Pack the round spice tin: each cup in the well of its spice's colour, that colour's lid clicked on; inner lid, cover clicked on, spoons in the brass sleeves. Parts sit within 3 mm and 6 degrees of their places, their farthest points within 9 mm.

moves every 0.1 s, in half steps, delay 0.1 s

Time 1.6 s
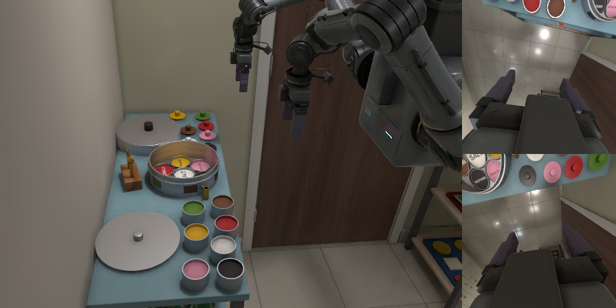C533 R512649601500600500487500599094e581559622 L544634496500600500487500599094e565540425

hold
R500496500 L500496500
R500488500e500488500 L500488500e500488500
R500474500e500474500 L500476500e500474500
R500464500e500464500 L500464500e500464500
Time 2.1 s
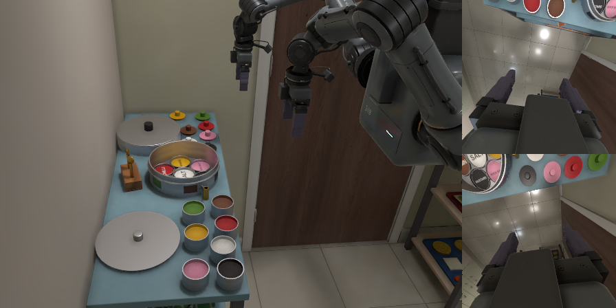C533 R512647601500600500487500599094e581558622 L544632496500600500487500599094e565539425

R500456500e501458498 L500454500e503458499
R500450500e501456498 L500448500e504456498
R500454500e501458498 L500454500e503458499
R500460500e500460500 L500460500e500460500
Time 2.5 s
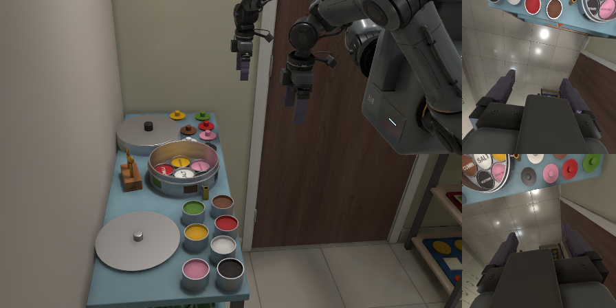C533 R512637601500600500487500599094e581549622 L544622496500600500487500599094e566530425

R500460500e500460500 L500462500e499460502
R500460500e500460500 L499460502e499460502
R500464500e500462500 L500462500e499462502
R500462500e500462500 L500462500e500462500
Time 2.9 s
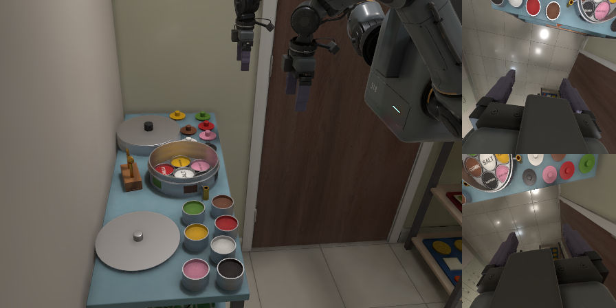C533 R512627601500600500487500599094e581538622 L544612496500600500487500599094e566519425

R500462500e499462502 L500464500e498462499
R500460500e500460500 L500460500e500460500
R500462500e500460500 L500460500e500460500
R500460500e500460500 L500460500e500460500
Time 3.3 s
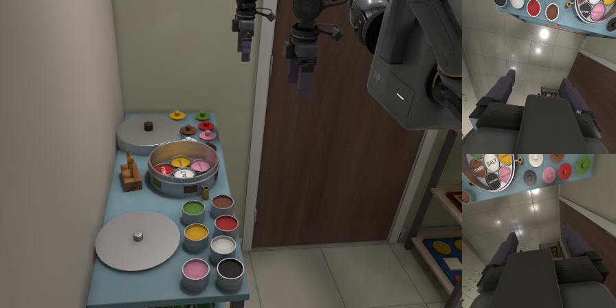C533 R512618601500600500487500599094e581529622 L544603496500600500487500599094e566510425

R500460500e500460500 L500462500e500460500
R500462500e500462500 L500462500e500462500
R500466500e497464501 L500464500e497464501
R500472500e496466502 L500472500e494464501
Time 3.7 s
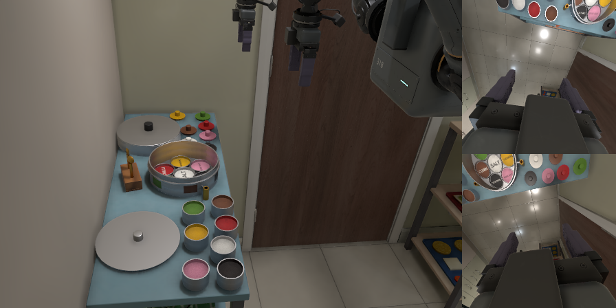C533 R512611601500600500487500599094e581523622 L544596496500600500487500599094e566503425

R500482500e496474502 L500482500e494474501
R500494500
hold
hold
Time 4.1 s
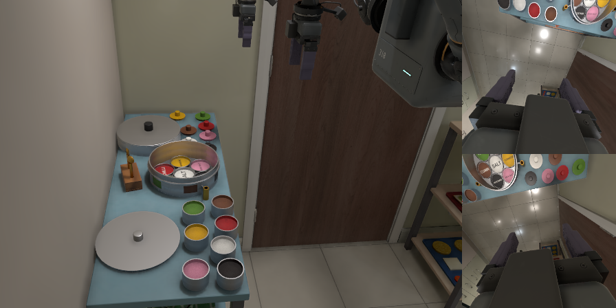C533 R512608601500600500487500599094e581518622 L544593496500600500487500599094e565498425

hold
hold
R500498500 L504514483
L507532464
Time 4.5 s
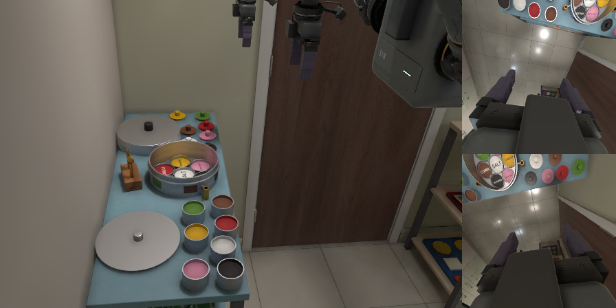C533 R512608602500600500487500599094e581518622 L545594494500600500487500599094e565499424

L512548443
L516558426
L518562418
L520560417
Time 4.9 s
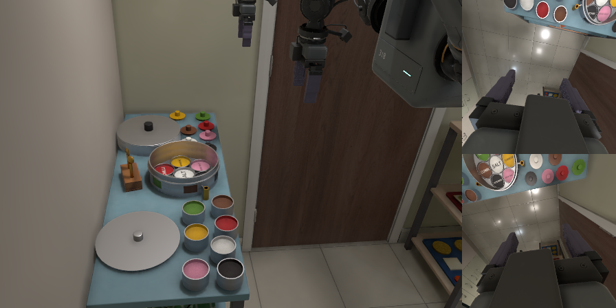C533 R512608601500600500487500599094e581518622 L548606479500600500487500599094e562504412

L518560418e501524441
L517560417e503526442
L517560417e504530440
L517562420
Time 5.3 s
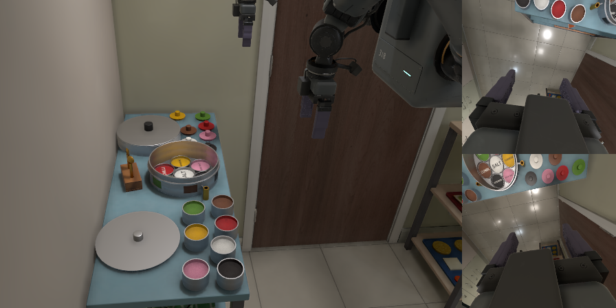C533 R512608601500600500487500599094e581518622 L551618463500600500487500599094e563508401

L516566429
L515570438
L509572458
L504574479
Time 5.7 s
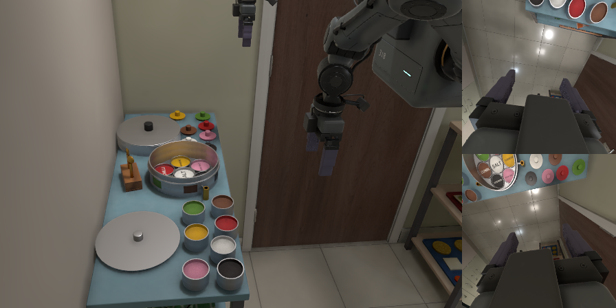C533 R512608601500600500487500599094e581518622 L555633448500600500487500599094e562518389

L500574493e463568502
L500574500e463576502
L500576500
L500574500
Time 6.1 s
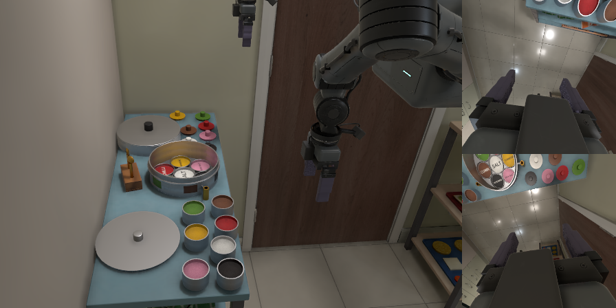C533 R512608601500600500487500599094e581518622 L555650447500600500487500599094e555532388

L500574500e473546523
L501574503e469522547
L499570502e467504567
L498562499e472502568
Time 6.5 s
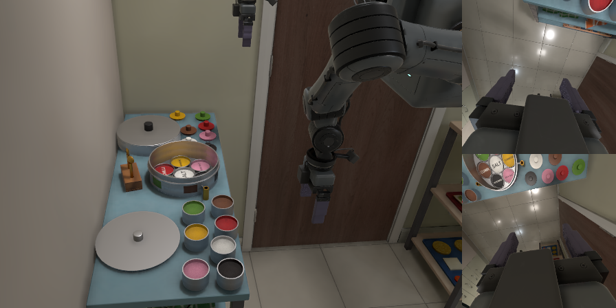C533 R512608601500600500487500599094e581518622 L555669447500600500487500599094e546543399

L500546500e481510543
L502528501
L502512501
hold
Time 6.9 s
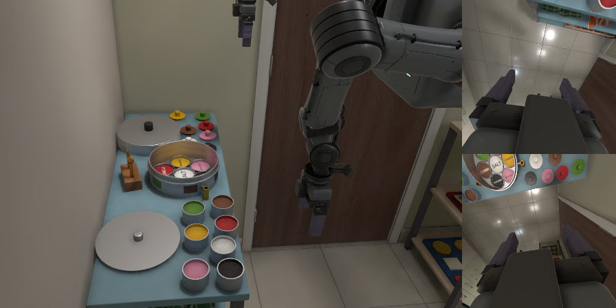C533 R512608601500600500487500599094e581518622 L555676447500600500487500599094e543545404

hold
L500500500
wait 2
B500500503
B499499511
B498498522
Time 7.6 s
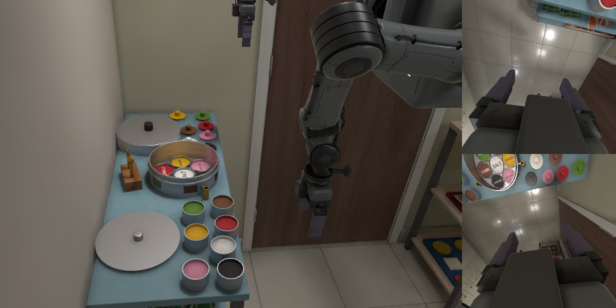C533 R511608601500600500486500599094e580518622 L555676447500600500486500599094e543545404

B497497534
B496495544
B495494554
B494494562
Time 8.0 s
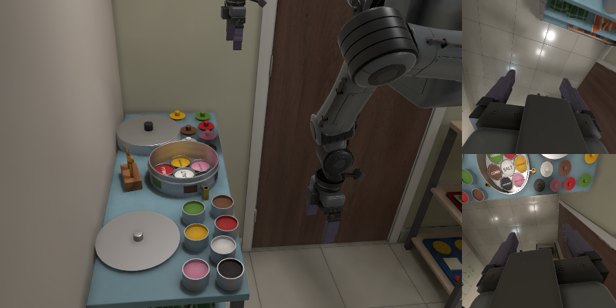C533 R499607587500600500473500596094e564518617 L564676440500600500473500596094e558545396

B493493568
B493493572
B493492575
B493492576
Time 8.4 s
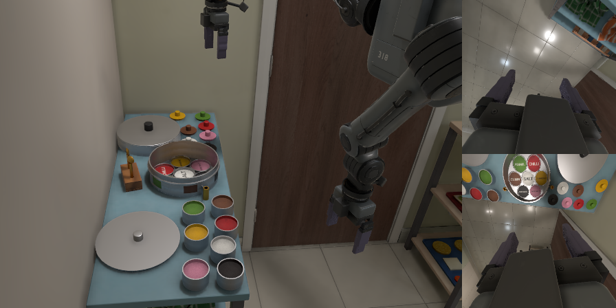C533 R484608560500600500453500588094e541518604 L580676432500600500453500588094e584545388

B493492576
B494493573
B494493568
B494494561
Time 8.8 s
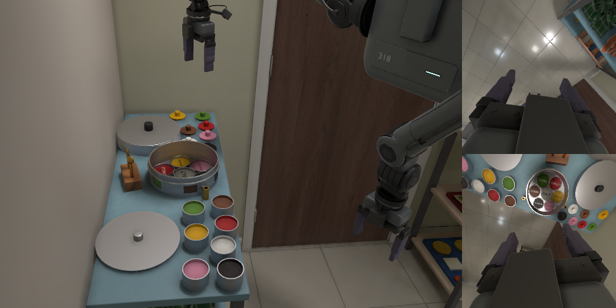C533 R476608534500600500436500577094e525518591 L595676427500600500436500577094e605545385

B495495554
B496495545
B497496534
B498498523
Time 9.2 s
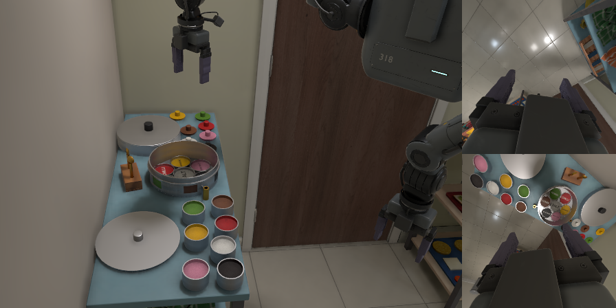C533 R473608513500600500425500566094e512518575 L607676426500600500425500566094e625545386

B499499512
hold
hold
hold
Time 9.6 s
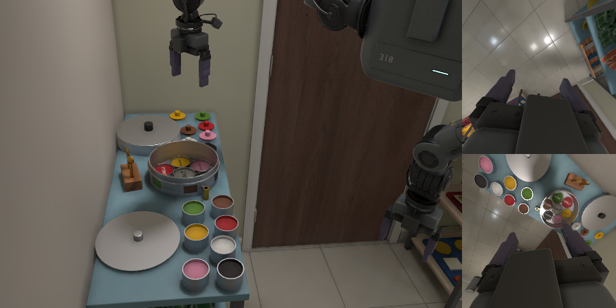C533 R473608509500600500423500563094e509518571 L610676426500600500423500563094e630545387

hold
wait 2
R497504501
R493510503501496503500
R489516505498494506500
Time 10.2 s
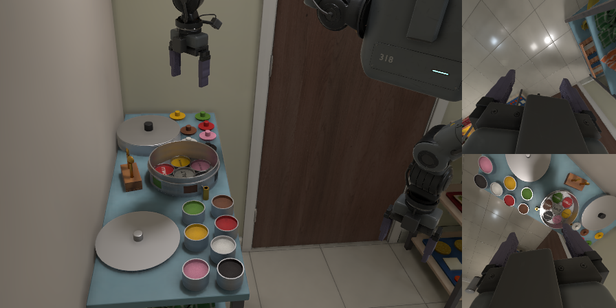C533 R472608509500600500422500563094e509518571 L610676426500600500423500563094e630545387

R487522506497494508500e494520513
R483528508499492509500e491526513
R480536508499488512500e491528513
R477540509498486513500e492532516
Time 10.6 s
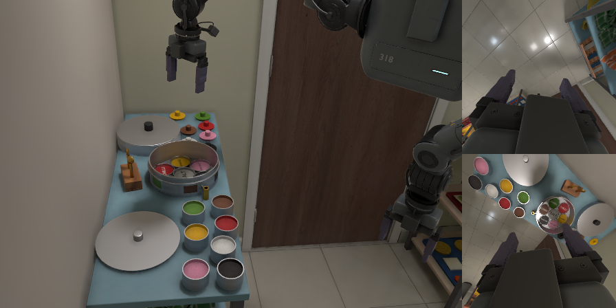C533 R468615511492600499418495557094e507523574 L610676426500600500423500563094e630545387

R476544511500486514500e491538518
R476550511501486517500e489544519
R476554508499484519500e490548522
R476556508501482520500e491556525
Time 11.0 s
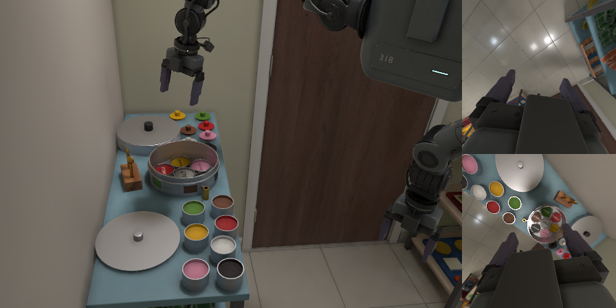C533 R463626513480598497413484547094e505533578 L610676426500600500423500563094e631545387

R479558510503482521500e493558524
R483560508503480524500e496562524
R484560506505480525500e497566522
R488560504507482526500e500570522
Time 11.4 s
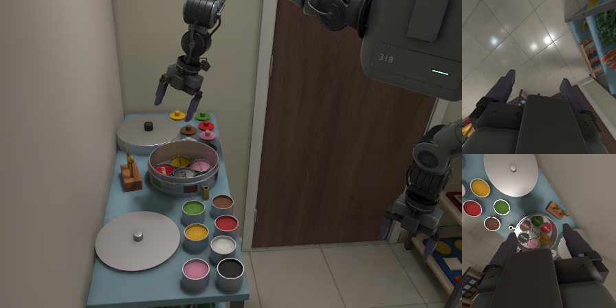C533 R459639515464593495411468534094e503547583 L610676426500600500423500563094e630545387

R494560501508482527500e502576518
R502558501508484527500e507582519
R507552497510486528500e509584516
R512544486507488529500e514586512
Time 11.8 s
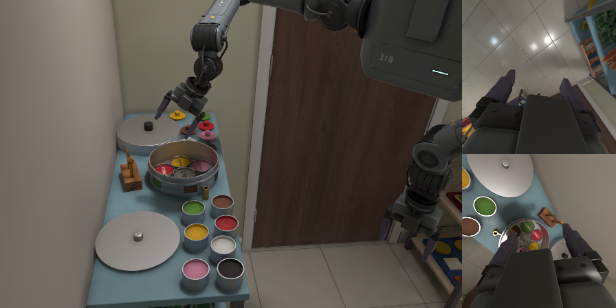C533 R459652515447584496417448520094e504564587 L610676426500600500423500563094e630545387

R513536470501496527500e517598507
R511524452489508524500e520604499
R499500422472518520500e522602486
R494488412459526514500e526600479
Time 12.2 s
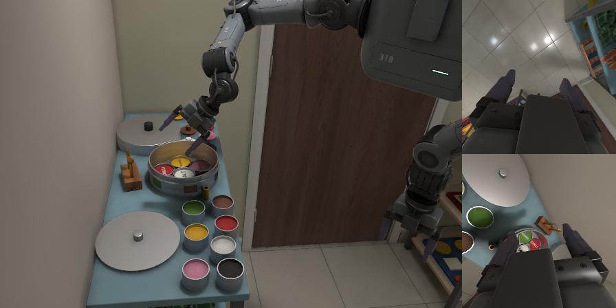C533 R460656504432573492428436528094e509587586 L610676426500600500423500563094e630545387

R495478407456530509500e525596466
R498474410458532506500e523594451
R502470410459534504500e523588441
R509470415461532501500e524578435
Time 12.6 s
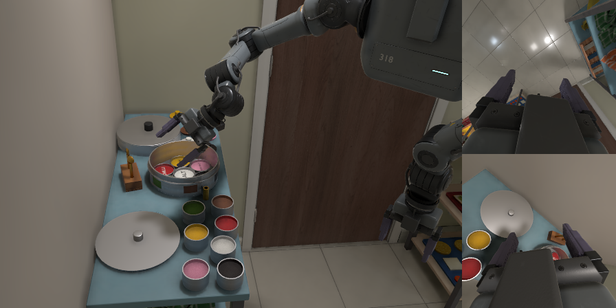C533 R460651483426566487443448564094e515609576 L610676426500600500423500563094e630545387

R514468418463532494500e521572425
R515468423465532491500e523562422
R513470434466534489500e525554423
R506482458468540483500e531550429
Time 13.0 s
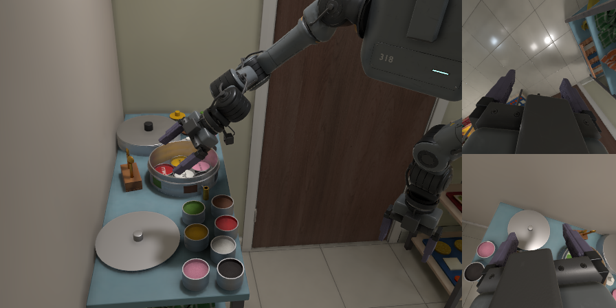C533 R463644467427567488460472587094e521624558 L610676426500600500423500563094e630545387

R492496487468546479500e539546437
R484518516470552473500e547542447
R483538539472558467500e552538455
R490554551476558464500
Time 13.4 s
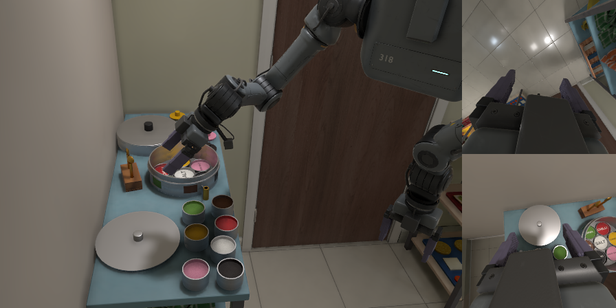C533 R460648469440580498496499600094e531634545 L610676426500600500423500563094e630545387

R502564554478554464500
R515568553481550463500
R524570547485546466500
R530568542488542468500e539516481
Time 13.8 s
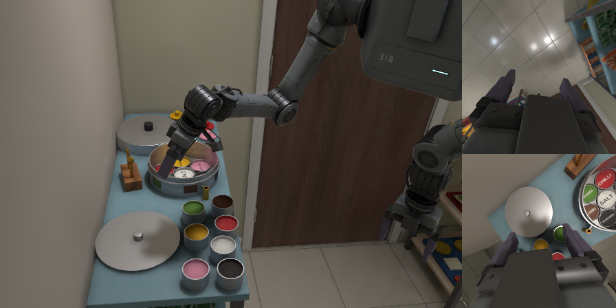C533 R463662480466594503535510593094e544640537 L610676426500600500423500563094e630545387

R537564539491538467500e536512483
R538558533491534470500
R537550524492528476500
R535544519494522479500
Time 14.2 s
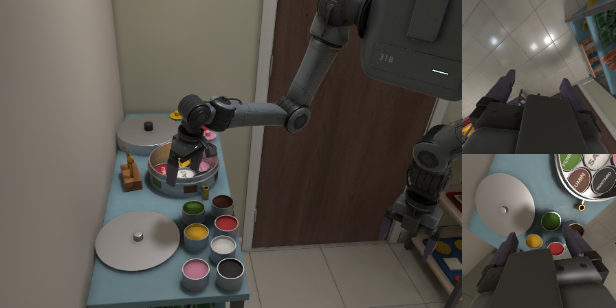C533 R471676487489599502560505580094e552643533 L610676426500600500423500563094e630545387

R530534516495518482500
R524526511497514486500
R514516507498508492500
R508506503
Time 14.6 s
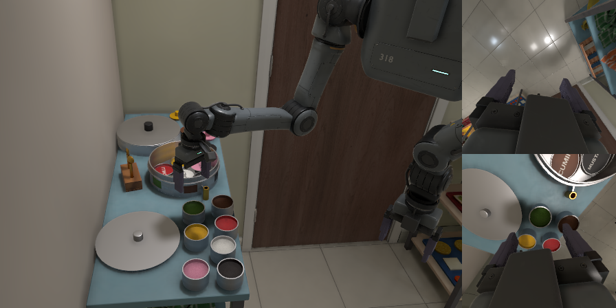C533 R477682490499600500569501573094e556643531 L610676426500600500423500563094e630545387

hold
R500500500
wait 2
R497512501501502498460
R497526501501502498460
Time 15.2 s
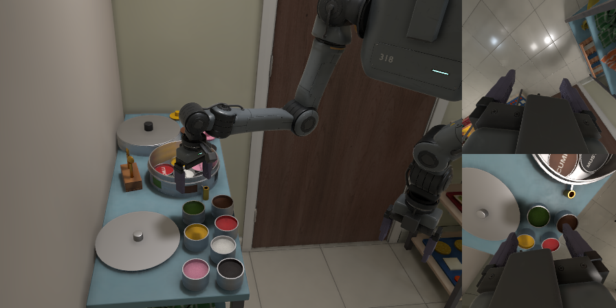C533 R477682490500600500569500573094e556643531 L610676426500600500423500563094e630545387

R500544500500500500460
R502560501
R502562501
R500554500500500500460
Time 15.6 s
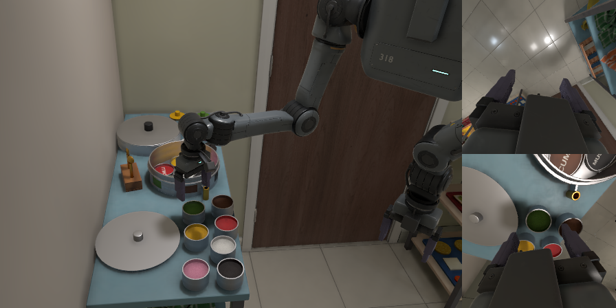C533 R477691490500600500569499572083e557644531 L610676426500600500423500563094e630545387

R501540498500500500463
R501524498
R500510500
hold
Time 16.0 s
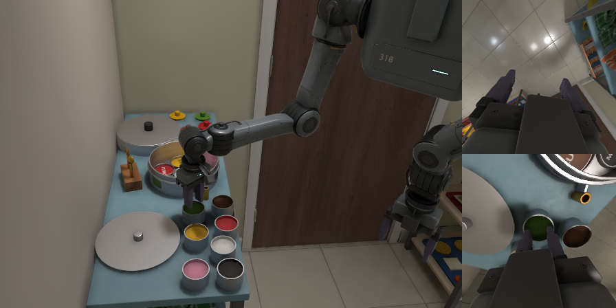C533 R477700490501600500569499572031e557644531 L610676426500600500423500563094e630545387

hold
hold
R499514497
R499526497499500502500
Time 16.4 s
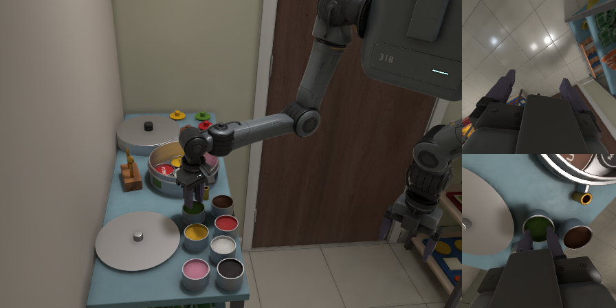C533 R477701490500600500569499572031e557644531 L610676426500600500423500563094e630545387

R499526497
R500520500500500500511
R500510500
hold
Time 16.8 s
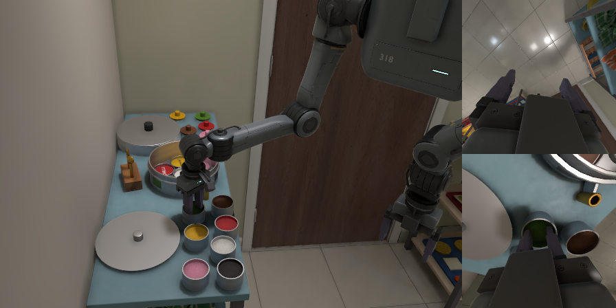C533 R477706490500600500569500572033e557644530 L610676426500600500423500563094e630545387

hold
hold
hold
R499484502
R497464505
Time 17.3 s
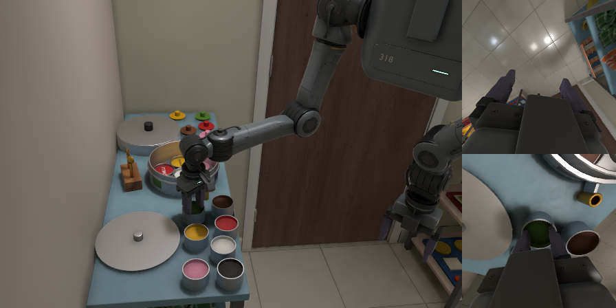C533 R477705490500600500569500572041e558644530 L610676426500600500423500563094e630545387

R487442520
R476428537
R466424552
R458430563
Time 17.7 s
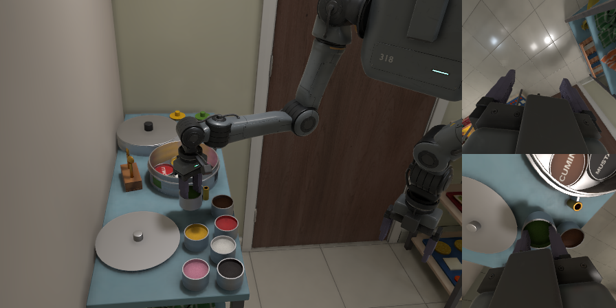C533 R472690497500600500569500572041e555643532 L610676426500600500423500563094e630545387

R453444574
R449456579
R447476583
R446496584500502500500
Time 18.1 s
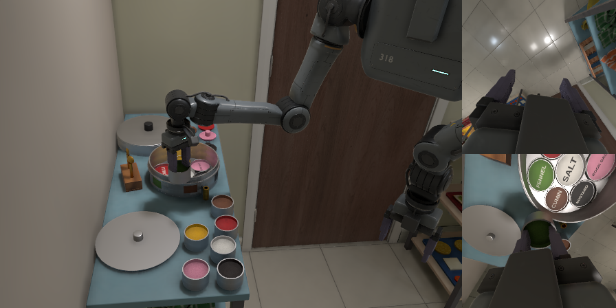C533 R461681514500600500569500572041e548641534 L610676426500600500423500563094e631545387

R450512582
R454520573
R467516553
R479504532
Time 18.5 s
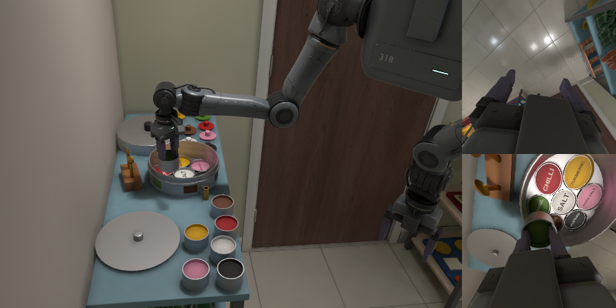C533 R451684530500600500570500572041e541639536 L610676426500600500423500563094e631545387

R491500513
R497500505
hold
hold
hold
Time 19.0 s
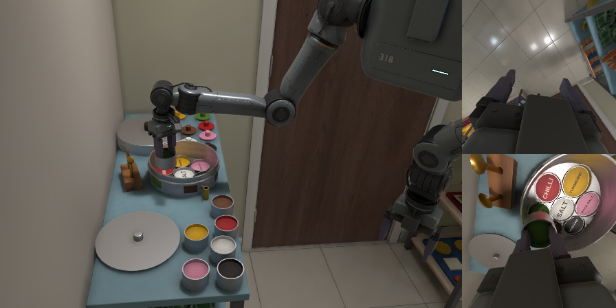C533 R450684532500600500570500572041e540639537 L610676426500600500423500563094e630545387

R500522500
R500548500
R503566499
R500570500
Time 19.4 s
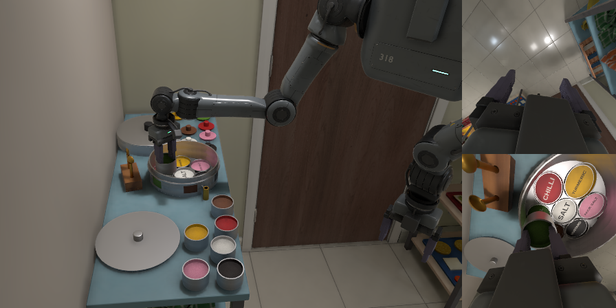C533 R450693532500600500570500572041e540639537 L610676426500600500423500563094e630545387

R500558500
R500540500
R500528500
R500520500
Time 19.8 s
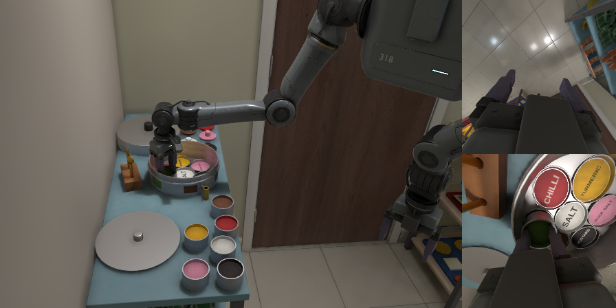C533 R450703532500600500570500572041e540639537 L610676426500600500423500563094e630545387

hold
R500502500
hold
R500500500500498500490
hold
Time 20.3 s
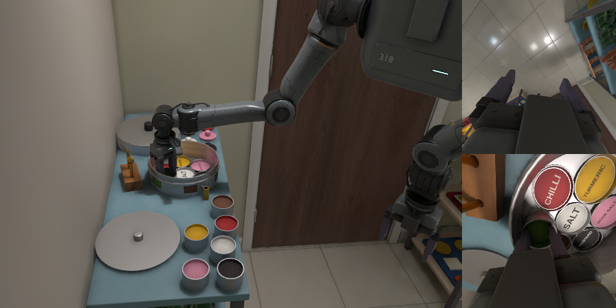C533 R450705532500600500570500572040e540638537 L610676426500600500423500563094e630545387

hold
hold
hold
hold
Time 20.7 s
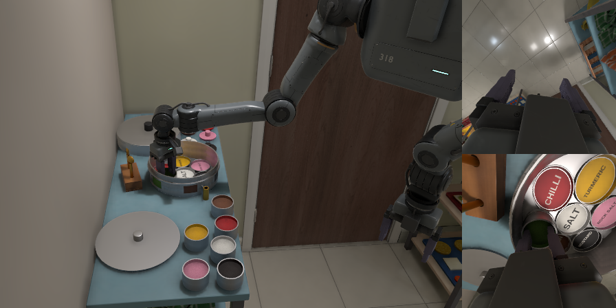C533 R450705532500600500569500572030e540638537 L610676426500600500423500563094e630545387

hold
hold
R500482500
R500462500
R504444498
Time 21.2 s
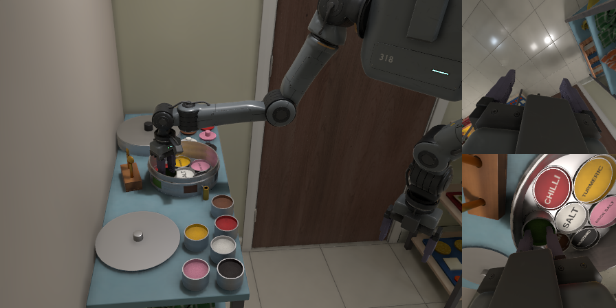C533 R450701532500600500569500572030e540639537 L610676426500600500423500563094e630545387

R514436490
R537452474
R562478457
R580496445
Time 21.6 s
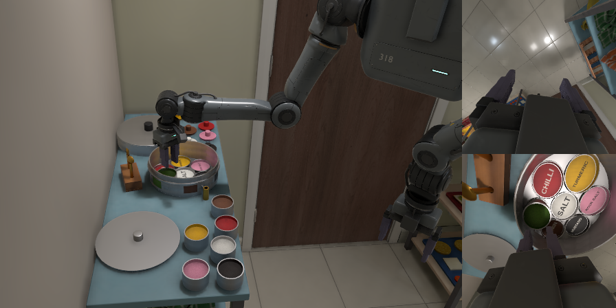C533 R456691528499600500569500572030e544640536 L610676426500600500423500563094e630545387

R588500441
R589502439
R589508439
R585526441
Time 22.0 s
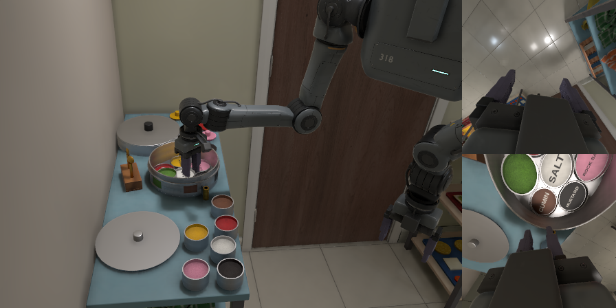C533 R477691513500600500569500572030e564645538 L610676426500600500423500563094e630545387

R580542445
R576544447
R571536451
R553520463
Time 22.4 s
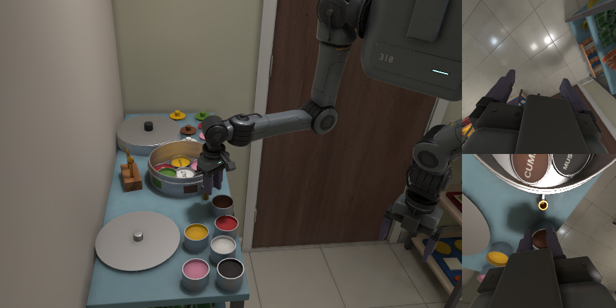C533 R495700501500600500569500572030e576646541 L610676426500600500423500563094e630545387

R532506478
R514500490
R505500496
hold
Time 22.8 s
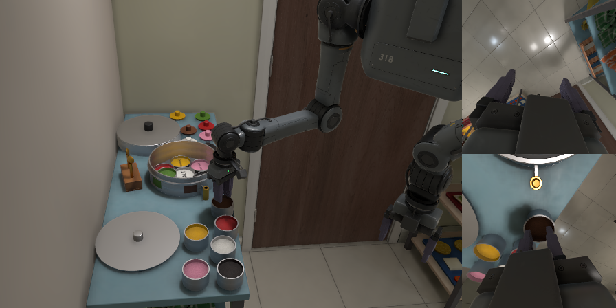C533 R499701498500600500569500572030e578646543 L610676426500600500423500563094e630545387

hold
R500514500
R500528500
R500528500
R499520502500500500512
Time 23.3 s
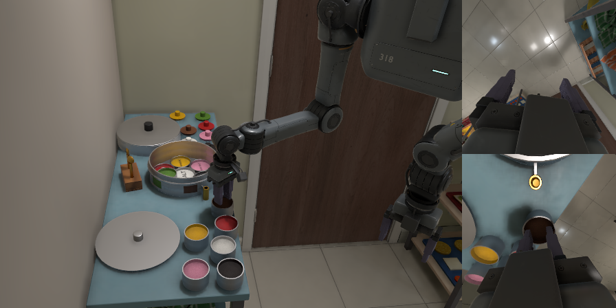C533 R499704498500600500569500572030e578646542 L610676426500600500423500563094e630545387

hold
R500502500
hold
hold
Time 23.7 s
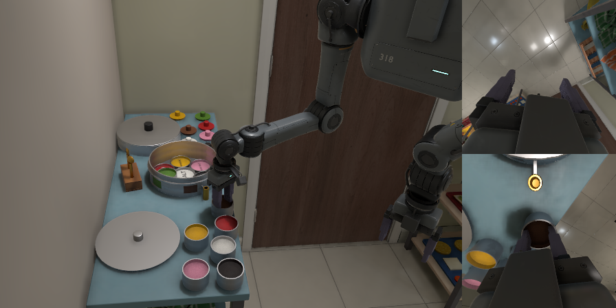C533 R499706498500600500569500572041e578646541 L610676426500600500423500563094e630545387

hold
R499482502
R495462504
R478440519
R461426537e481502492
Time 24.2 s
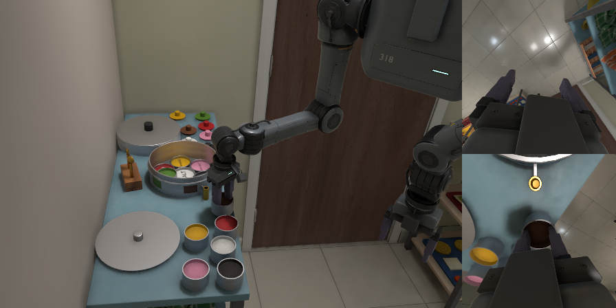C533 R499702499500600500569500572041e578646542 L610676426500600500423500563094e630545387

R448424549e471502486
R441432557e461500486
R433444564e451498487
R429462566
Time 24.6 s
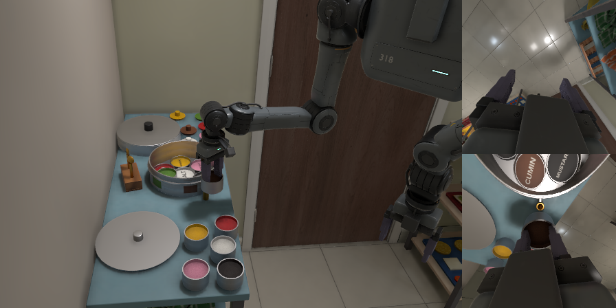C533 R486685511500600500569500572041e569646539 L610676426500600500423500563094e631545387

R431492567
R436514560
R453516545
R471506529
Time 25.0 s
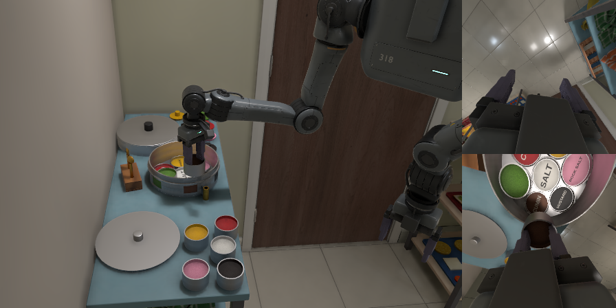C533 R472684524500600500569500572041e559645538 L610676426500600500423500563094e631545387

R487502513
hold
R500500500
hold
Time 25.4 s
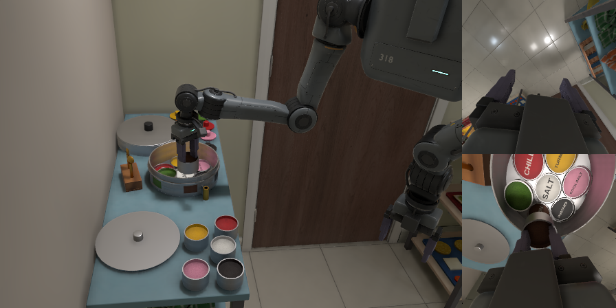C533 R469684527500600500569500572041e557644538 L610676426500600500423500563094e631545387

R500502500
R500522500
R500546500
R503564499
R500570500
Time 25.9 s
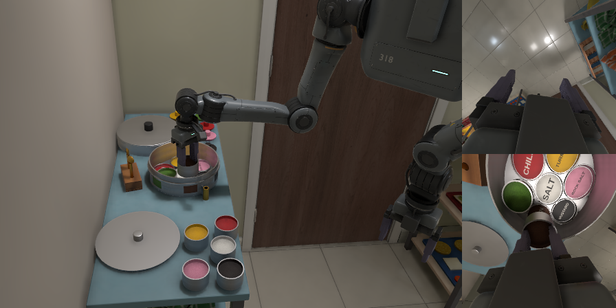C533 R469691527500600500569500572041e559645538 L610676426500600500423500563094e631545387

R500558500
R500540500
R500528500
R500520500
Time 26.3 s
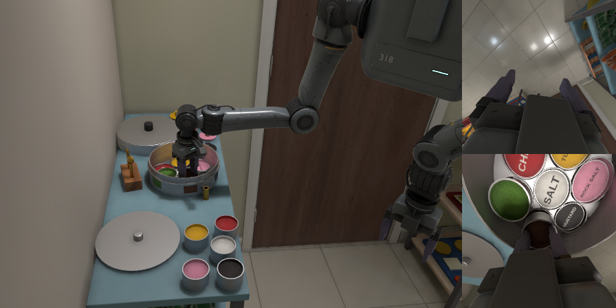C533 R469703527500600500569500572041e559645537 L610676426500600500423500563094e630545387

R500510500
hold
R500500500500502500490
hold
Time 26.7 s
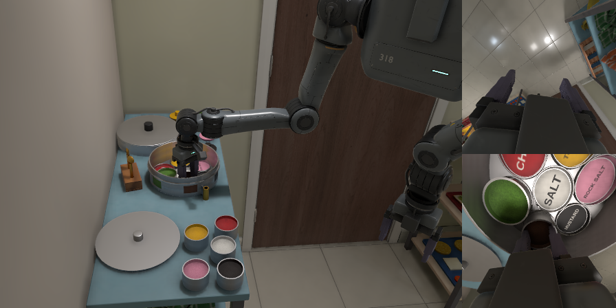C533 R469705527500600500569500572041e559645537 L610676426500600500423500563094e631545387

hold
hold
hold
hold
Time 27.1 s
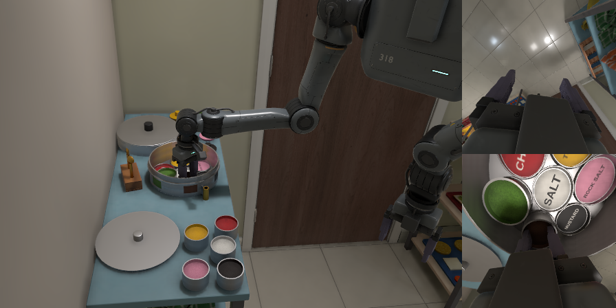C533 R469705527500600500570500572031e559645537 L610676426500600500423500563094e631545387

hold
hold
R500484500
R500466500
R499448497
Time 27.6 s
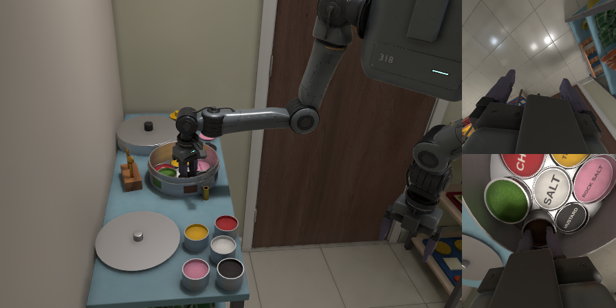C533 R469703527500600500570500572031e559645537 L610676426500600500423500563094e631545387

R506438492
R517450471
R531470451
R544488431
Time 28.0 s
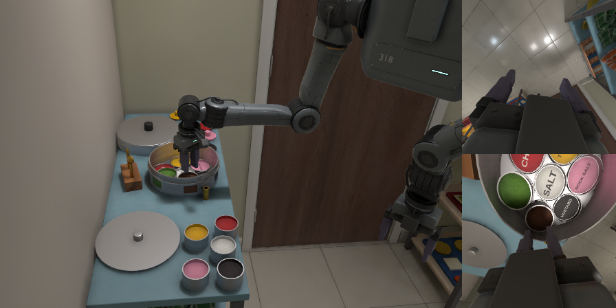C533 R473691521500600500570500572031e561645538 L610676426500600500423500563094e630545387

R551498421
R554502416
R552502415500498500500
R552506415
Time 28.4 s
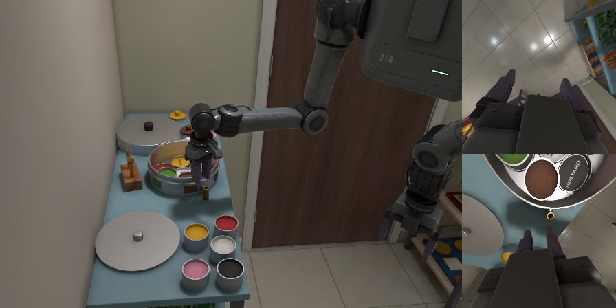C533 R483691505500600500570500572031e566646538 L610676426500600500423500563094e630545387

R551512416
R549528422
R547542426
R545540429
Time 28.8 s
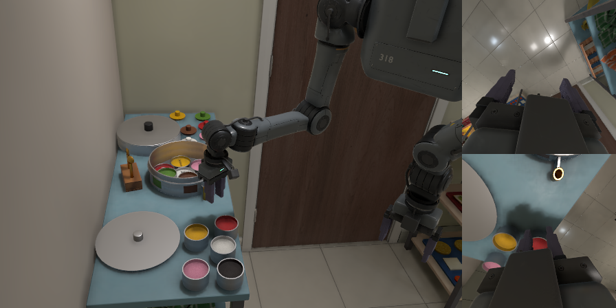C533 R495697485500600501569500572031e568646538 L610676426500600500423500563094e630545387

R541530436
R529516452
R517506471
R507500486
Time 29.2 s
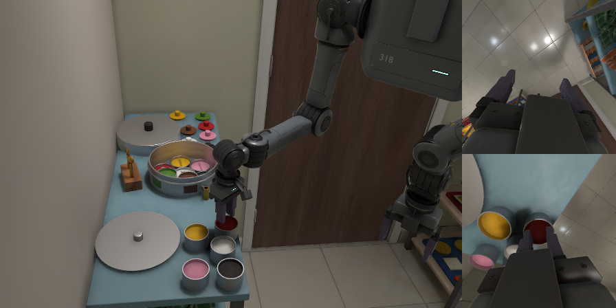C533 R502701474500600500569500572031e568646536 L610676426500600500423500563094e630545387

hold
hold
hold
hold
R500514500
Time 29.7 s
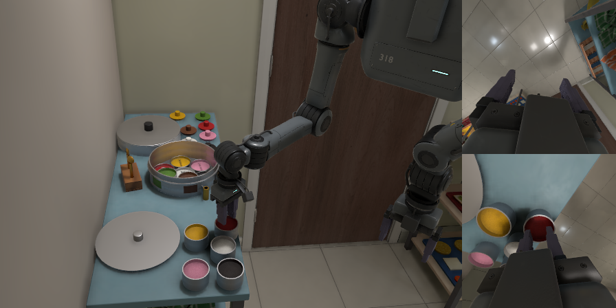C533 R502701474500600500569500572031e568646535 L610676426500600500423500563094e631545387

R500526500
R502526501
R499518502500500500512
R499510502
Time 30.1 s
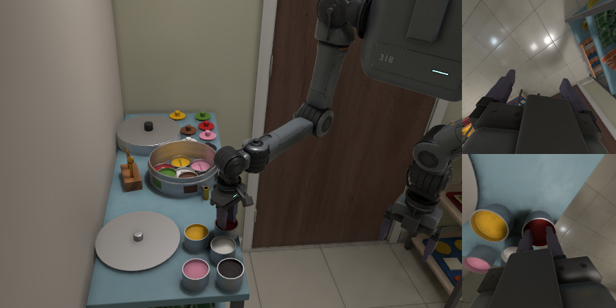C533 R503706474500600500569500572031e569646534 L610676426500600500423500563094e631545387

hold
R501500498
hold
R500500500
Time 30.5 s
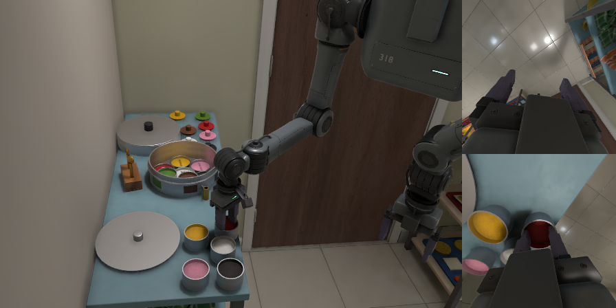C533 R503706474500600500569500572040e569646534 L610676426500600500423500563094e631545387

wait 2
R496482507
R487462516
R471442536
R458430556
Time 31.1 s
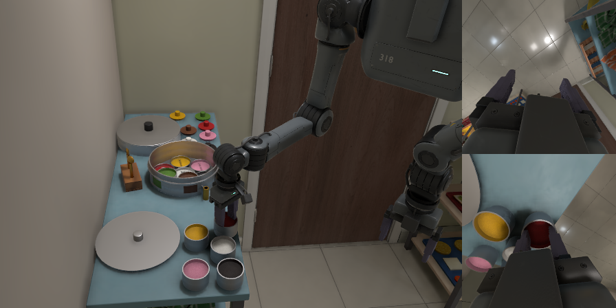C533 R501701476500600500569500572040e568646536 L610676426500600500423500563094e631545387

R450430568e491498506
R448438571
R442456576
R434476584
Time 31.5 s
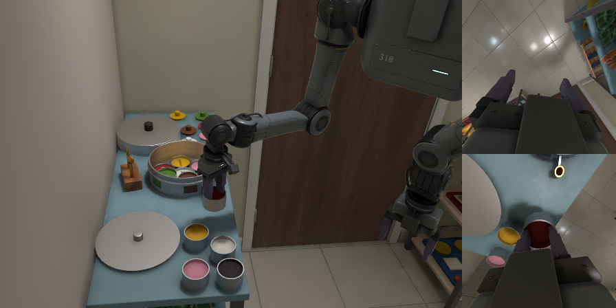C533 R489686491500600500569500572040e565645537 L610676426500600500423500563094e630545387

R434490588
R434498588
R435500586
R435500586
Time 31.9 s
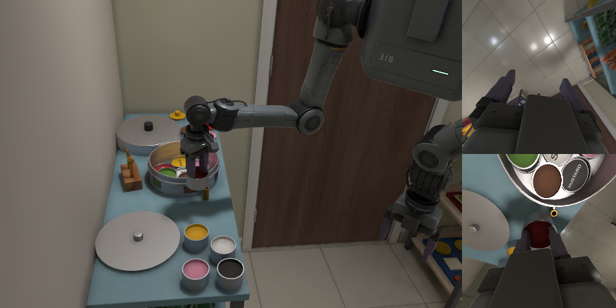C533 R475684511500600500569500572040e559644537 L610676426500600500423500563094e631545387

R434498588
R431498589
R432500587
R435500586
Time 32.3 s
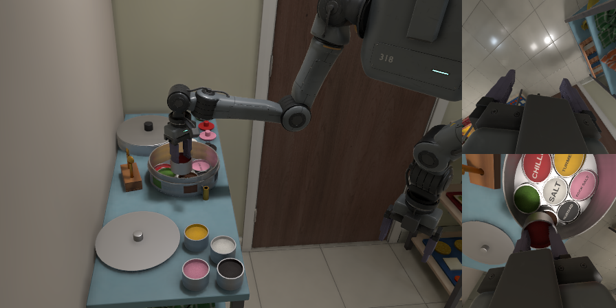C533 R460684530500600500569500572040e547641538 L610676426500600500423500563094e631545387

R439498584
R444498576
R459498554
R473498533
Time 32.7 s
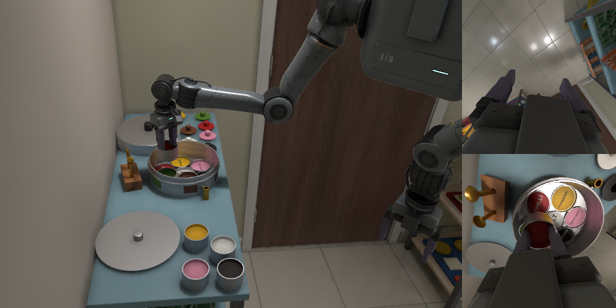C533 R447684548500600500569500572040e536637542 L610676426500600500423500563094e631545387

R488500514
hold
R500500500
hold
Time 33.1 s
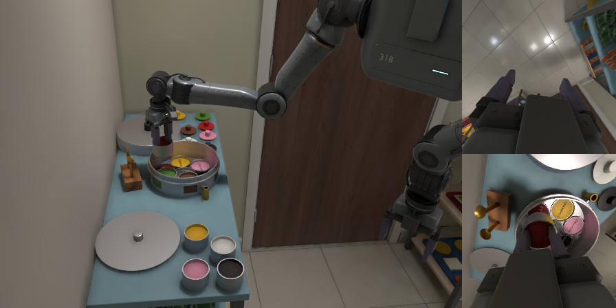C533 R445684551500600500569500572040e534636543 L610676426500600500423500563094e630545387

R500504500
R500522500
R501546503
R501564503
R500570500
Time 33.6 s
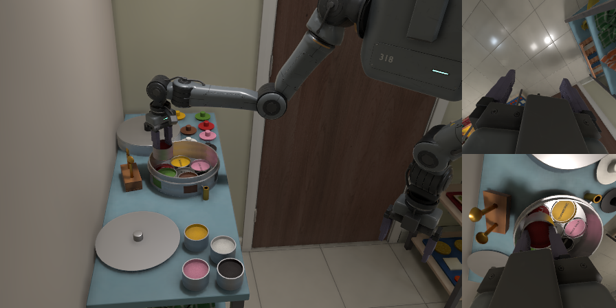C533 R445691551500600500569500572040e534636543 L610676426500600500423500563094e630545387

R498558499
R500540500
R500528500
R500520500
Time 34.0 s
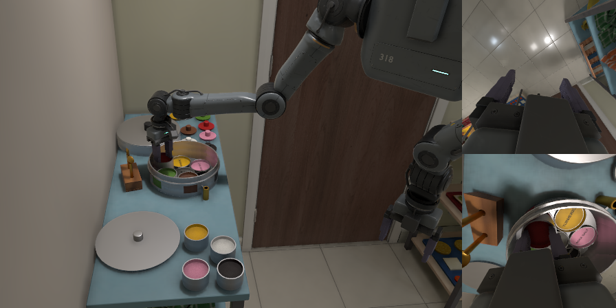C533 R445703551500600500569500572040e534635542 L610676426500600500423500563094e630545387

hold
R500502500
R500500500500502500490
hold
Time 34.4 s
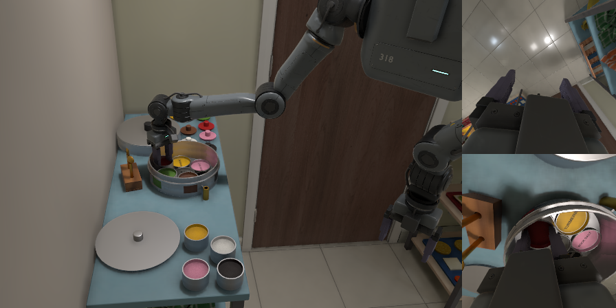C533 R444705551500600500569500572040e533635542 L610676426500600500423500563094e630545387

R500500500500500500500
hold
hold
hold
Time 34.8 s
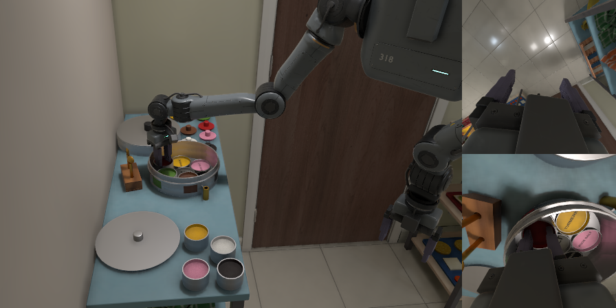C533 R444705551500600500570500572030e533635542 L610676426500600500423500563094e630545387

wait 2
R500482500
R501462498
R502444494
R506436484
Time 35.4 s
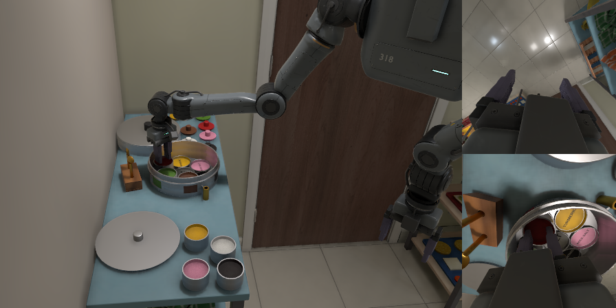C533 R445699551500600500570500572030e535636542 L610676426500600500423500563094e630545387

R515452460
R528478432
R540496411
R541500402
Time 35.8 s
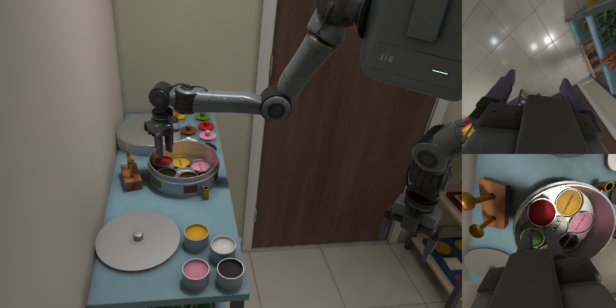C533 R449691540500600500570500572030e541639539 L610676426500600500423500563094e630545387

R541500400
R541500400
R542502401
R541500400
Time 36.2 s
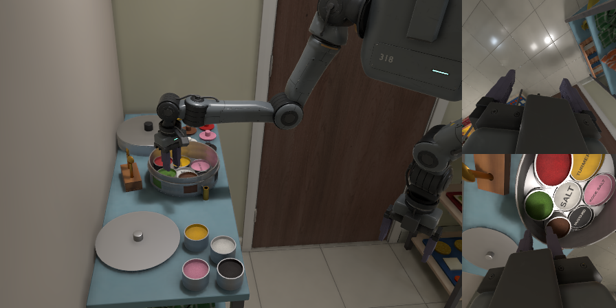C533 R458691518500600500570500572030e547641534 L610676426500600500423500563094e630545387

R541500400
R541500400
R541502402
R539506401
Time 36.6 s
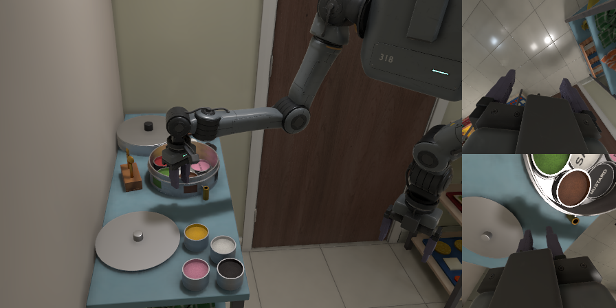C533 R468691495500600501570500572030e550642530 L610676426500600500423500563094e630545387

R540526404
R538542410
R535544415
R532534420
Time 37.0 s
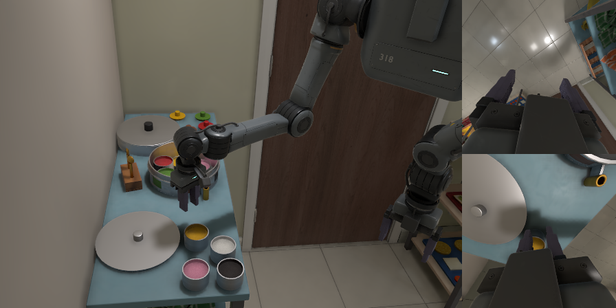C533 R475696477500600501570499572030e551641525 L610676426500600500423500563094e630545387

R524520442
R514506464500498500500
R507500483
hold
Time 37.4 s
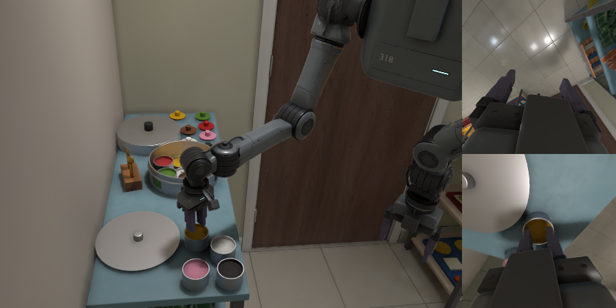C533 R481701464500600501569499572030e551640519 L610676426500600500423500563094e630545387

hold
hold
R499514502
R500528500
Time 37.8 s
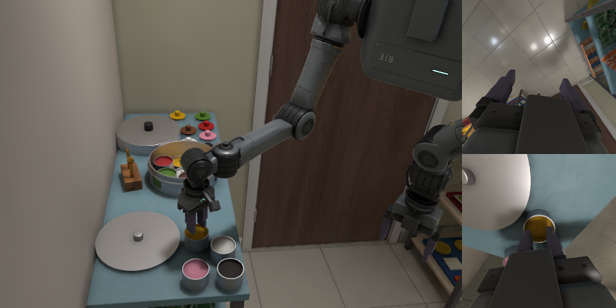C533 R481701463500600500569500572030e551640518 L610676426500600500423500563094e630545387

R502528501
R500518500500500500512
R500510500
hold
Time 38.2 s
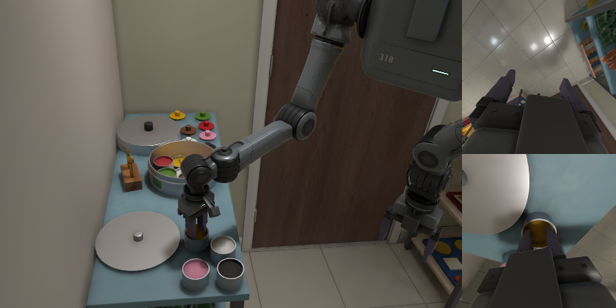C533 R481706463500600501569499572030e551640517 L610676426500600500423500563094e630545387

R500500500
hold
hold
hold
hold
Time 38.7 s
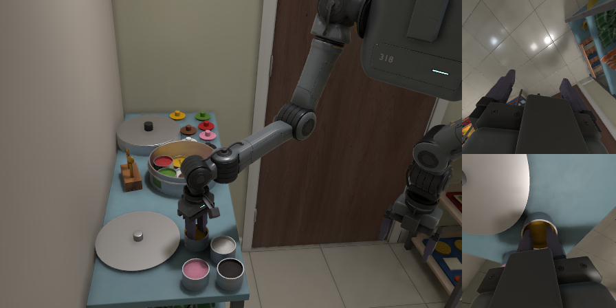C533 R481706463500600501569499572039e551640517 L610676426500600500423500563094e630545387

hold
hold
R499482509
R497464519
R489444541
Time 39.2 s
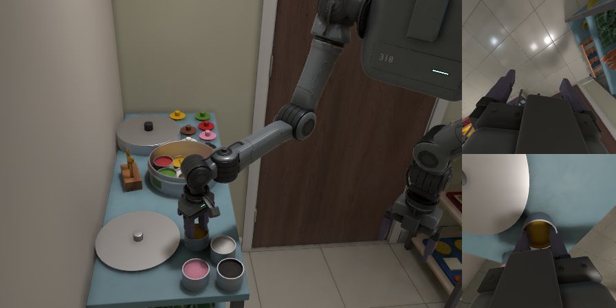C533 R481704464500600500569499572040e552640519 L610676426500600500423500563094e630545387

R485432562
R481430579
R479438585e510510538
R480456590e514508533
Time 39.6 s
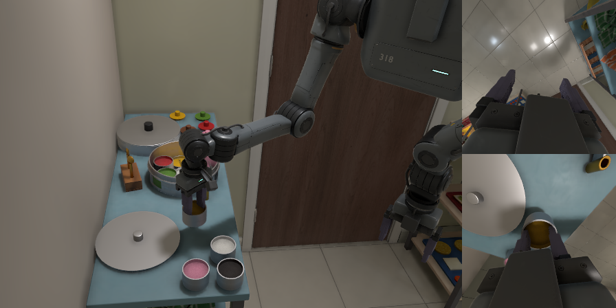C533 R477689479500600500569500572040e553643529 L610676426500600500423500563094e631545387

R479476599
R477488603
R477496603
R477500603
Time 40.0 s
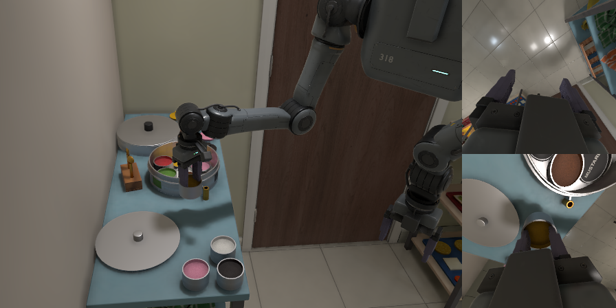C533 R473684501500600500569500572040e555644535 L610676426500600500423500563094e631545387

R476500604
R476500604
R476500604
R476500604500502500500
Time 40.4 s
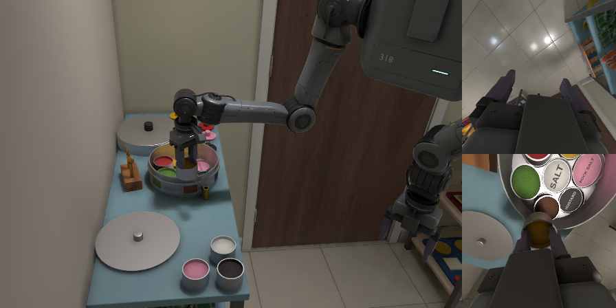C533 R468684524500600500569500572040e555644539 L610676426500600500423500563094e631545387

R477500603
R477498603
R477498603
R476498597
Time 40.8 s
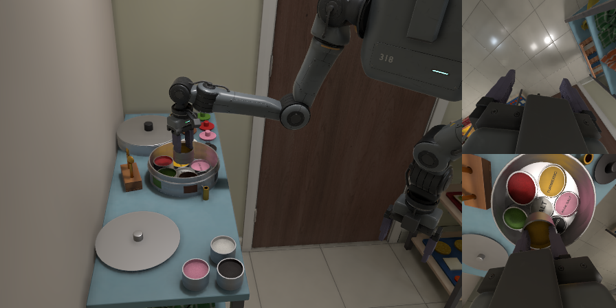C533 R463685544501600500569500572040e552643541 L610676426500600500423500563094e631545387

R480500588
R487500563
R492500538
R496500517
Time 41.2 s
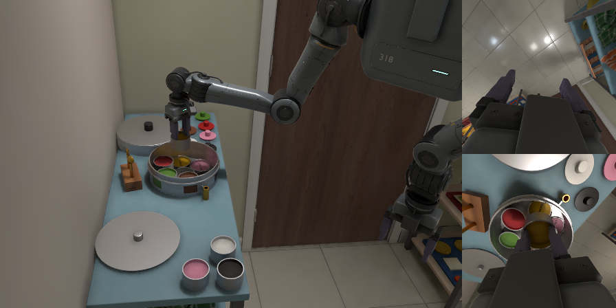C533 R459684564501600500570500572040e546641546 L610676426500600500423500563094e631545387

hold
hold
hold
R500522500
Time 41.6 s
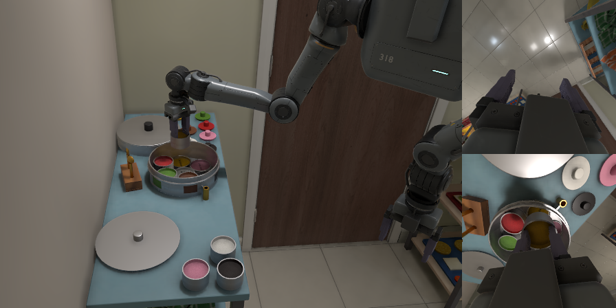C533 R458684565500600500570500572040e546641546 L610676426500600500423500563094e630545387

R500548500
R500566500
R498570499
R498558499
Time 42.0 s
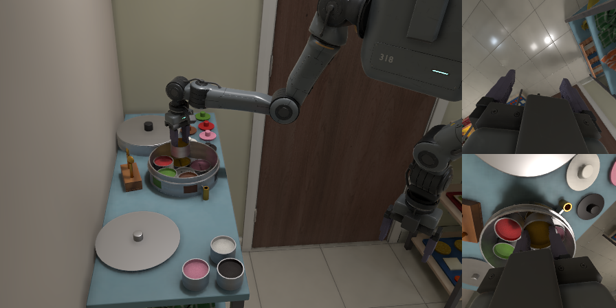C533 R458698565501600500570499572040e546641545 L610676426500600500423500563094e630545387

R500540500
R500526500
R500518500
R500510500
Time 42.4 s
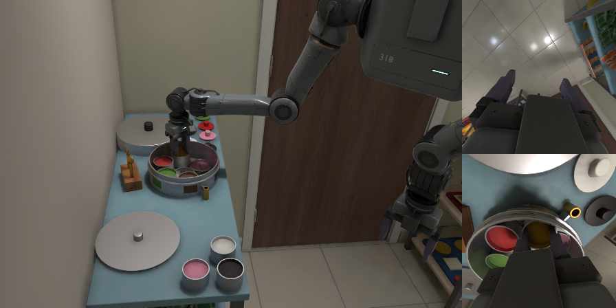C533 R458705565501600500570500572040e546641545 L610676426500600500423500563094e630545387

hold
R500500500500500500490
R500500500
hold
hold
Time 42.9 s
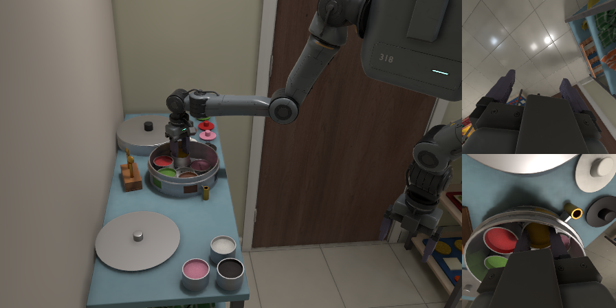C533 R458705565500600500570500572036e546641545 L610676426500600500423500563094e630545387

hold
hold
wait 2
R500482500
R500462500
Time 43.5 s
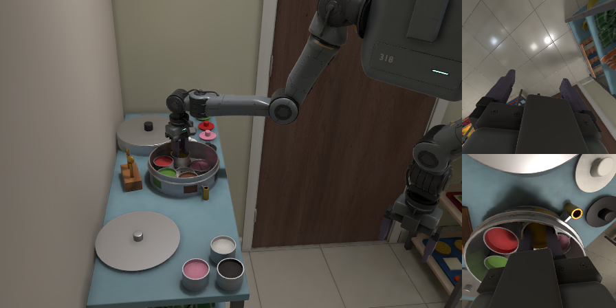C533 R458705565501600500570500572030e546641545 L610676426500600500423500563094e630545387

R501442496
R506434484
R517452456
R529480428500500500500
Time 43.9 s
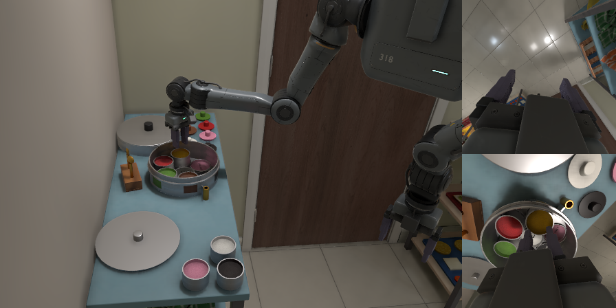C533 R460691560500600500570500572030e549642544 L610676426500600500423500563094e630545387

R535496408
R537500402
R537500397
R540502397
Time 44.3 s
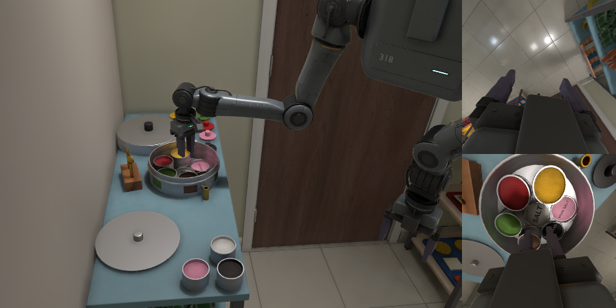C533 R468691539500600501569500572030e558644541 L610676426500600500423500563094e630545387

R537500397
R537500397
R537500397
R539500399
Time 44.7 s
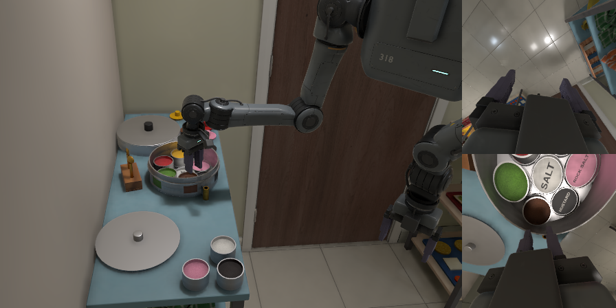C533 R476690516500600501570500572030e563645540 L610676426500600500423500563094e630545387

R539500399
R537500397
R537500397
R537500397
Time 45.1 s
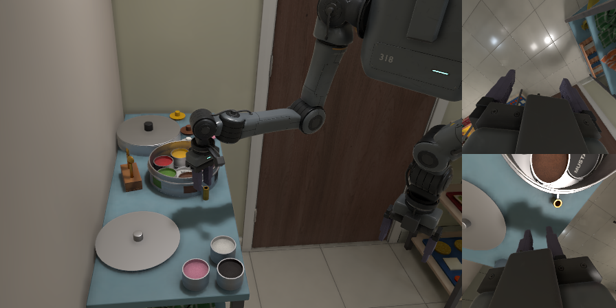C533 R484691496500600501570500572030e563645538 L610676426500600500423500563094e630545387

R536502399
R536506399
R537524402
R533540407
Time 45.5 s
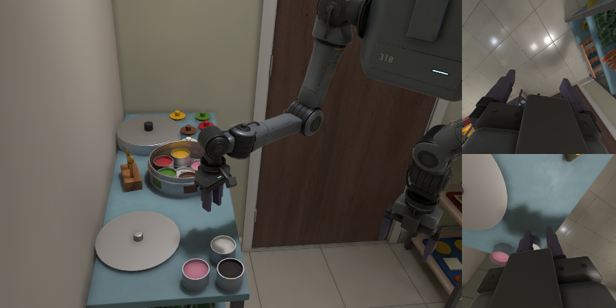C533 R493693471500600501570500572030e560644531 L610676426500600500423500563094e630545387

R533542411
R531536417
R524522439
R516508462
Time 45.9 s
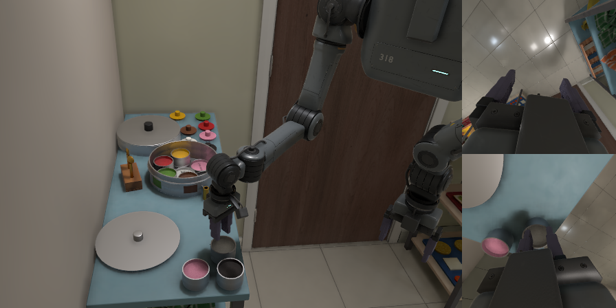C533 R500701454500600501570499572030e559642521 L610676426500600500423500563094e630545387

R507500483
hold
R500500500
hold
R500502500
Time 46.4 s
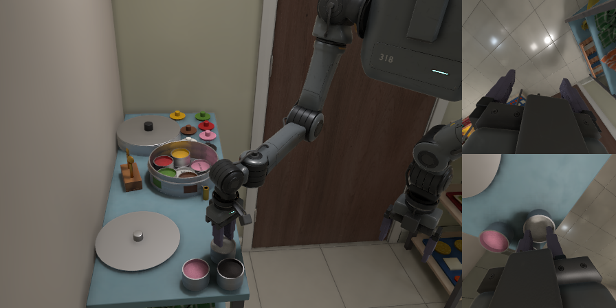C533 R501701452500600500570500572030e559642520 L610676426500600500423500563094e630545387

R500514500
R500524500
R500524500
R500518500500498500512
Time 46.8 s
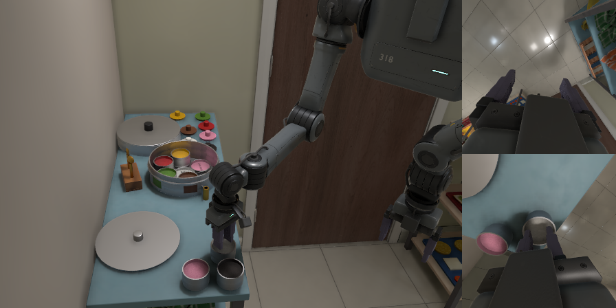C533 R501704452500600500570500572030e559642519 L610676426500600500423500563094e630545387

R500510500
hold
hold
hold
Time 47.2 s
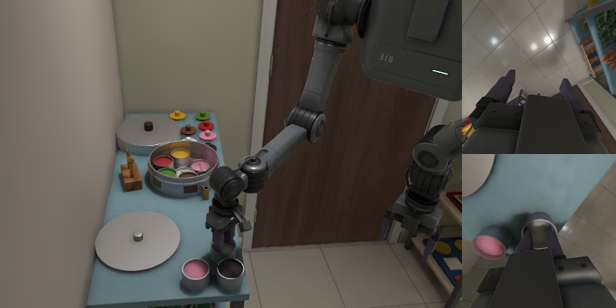C533 R501706452500600500569500572035e559642518 L610676426500600500423500563094e630545387

hold
hold
hold
R498484506
R493466517
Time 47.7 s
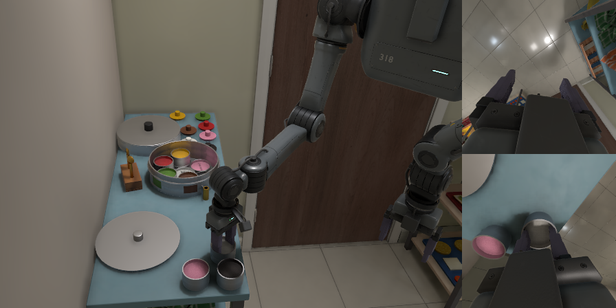C533 R501706452500600500569500572041e559642518 L610676426500600500423500563094e630545387

R482446538
R476434558
R471430572
R472438578e504506541
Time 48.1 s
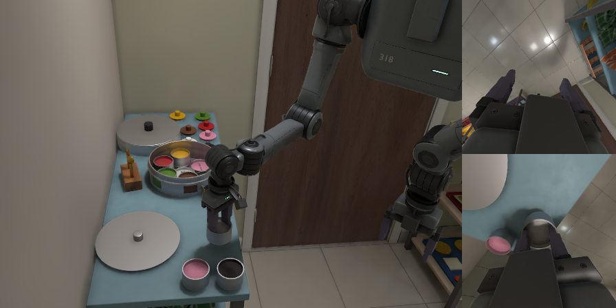C533 R497693462500600500569500573041e558643525 L610676426500600500423500563094e631545387

R468454584
R465472592
R463486595
R462496597
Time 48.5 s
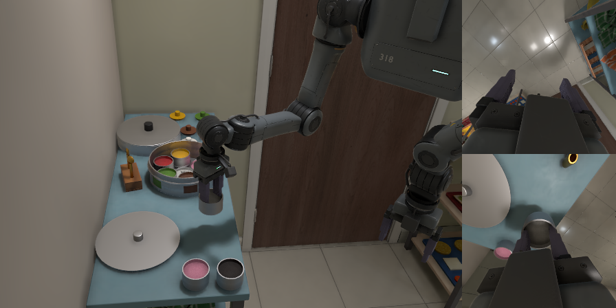C533 R488684483500600500569500573041e560645535 L610676426500600500423500563094e631545387

R462500597
R462500597
R462500597
R463500595
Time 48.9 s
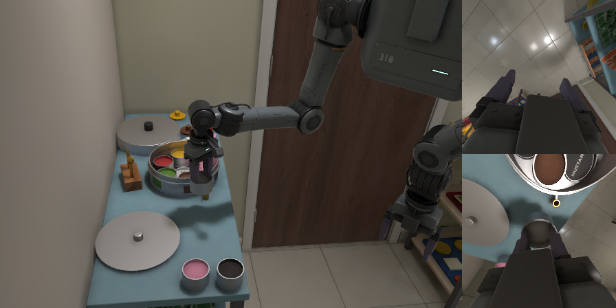C533 R480684505500600500569500573041e562645539 L610676426500600500423500563094e631545387

R462500597
R462500597
R462500597
R463498595500502500500
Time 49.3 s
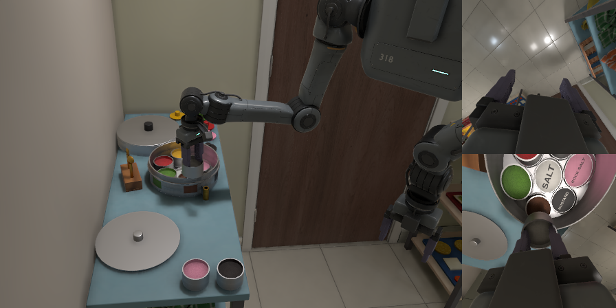C533 R472684524500600500569500573041e560645540 L610676426500600500423500563094e631545387

R464498589
R468500580
R476500558
R486500536
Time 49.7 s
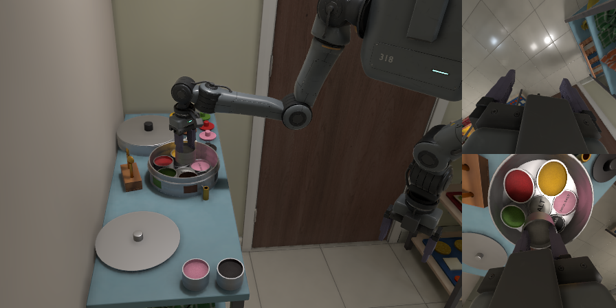C533 R464684544501600500569500572041e553643542 L610676426500600500423500563094e630545387

R494500516
hold
R500500500
hold
R500502500
R500522500
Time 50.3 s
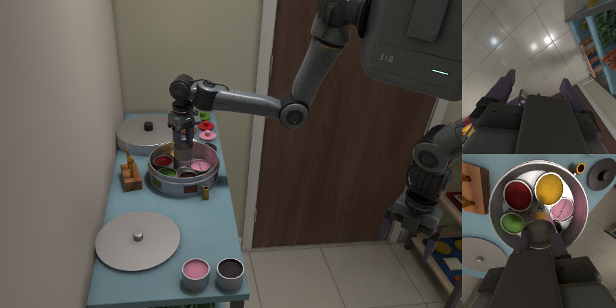C533 R464684546500600500569500572041e553643542 L610676426500600500423500563094e630545387

R500546500
R501564498
R500570500
R500558500
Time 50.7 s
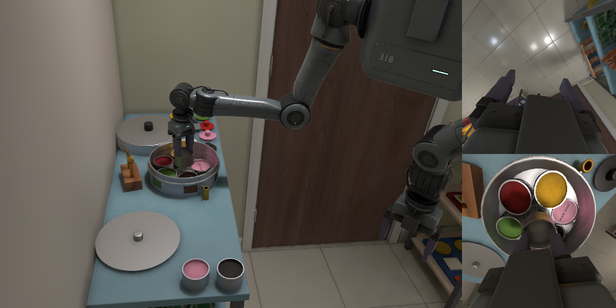C533 R464693546501600500569500572041e553643541 L610676426500600500423500563094e630545387

R500540500
R498526499
R500518500
R500510500
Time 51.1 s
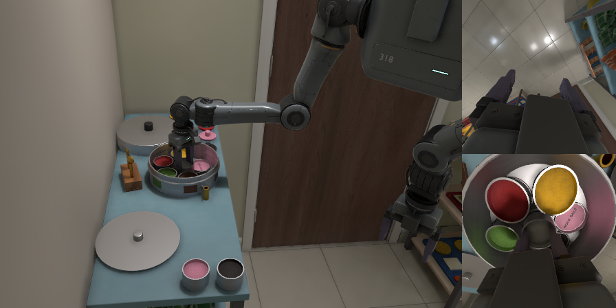C533 R464704546501600500569500572041e553643540 L610676426500600500423500563094e630545387

hold
hold
R500500500500500500490
hold
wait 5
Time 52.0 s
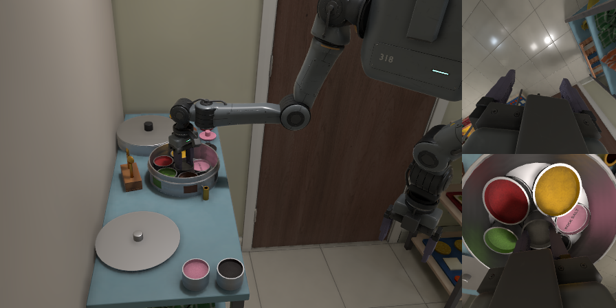C533 R464705546500600500569500572041e553643540 L610676426500600500423500563094e630545387

hold
hold
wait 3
R500482500
R500462500
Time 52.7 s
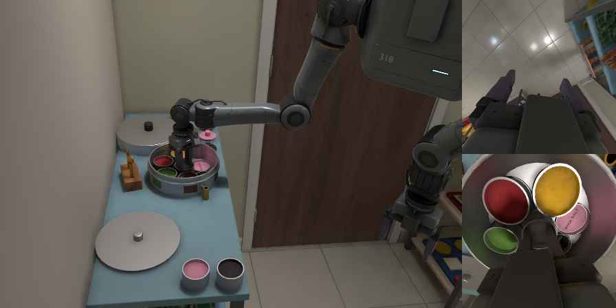C533 R464705546501600500569500572031e553643540 L610676426500600500423500563094e630545387

R501444496
R503436485
R506452456
R510476427500500500500
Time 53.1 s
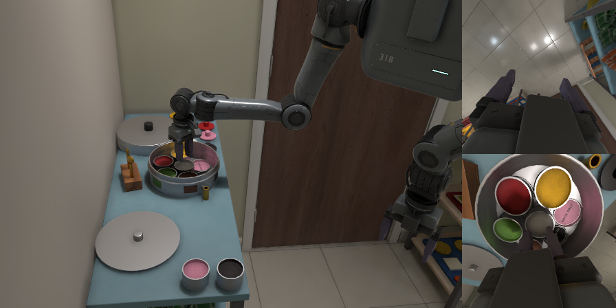C533 R464694545500600500569500572031e554643541 L610676426500600500423500563094e630545387

R516492407
R519500400
R518500394
R517500391
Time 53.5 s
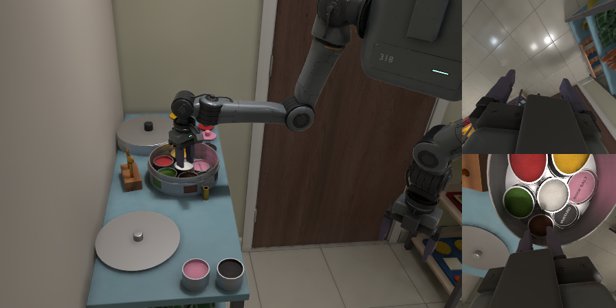C533 R467690526500600500569500572031e556644539 L610676426500600500423500563094e630545387

R516500393
R518500394
R518500394
R518500394
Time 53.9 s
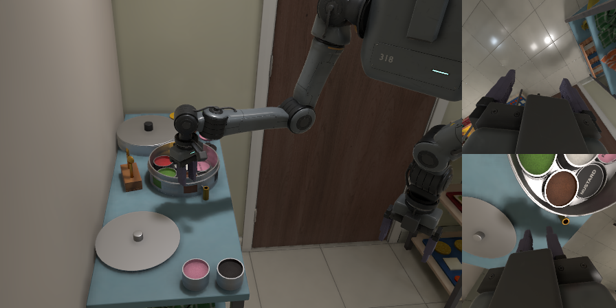C533 R472691499500600500569500572031e553643533 L610676426500600500423500563094e630545387

R516500393
R515500395
R518500394
R518500394
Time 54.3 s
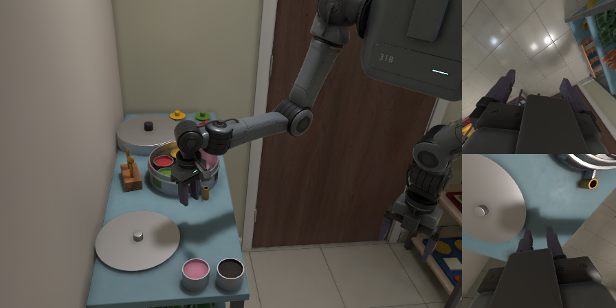C533 R475691475500600500569500572031e549640524 L610676426500600500423500563094e630545387

R518502394
R518506394
R517524399
R516540405
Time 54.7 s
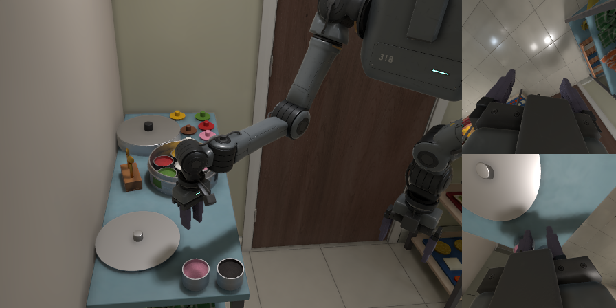C533 R479692452500600500569500572031e545635510 L610676426500600500423500563094e630545387

R517542410
R515534416
R511520437
R505508460
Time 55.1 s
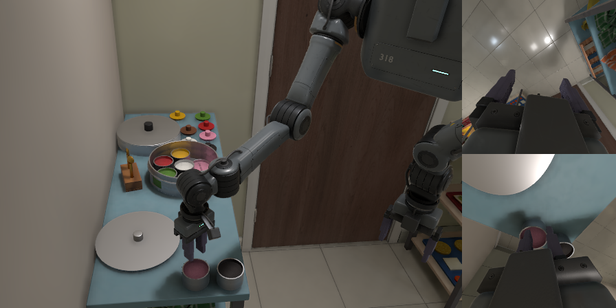C533 R482700435500600500569499572031e543628498 L610676426500600500423500563094e630545387

R502502482
hold
hold
R500500500500498500500
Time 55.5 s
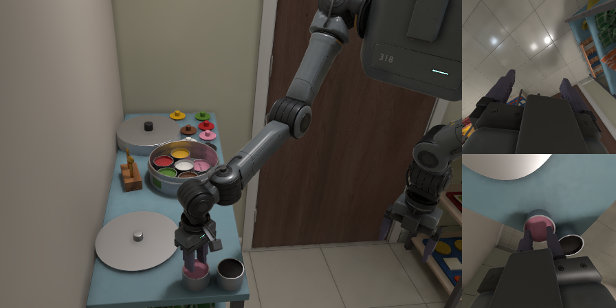C533 R483701429500600500569500572031e542625493 L610676426500600500423500563094e630545387

R500500500
R500508500
R502522501e496500502
R503526499
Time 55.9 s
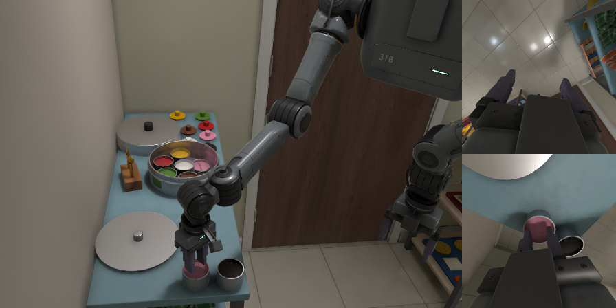C533 R483703429500600500569500573031e542625493 L610676426500600500423500563094e630545387

R499522502
R498512499500500500512
R500506500
hold
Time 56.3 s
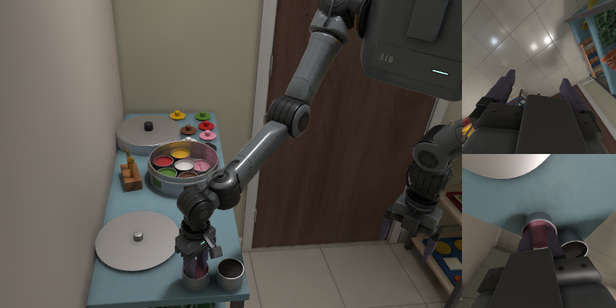C533 R483706429500600500569500573031e541624492 L610676426500600500423500563094e630545387

hold
hold
hold
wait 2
R498482506
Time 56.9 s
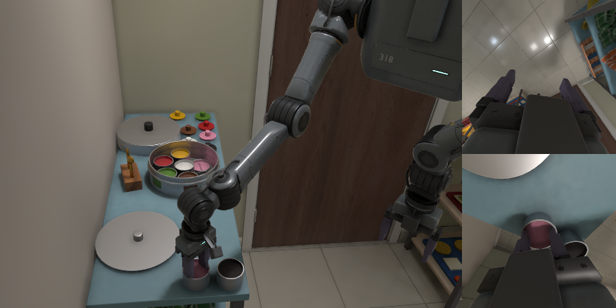C533 R483706429500600500569500573040e541624492 L610676426500600500423500563094e630545387

R497460519
R496444545
R498432568
R498430583
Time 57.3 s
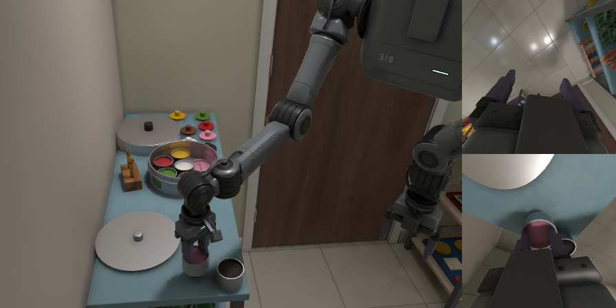C533 R483697436500600500569500573040e544629499 L610676426500600500423500563094e631545387

R496438589
R495458598
R495478605
R496492610
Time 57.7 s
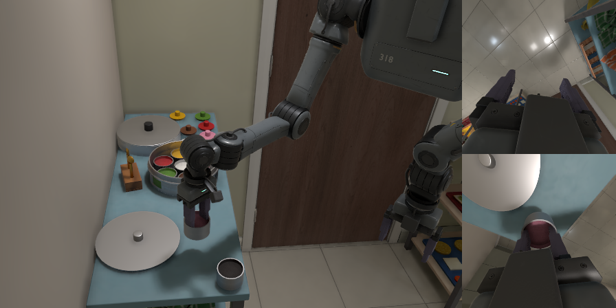C533 R482685459500600500569500573041e548639519 L610676426500600500423500563094e631545387

R496498610
R494500609
R493500608
R494500609
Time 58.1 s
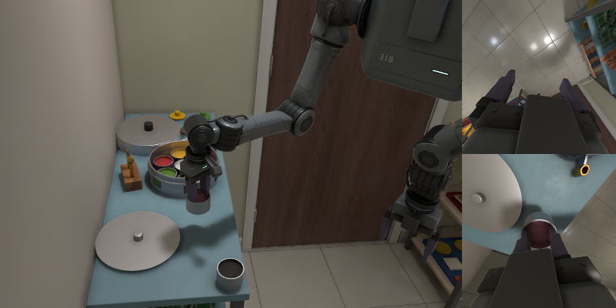C533 R481684481500600500569500573041e553643530 L610676426500600500423500563094e631545387

R494500609
R495500608
R495500608
R495500608
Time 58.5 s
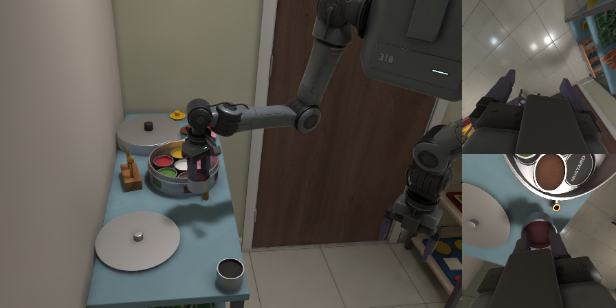C533 R480684505500600500569500573041e560645540 L610676426500600500423500563094e631545387

R494500609500502500500
R495500608
R495500608
R495498608
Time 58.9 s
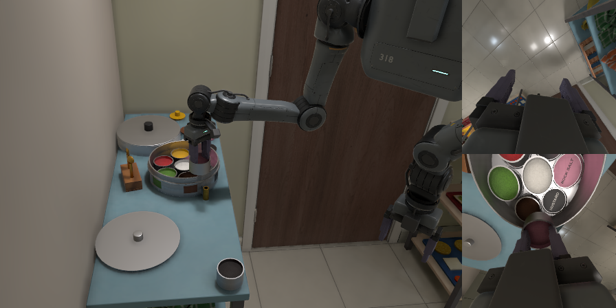C533 R479684532500600499569500572041e566645544 L610676426500600500423500563094e631545387

R495500608
R494500602
R494500592
R496498567
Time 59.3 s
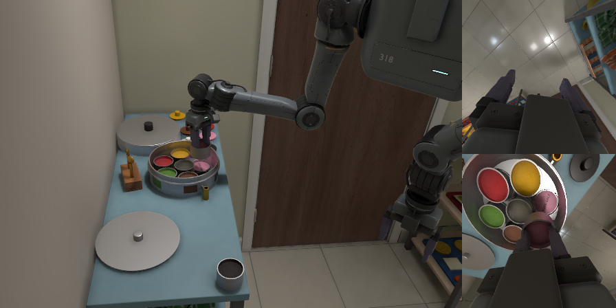C533 R477684555500600499569500572041e565645546 L610676426500600500423500563094e631545387

R499500540
R499500519
hold
hold
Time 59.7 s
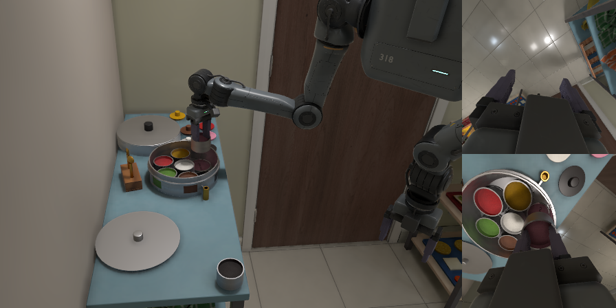C533 R477684560500600500569500572041e565645546 L610676426500600500423500563094e631545387

hold
hold
R498522499
R498548499
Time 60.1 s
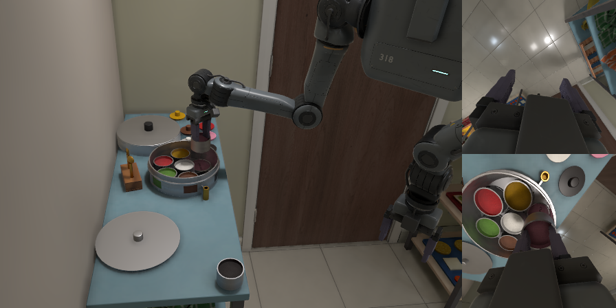C533 R477686560500600500569500572041e565645546 L610676426500600500423500563094e630545387

R501566498
R501572498
R500558500
R500540500
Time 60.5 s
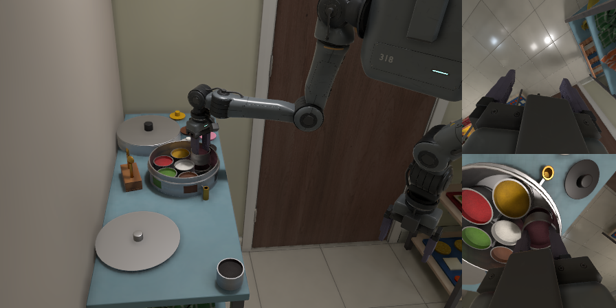C533 R477701560500600500569500572041e565645542 L610676426500600500423500563094e630545387

R500528500
R500520500
R500510500
hold
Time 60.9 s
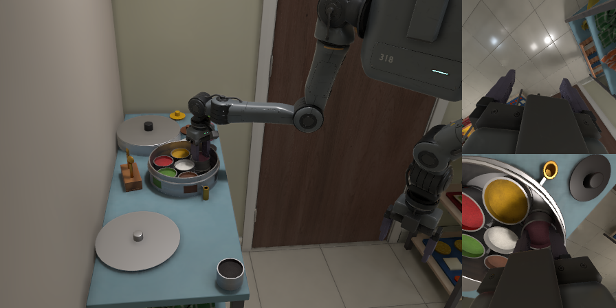C533 R477705560500600500569500572041e565645541 L610676426500600500423500563094e630545387

hold
R500500500500500500490
hold
hold
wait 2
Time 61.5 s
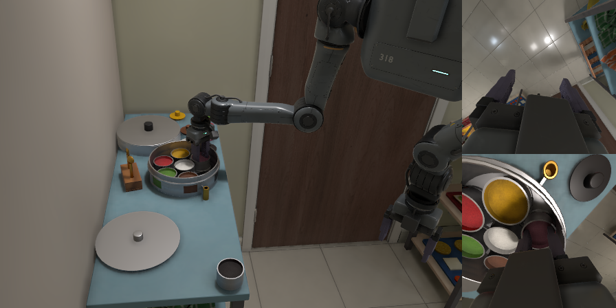C533 R477705560500600500569500572031e565645541 L610676426500600500423500563094e630545387

hold
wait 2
R500482500
R500462500
R501442496
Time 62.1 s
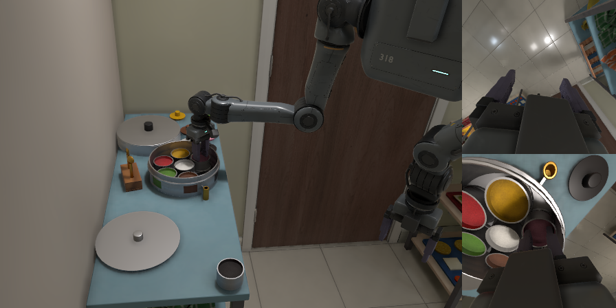C533 R477701560500600500569500572031e565645542 L610676426500600500423500563094e630545387

R503434485
R510452456
R516478426
R522494406
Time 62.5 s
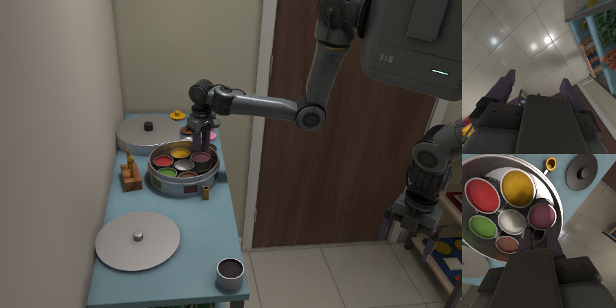C533 R479691553500600500569500572031e567645544 L610676426500600500423500563094e630545387

R523498397
R523500393
R523500393
R522500395
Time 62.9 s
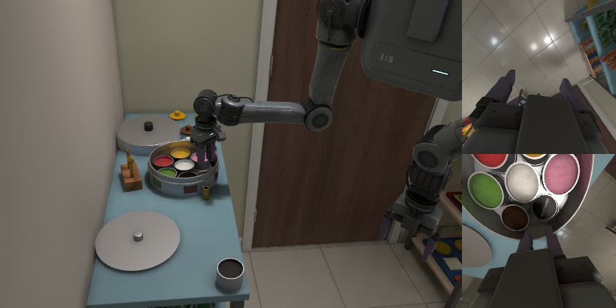C533 R484691527500600500569500572031e572646545 L610676426500600500423500563094e630545387

R523500393
R523500393
R523500393
R521500394
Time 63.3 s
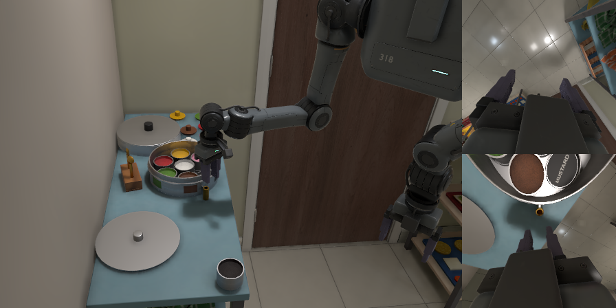C533 R489691507500600500569500572031e570646545 L610676426500600500423500563094e630545387

R522500395
R522500395
R523500393
R523500393
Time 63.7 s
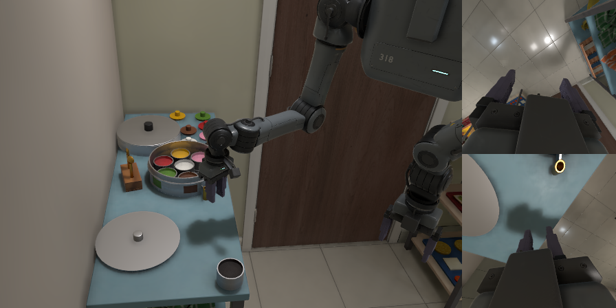C533 R494691483500600500569500572031e564645540 L610676426500600500423500563094e630545387

R523500393
R523502393
R523506393
R522522399
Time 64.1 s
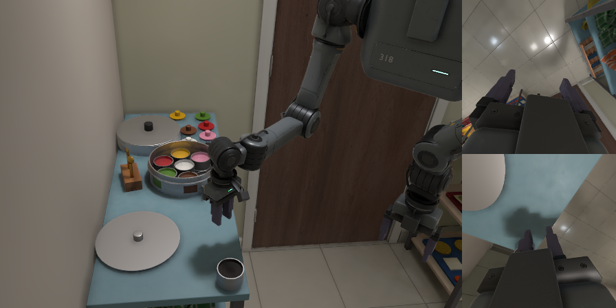C533 R499691459500600500569500572031e558644528 L610676426500600500423500563094e630545387

R521538404
R521542408
R519536414
R513522437499498502500
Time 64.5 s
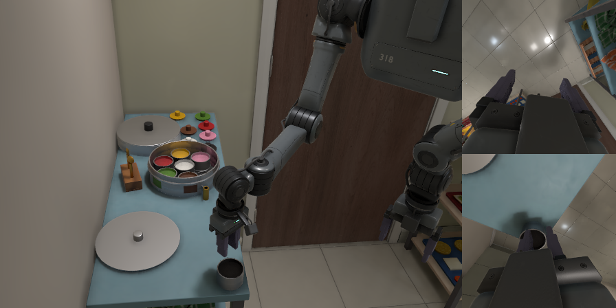C533 R504700436500600500569499572031e556638508 L610676426500600500423500563094e630545387

R509508461
R505502482
hold
hold
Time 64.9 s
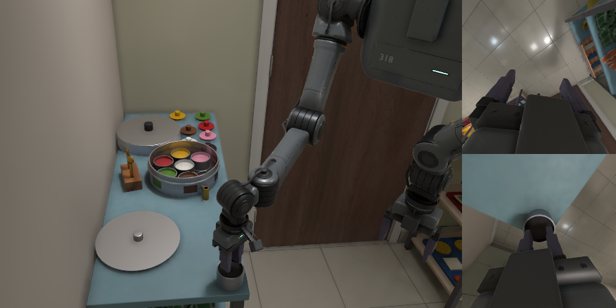C533 R506701430500600500569500573031e556636503 L610676426500600500423500563094e630545387

hold
hold
R499512502
R499526502
R502526501
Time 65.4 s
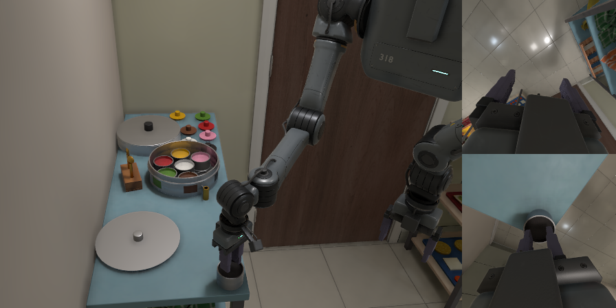C533 R506703431500600500569500573031e556636503 L610676426500600500423500563094e630545387

R501518498500500500512
R500508500
R500502500
hold
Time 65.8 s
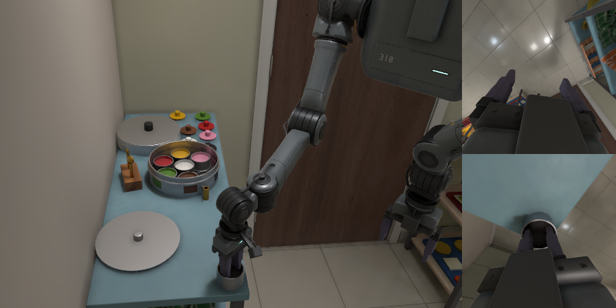C533 R506706431500600500569500573031e557635502 L610676426500600500423500563094e630545387

hold
hold
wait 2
R498484506
R496464517
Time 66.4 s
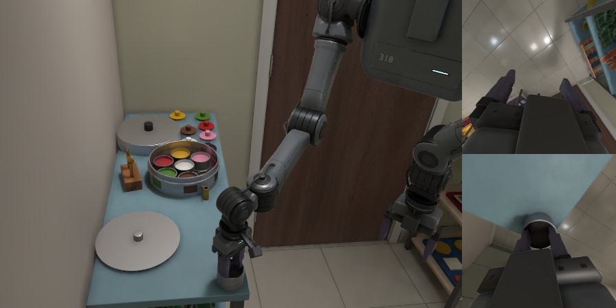C533 R506706431500600500569500573040e556636503 L610676426500600500423500563094e630545387

R491446539
R487434563
R485432577
R483438583
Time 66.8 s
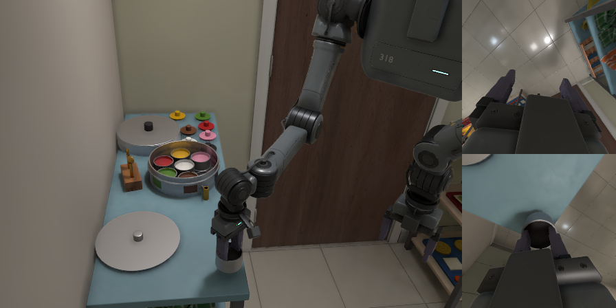C533 R504695439500600500569500573040e555639512 L610676426500600500423500563094e631545387

R480454590e502518569
R479472596
R478488601
R477496603
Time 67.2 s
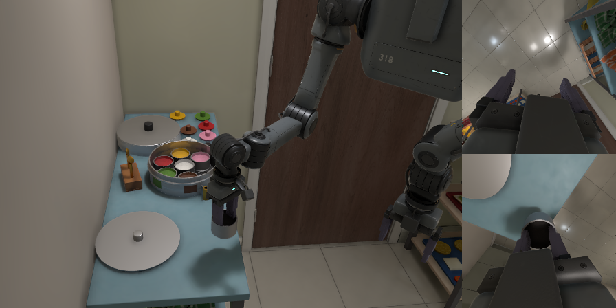C533 R499684461500600500569500573040e557644530 L610676426500600500423500563094e631545387

R479500604
R480500602
R478500601
R478500601
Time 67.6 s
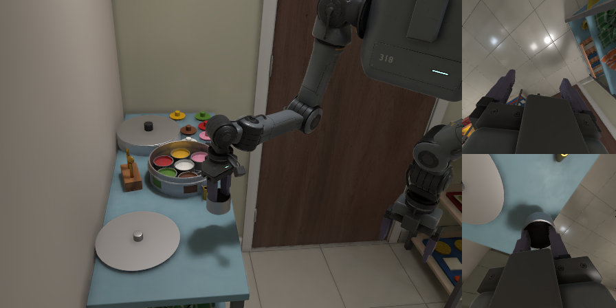C533 R495684484500600500569500573040e563645541 L610676426500600500423500563094e631545387

R480500602
R478500601
R478500601
R477500603
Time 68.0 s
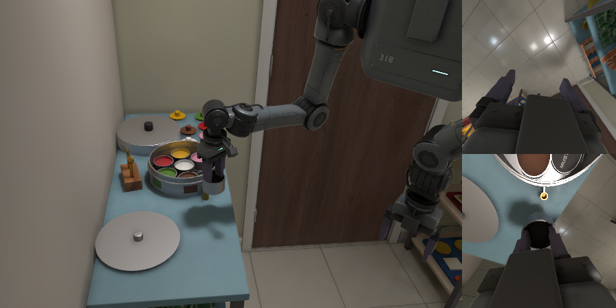C533 R490684507500600500569500573040e569646547 L610676426500600500423500563094e631545387

R479500604
R479498599
R480498595
R480500583
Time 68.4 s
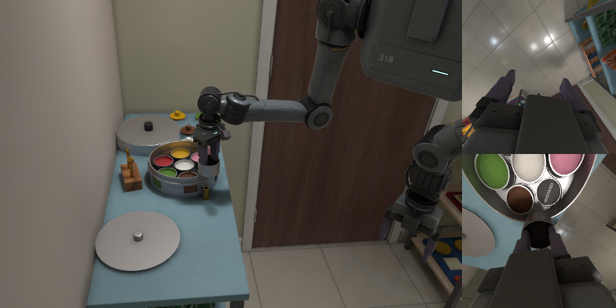C533 R485684529500600500569500573040e571646547 L610676426500600500423500563094e631545387

R486500560
R493500536
R496500517500502500500
hold
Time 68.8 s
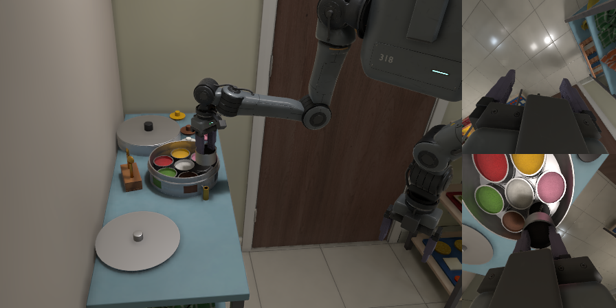C533 R483684541500600500569500573040e571646547 L610676426500600500423500563094e631545387

hold
hold
R500522500
R500548500
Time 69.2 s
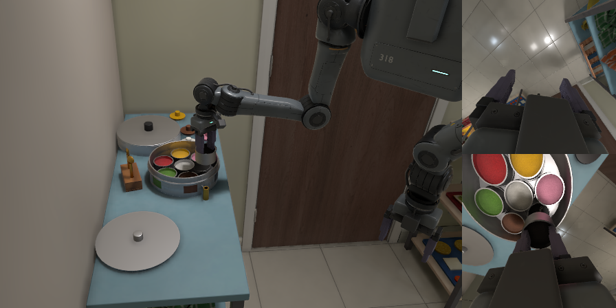C533 R482686541500600500569500572040e571646547 L610676426500600500423500563094e631545387

R503566499
R500570500
R500558500
R500540500
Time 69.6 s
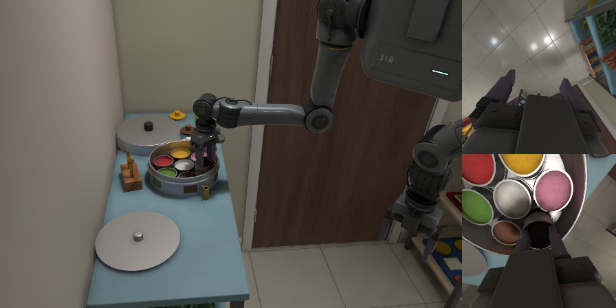C533 R483699541500600500569500572040e572646543 L610676426500600500423500563094e630545387

R499526502
R500520500
hold
R500504500
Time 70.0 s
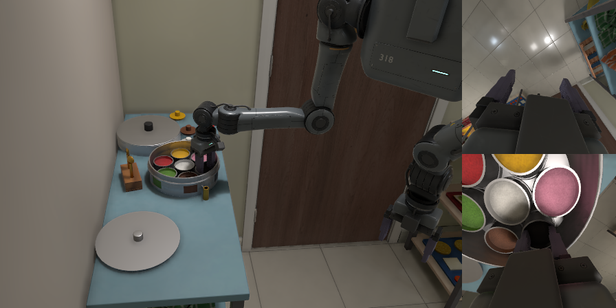C533 R483705541500600500569500572040e572646540 L610676426500600500423500563094e630545387

R500500500500500500490
hold
hold
hold
hold
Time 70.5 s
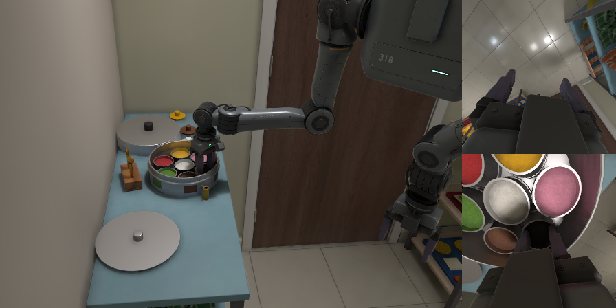C533 R483705541500600500569500572031e572646540 L610676426500600500423500563094e631545387

hold
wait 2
R500486500
R500468500500500500503
R499448504
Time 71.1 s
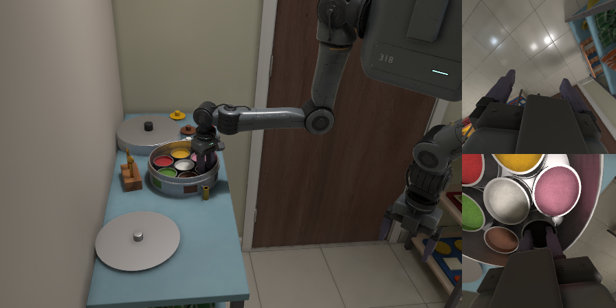C533 R483703541500600500569500572030e572646541 L610676426500600500423500563094e631545387

R501438510
R499448531501502498500
R499470555501504498503
R500488579500506500500
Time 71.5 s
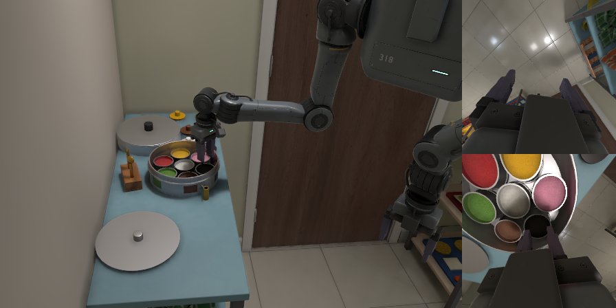C533 R483691546500600500570500571033e571646546 L610676426500600500423500563094e631545387

R499496591500506500500
R500500597500506500500
R499502598500506500500
R500510597502506501500
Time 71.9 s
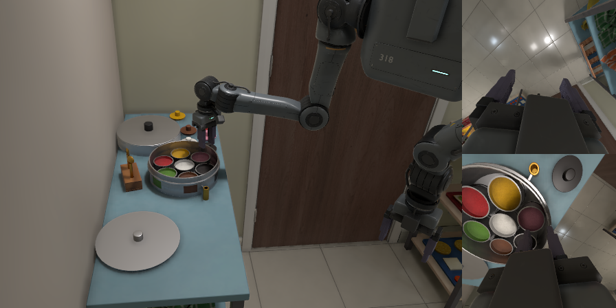C533 R483691566500600500573500568033e568646546 L610676426500600500423500563094e631545387

R498522593502506501500
R499538584501506498500
R500546572501506498500
R502540552
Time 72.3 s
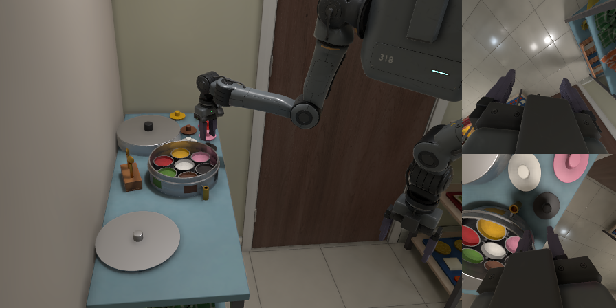C533 R482697586501600500576500564033e562645547 L610676426500600500423500563094e631545387

R501526532502502501500
R498512513
R499504504
hold
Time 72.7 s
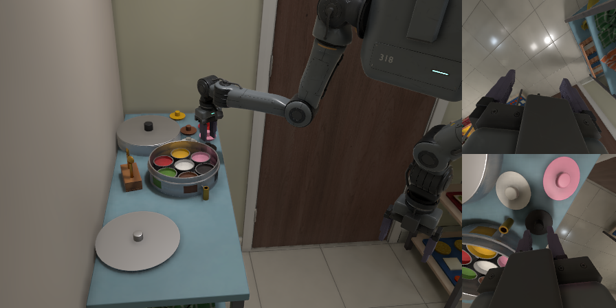C533 R482702592500600500577500563033e560644548 L610676426500600500423500563094e631545387

hold
R500526500
R498552499
R499550497
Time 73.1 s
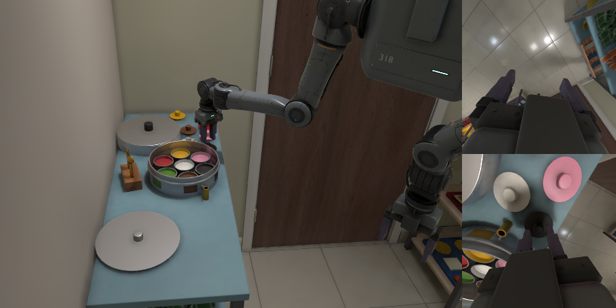C533 R483708592500600500577499563033e559644547 L610676426500600500423500563094e630545387

R500534500
R500518500
R500506500
hold
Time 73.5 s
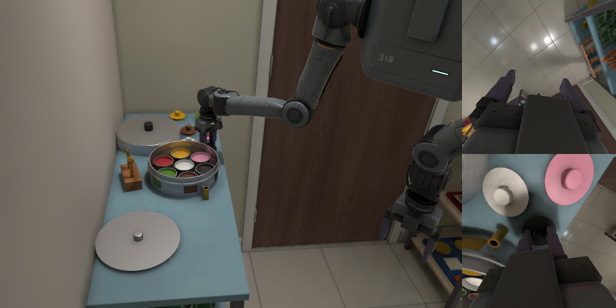C533 R482713592500600500577500563033e558644546 L610676426500600500423500563094e631545387

R500500500500500500467
hold
hold
hold
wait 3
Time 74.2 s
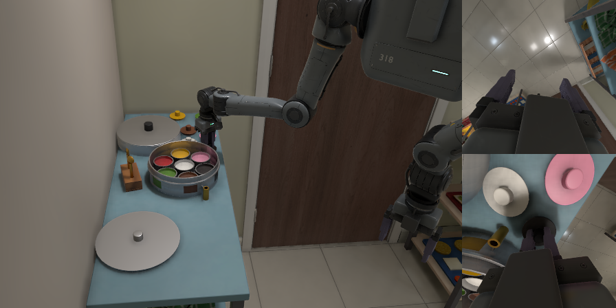C533 R482713592500600500577500563021e558644546 L610676426500600500423500563094e631545387

hold
R500484500
R500466500
R500446500
R500430493
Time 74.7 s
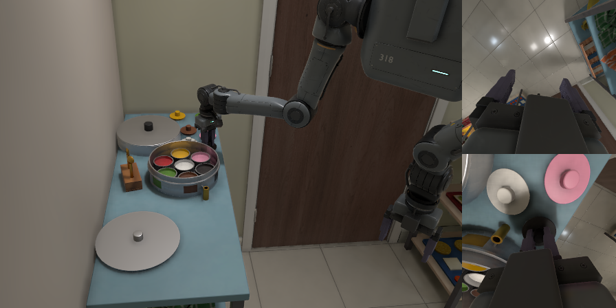C533 R482707592500600501577499563021e560644547 L610676426500600500423500563094e631545387

R500424471
R500428450
R500442428
R502458415
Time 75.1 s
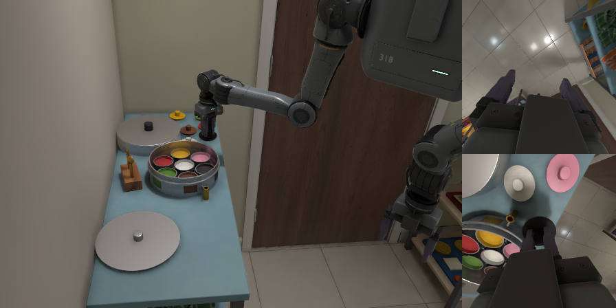C533 R482691584500600501577499563021e565645549 L610676426500600500423500563094e630545387

R501476405
R501492402
R501502402
R500508403
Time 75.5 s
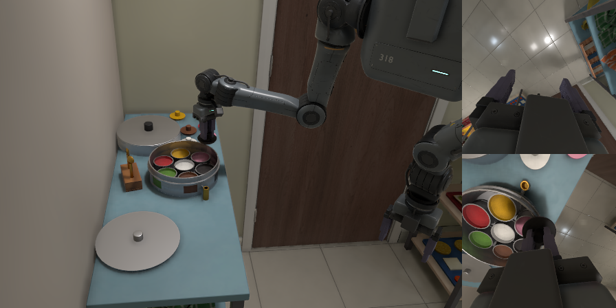C533 R483687563500600501577499563021e570645548 L610676426500600500423500563094e630545387

R501514409
R500520421
R502516443
R499506466
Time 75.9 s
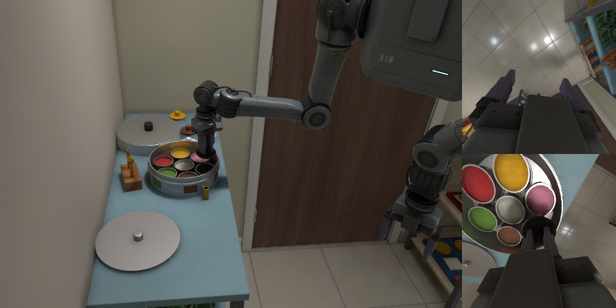C533 R483690544500600501577499563021e571646547 L610676426500600500423500563094e630545387

R500500486
hold
R500500500
hold
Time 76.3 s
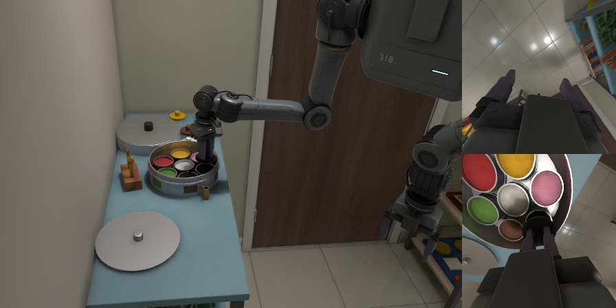C533 R483690541500600500577500563021e571646547 L610676426500600500423500563094e630545387

R500504500
R500518500
R500536500
R500540500
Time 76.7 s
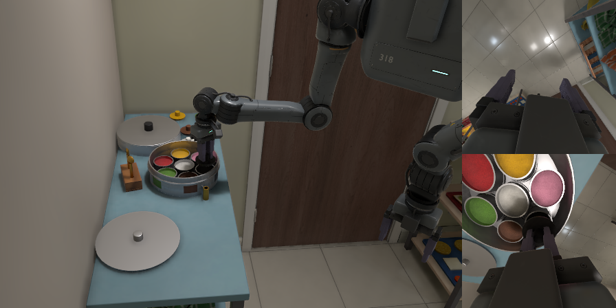C533 R483693541500600500577499563021e571646546 L610676426500600500423500563094e631545387

R500536500
R500528500
R500522500
R503520499
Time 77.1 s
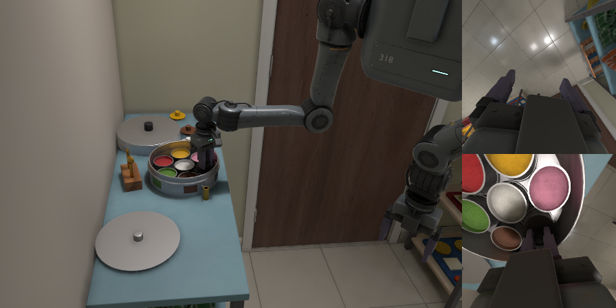C533 R483701541500600500577499563021e572646542 L610676426500600500423500563094e631545387

R507522500
R512528501
R513534502
R514536500
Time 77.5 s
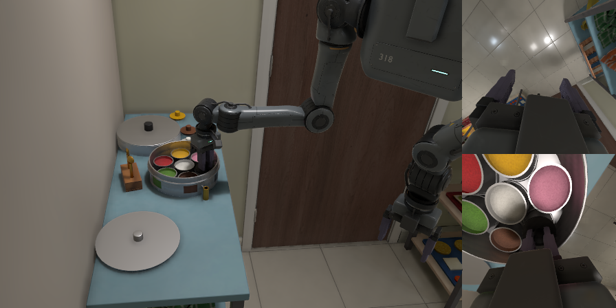C533 R483702541500600500577500563021e572646542 L609676426500600500423500563094e630545387

hold
hold
R507518500
R502502501500500500511
R500500500
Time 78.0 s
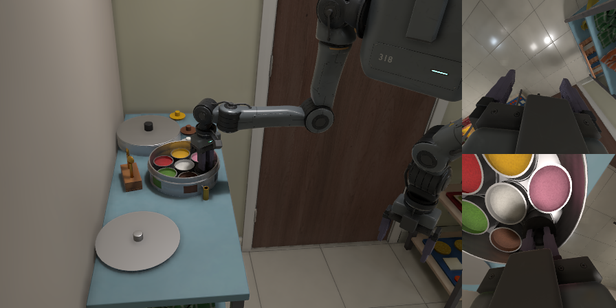C533 R483702541500600500577500563021e572646542 L610676426500600500423500563094e630546387

hold
hold
hold
R500498500
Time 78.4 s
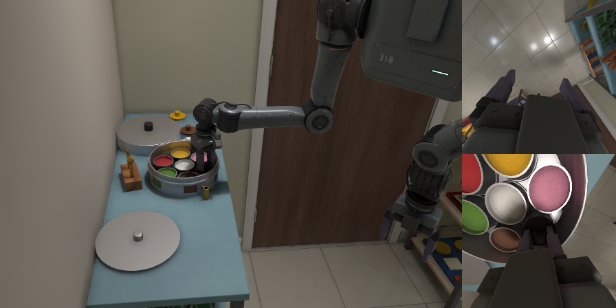C533 R483702541500600500577500563032e572646542 L610676426500600500423500563094e631545387

hold
hold
hold
R500482500
R498464503
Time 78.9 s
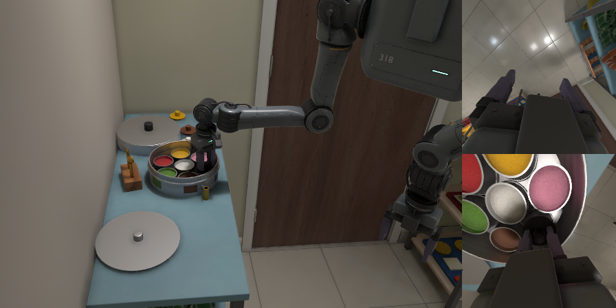C533 R483701541500600500577500563032e572646542 L610676426500600500423500563094e631545387

R492452516
R489452534
R481468562
R471490587
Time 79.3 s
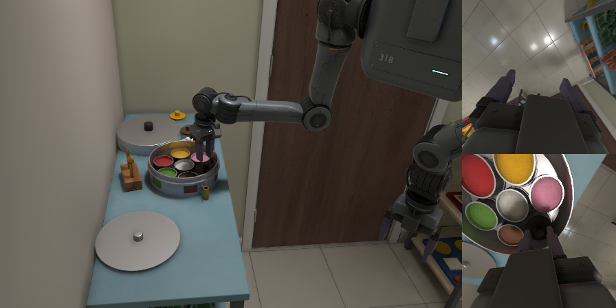C533 R481691547500600500577500563032e569646546 L610676426500600500423500563094e631545387

R466500598500498500500
R464500601
R466500602
R466502602
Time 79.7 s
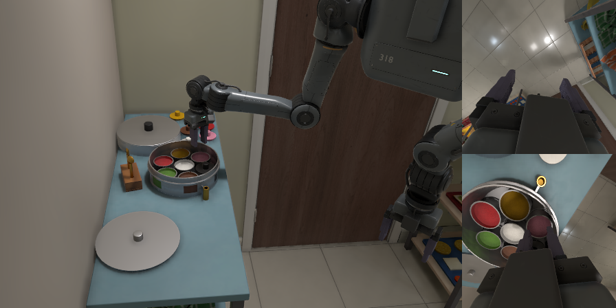C533 R473691568500600500577500564032e559644548 L610676426500600500423500563094e631545387

R468518599
R468536594
R471546587500498500500
R473546580
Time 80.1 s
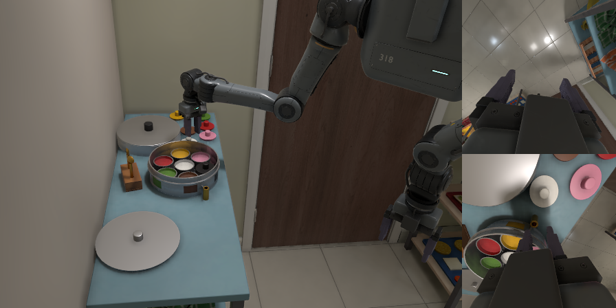C533 R466696590500600500577500564032e546640552 L610676426500600500423500563094e631545387

R479532560
R487514537
R496506517
R498502506
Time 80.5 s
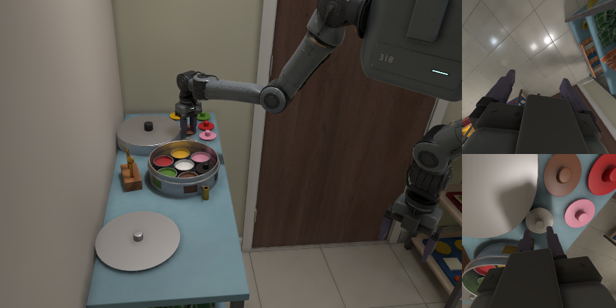C533 R462702601500600499576500565032e539637556 L610676426500600500423500563094e631545387

hold
hold
R501528498
R501552498
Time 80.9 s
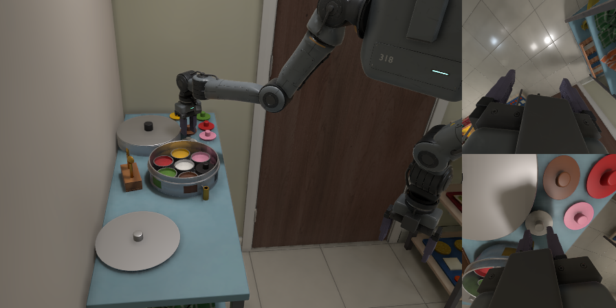C533 R462704601500600500576500565032e539636556 L610676426500600500423500563094e631545387

R501552498
R499536502
R499518502
hold
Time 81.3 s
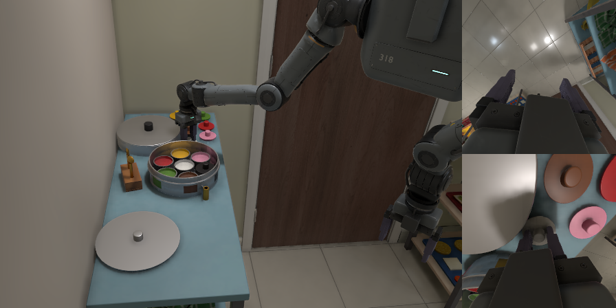C533 R462713601500600500576500565032e537635556 L610676426500600500423500563094e631545387

hold
R500500500500500500468
hold
hold
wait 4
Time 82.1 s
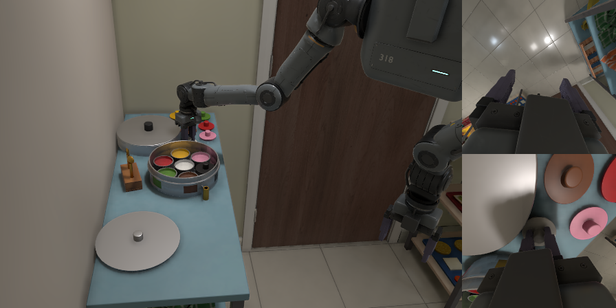C533 R462713601500600500576500565021e537635556 L610676426500600500423500563094e631545387

hold
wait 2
R500484500
R500464500
R498440499
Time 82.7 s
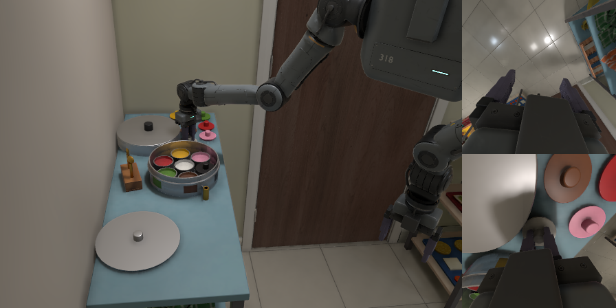C533 R462709601500600500576500565021e538636556 L610676426500600500423500563094e631545387

R500424493
R502424472
R503436449
R502460422
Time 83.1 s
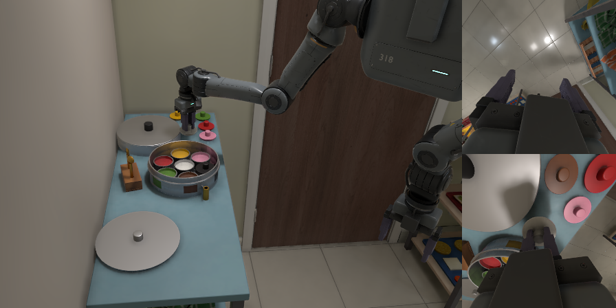C533 R462693595500600500576500565021e543638555 L610676426500600500423500563094e630545387

R502484403
R505498392
R503500394
R502500396500500500500
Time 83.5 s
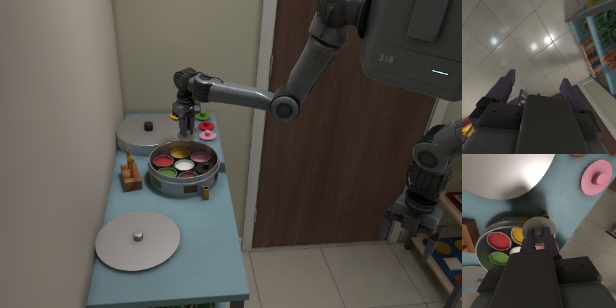C533 R463691576500600500576500565021e548641550 L610676426500600500423500563094e630545387

R502500396
R502502400
R501502412
R502500436
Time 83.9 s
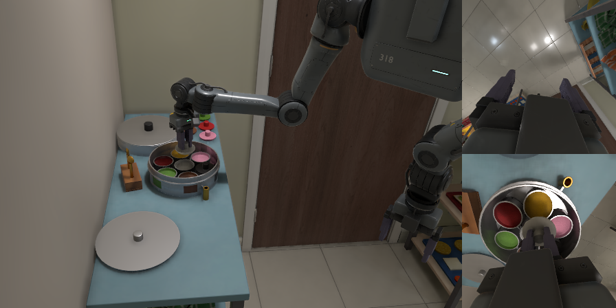C533 R464691551500600501576500565021e552643545 L610676426500600500423500563094e630545387

R502500461
R499500483
hold
hold
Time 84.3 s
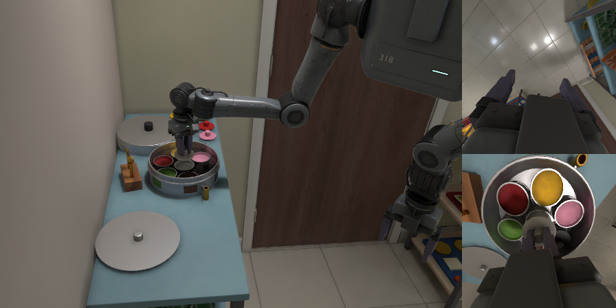C533 R464691546500600500576500565021e553643544 L610676426500600500423500563094e630545387

hold
R502518501
R501536503
R500542500
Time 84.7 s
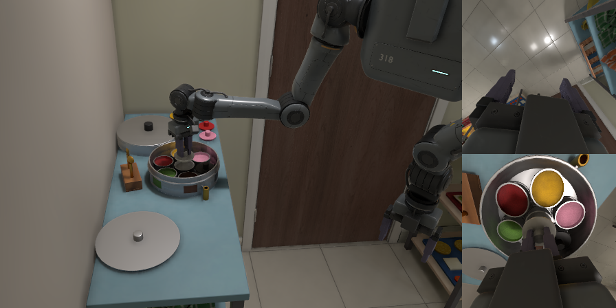C533 R464694546500600500576500565021e553643543 L610676426500600500423500563094e631545387

R500536500
R500528500
R502522501
R504520501
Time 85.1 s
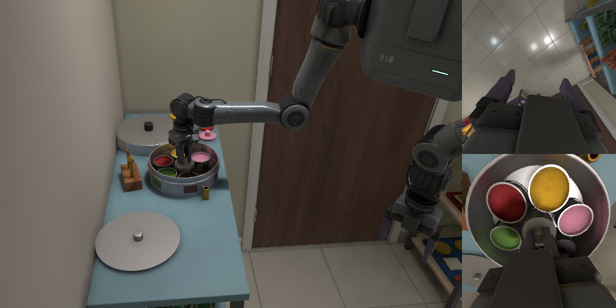C533 R464701546500600500576500565021e553643541 L610676426500600500423500563094e631545387

R508524498
R514532497
R517540499
R518540498
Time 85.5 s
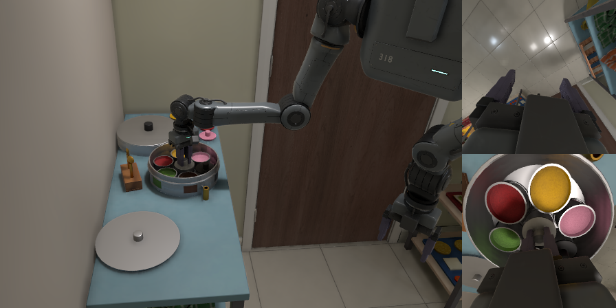C533 R464702546500600500576500565021e553643540 L609676426500600500423500563094e630545387

hold
hold
hold
R510520499
R502504501501500498511
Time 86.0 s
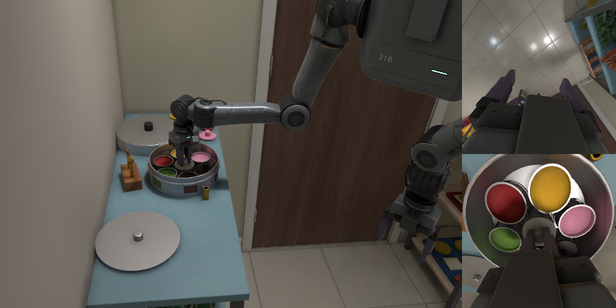C533 R464702546499600500576500565021e553643540 L609676426500600500423500563094e630546387

R500500500
R500500500500500500500
hold
hold
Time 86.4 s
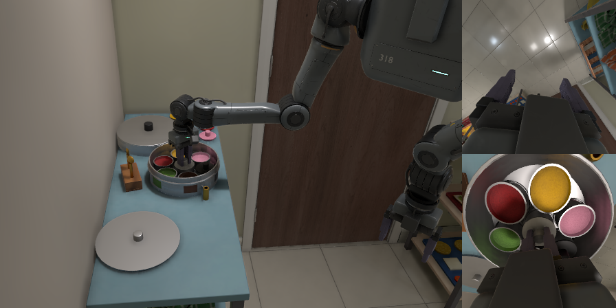C533 R464702546500600500576500565032e553643540 L610676426500600500423500563094e631545387

hold
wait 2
R500482500
R501464503
R502452516
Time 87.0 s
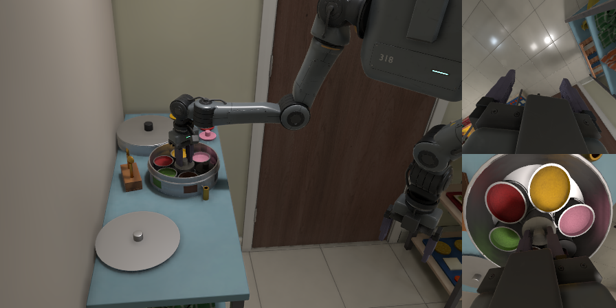C533 R464699546500600500576500565032e553643542 L610676426500600500423500563094e631545387

R508452532500502500500
R516468559500506500500
R521488584500508500500
R524500598500508500500
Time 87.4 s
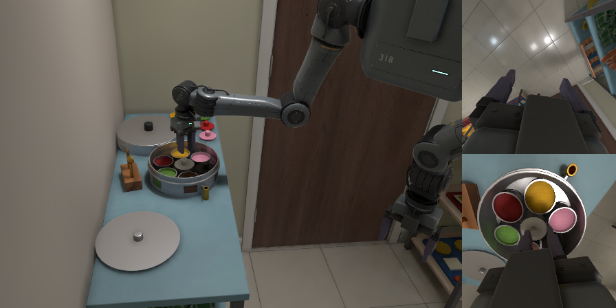C533 R466691553500600500578500563032e554643546 L610676426500600500423500563094e631545387

R523502602500506500500
R525500603501506498500
R527500604501508498500
R525506603500508500500
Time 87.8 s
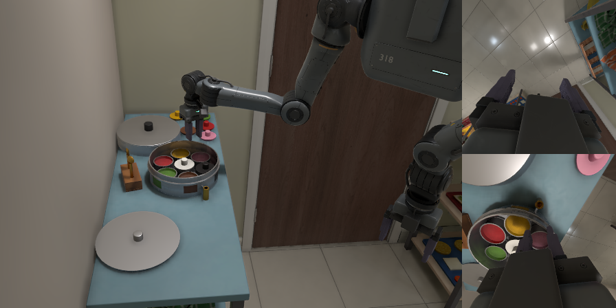C533 R472690579500600500581500558032e556643550 L610676426500600500423500563094e631545387

R524514600500508500500
R523530595500508500500
R523544592502508501500
R522546587503508499500
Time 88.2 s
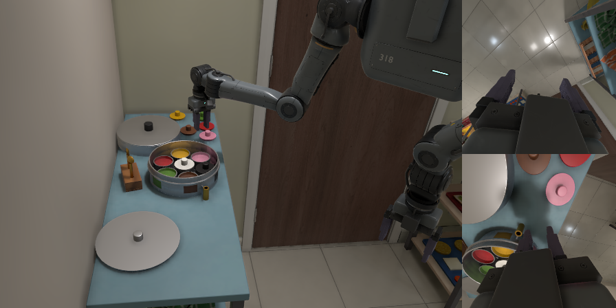C533 R477695601500600499585500553032e552642554 L610676426500600500423500563094e631545387

R519536580503506499500
R512518561502504501500
R508506539
R505502518
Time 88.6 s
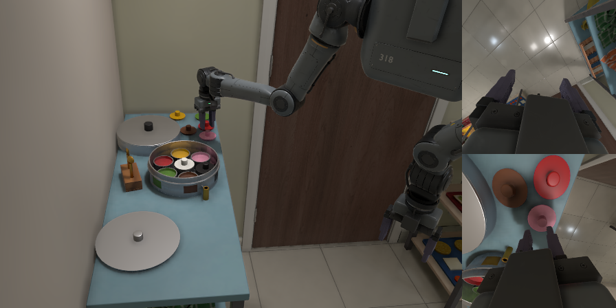C533 R481702616500600500587500549032e549640558 L610676426500600500423500563094e631545387

hold
hold
hold
R498528499
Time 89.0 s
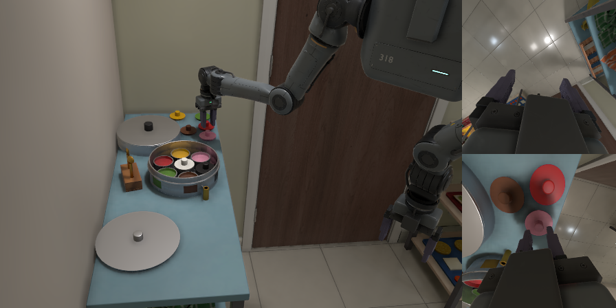C533 R481702617500600500587500550032e549640558 L610676426500600500423500563094e631545387

R498552499
R499552497
R500536500
R502520501
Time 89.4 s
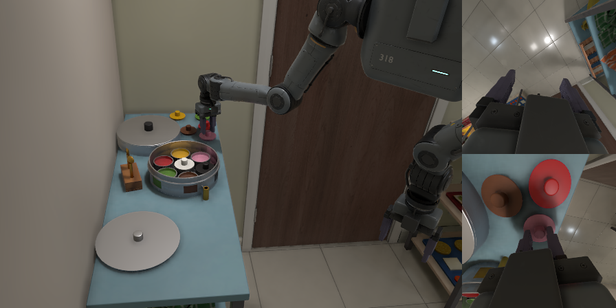C533 R481711617500600500587500549032e546639558 L610676426500600500423500563094e631545387

hold
hold
R498498499500500500468
hold
R500500500
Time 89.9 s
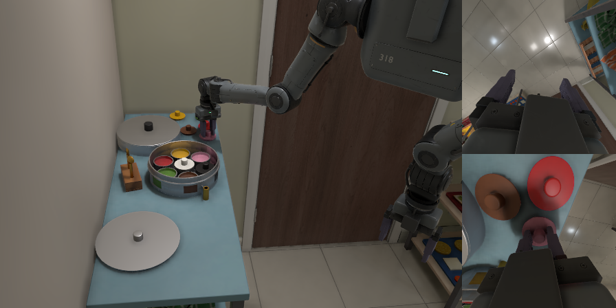C533 R481713617500600500587500549032e546639558 L610676426500600500423500563094e631545387

hold
hold
hold
hold
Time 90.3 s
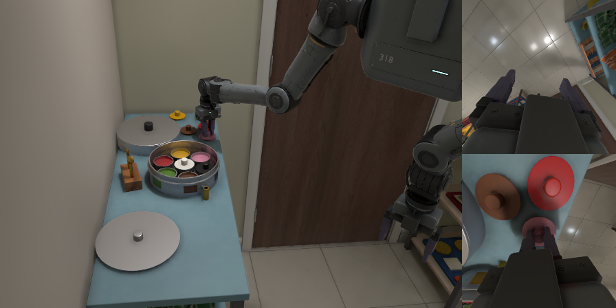C533 R481713617500600500587500549021e546639558 L610676426500600500423500563094e631545387

hold
R500482493
R499464480
R497446457
R496432435
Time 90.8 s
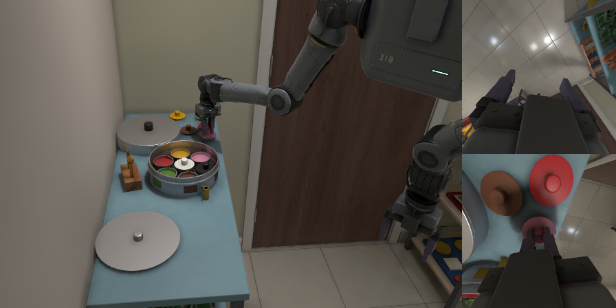C533 R481707614500600501587500549021e550641556 L610676426500600500423500563094e630545387

R494432419
R494438412
R494456405
R494474397
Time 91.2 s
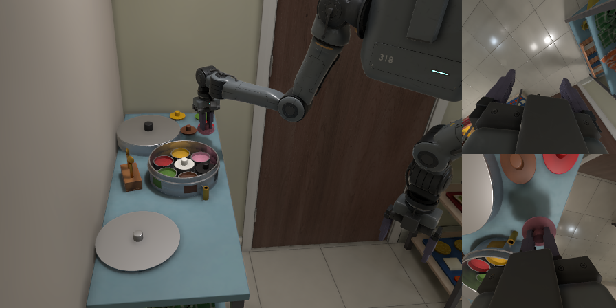C533 R479693596499600501587500549021e559644552 L610676426500600500423500563094e630545387

R493490395
R493498395
R493500399
R493500409
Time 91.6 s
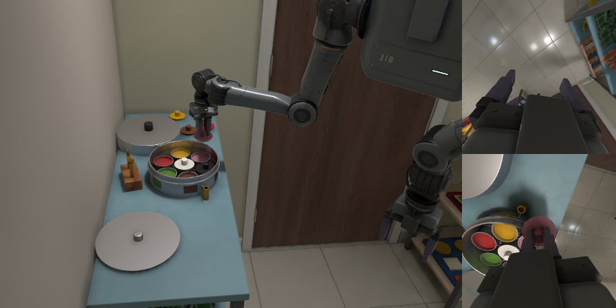C533 R478691573500600501587500549021e564645549 L610676426500600500423500563094e630545387

R496500435
R498500460
R498500482
hold
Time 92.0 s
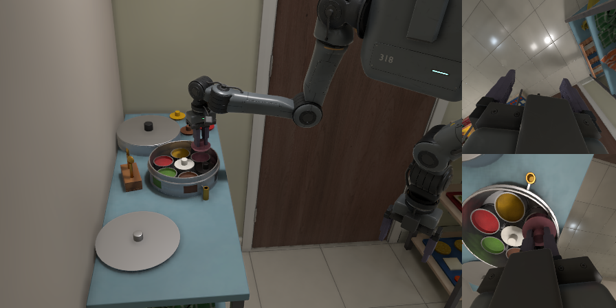C533 R477691560500600501587500549021e565645548 L610676426500600500423500563094e630545387

hold
hold
hold
R500520500
R502538501
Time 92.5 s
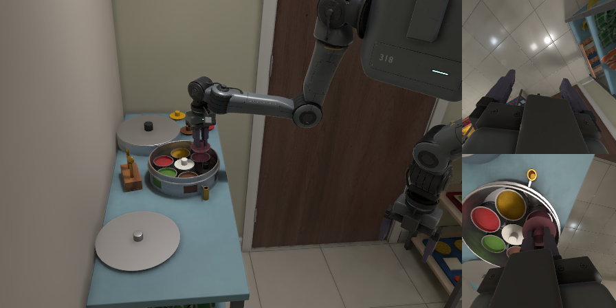C533 R477691560500600500587500549021e564645548 L610676426500600500423500563094e631545387

R503542499500502500500
R500538500
R498528499500500500500
R500520500
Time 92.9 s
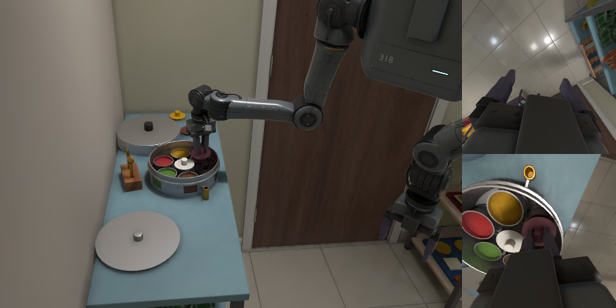C533 R477700560500600500587500549021e564645544 L610676426500600500423500563094e631545387

R504520501
R508522498
R513530499
R516538498
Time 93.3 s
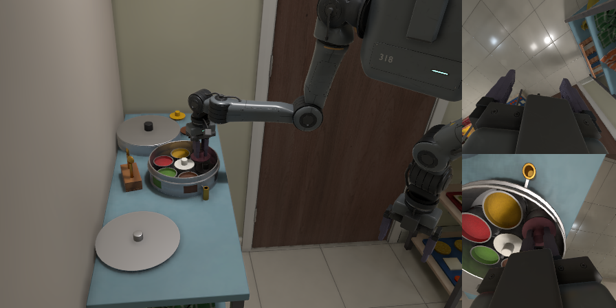C533 R477702560500600500587500549021e565645543 L609676426500600500423500563094e630545387

hold
R517540497
hold
hold
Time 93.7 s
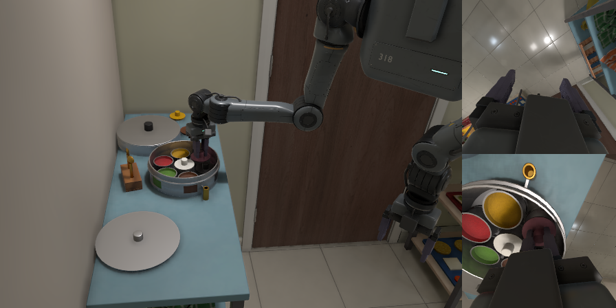C533 R477702560500600500587500549021e565645543 L609676426500600500423500563094e630545387

R508520498
R503504499499500497511
R500500500
R500500500500500500500
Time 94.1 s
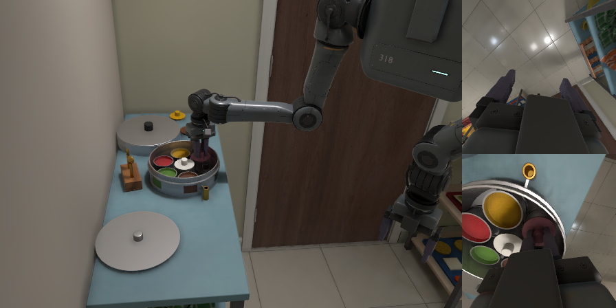C533 R477702560500600500587499549021e564646543 L610676426500600500423500563094e631545387

hold
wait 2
R500500500
R500498500
R500480500
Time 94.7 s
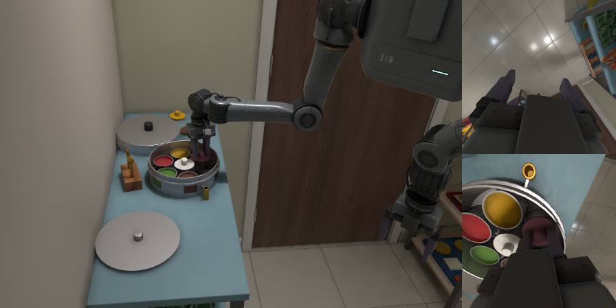C533 R477702560500600500587500549032e564645543 L610676426500600500423500563094e631545387

R499460504
R497458519
R493466539
R486482568
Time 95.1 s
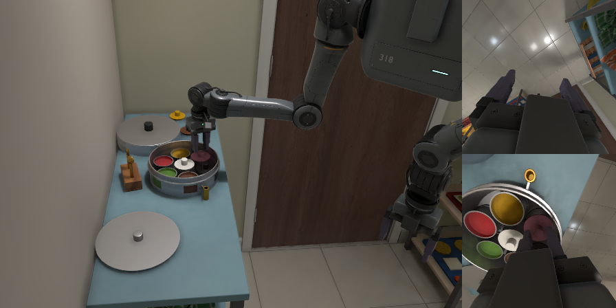C533 R477694563500600500587500549032e563645548 L610676426500600500423500563094e631545387

R483500587
R486506575
R492506548
R497504522
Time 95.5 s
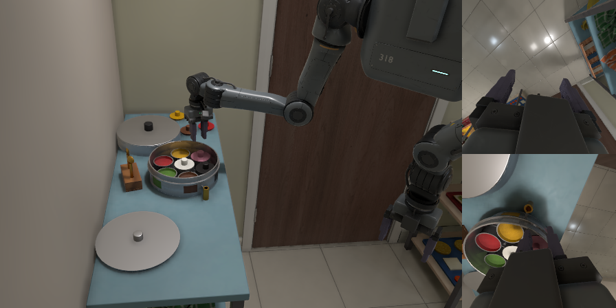C533 R474693579500600500587500549032e557644549 L610676426500600500423500563094e631545387

hold
R500500500
hold
B500499500
B495494500
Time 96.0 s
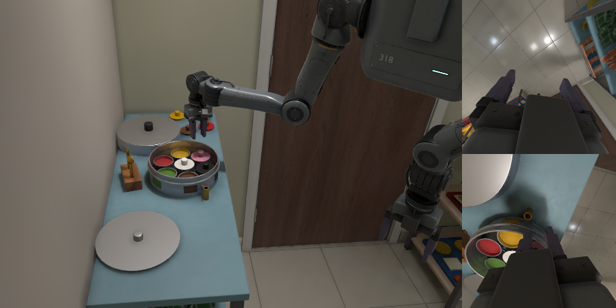C533 R473694580500600500587500549032e557643550 L610676426500600500423500563094e630545387

B488484501
B480472502
B472462502
B467456503
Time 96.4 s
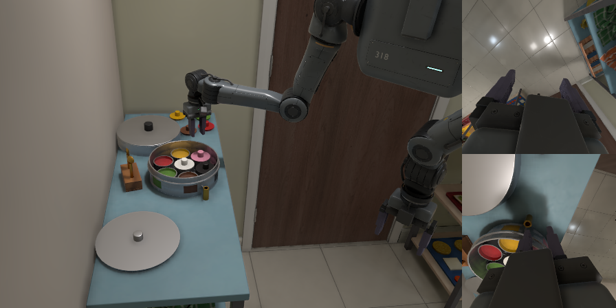C533 R471694587500600500587500549032e555644557 L608676434500600500423500563094e629545395

B465453503
B465453503
B467456503
B472461503
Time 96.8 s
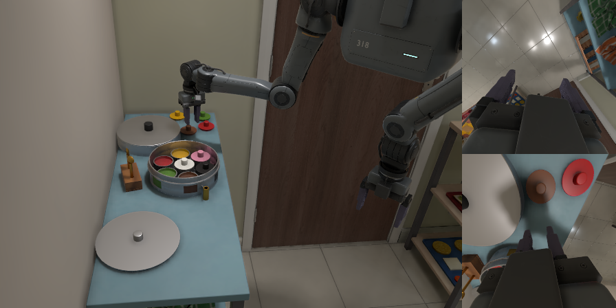C533 R463694614500600500587500550032e546643587 L602676461500600500422500562094e622545425

B478470502
B486481501
B494492501
hold
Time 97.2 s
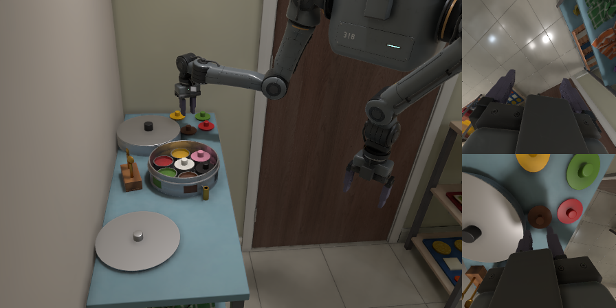C533 R459693627500600500586500551032e543643598 L598676476500600500422500562094e620545437

hold
hold
hold
hold
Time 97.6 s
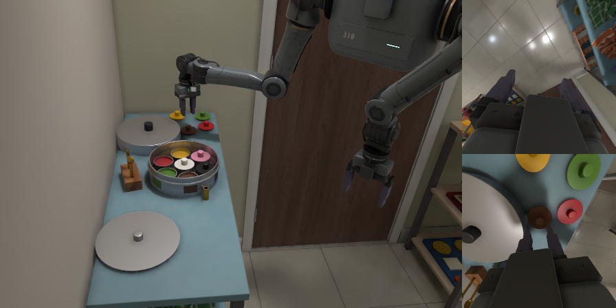C533 R459694626500600500586500551032e543643597 L599676475500600500422500562094e620545436

R502526501
R502554504
R503572502
R502572501
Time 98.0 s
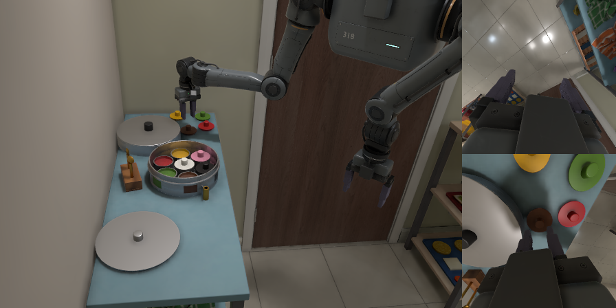C533 R460700627500600500586500550032e543644595 L598676475500600500422500562094e620545436

R502556501
R500536500
R500516500
hold
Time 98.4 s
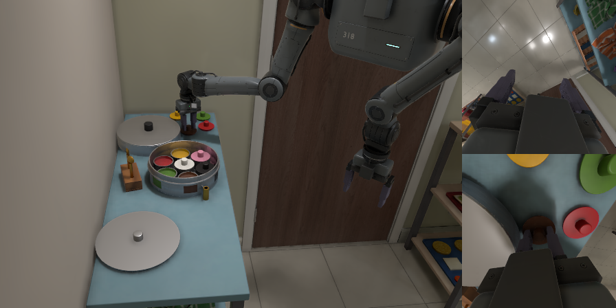C533 R460712627500600500586500551032e540643592 L599676475500600500422500562094e620545436

R500500500
R500500500500500500468
hold
hold
hold
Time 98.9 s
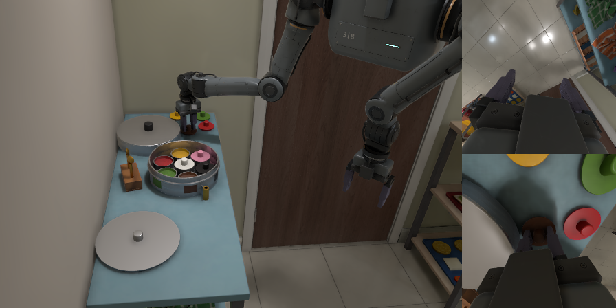C533 R460713627500600500586500551023e540643592 L598676475500600500422500562094e620545436

hold
hold
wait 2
R500482500
R500460500
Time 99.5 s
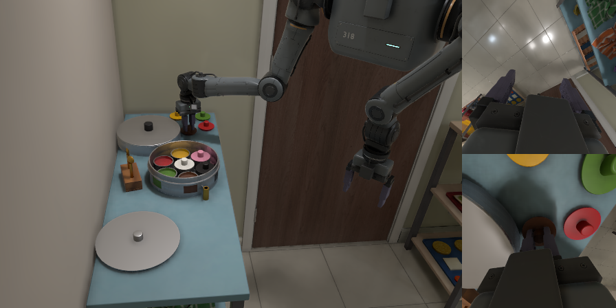C533 R460711627500600500586500551021e541643592 L599676475500600500422500562094e620545436

R500436493
R501422481
R503424452
R508436423
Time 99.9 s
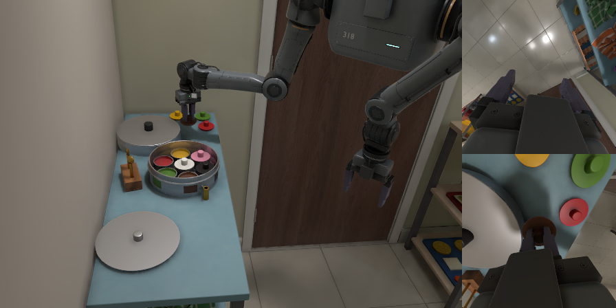C533 R460695622500600501586500551021e545644596 L598676475500600500422500562094e620545436

R511464401
R510488391
R510498389
R510500389
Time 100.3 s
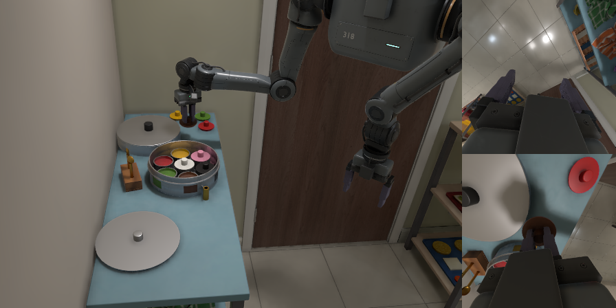C533 R462690599500600501586500551021e550645597 L599676475500600500422500562094e620545436

R510502389
R508500390
R508500390
R508500390
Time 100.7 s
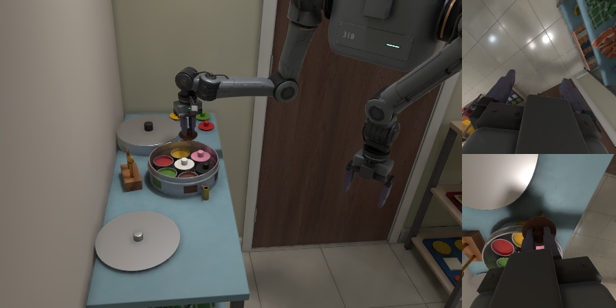C533 R465691574500600501586500551021e549645595 L599676475500600500422500562094e620545436

R510500389
R511500390
R510500391
R509500393
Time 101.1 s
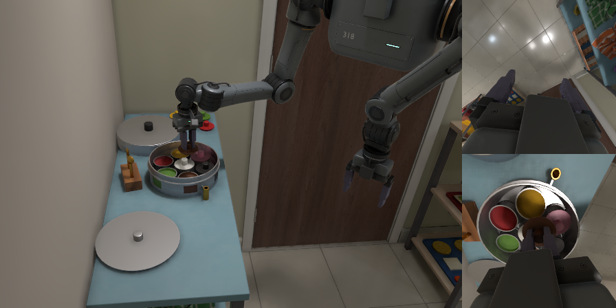C533 R467691550500600501586500551021e544644589 L599676475500600500422500562094e620545436

R508500395
R508500405
R508500431
R504498457
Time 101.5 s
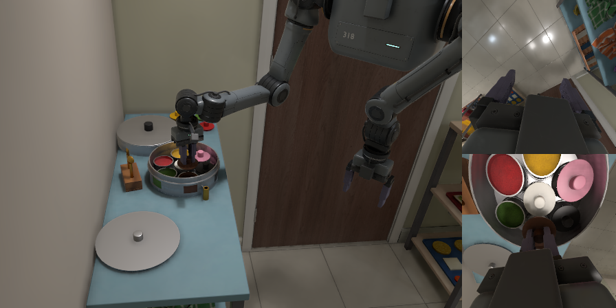C533 R469691531500600501586500551021e540643582 L598676475500600500422500562094e620545436

R501500481
hold
hold
hold
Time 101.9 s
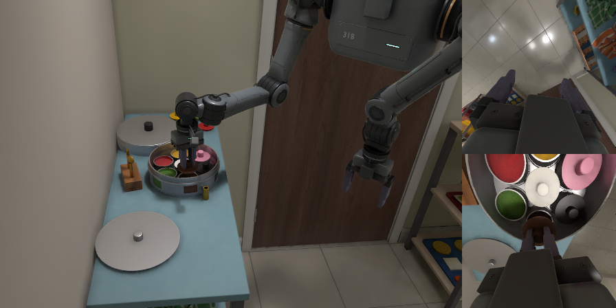C533 R469691527500600500586500551021e538643579 L599676475500600500422500562094e620545436

R502518501
R504536501
R504540501
R500536500
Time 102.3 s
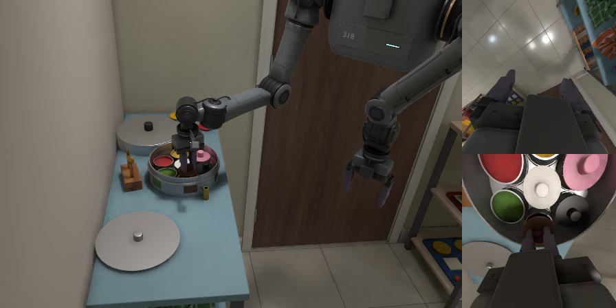C533 R469696527500600500586500551021e540643578 L599676475500600500421500562094e620545436

R498528499
R501520498
R505520503
R508524506
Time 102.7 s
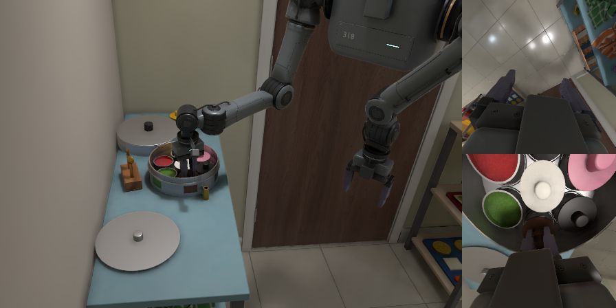C533 R469701527500600500586500551021e543643575 L598676475500600500422500562094e620545436

R512532508
R515538510
R515540510
hold
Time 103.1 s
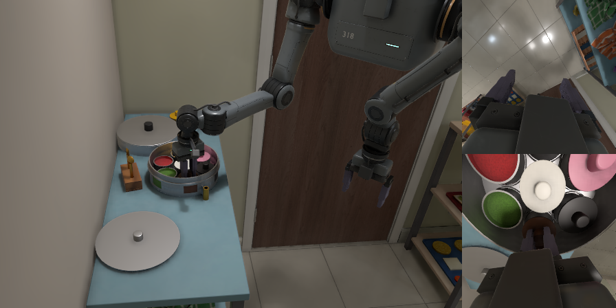C533 R469702527500600500586500551021e543643575 L598676475500600500422500562094e620545436

hold
R508520506
R501502503500500500511
R499500502
R500498500
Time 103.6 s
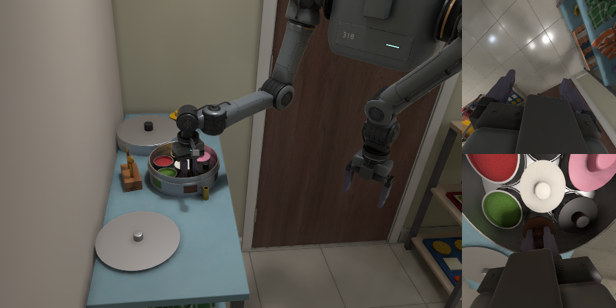C533 R469702527500600500586500551021e543643575 L598676475500600500422500562094e620546436

hold
hold
hold
hold
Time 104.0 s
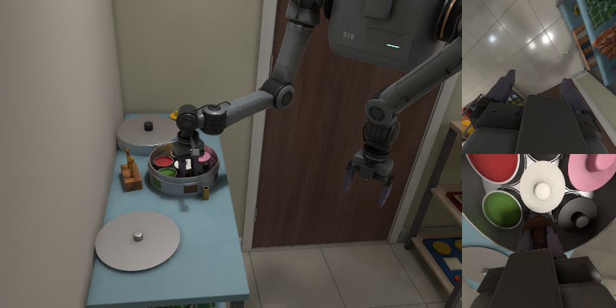C533 R469701527500600500586500551032e543643575 L598676475500600500422500562094e620545436

hold
R500484500
R499464502
R499452516
R501452534
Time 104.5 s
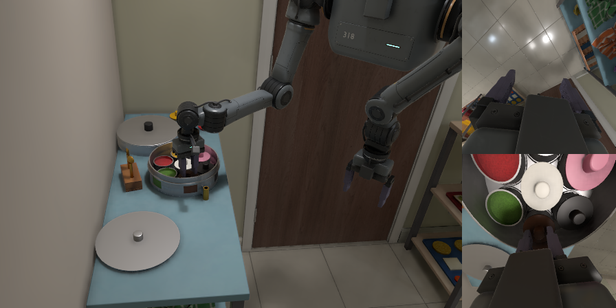C533 R469696528500600500586500551032e541643579 L598676475500600500422500562094e620545436

R505470564
R509488590
R511500606501500498500
R510502608
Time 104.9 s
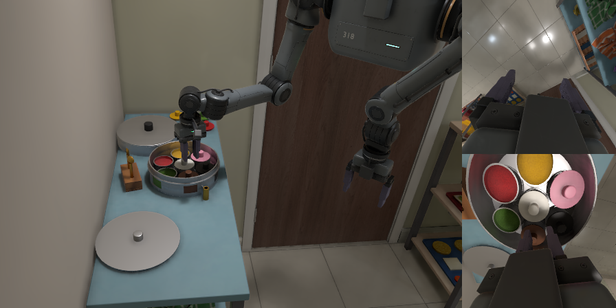C533 R470690541500600500586500551032e544644587 L598676475500600500422500562094e620545436

R508500607
R508500607
R510502608
R510502608
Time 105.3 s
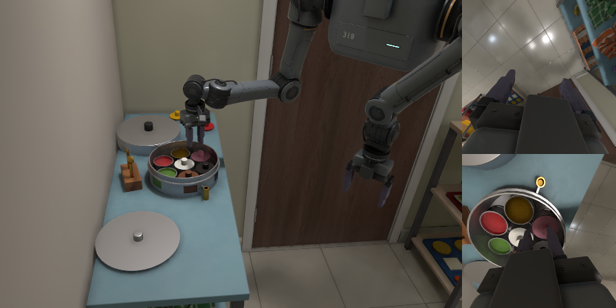C533 R473690567500600500586500551032e555645597 L598676475500600500422500562094e620545436

R510500608
R508500607
R508500607
R510502608
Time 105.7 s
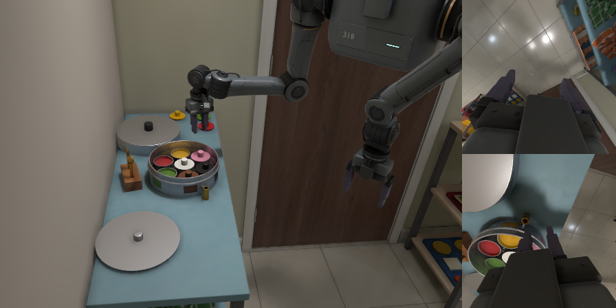C533 R475690591500600500586500551032e562645599 L599676475500600500422500562094e620545436

R510504608
R508512607
R507530601
R507546594
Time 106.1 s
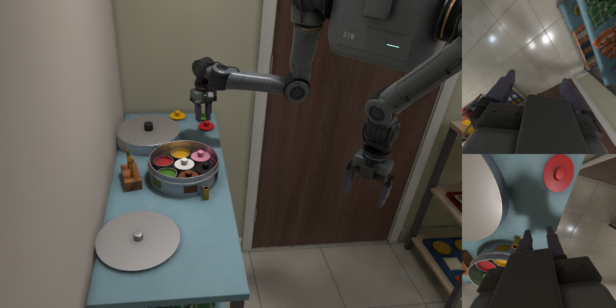C533 R477692615500600500586500551032e562646596 L598676475500600500422500562094e620545436

R508546589
R505536585
R502520566
R502508540
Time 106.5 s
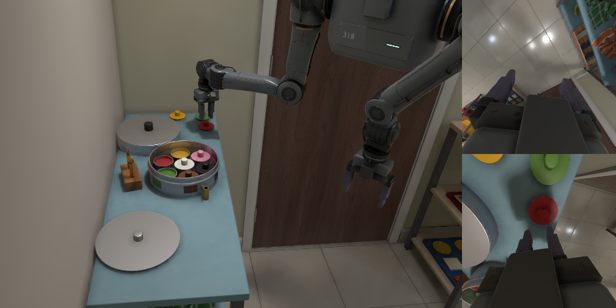C533 R478701633500600500586500551032e557646593 L599676475500600500422500562094e620545436

R502502518
hold
hold
R498500499
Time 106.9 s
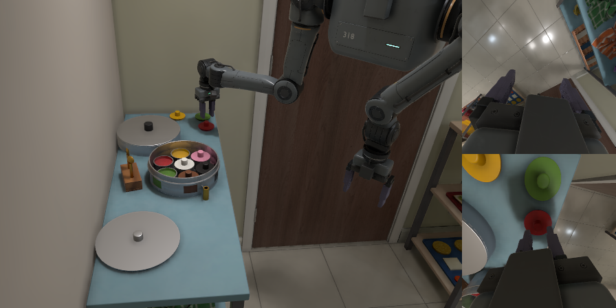C533 R479702638500600500586500551032e555646594 L599676475500600500422500562094e620545436

hold
hold
R498526499
R497552498
R497552498
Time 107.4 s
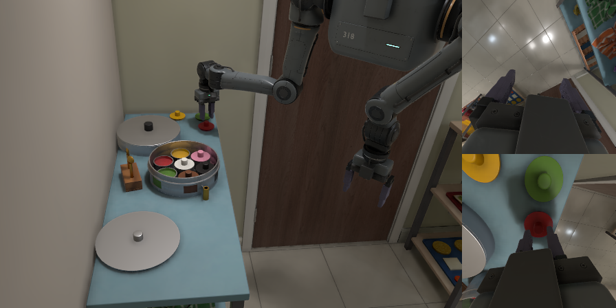C533 R478708638500600500586500550032e553646592 L598676475500600500422500562094e620545436

R500536500
R502518501
hold
hold
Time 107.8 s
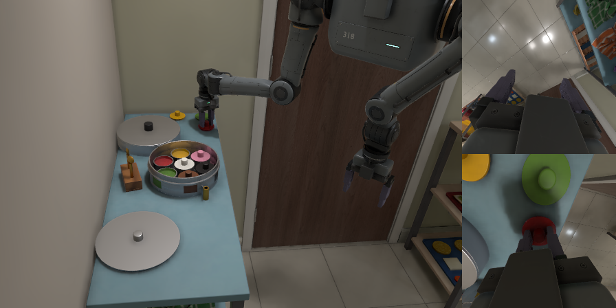C533 R478712638500600500586500551032e552645590 L598676475500600500422500562094e620545436

R499500502500500500468
hold
hold
hold
hold
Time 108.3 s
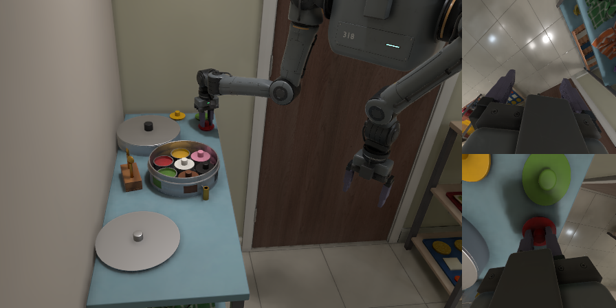C533 R478713638500600500586500551022e552645590 L598676475500600500422500562094e620545436

hold
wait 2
R498484492
R493464481
R483444460
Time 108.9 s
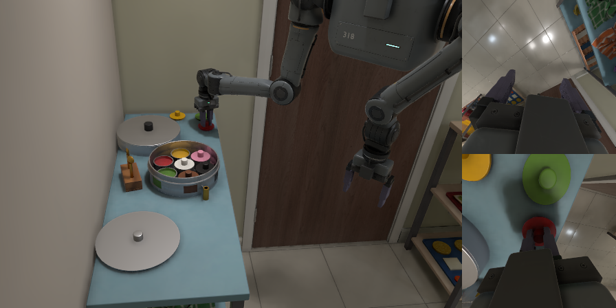C533 R478710637500600500586500550021e553646591 L599676475500600500422500562094e620545436

R475430440
R471430425
R468438418
R465456412
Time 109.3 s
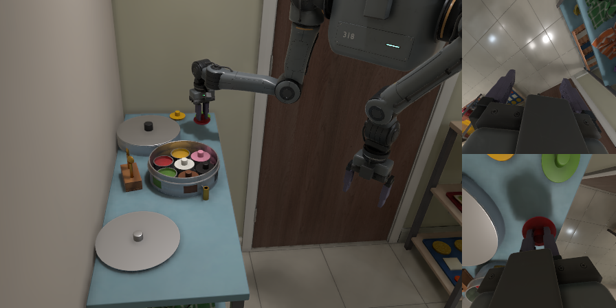C533 R472696623500600501586500551021e556645597 L599676475500600500422500562094e620545436

R462474405
R461488400
R461496400
R461500400
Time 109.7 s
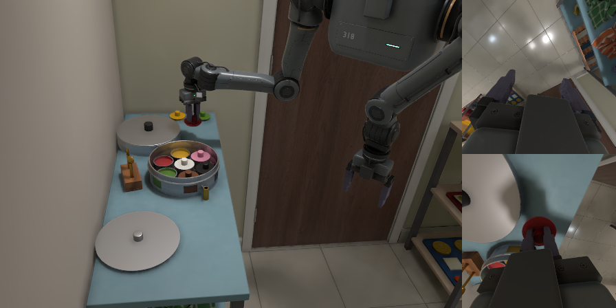C533 R464690602501600500586499550021e550645598 L598676475500600500422500562094e620545436

R460500398
R460500398
R460500401
R461500400
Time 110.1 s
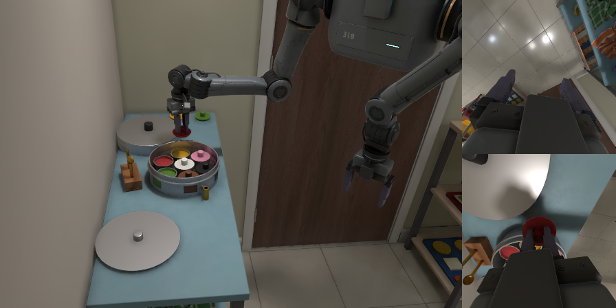C533 R455691579501600500586499550021e540643592 L598676475500600500422500562094e620545436

R461500400
R464500406
R466498417
R476498438
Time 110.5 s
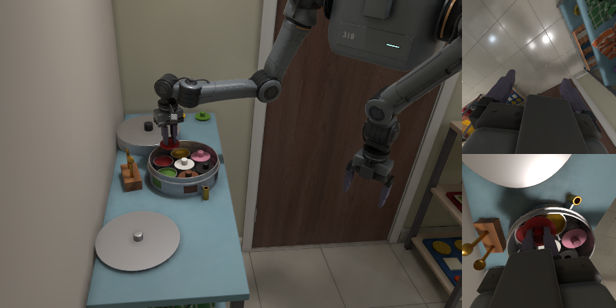C533 R447691558501600500586499550021e529640581 L598676475500600500422500562094e620545436

R485500461
R494502484
hold
hold
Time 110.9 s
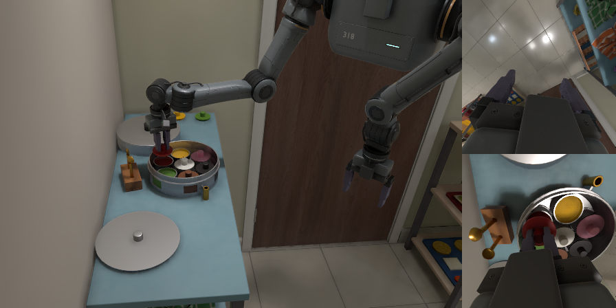C533 R444691551500600500586500550021e527638578 L598676475500600500422500562094e620545436

R503518499
R503536499
R503542499
R499536502
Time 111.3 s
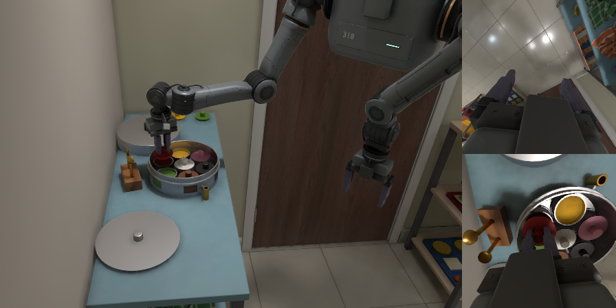C533 R445696551500600500586500550021e528639575 L599676475500600500421500562094e620545436

R500528500
R502522501
R506522502
R509524501
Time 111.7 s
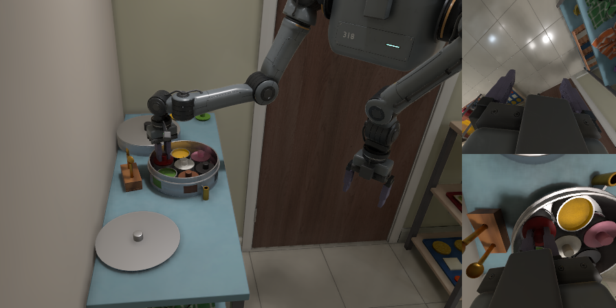C533 R445701551500600500586500551021e529639574 L598676475500600500422500562094e620545436

R515534503
R519540503
R519542503
hold
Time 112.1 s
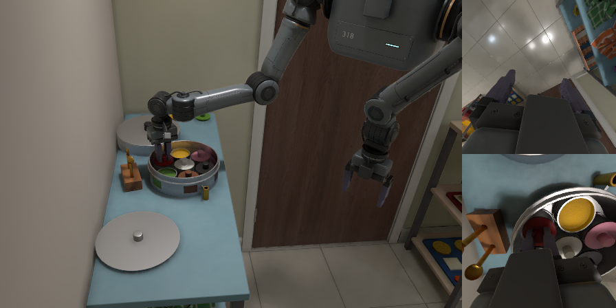C533 R445702551500600500586500550021e530639573 L598676475500600500422500562094e620545436

hold
R511522502
R502504501500500500511
R500500500
R500500500
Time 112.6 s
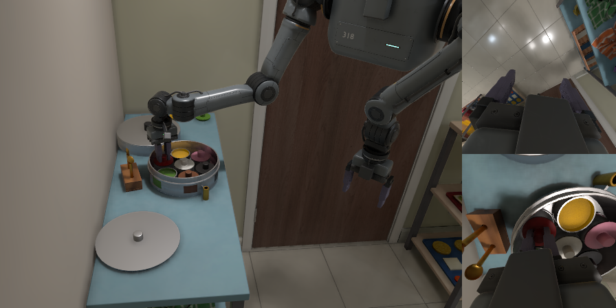C533 R445702551500600500586500550021e529639574 L599676475500600500421500562094e620545436

hold
hold
hold
hold
hold
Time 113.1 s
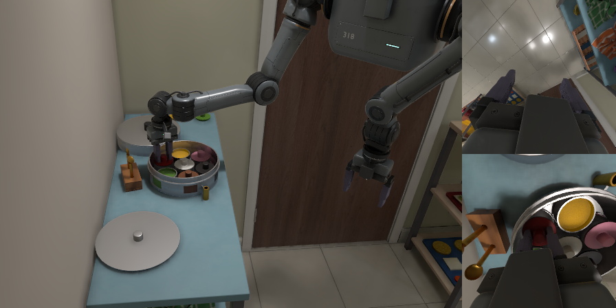C533 R445702551500600500586500550032e529639573 L598676475500600500422500562094e620545436

R500482500
R501464503
R499452516
R499450531
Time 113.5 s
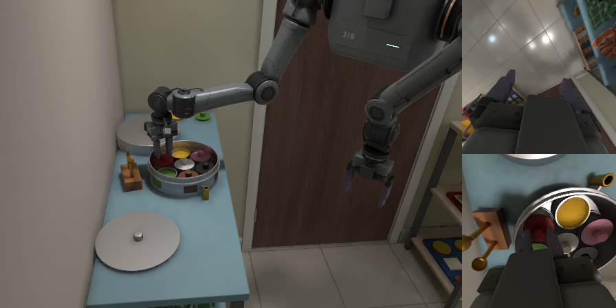C533 R445695552500600500586500551032e529639577 L599676475500600500422500562094e620545436

R499468559
R500490587
R500500604
R499500605
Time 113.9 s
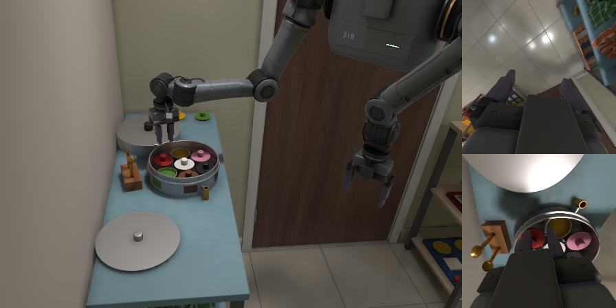C533 R445691570500600500586500550032e531640585 L599676475500600500422500562094e620545436

R499500605
R501500607
R501500607
R499500605
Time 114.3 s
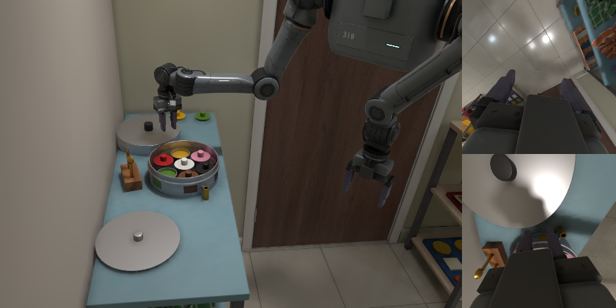C533 R445691590500600500586500550032e532641590 L599676475500600500422500562094e620545436

R499500605
R501500607
R501500607
R499502605
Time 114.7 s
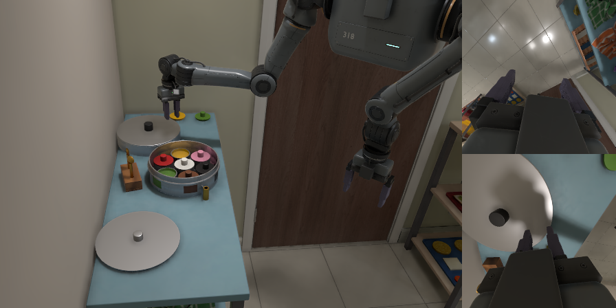C533 R445690614500600500586500550032e532640595 L599676475500600500422500562094e620545436

R499506605
R499512603
R499530598
R500544594
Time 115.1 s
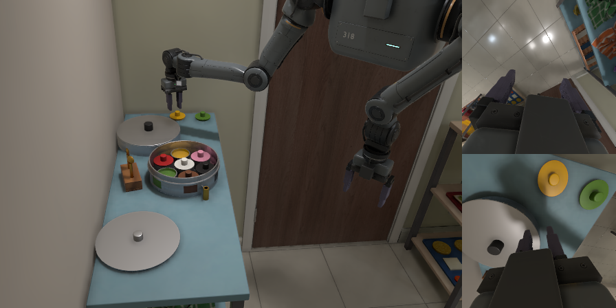C533 R444694640500600499586500550032e525637602 L598676475500600500422500562094e620545436

R500546589
R498536583
R499520562
R501506539
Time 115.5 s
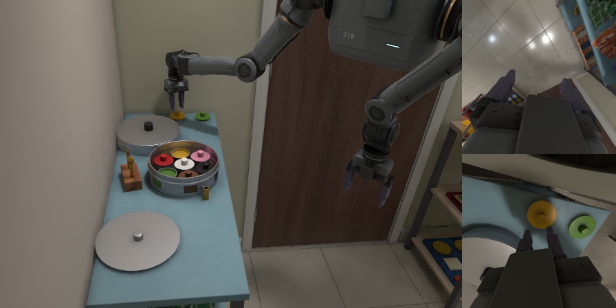C533 R444702657500600499586500551032e518631609 L598676475500600500422500562094e620545436

R501500517
R499500504
R500500500
hold
R500504500
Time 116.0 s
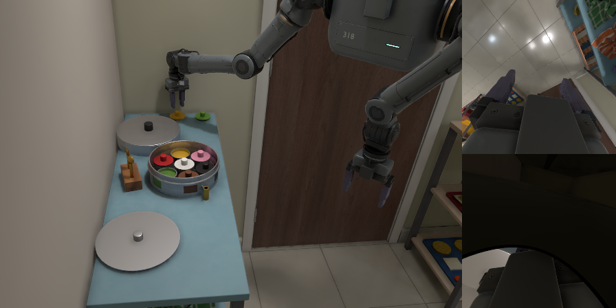C533 R445702659500600500586500550032e518630610 L599676475500600500422500562094e620545436

R498526499
R498548499
R500550500
R500536500
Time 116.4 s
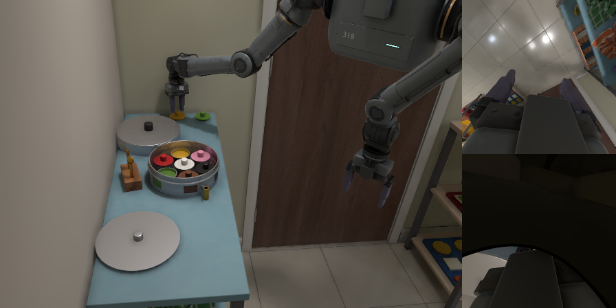C533 R444710659500600500586500550032e515629610 L598676475500600500422500562094e620545436

R499518502
hold
hold
R501502498500500500468
hold
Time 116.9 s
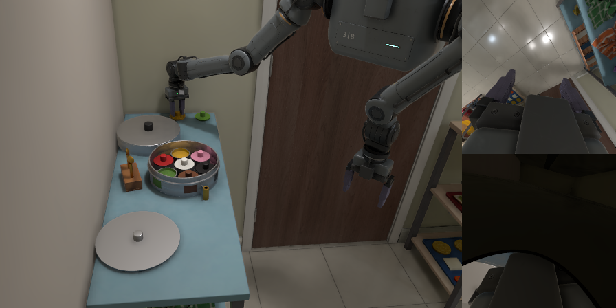C533 R444712659500600500586500550032e514628611 L598676475500600500422500562094e620545436

hold
hold
hold
hold
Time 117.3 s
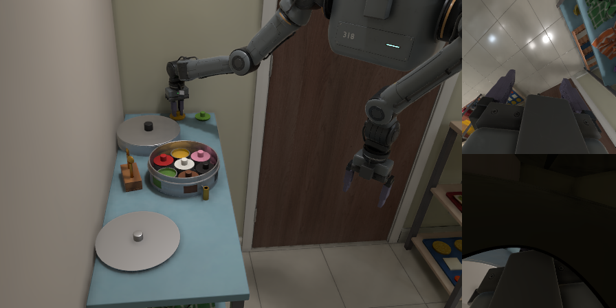C533 R444713659500600500586500550022e514628611 L598676475500600500422500562094e620545436

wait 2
R500482493
R502460482
R507442457
R511432433
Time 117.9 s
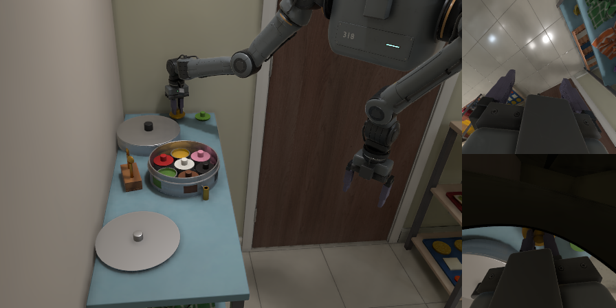C533 R445707656500600500586500550021e519632607 L598676475500600500422500562094e620545436

R512432417
R512438410
R515458402
R515478395
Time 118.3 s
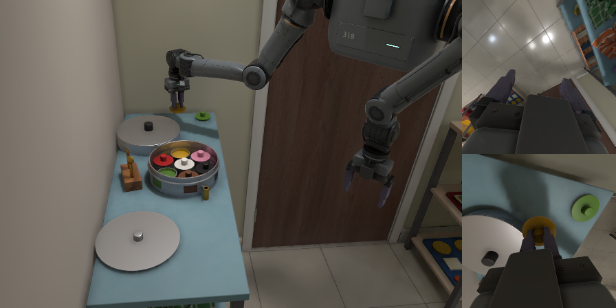C533 R447692638499600501586500550021e530639601 L598676475500600500422500562094e620545436

R516492390
R515498392
R515500392
R517502391
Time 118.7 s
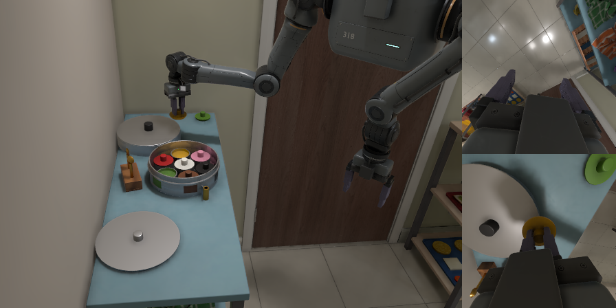C533 R450691617500600500586500550021e536642597 L598676475500600500422500562094e620545436

R517502391
R515500392
R515500392
R516500393
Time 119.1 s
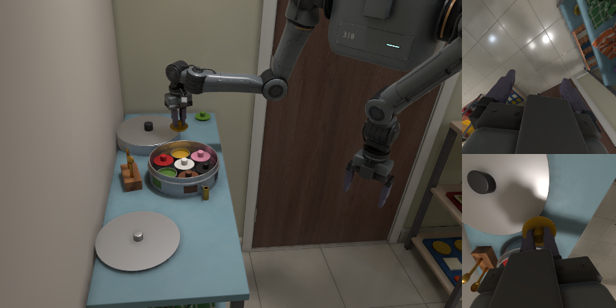C533 R454691590500600500586500550021e542644594 L598676475500600500422500562094e620545436

R515500399
R512500410
R510500432
R506500458
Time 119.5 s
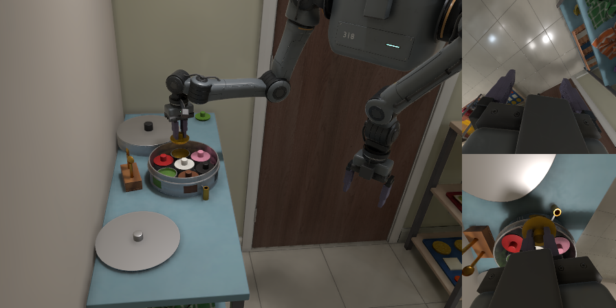C533 R458691568500600500586500550021e541644591 L598676475500600500422500562094e620545436

R502500482
hold
R500500500
hold
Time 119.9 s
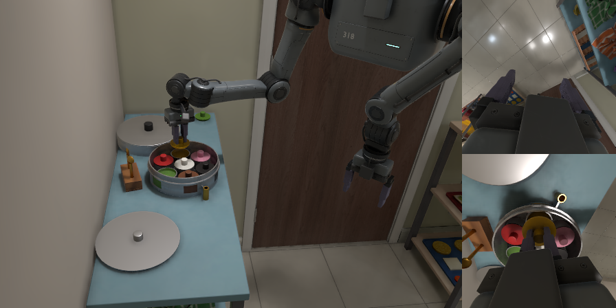C533 R458691565500600500586500550021e541644590 L599676475500600500422500562094e620545436

R500502500
R500520500
R500536500
R501540498
R500536500
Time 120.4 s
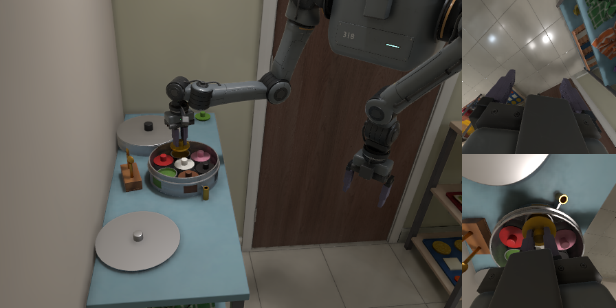C533 R458696565500600500586500550021e542644587 L599676475500600500421500562094e620545436

R500528500
R502522501
R503520502
R509522501
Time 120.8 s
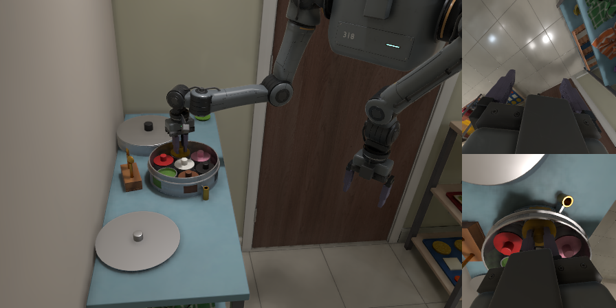C533 R458702565500600500586500550021e543644584 L598676475500600500422500562094e620545436

R513530502
R517538504
R517540504
hold
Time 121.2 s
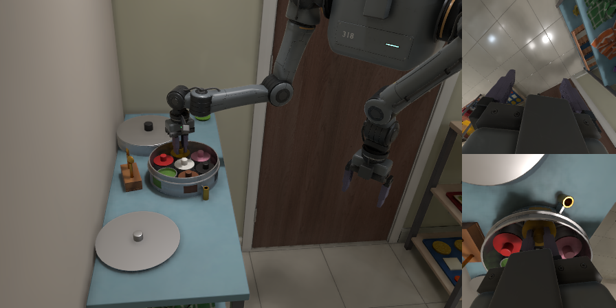C533 R458702565500600500586500550021e544644584 L598676475500600500422500562094e620545436

hold
R509520501
R502504501501500498511
R500500500
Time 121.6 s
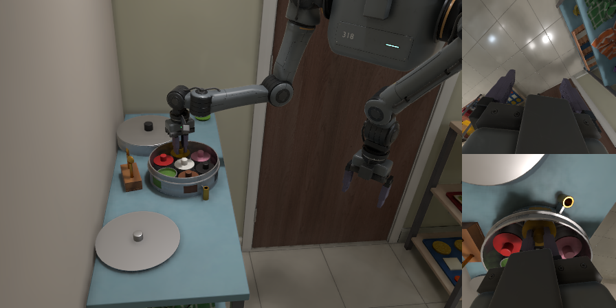C533 R458702565500600500586500550021e543644584 L598676475500600500422500562094e620546436

hold
hold
hold
hold
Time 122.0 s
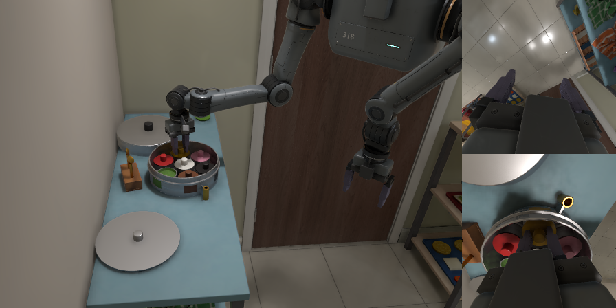C533 R458702565500600500586500550032e543644584 L598676475500600500422500562094e620545436

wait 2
R500482500
R499464502
R500452514
R506450531
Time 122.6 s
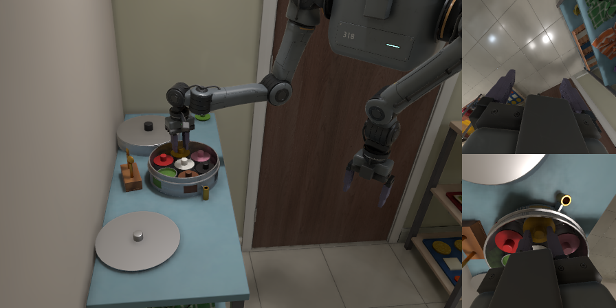C533 R458696565500600500586500550032e542644589 L598676475500600500422500562094e620545436

R510468560
R513488585
R517500600
R517500605
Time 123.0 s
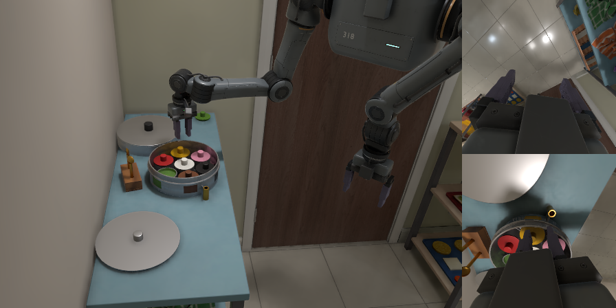C533 R461690580500600500586500550032e547644596 L599676475500600500422500562094e620545436

R517500605
R517500605
R517502605
R515500604
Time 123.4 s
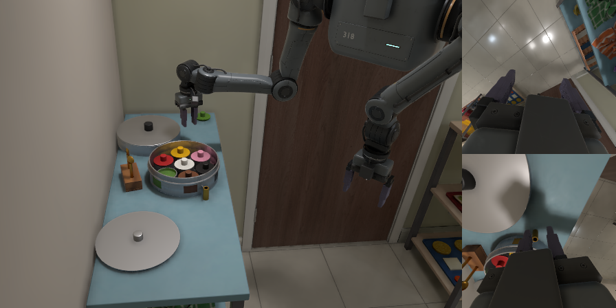C533 R464690604500600500586500550032e551645598 L599676475500600500422500562094e620545436

R515500604
R517502605
R517506605
R515512604
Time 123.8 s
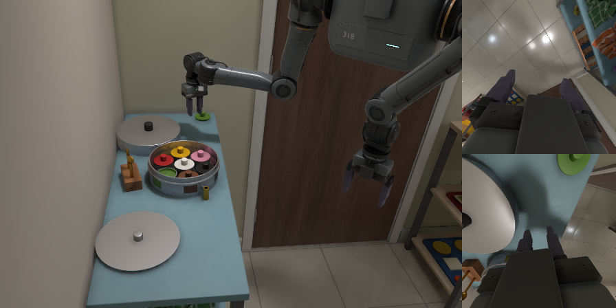C533 R468691627500600500586500550032e550644600 L599676475500600500422500562094e620545436

R514530598
R514546591
R514546587
R512534583
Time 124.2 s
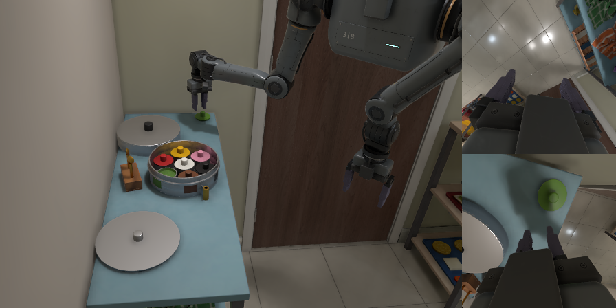C533 R471698648500600500586500550032e544643600 L599676475500600500422500562094e620545436

R508518563
R506506538
R503502517
hold
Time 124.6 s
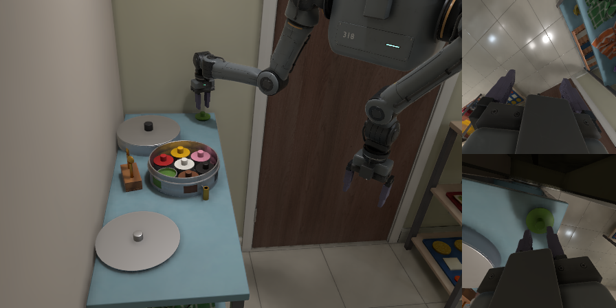C533 R473702660500600500586500550032e541642603 L598676475500600500422500562094e620545436

hold
hold
R500526500
R499552502
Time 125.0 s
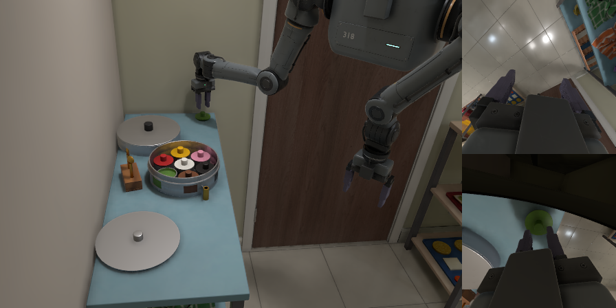C533 R473702661500600501586500550032e541642603 L598676475500600500422500562094e620545436

R498552499
R500536500
R500518500
R500506500
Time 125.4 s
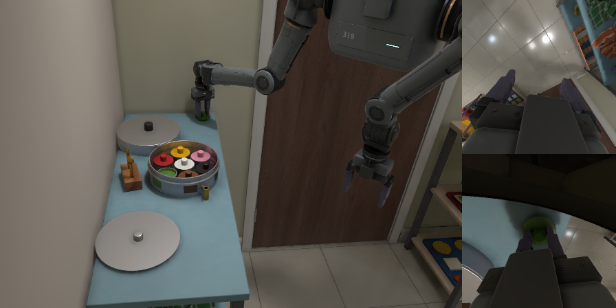C533 R473712660500600500586499550032e538642601 L598676475500600500422500562094e620545436

hold
R500500500500500500468
hold
hold
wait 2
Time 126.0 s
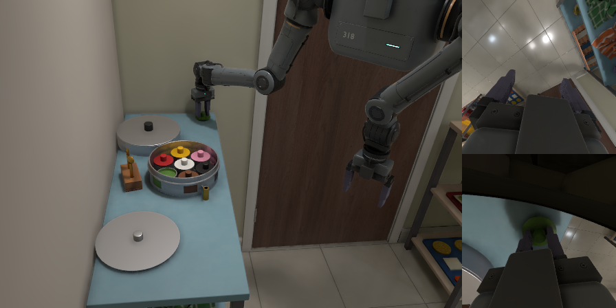C533 R473713660500600500586500550023e538642601 L598676475500600500422500562094e620545436

hold
hold
hold
R498482492
R496462481
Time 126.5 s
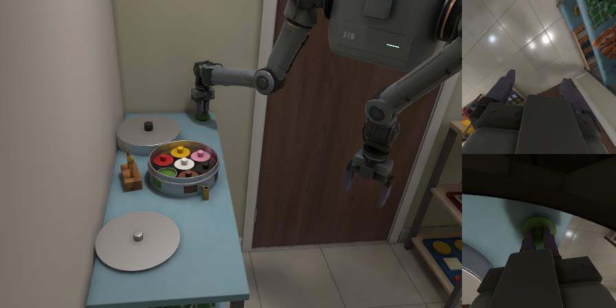C533 R473711660500600500586500550021e538642601 L599676475500600500422500562094e620545436

R492444458
R488432435
R485430418
R484438412
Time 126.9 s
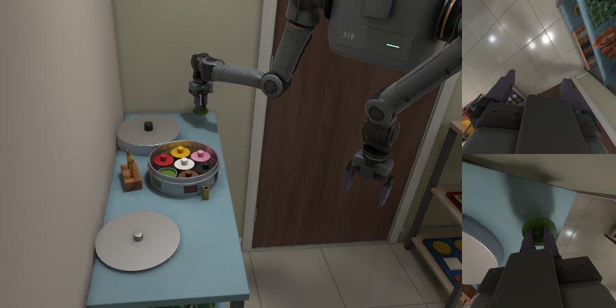C533 R470697647500600501586499550021e546644600 L599676475500600500422500562094e620545436

R484458405
R482476397
R482490394
R480498393
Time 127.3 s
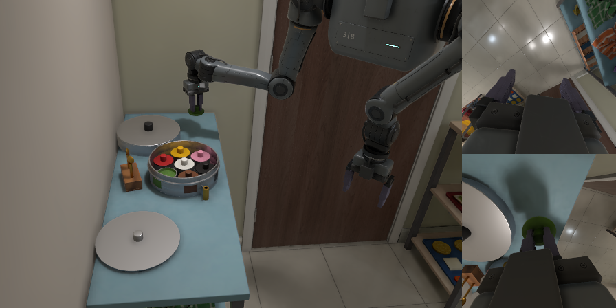C533 R467691625500600501586499550021e550644600 L599676475500600500422500562094e620545436

R480500393
R480500393
R479500395
R480500393
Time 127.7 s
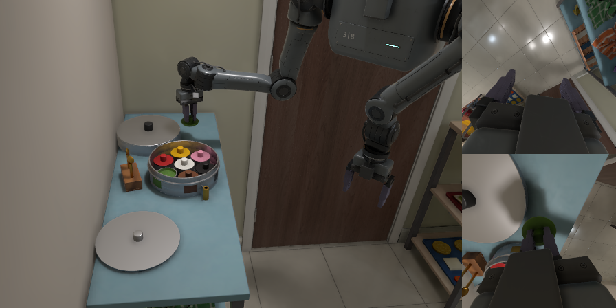C533 R463691604500600501586499550021e550645599 L599676475500600500422500562094e620545436

R480500393
R480500393
R482500394
R480500393
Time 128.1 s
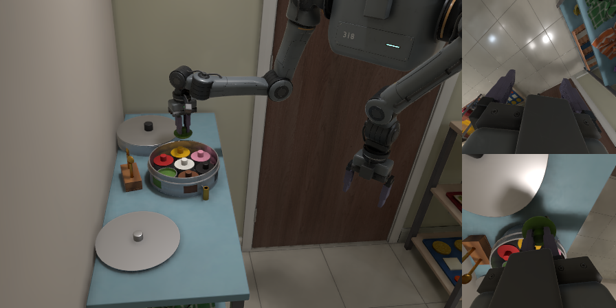C533 R458691577500600501586499550021e543644594 L598676475500600500422500562094e620545436

R480500393
R480498393
R482500394
R482500394
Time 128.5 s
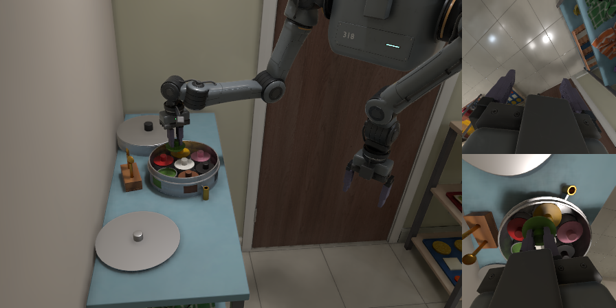C533 R454691556500600501586499550021e536642587 L598676475500600500422500562094e620545436

R481500398
R483500410
R488500435
R493500459
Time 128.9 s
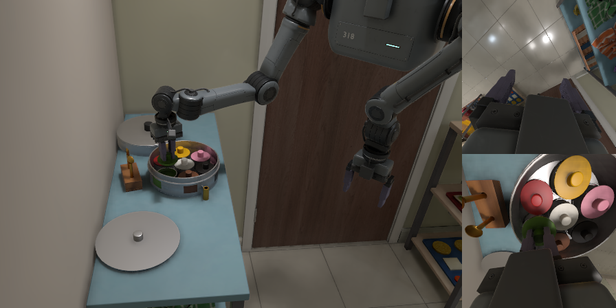C533 R450691534500600501586499550021e528638573 L598676475500600500422500562094e620545436

R498500482
hold
hold
R501518503
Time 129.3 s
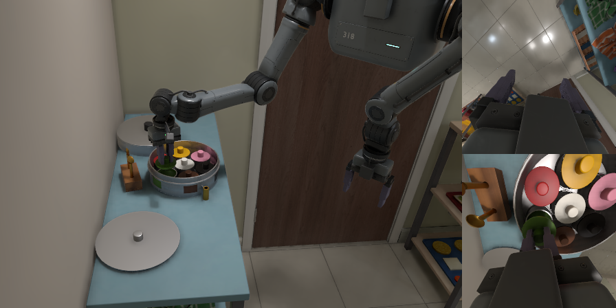C533 R450691532500600500586500550021e527637571 L599676475500600500422500562094e620545436

R501538503
R502542501
R500536500
R500526500
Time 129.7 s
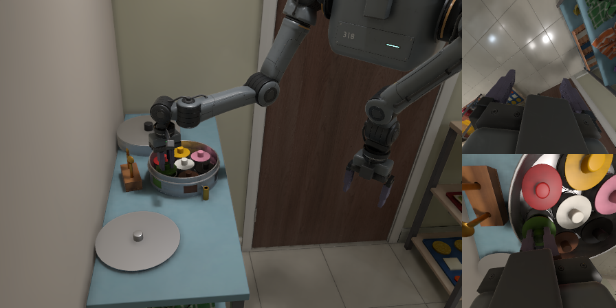C533 R450699532501600500586499550021e529637568 L599676475500600500421500562094e620545436

R502520501
R506522502
R509526504
R514534504
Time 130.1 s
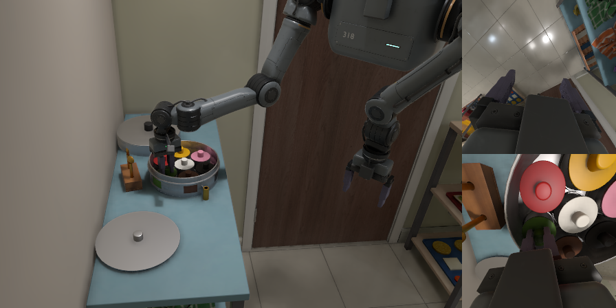C533 R450702532500600500586500550021e530637567 L598676475500600500422500562094e620545436

R517542507
R519544508
hold
hold
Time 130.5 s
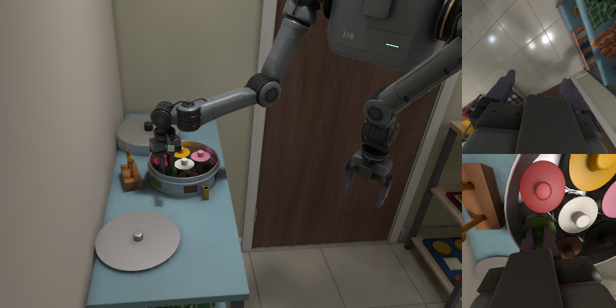C533 R450702532500600500586500550021e530637567 L598676475500600500422500562094e620545436

R509522504
R502504501500500500511
R500500500
hold
hold
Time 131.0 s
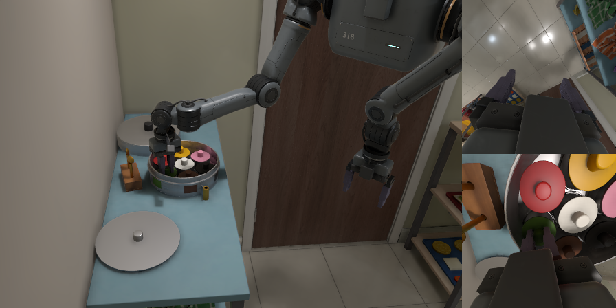C533 R450702532500600500586500550021e529637567 L599676475500600500422500562094e620545436

hold
hold
hold
hold
R500480500
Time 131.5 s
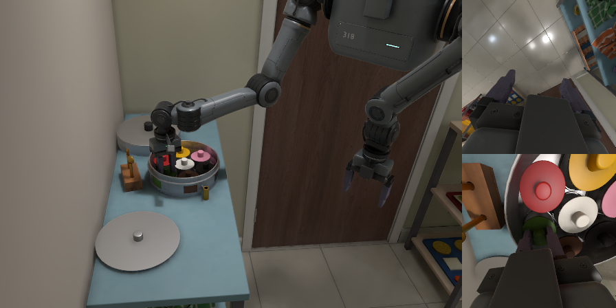C533 R450702532500600500586500550032e530637567 L598676475500600500422500562094e620545436

R498460499500500500506
R487456487
R475464469
R457482445
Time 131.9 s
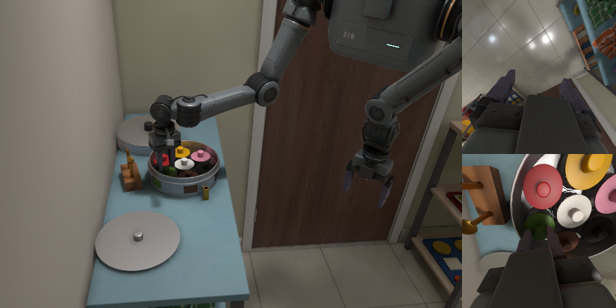C533 R449695531500600500586500550035e528637568 L599676475500600500422500562094e620545436

R447500431
R456504439
R473504461500498500500
R488504482
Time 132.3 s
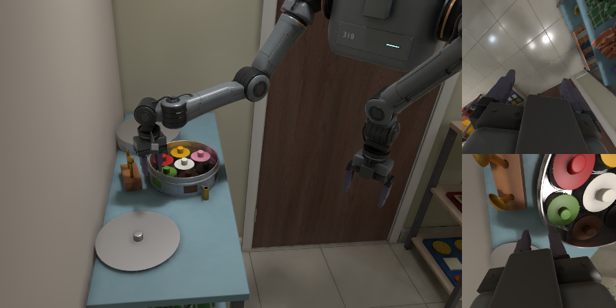C533 R439693517500600500586500551038e516625555 L598676475500600500422500562094e620545436

hold
hold
hold
B501501500
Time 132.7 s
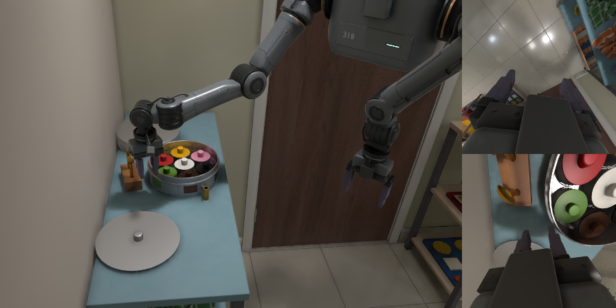C533 R438694516500600500586500551038e515625554 L599676475500600500422500562094e620545436

B506505500
B515513500
B526522500
B535529499
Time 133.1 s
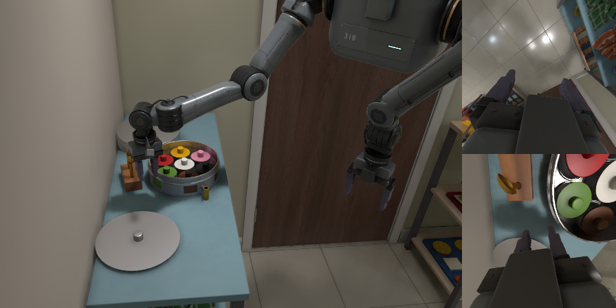C533 R438694508500600500586500551038e516625546 L599676467500600500422500562094e620545428

B541535499
B545538499
B546538500
B544537500
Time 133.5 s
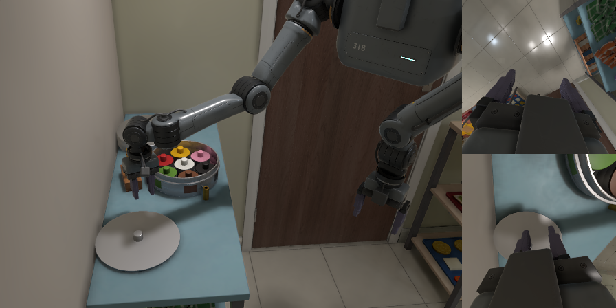C533 R439694483500600500586500551038e517625521 L599676442500600500422500562094e621545403

B539533500
B531526499
B522518499
B512510500
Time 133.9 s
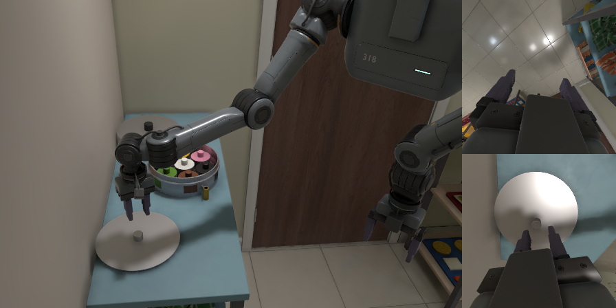C533 R439694464500600500586500551038e517625502 L600676423500600500422500562094e621545384

hold
hold
hold
hold
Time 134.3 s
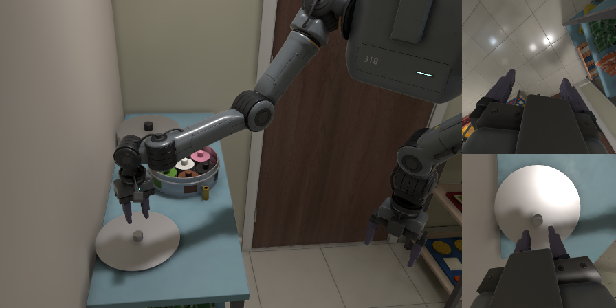C533 R439694463500600500586500551038e517625501 L600676422500600500422500562094e621545383

hold
hold
R497526501
R494554501
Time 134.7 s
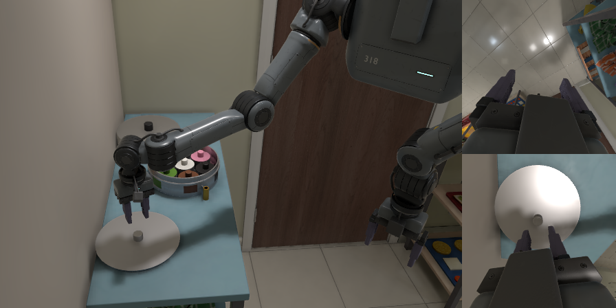C533 R439696463500600500586500551038e517624500 L600676422500600500422500562094e621545383

R497570501
R499574502
R500558500
R500536500
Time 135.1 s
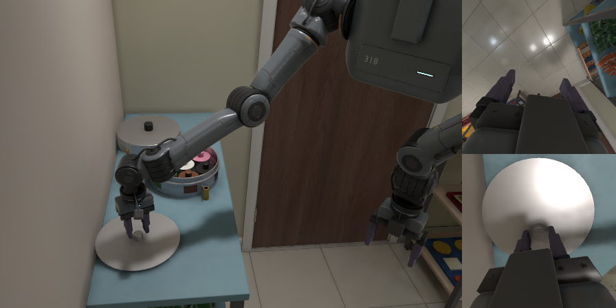C533 R439711463501600501586499551038e512618498 L600676422500600500422500562094e621545383

R498516499
hold
hold
R500500500500500500462
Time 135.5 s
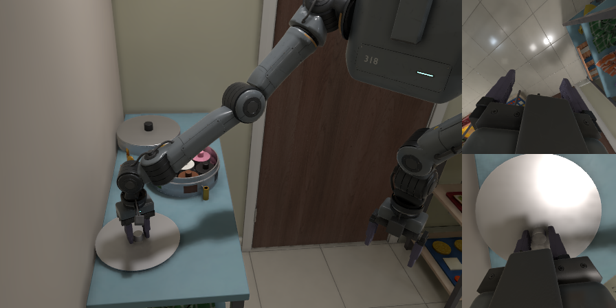C533 R439713463500600500586499551038e510617497 L600676422500600500422500562094e621545383

hold
hold
hold
hold
hold
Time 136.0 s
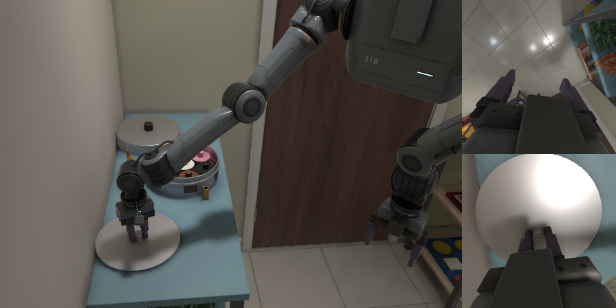C533 R439713463500600500586499551027e510617497 L600676422500600500422500562094e621545383

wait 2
R501484506
R503466517
R510450538
R516434559
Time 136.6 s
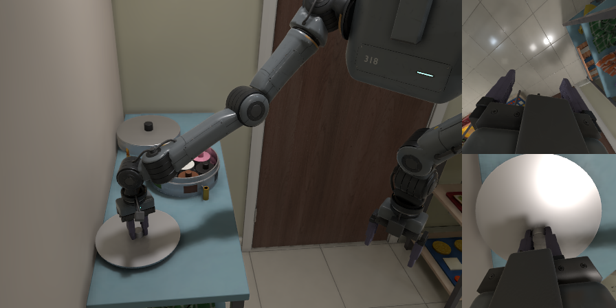C533 R439708466500600500586500551027e517625501 L600676422500600500422500562094e621545383

R522430572
R524434576
R525446582
R526460587
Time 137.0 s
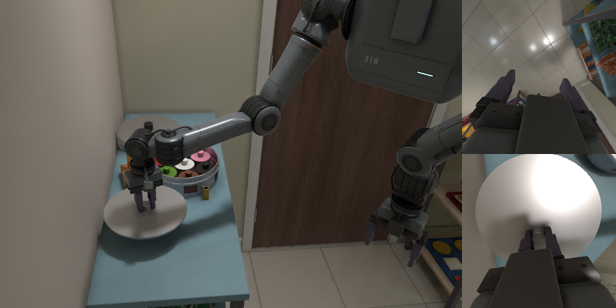C533 R444693482500600500586500551027e525635517 L600676422500600500422500562094e621545383

R526478594
R528492598
R528498598
R528500598
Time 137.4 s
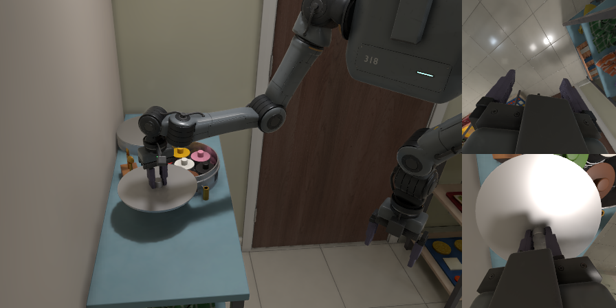C533 R451689502500600500586500551027e533641532 L600676422500600500422500562094e621545383

R528500598
R531500598
R530500599
R528500595
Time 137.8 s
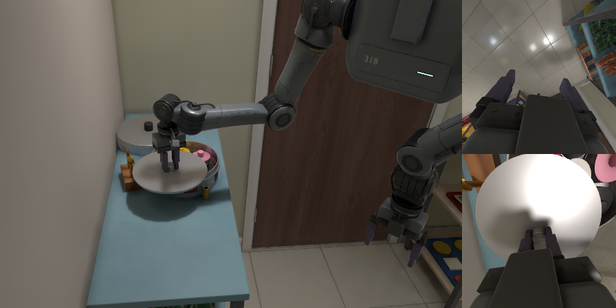C533 R457689524500600500586500551027e543643542 L600676422500600500422500562094e621545383

R525504589
R524510579
R517508557
R511502534
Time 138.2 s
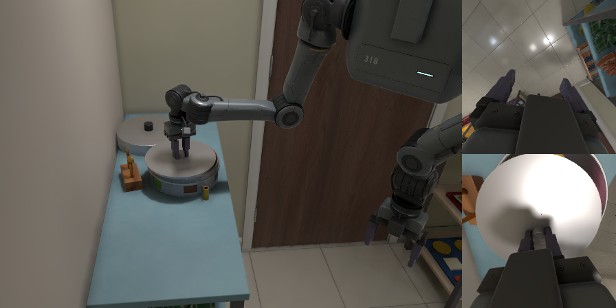C533 R462690541500600500586500551027e548644545 L600676422500600500422500562094e621545383

R503498514
R499498504
hold
hold
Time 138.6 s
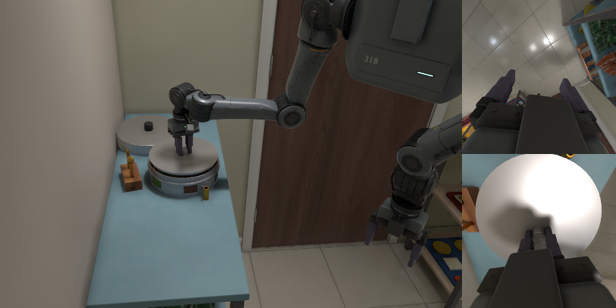C533 R464691546500600500586499551027e550644545 L600676422500600500422500562094e621545383

R500510500
R500518500
R500518500
R500516500
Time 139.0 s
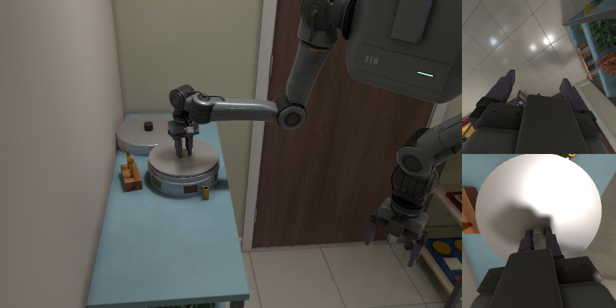C533 R464694546500600500586499551027e550645543 L600676422500600500422500562094e621545383

hold
hold
hold
R500502500500500500512
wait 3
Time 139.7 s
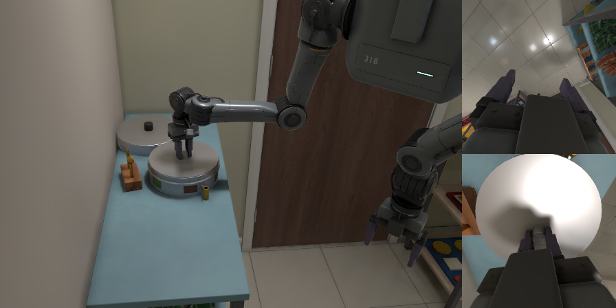C533 R464695546500600500586500551027e550645543 L600676422500600500422500562094e621545383

hold
hold
hold
hold
R500484500
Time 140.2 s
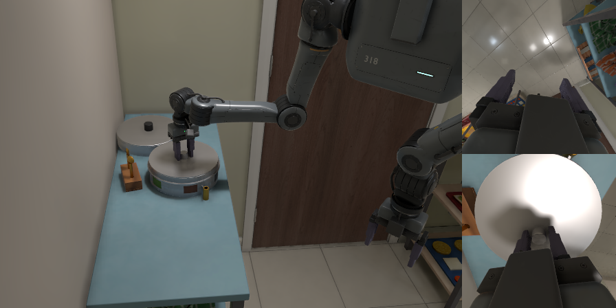C533 R464695546500600500586500551039e550645543 L600676422500600500422500562094e621545383

R497468501500500500508
R490464508
R479468517
R455478535
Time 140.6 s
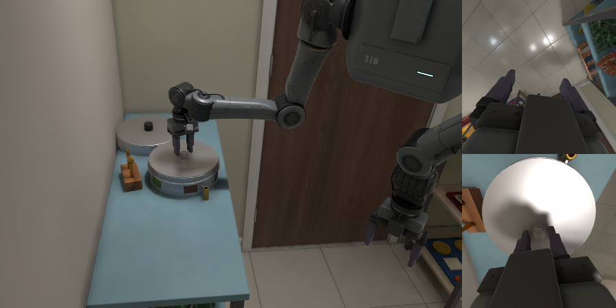C533 R462689547500600501586500551039e547644547 L600676422500600500422500562094e621545383

R433492549
R423498557
R423502561
R422510563
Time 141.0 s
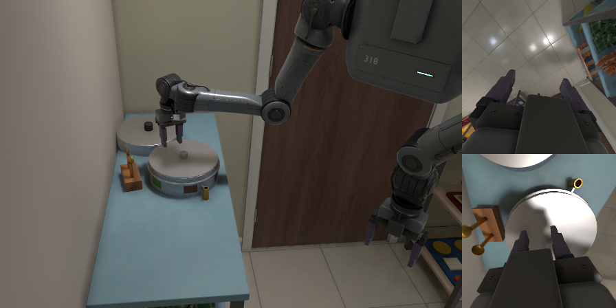C533 R448687558501600500586499551047e531639545 L600676422500600500422500562094e621545383

R423520561
R427524555
R436526549
R454518537
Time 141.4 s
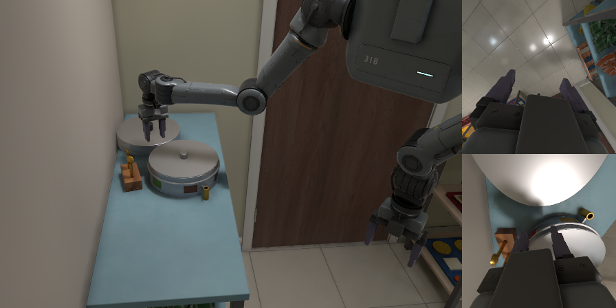C533 R433691569501600500586499551047e517632544 L600676422500600500422500562094e621545383

R472506524
R488502511
R496500502
hold
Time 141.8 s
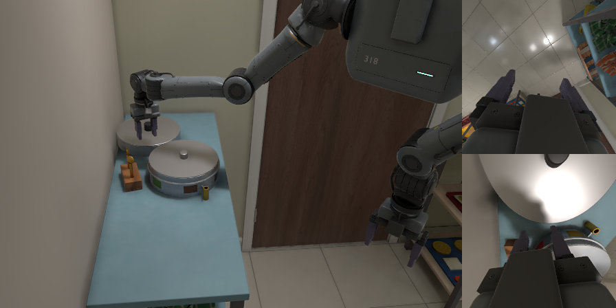C533 R426693575501600500586499551047e509626546 L600676422500600500422500562094e621545383

hold
B499499500
B493493500
B484483500
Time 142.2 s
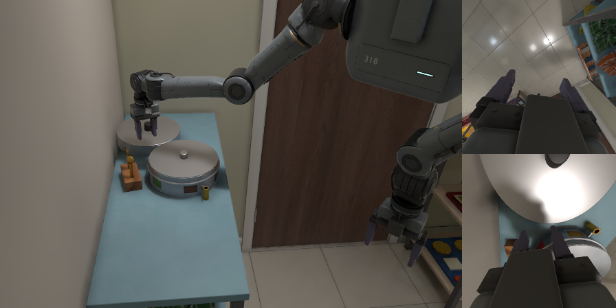C533 R426693576500600500586500551047e509626547 L600676423500600500422500562094e621545385

B474472500
B466465500
B463462500
B466464500
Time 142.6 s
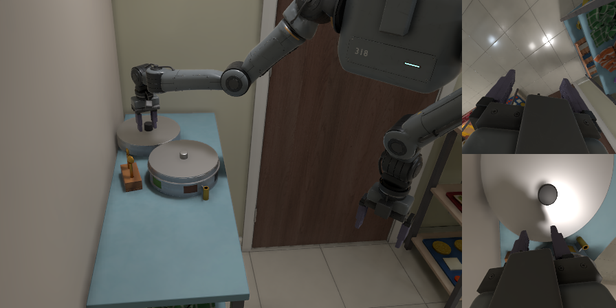C533 R423693596500600501586499551047e506626567 L597676443500600500422500562094e618545404

B473471500
B483482500
B493494500
hold
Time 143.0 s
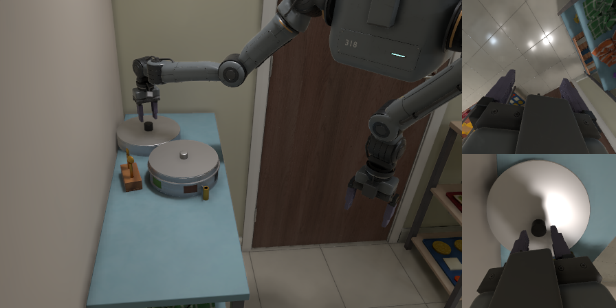C533 R421693609500600501586500551047e504626579 L595676456500600500422500562094e617545416

hold
hold
hold
hold
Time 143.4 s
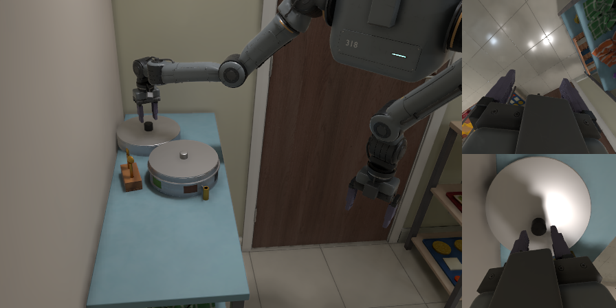C533 R422693608500600500586500551047e504626578 L595676454500600500422500562094e617545416

R500504500
R499526502
R497546501
R498546499
R500534500
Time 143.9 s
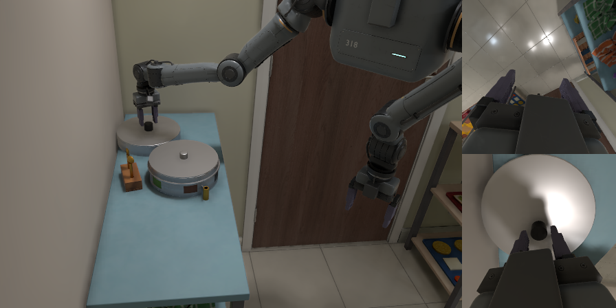C533 R421698608501600500586499551047e503624578 L595676455500600500422500562094e617545416

R500518500
R500506500
hold
R500500500500500500460
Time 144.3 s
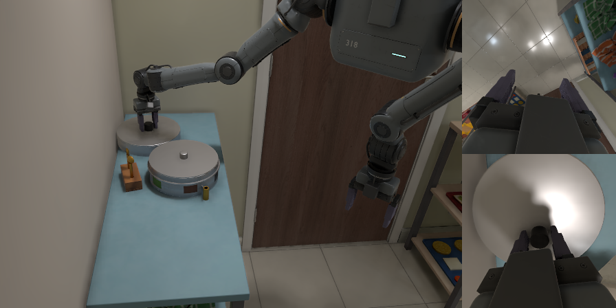C533 R421703608500600500586500551047e501623578 L595676455500600500422500562094e617545416

R502500501500500500460
R500500500500500500460
hold
hold
R500500500500500500463
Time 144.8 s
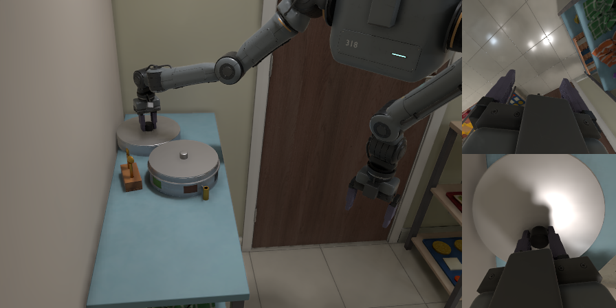C533 R421703608500600500586499551035e501623578 L595676455500600500422500562094e617545416

hold
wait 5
R500482500
R500460500
R504434493
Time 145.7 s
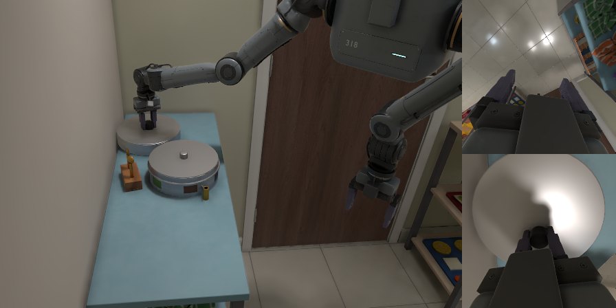C533 R421699608500600500586500551035e503624578 L596676455500600500422500562094e617545416

R513418480
R528416458
R541424438
R551440424
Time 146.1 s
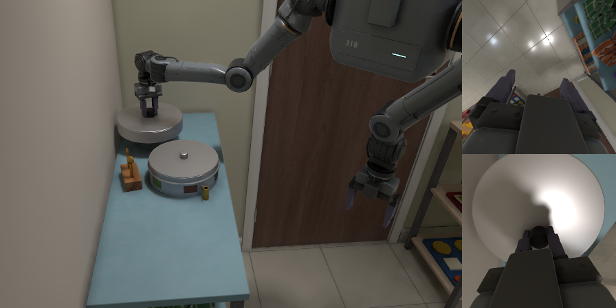C533 R427681599500600501586500551035e513632579 L595676455500600500422500562094e617545416

R557456415
R562478411
R564494408
R565500406
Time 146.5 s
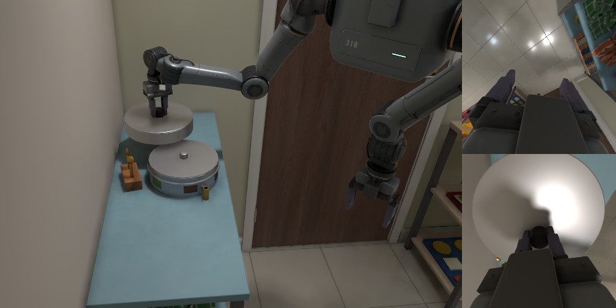C533 R440675580500600501586500551035e525638581 L596676455500600500422500562094e617545416

R562500407
R562502407
R561502409
R561500413
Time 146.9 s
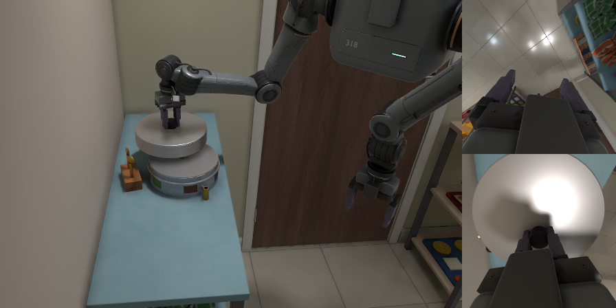C533 R452675562500600501586500551035e533641582 L595676455500600500422500562094e617545416

R553500420
R539500442
R524500463
R511500483
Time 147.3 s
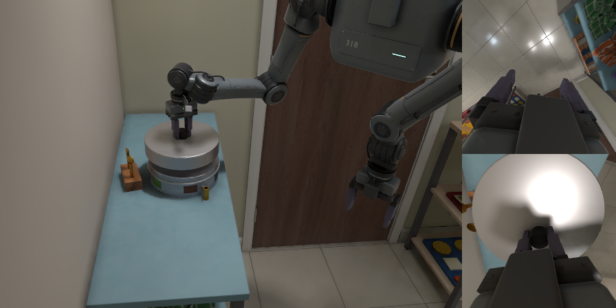C533 R463675547500600500586500551035e538642583 L596676455500600500422500562094e617545416

hold
hold
hold
R499518502
R499538502
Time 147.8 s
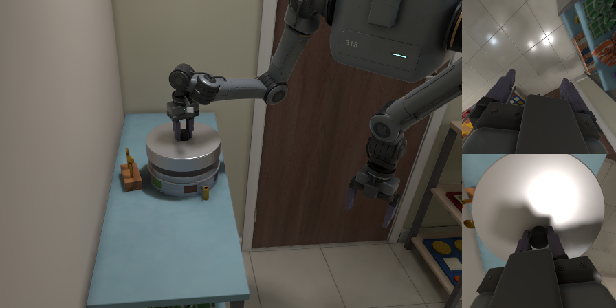C533 R463676546500600500586500551035e539642582 L595676455500600500422500562094e617545416

R500538500
R500528500
R500520500
R500518500
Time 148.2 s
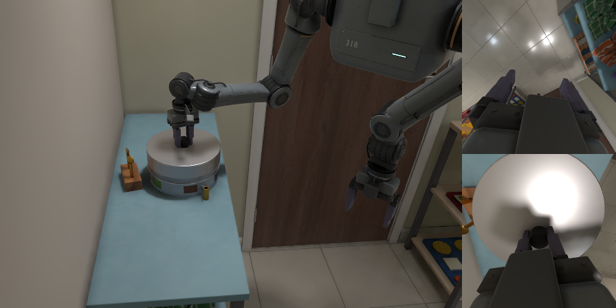C533 R464684546500600500586499551035e542643579 L595676455500600500422500562094e617545416

R498518499
R500518500
R502520501
R504522501
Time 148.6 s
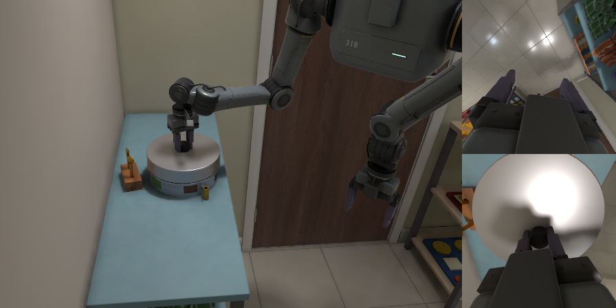C533 R464688546500600500586500551035e543644577 L595676455500600500422500562094e617545416

R508528503
R511534502
R511536502
hold
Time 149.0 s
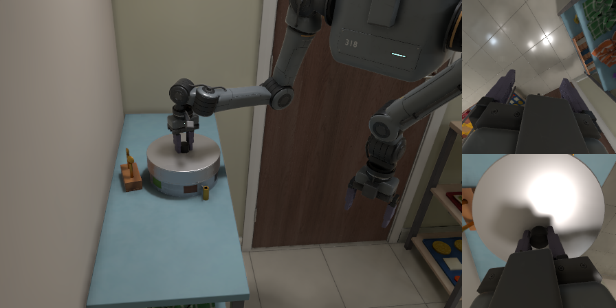C533 R464688546500600500586500551035e543644577 L595676455500600500422500562094e617545416

hold
R504518501500502500500
R502504501500502500512
R500500500
hold
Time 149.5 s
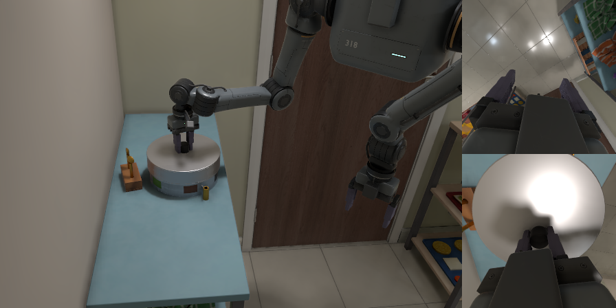C533 R464688546500600500586500551035e543644577 L596676455500600500422500562094e617545416

hold
hold
hold
hold
hold
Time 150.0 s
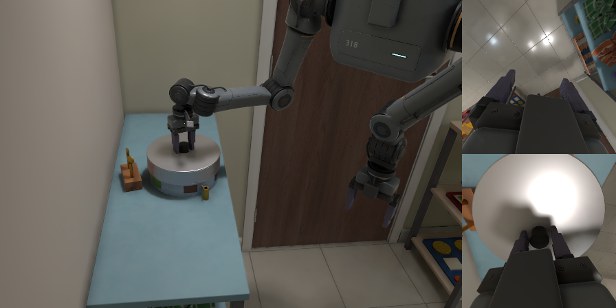C533 R464688546500600500586500550047e543644577 L595676455500600500422500562094e617545416

R500484500
R497466501500498500481
R489450498500496500500
R478446493500494500500
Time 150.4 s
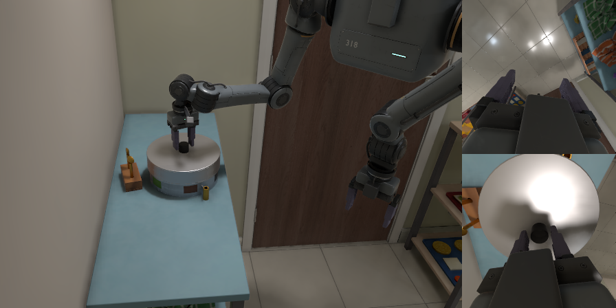C533 R463681546500600500586500551047e540643580 L596676455500600500422500562094e617545416

R452462482500484500500
R425484472500476500500
R410496466500472500500
R407500467500470500500
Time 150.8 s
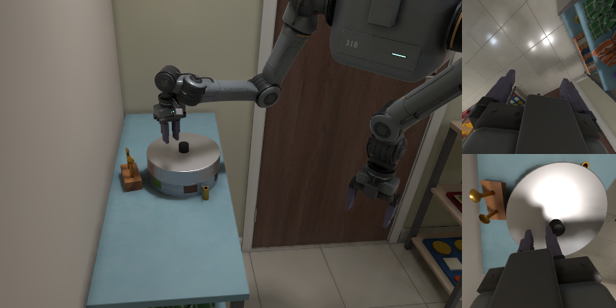C533 R448676540501600500576499565028e527640571 L595676455500600500422500562094e617545416

R407510467500468500500
R405518466501468503500
R413526468501472503500
R422528472499474502500
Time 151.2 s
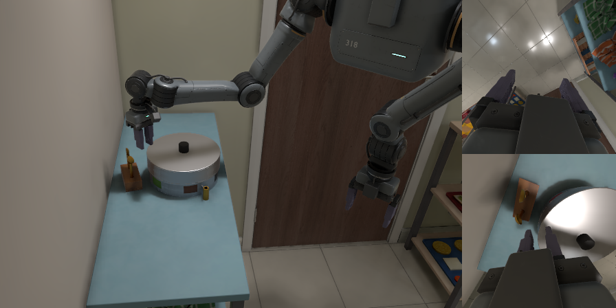C533 R430679534501600500561499579028e516634560 L595676455500600500422500562094e617545416

R444518479499480502500
R465506488499488502500
R485504497
R496502499
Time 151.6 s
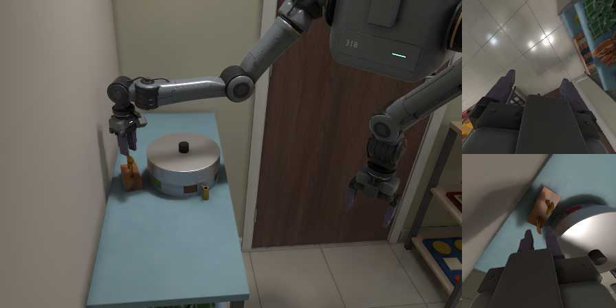C533 R419682530500600500551500586028e506626551 L595676455500600500422500562094e617545416

hold
hold
R501520498
R501542498
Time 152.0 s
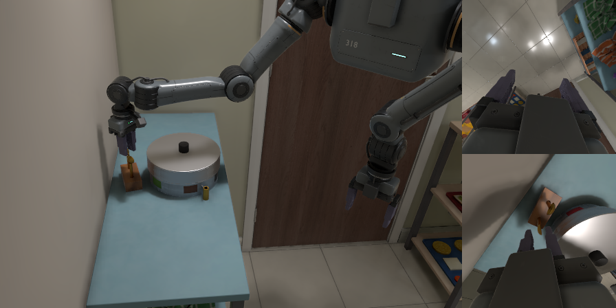C533 R419683530500600500551500586028e506626551 L595676455500600500422500562094e617545416

R501556498
R500556500502500501500
R500542500
R500526500
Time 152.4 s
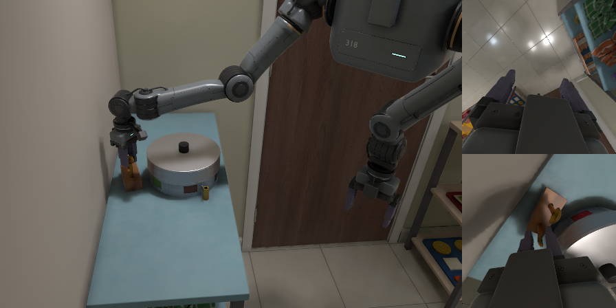C533 R419695530500600501551499586028e505625549 L596676455500600500422500562094e617545416

R500512500
hold
hold
R500500500500500500473
hold
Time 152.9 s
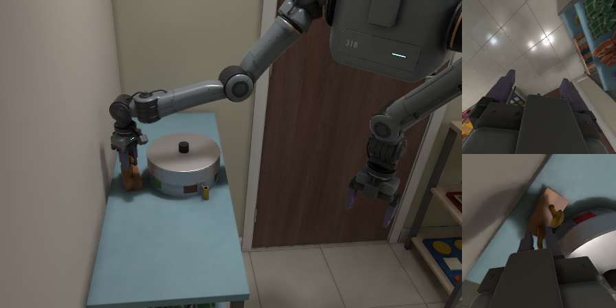C533 R419696530500600501551500586028e505625548 L595676455500600500422500562094e617545416

hold
hold
hold
hold
hold
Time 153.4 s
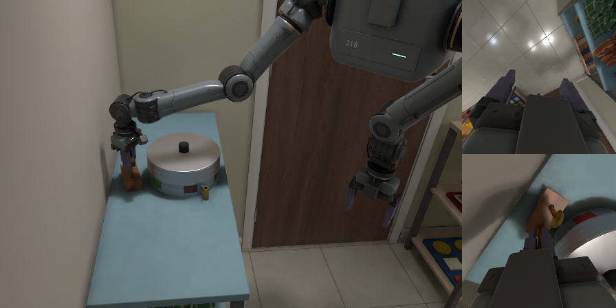C533 R419696530500600501551500586012e505625548 L595676455500600500422500562094e617545416

hold
hold
Re494488484
Re486480474
Re484478473
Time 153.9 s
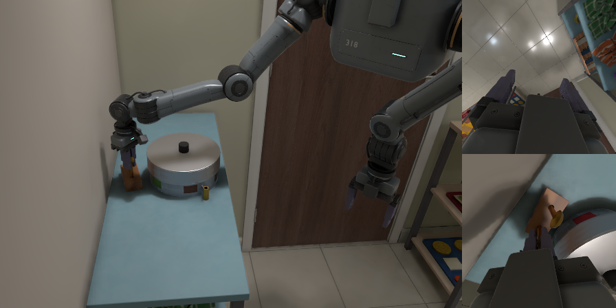C533 R419696530500600500551500586012e505624547 L596676455500600500422500562094e617545416

Re483476474
R499500502e481472475
Re478468476
Re477464477
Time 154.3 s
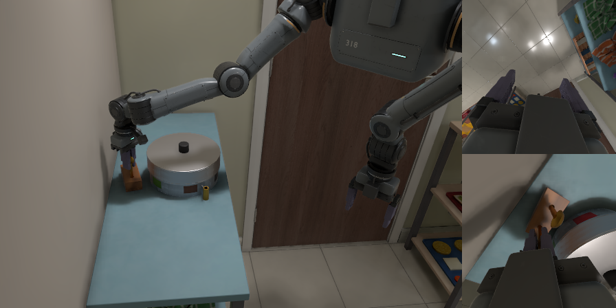C533 R419696530500600500551500586012e500617540 L595676455500600500422500562094e617545416

Re477462480
Re475460483
Re474460488
Re476462493
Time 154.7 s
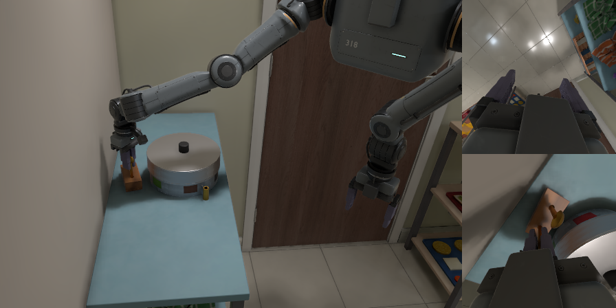C533 R419696530500600500551500586012e495608536 L595676455500600500422500562094e617545416

Re475462498
Re475464505
Re476468511
Re477470513
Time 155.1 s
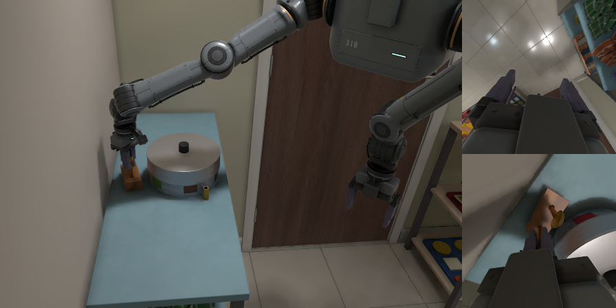C533 R419696530500600501551500586012e489601537 L595676455500600500422500562094e617545416

Re478474519
R498496499e481476518
R498482499e491478499
R500464500e507486468
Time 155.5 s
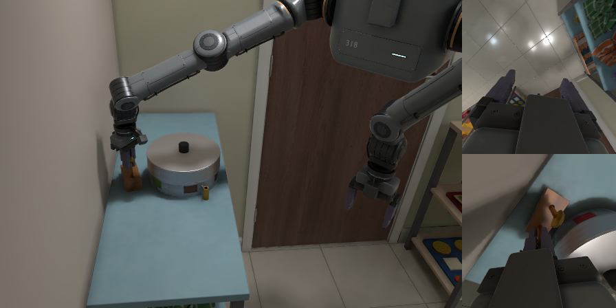C533 R419695530500600501551500586012e486596540 L596676455500600500422500562094e617545416

R504442501e519488443
R508426506500502500500
R514418519500508500500
R526418537500516500500e524472439
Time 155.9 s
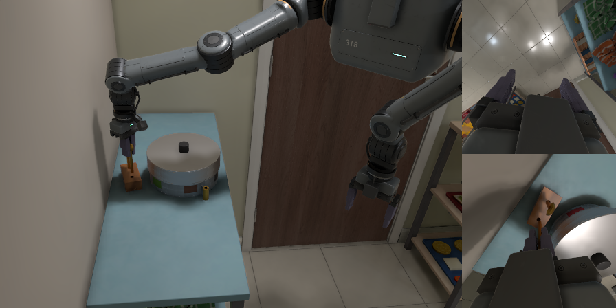C533 R420682531499600500552500585012e490594529 L595676454500600500422500562094e617545416

R540426551500520500500e521450437
R553440562501524498500e518442445
R560458572501528498500e509446461
R564476577501530498500e506452473
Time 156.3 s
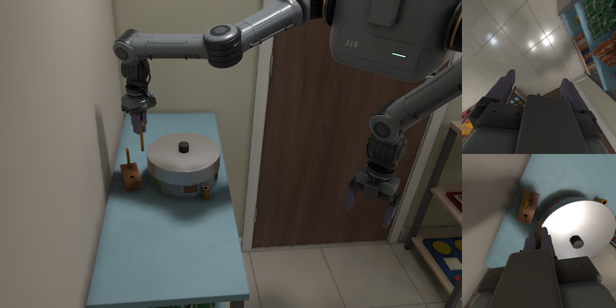C533 R432666545499600500567501574012e495582514 L595676455500600500422500562094e617545416

R565490579501532498500e497450486
R564498581501532498500e489446498
R564498584503532499500e484442506
R564498581503532499500e475438519
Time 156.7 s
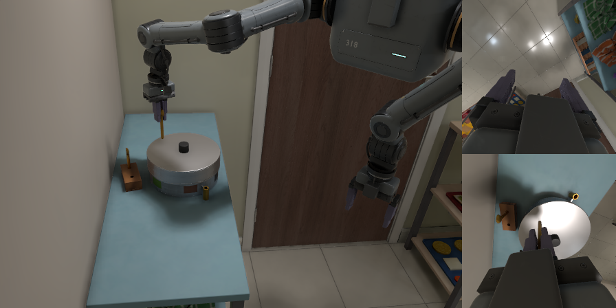C533 R446665562500600500583500556012e493571513 L595676455500600500422500562094e617545416

R565500579500532500500e476456525
R563504578500530500500e478488529
R556520571501528498500e479514532
R547536560500524500500e481528533
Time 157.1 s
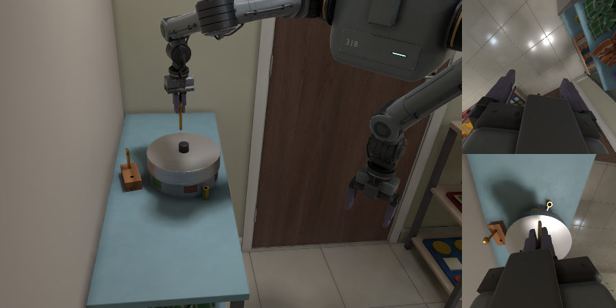C533 R460667579500600500593500535012e488566519 L595676455500600500422500562094e617545416

R533550541500516500500e486538529
R517556521500508500500e492534519
R507546507
R501526503
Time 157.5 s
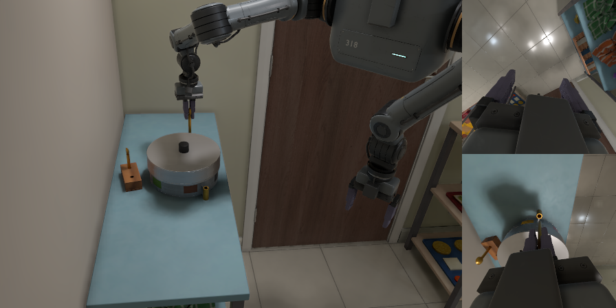C533 R465678585500600500596500528012e486574524 L596676455500600500422500562094e617545416

R497512501
hold
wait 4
R501498498
hold
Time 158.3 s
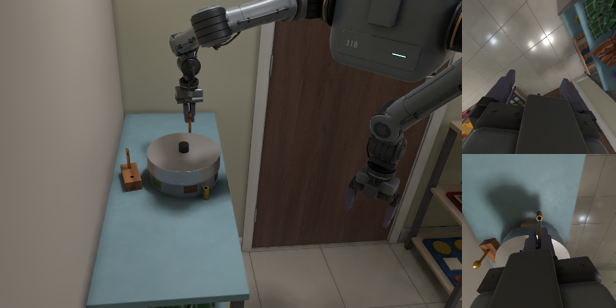C533 R465679585500600500596500528012e486575524 L595676455500600500422500562094e617545416

hold
hold
R498522499
R497542501
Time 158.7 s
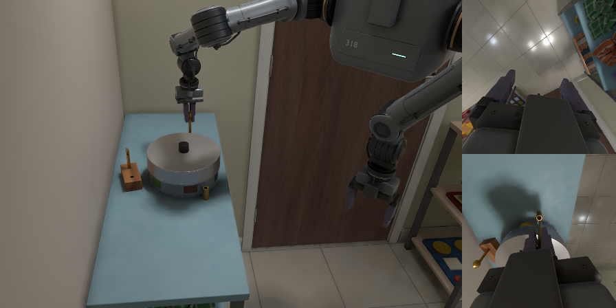C533 R465681584500600500596500528012e486576524 L595676455500600500422500562094e617545416

R500540500
R500530500502500501500
R498534499
R500542500
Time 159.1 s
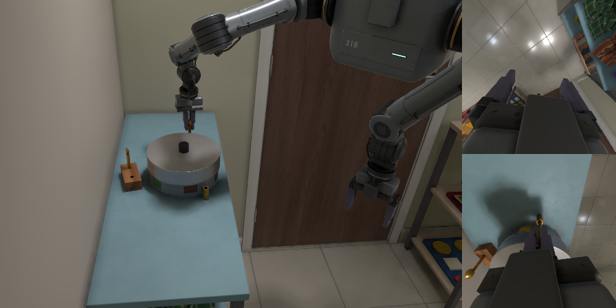C533 R465688584500600500596500528012e487580525 L595676455500600500422500562094e617545416

R500542500
R499534502
R500518500
hold
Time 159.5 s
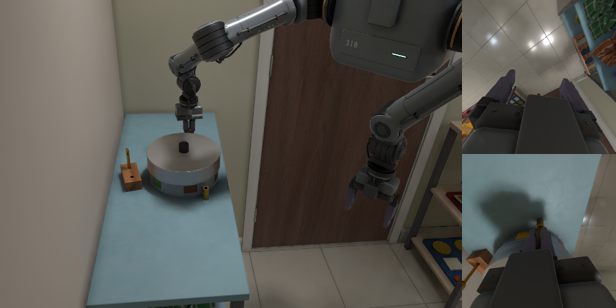C533 R465697585500600501596500528012e487586527 L595676455500600500422500562094e617545416

hold
R500502500500500500516
hold
hold
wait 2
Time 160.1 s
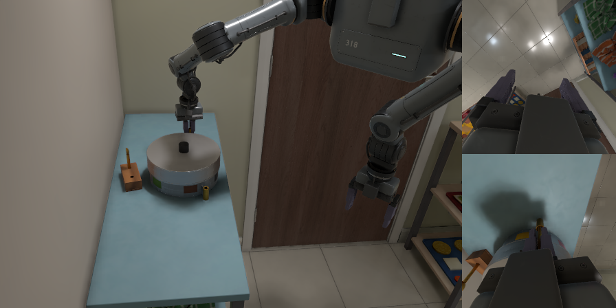C533 R465697584500600500596500528025e487586527 L595676455500600500422500562094e617545416

R500500500
hold
hold
hold
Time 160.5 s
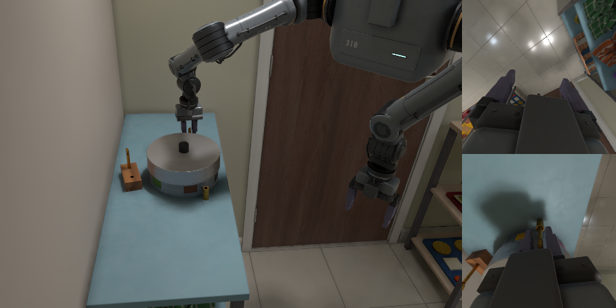C533 R465697584500600500596500528028e487586527 L595676455500600500422500562094e617545416

hold
hold
R500484500
R500464500
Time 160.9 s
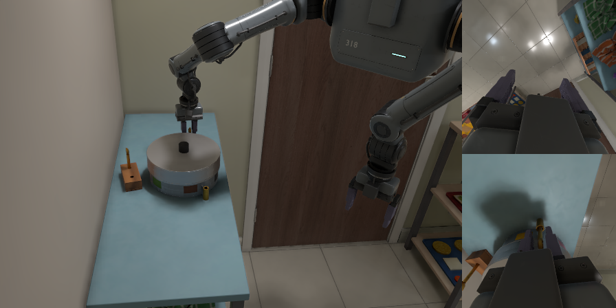C533 R465697584500600500596500528028e487586527 L596676455500600500422500562094e617545416

R498444499e493462493
R495434497
R481448482
R463472466
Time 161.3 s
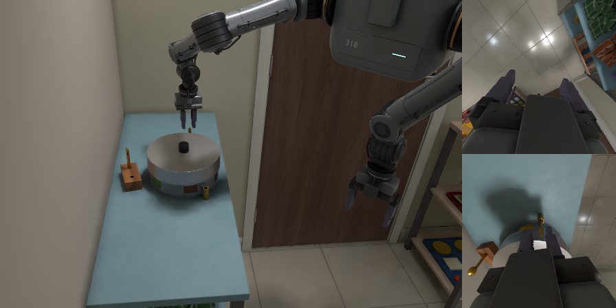C533 R463683583500600501596500528028e487577524 L595676455500600500422500562094e617545416

R443490448498498499500
R430496436500496500500
R424500430500496500500
R422502429500496500500e496488502
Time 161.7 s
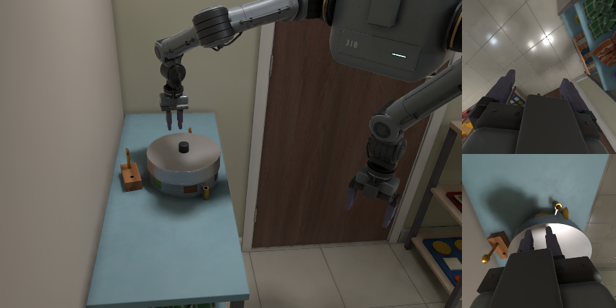C533 R448682569500600500595500530028e488574521 L596676455500600500422500562094e617545416

R423500432
R424498430500498500500
R424500430500496500500
R424500434499496502500
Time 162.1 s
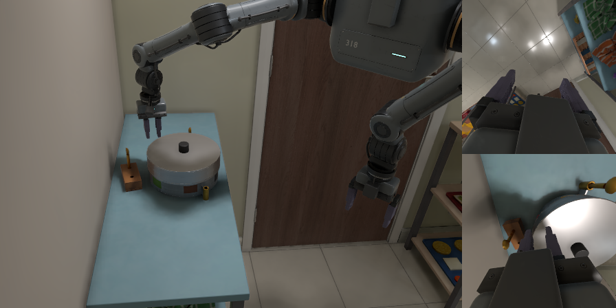C533 R433682556501600501595499532028e487572523 L595676455500600500422500562094e617545416

R429500438
R437500443499498502500
R454500457
R472500474500498500500
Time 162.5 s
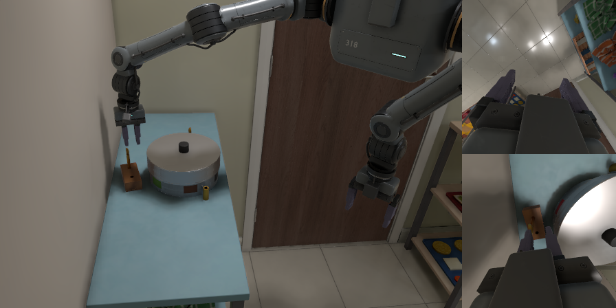C533 R418682542500600500594500534028e482576533 L595676455500600500422500562094e617545416

R486500488
hold
hold
hold
hold
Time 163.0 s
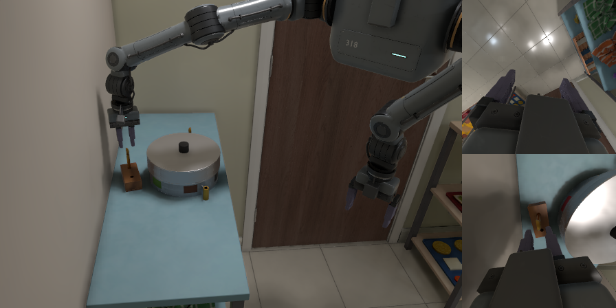C533 R416682541500600500594499535028e481577535 L595676455500600500422500562094e617545416

R501520498
R501542498
R502556501
R500556500
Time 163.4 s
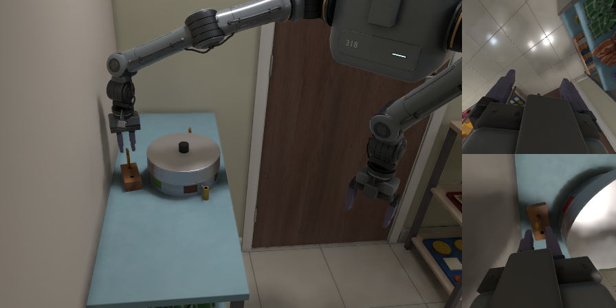C533 R416690540501600500594499535028e481583539 L596676455500600500422500562094e617545416

R500544500
R500528500
hold
hold
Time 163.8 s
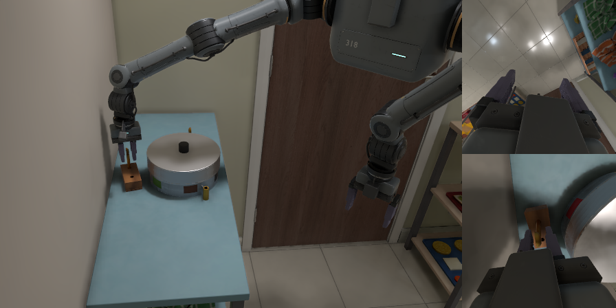C533 R416696541500600500594499534028e481589545 L596676455500600500422500562094e617545416

hold
R500500500500500500472
hold
R500500500
hold
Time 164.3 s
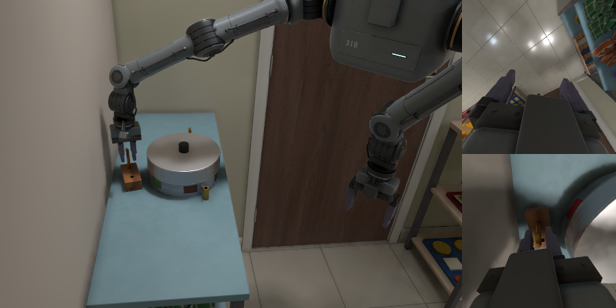C533 R416696541500600500594500534021e481589545 L595676455500600500422500562094e617545416

hold
hold
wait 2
R500482500
R501462498
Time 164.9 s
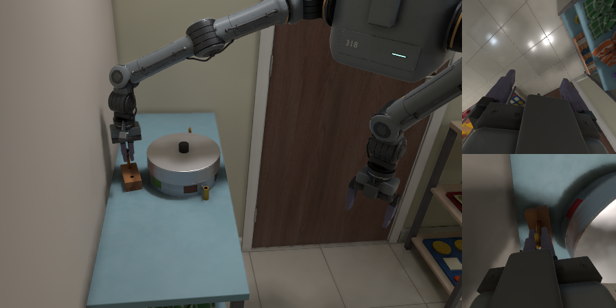C533 R417695541500600500594499534012e481588544 L596676455500600500422500562094e617545416

R501438496
R506428492500500500500
R516442470
R532466445
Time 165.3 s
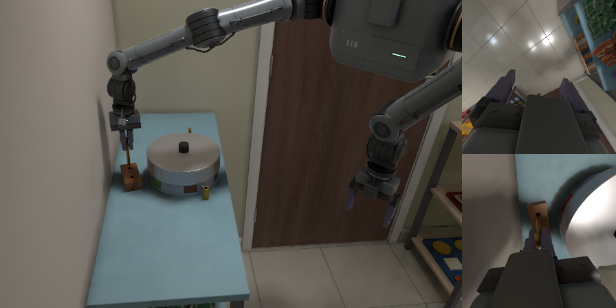C533 R418681537500600500594500534012e483576531 L595676455500600500422500562094e617545416

R550488425501502498500
R561496416500504500500
R572500418
R581502426500502500500
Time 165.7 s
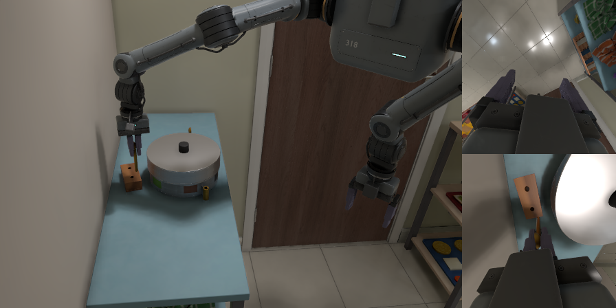C533 R431680520500600500594501533012e494572512 L595676455500600500422500562094e617545416

R590502440501504498500
R597500452e574474432
R603500468500502500500e578474437
R608500483500502500500
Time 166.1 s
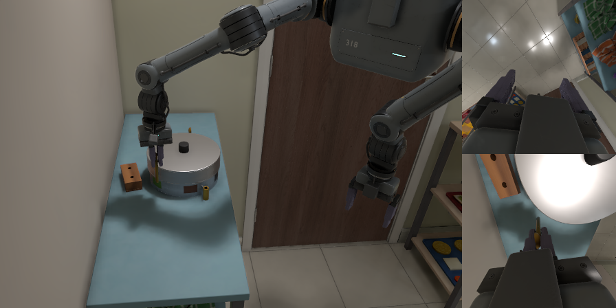C533 R449680510500600500595500531012e506568500 L595676455500600500422500562094e617545416

R609504498501502498500
R606508511501504498500
R599520521
R589528526e546504482
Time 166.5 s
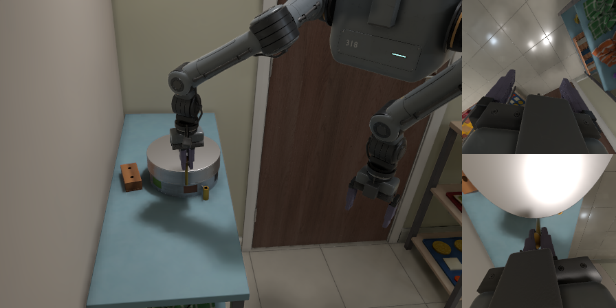C533 R475682511500600500596500529012e528566487 L595676455500600500422500562094e617545416

R565520522e520486492
R537506513500502500500e504480498
R516500506e500490500
Re500498500
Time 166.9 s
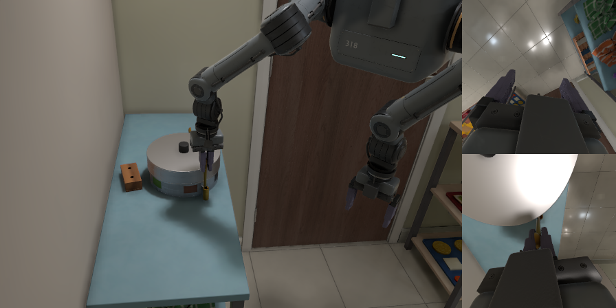C533 R485685514500600500596500528012e531564486 L595676455500600500422500562094e617545416

R500500500
hold
hold
hold
R500510500
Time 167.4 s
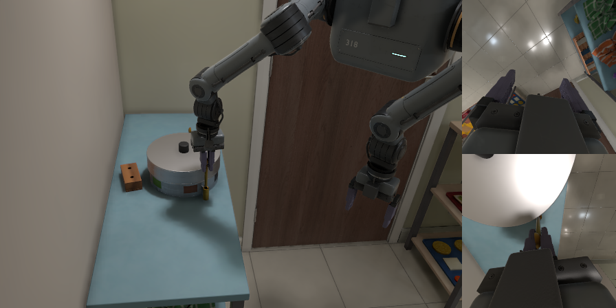C533 R485685514500600500596500528012e531563486 L595676455500600500422500562094e617545416

R501524498
R503536499
R500542500
R499542502
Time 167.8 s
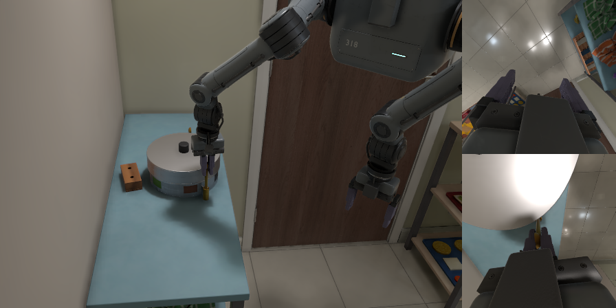C533 R486691514500600500596500528012e530569487 L595676455500600500422500562094e617545416

R500534500
R500518500
R500506500
hold
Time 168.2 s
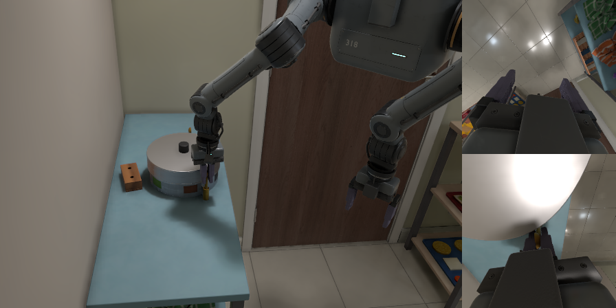C533 R486697514500600500596500528012e529572488 L595676455500600500422500562094e617545416

hold
R500500500
hold
hold
hold
R500500500500500500516
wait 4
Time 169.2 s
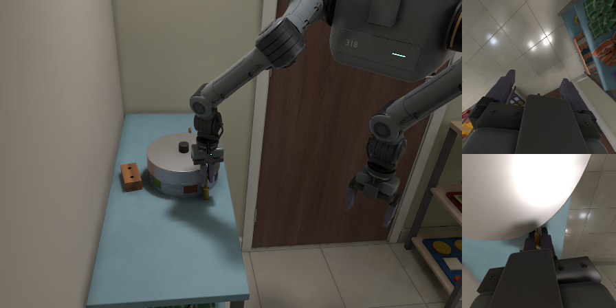C533 R486697514500600500596500528021e529572488 L595676455500600500422500562094e617545416

hold
hold
hold
R500486500
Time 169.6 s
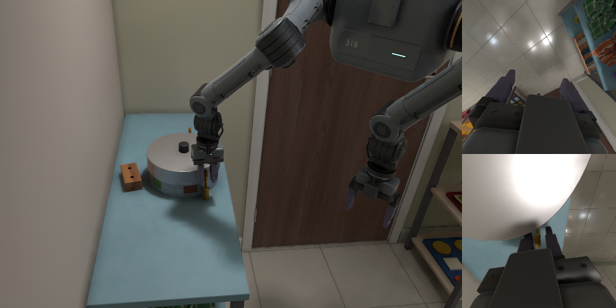C533 R486697514500600500596500528028e529572488 L595676455500600500422500562094e617545416

R501470498
R498448499
R500436500500500500517e510448492
R498442499e502448497
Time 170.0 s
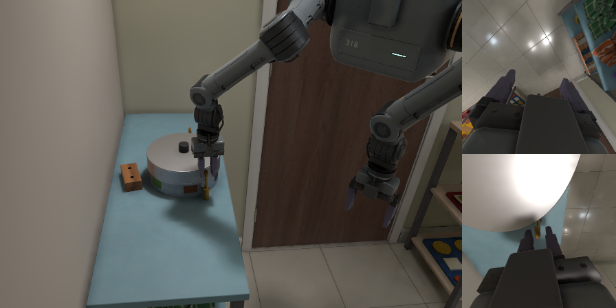C533 R486688514500600500596500528028e531568487 L596676455500600500422500562094e617545416

R501462498e497462501
R502482501
hold
hold
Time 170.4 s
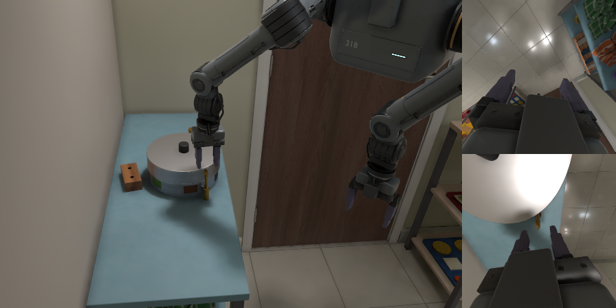C533 R486681514500600500596500528045e531559486 L595676455500600500422500562094e617545416

hold
R500500500
hold
hold
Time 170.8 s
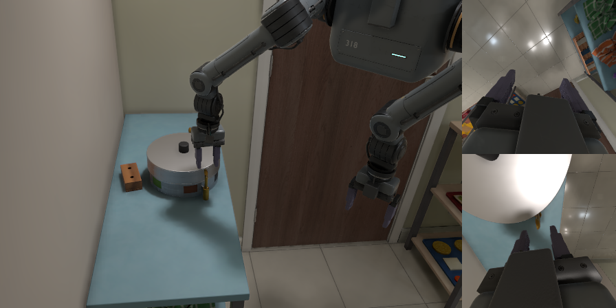C533 R486681514500600500596500528045e531559486 L595676455500600500422500562094e617545416

hold
hold
hold
hold
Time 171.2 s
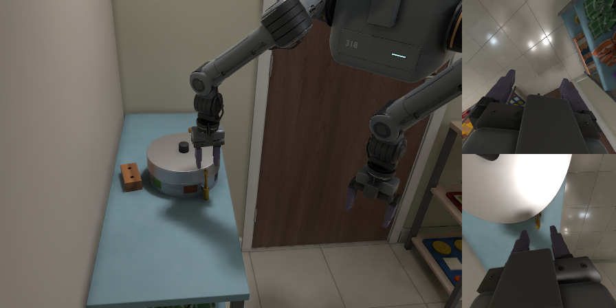C533 R486681514500600500596500528045e531559486 L595676455500600500422500562094e617545416

done
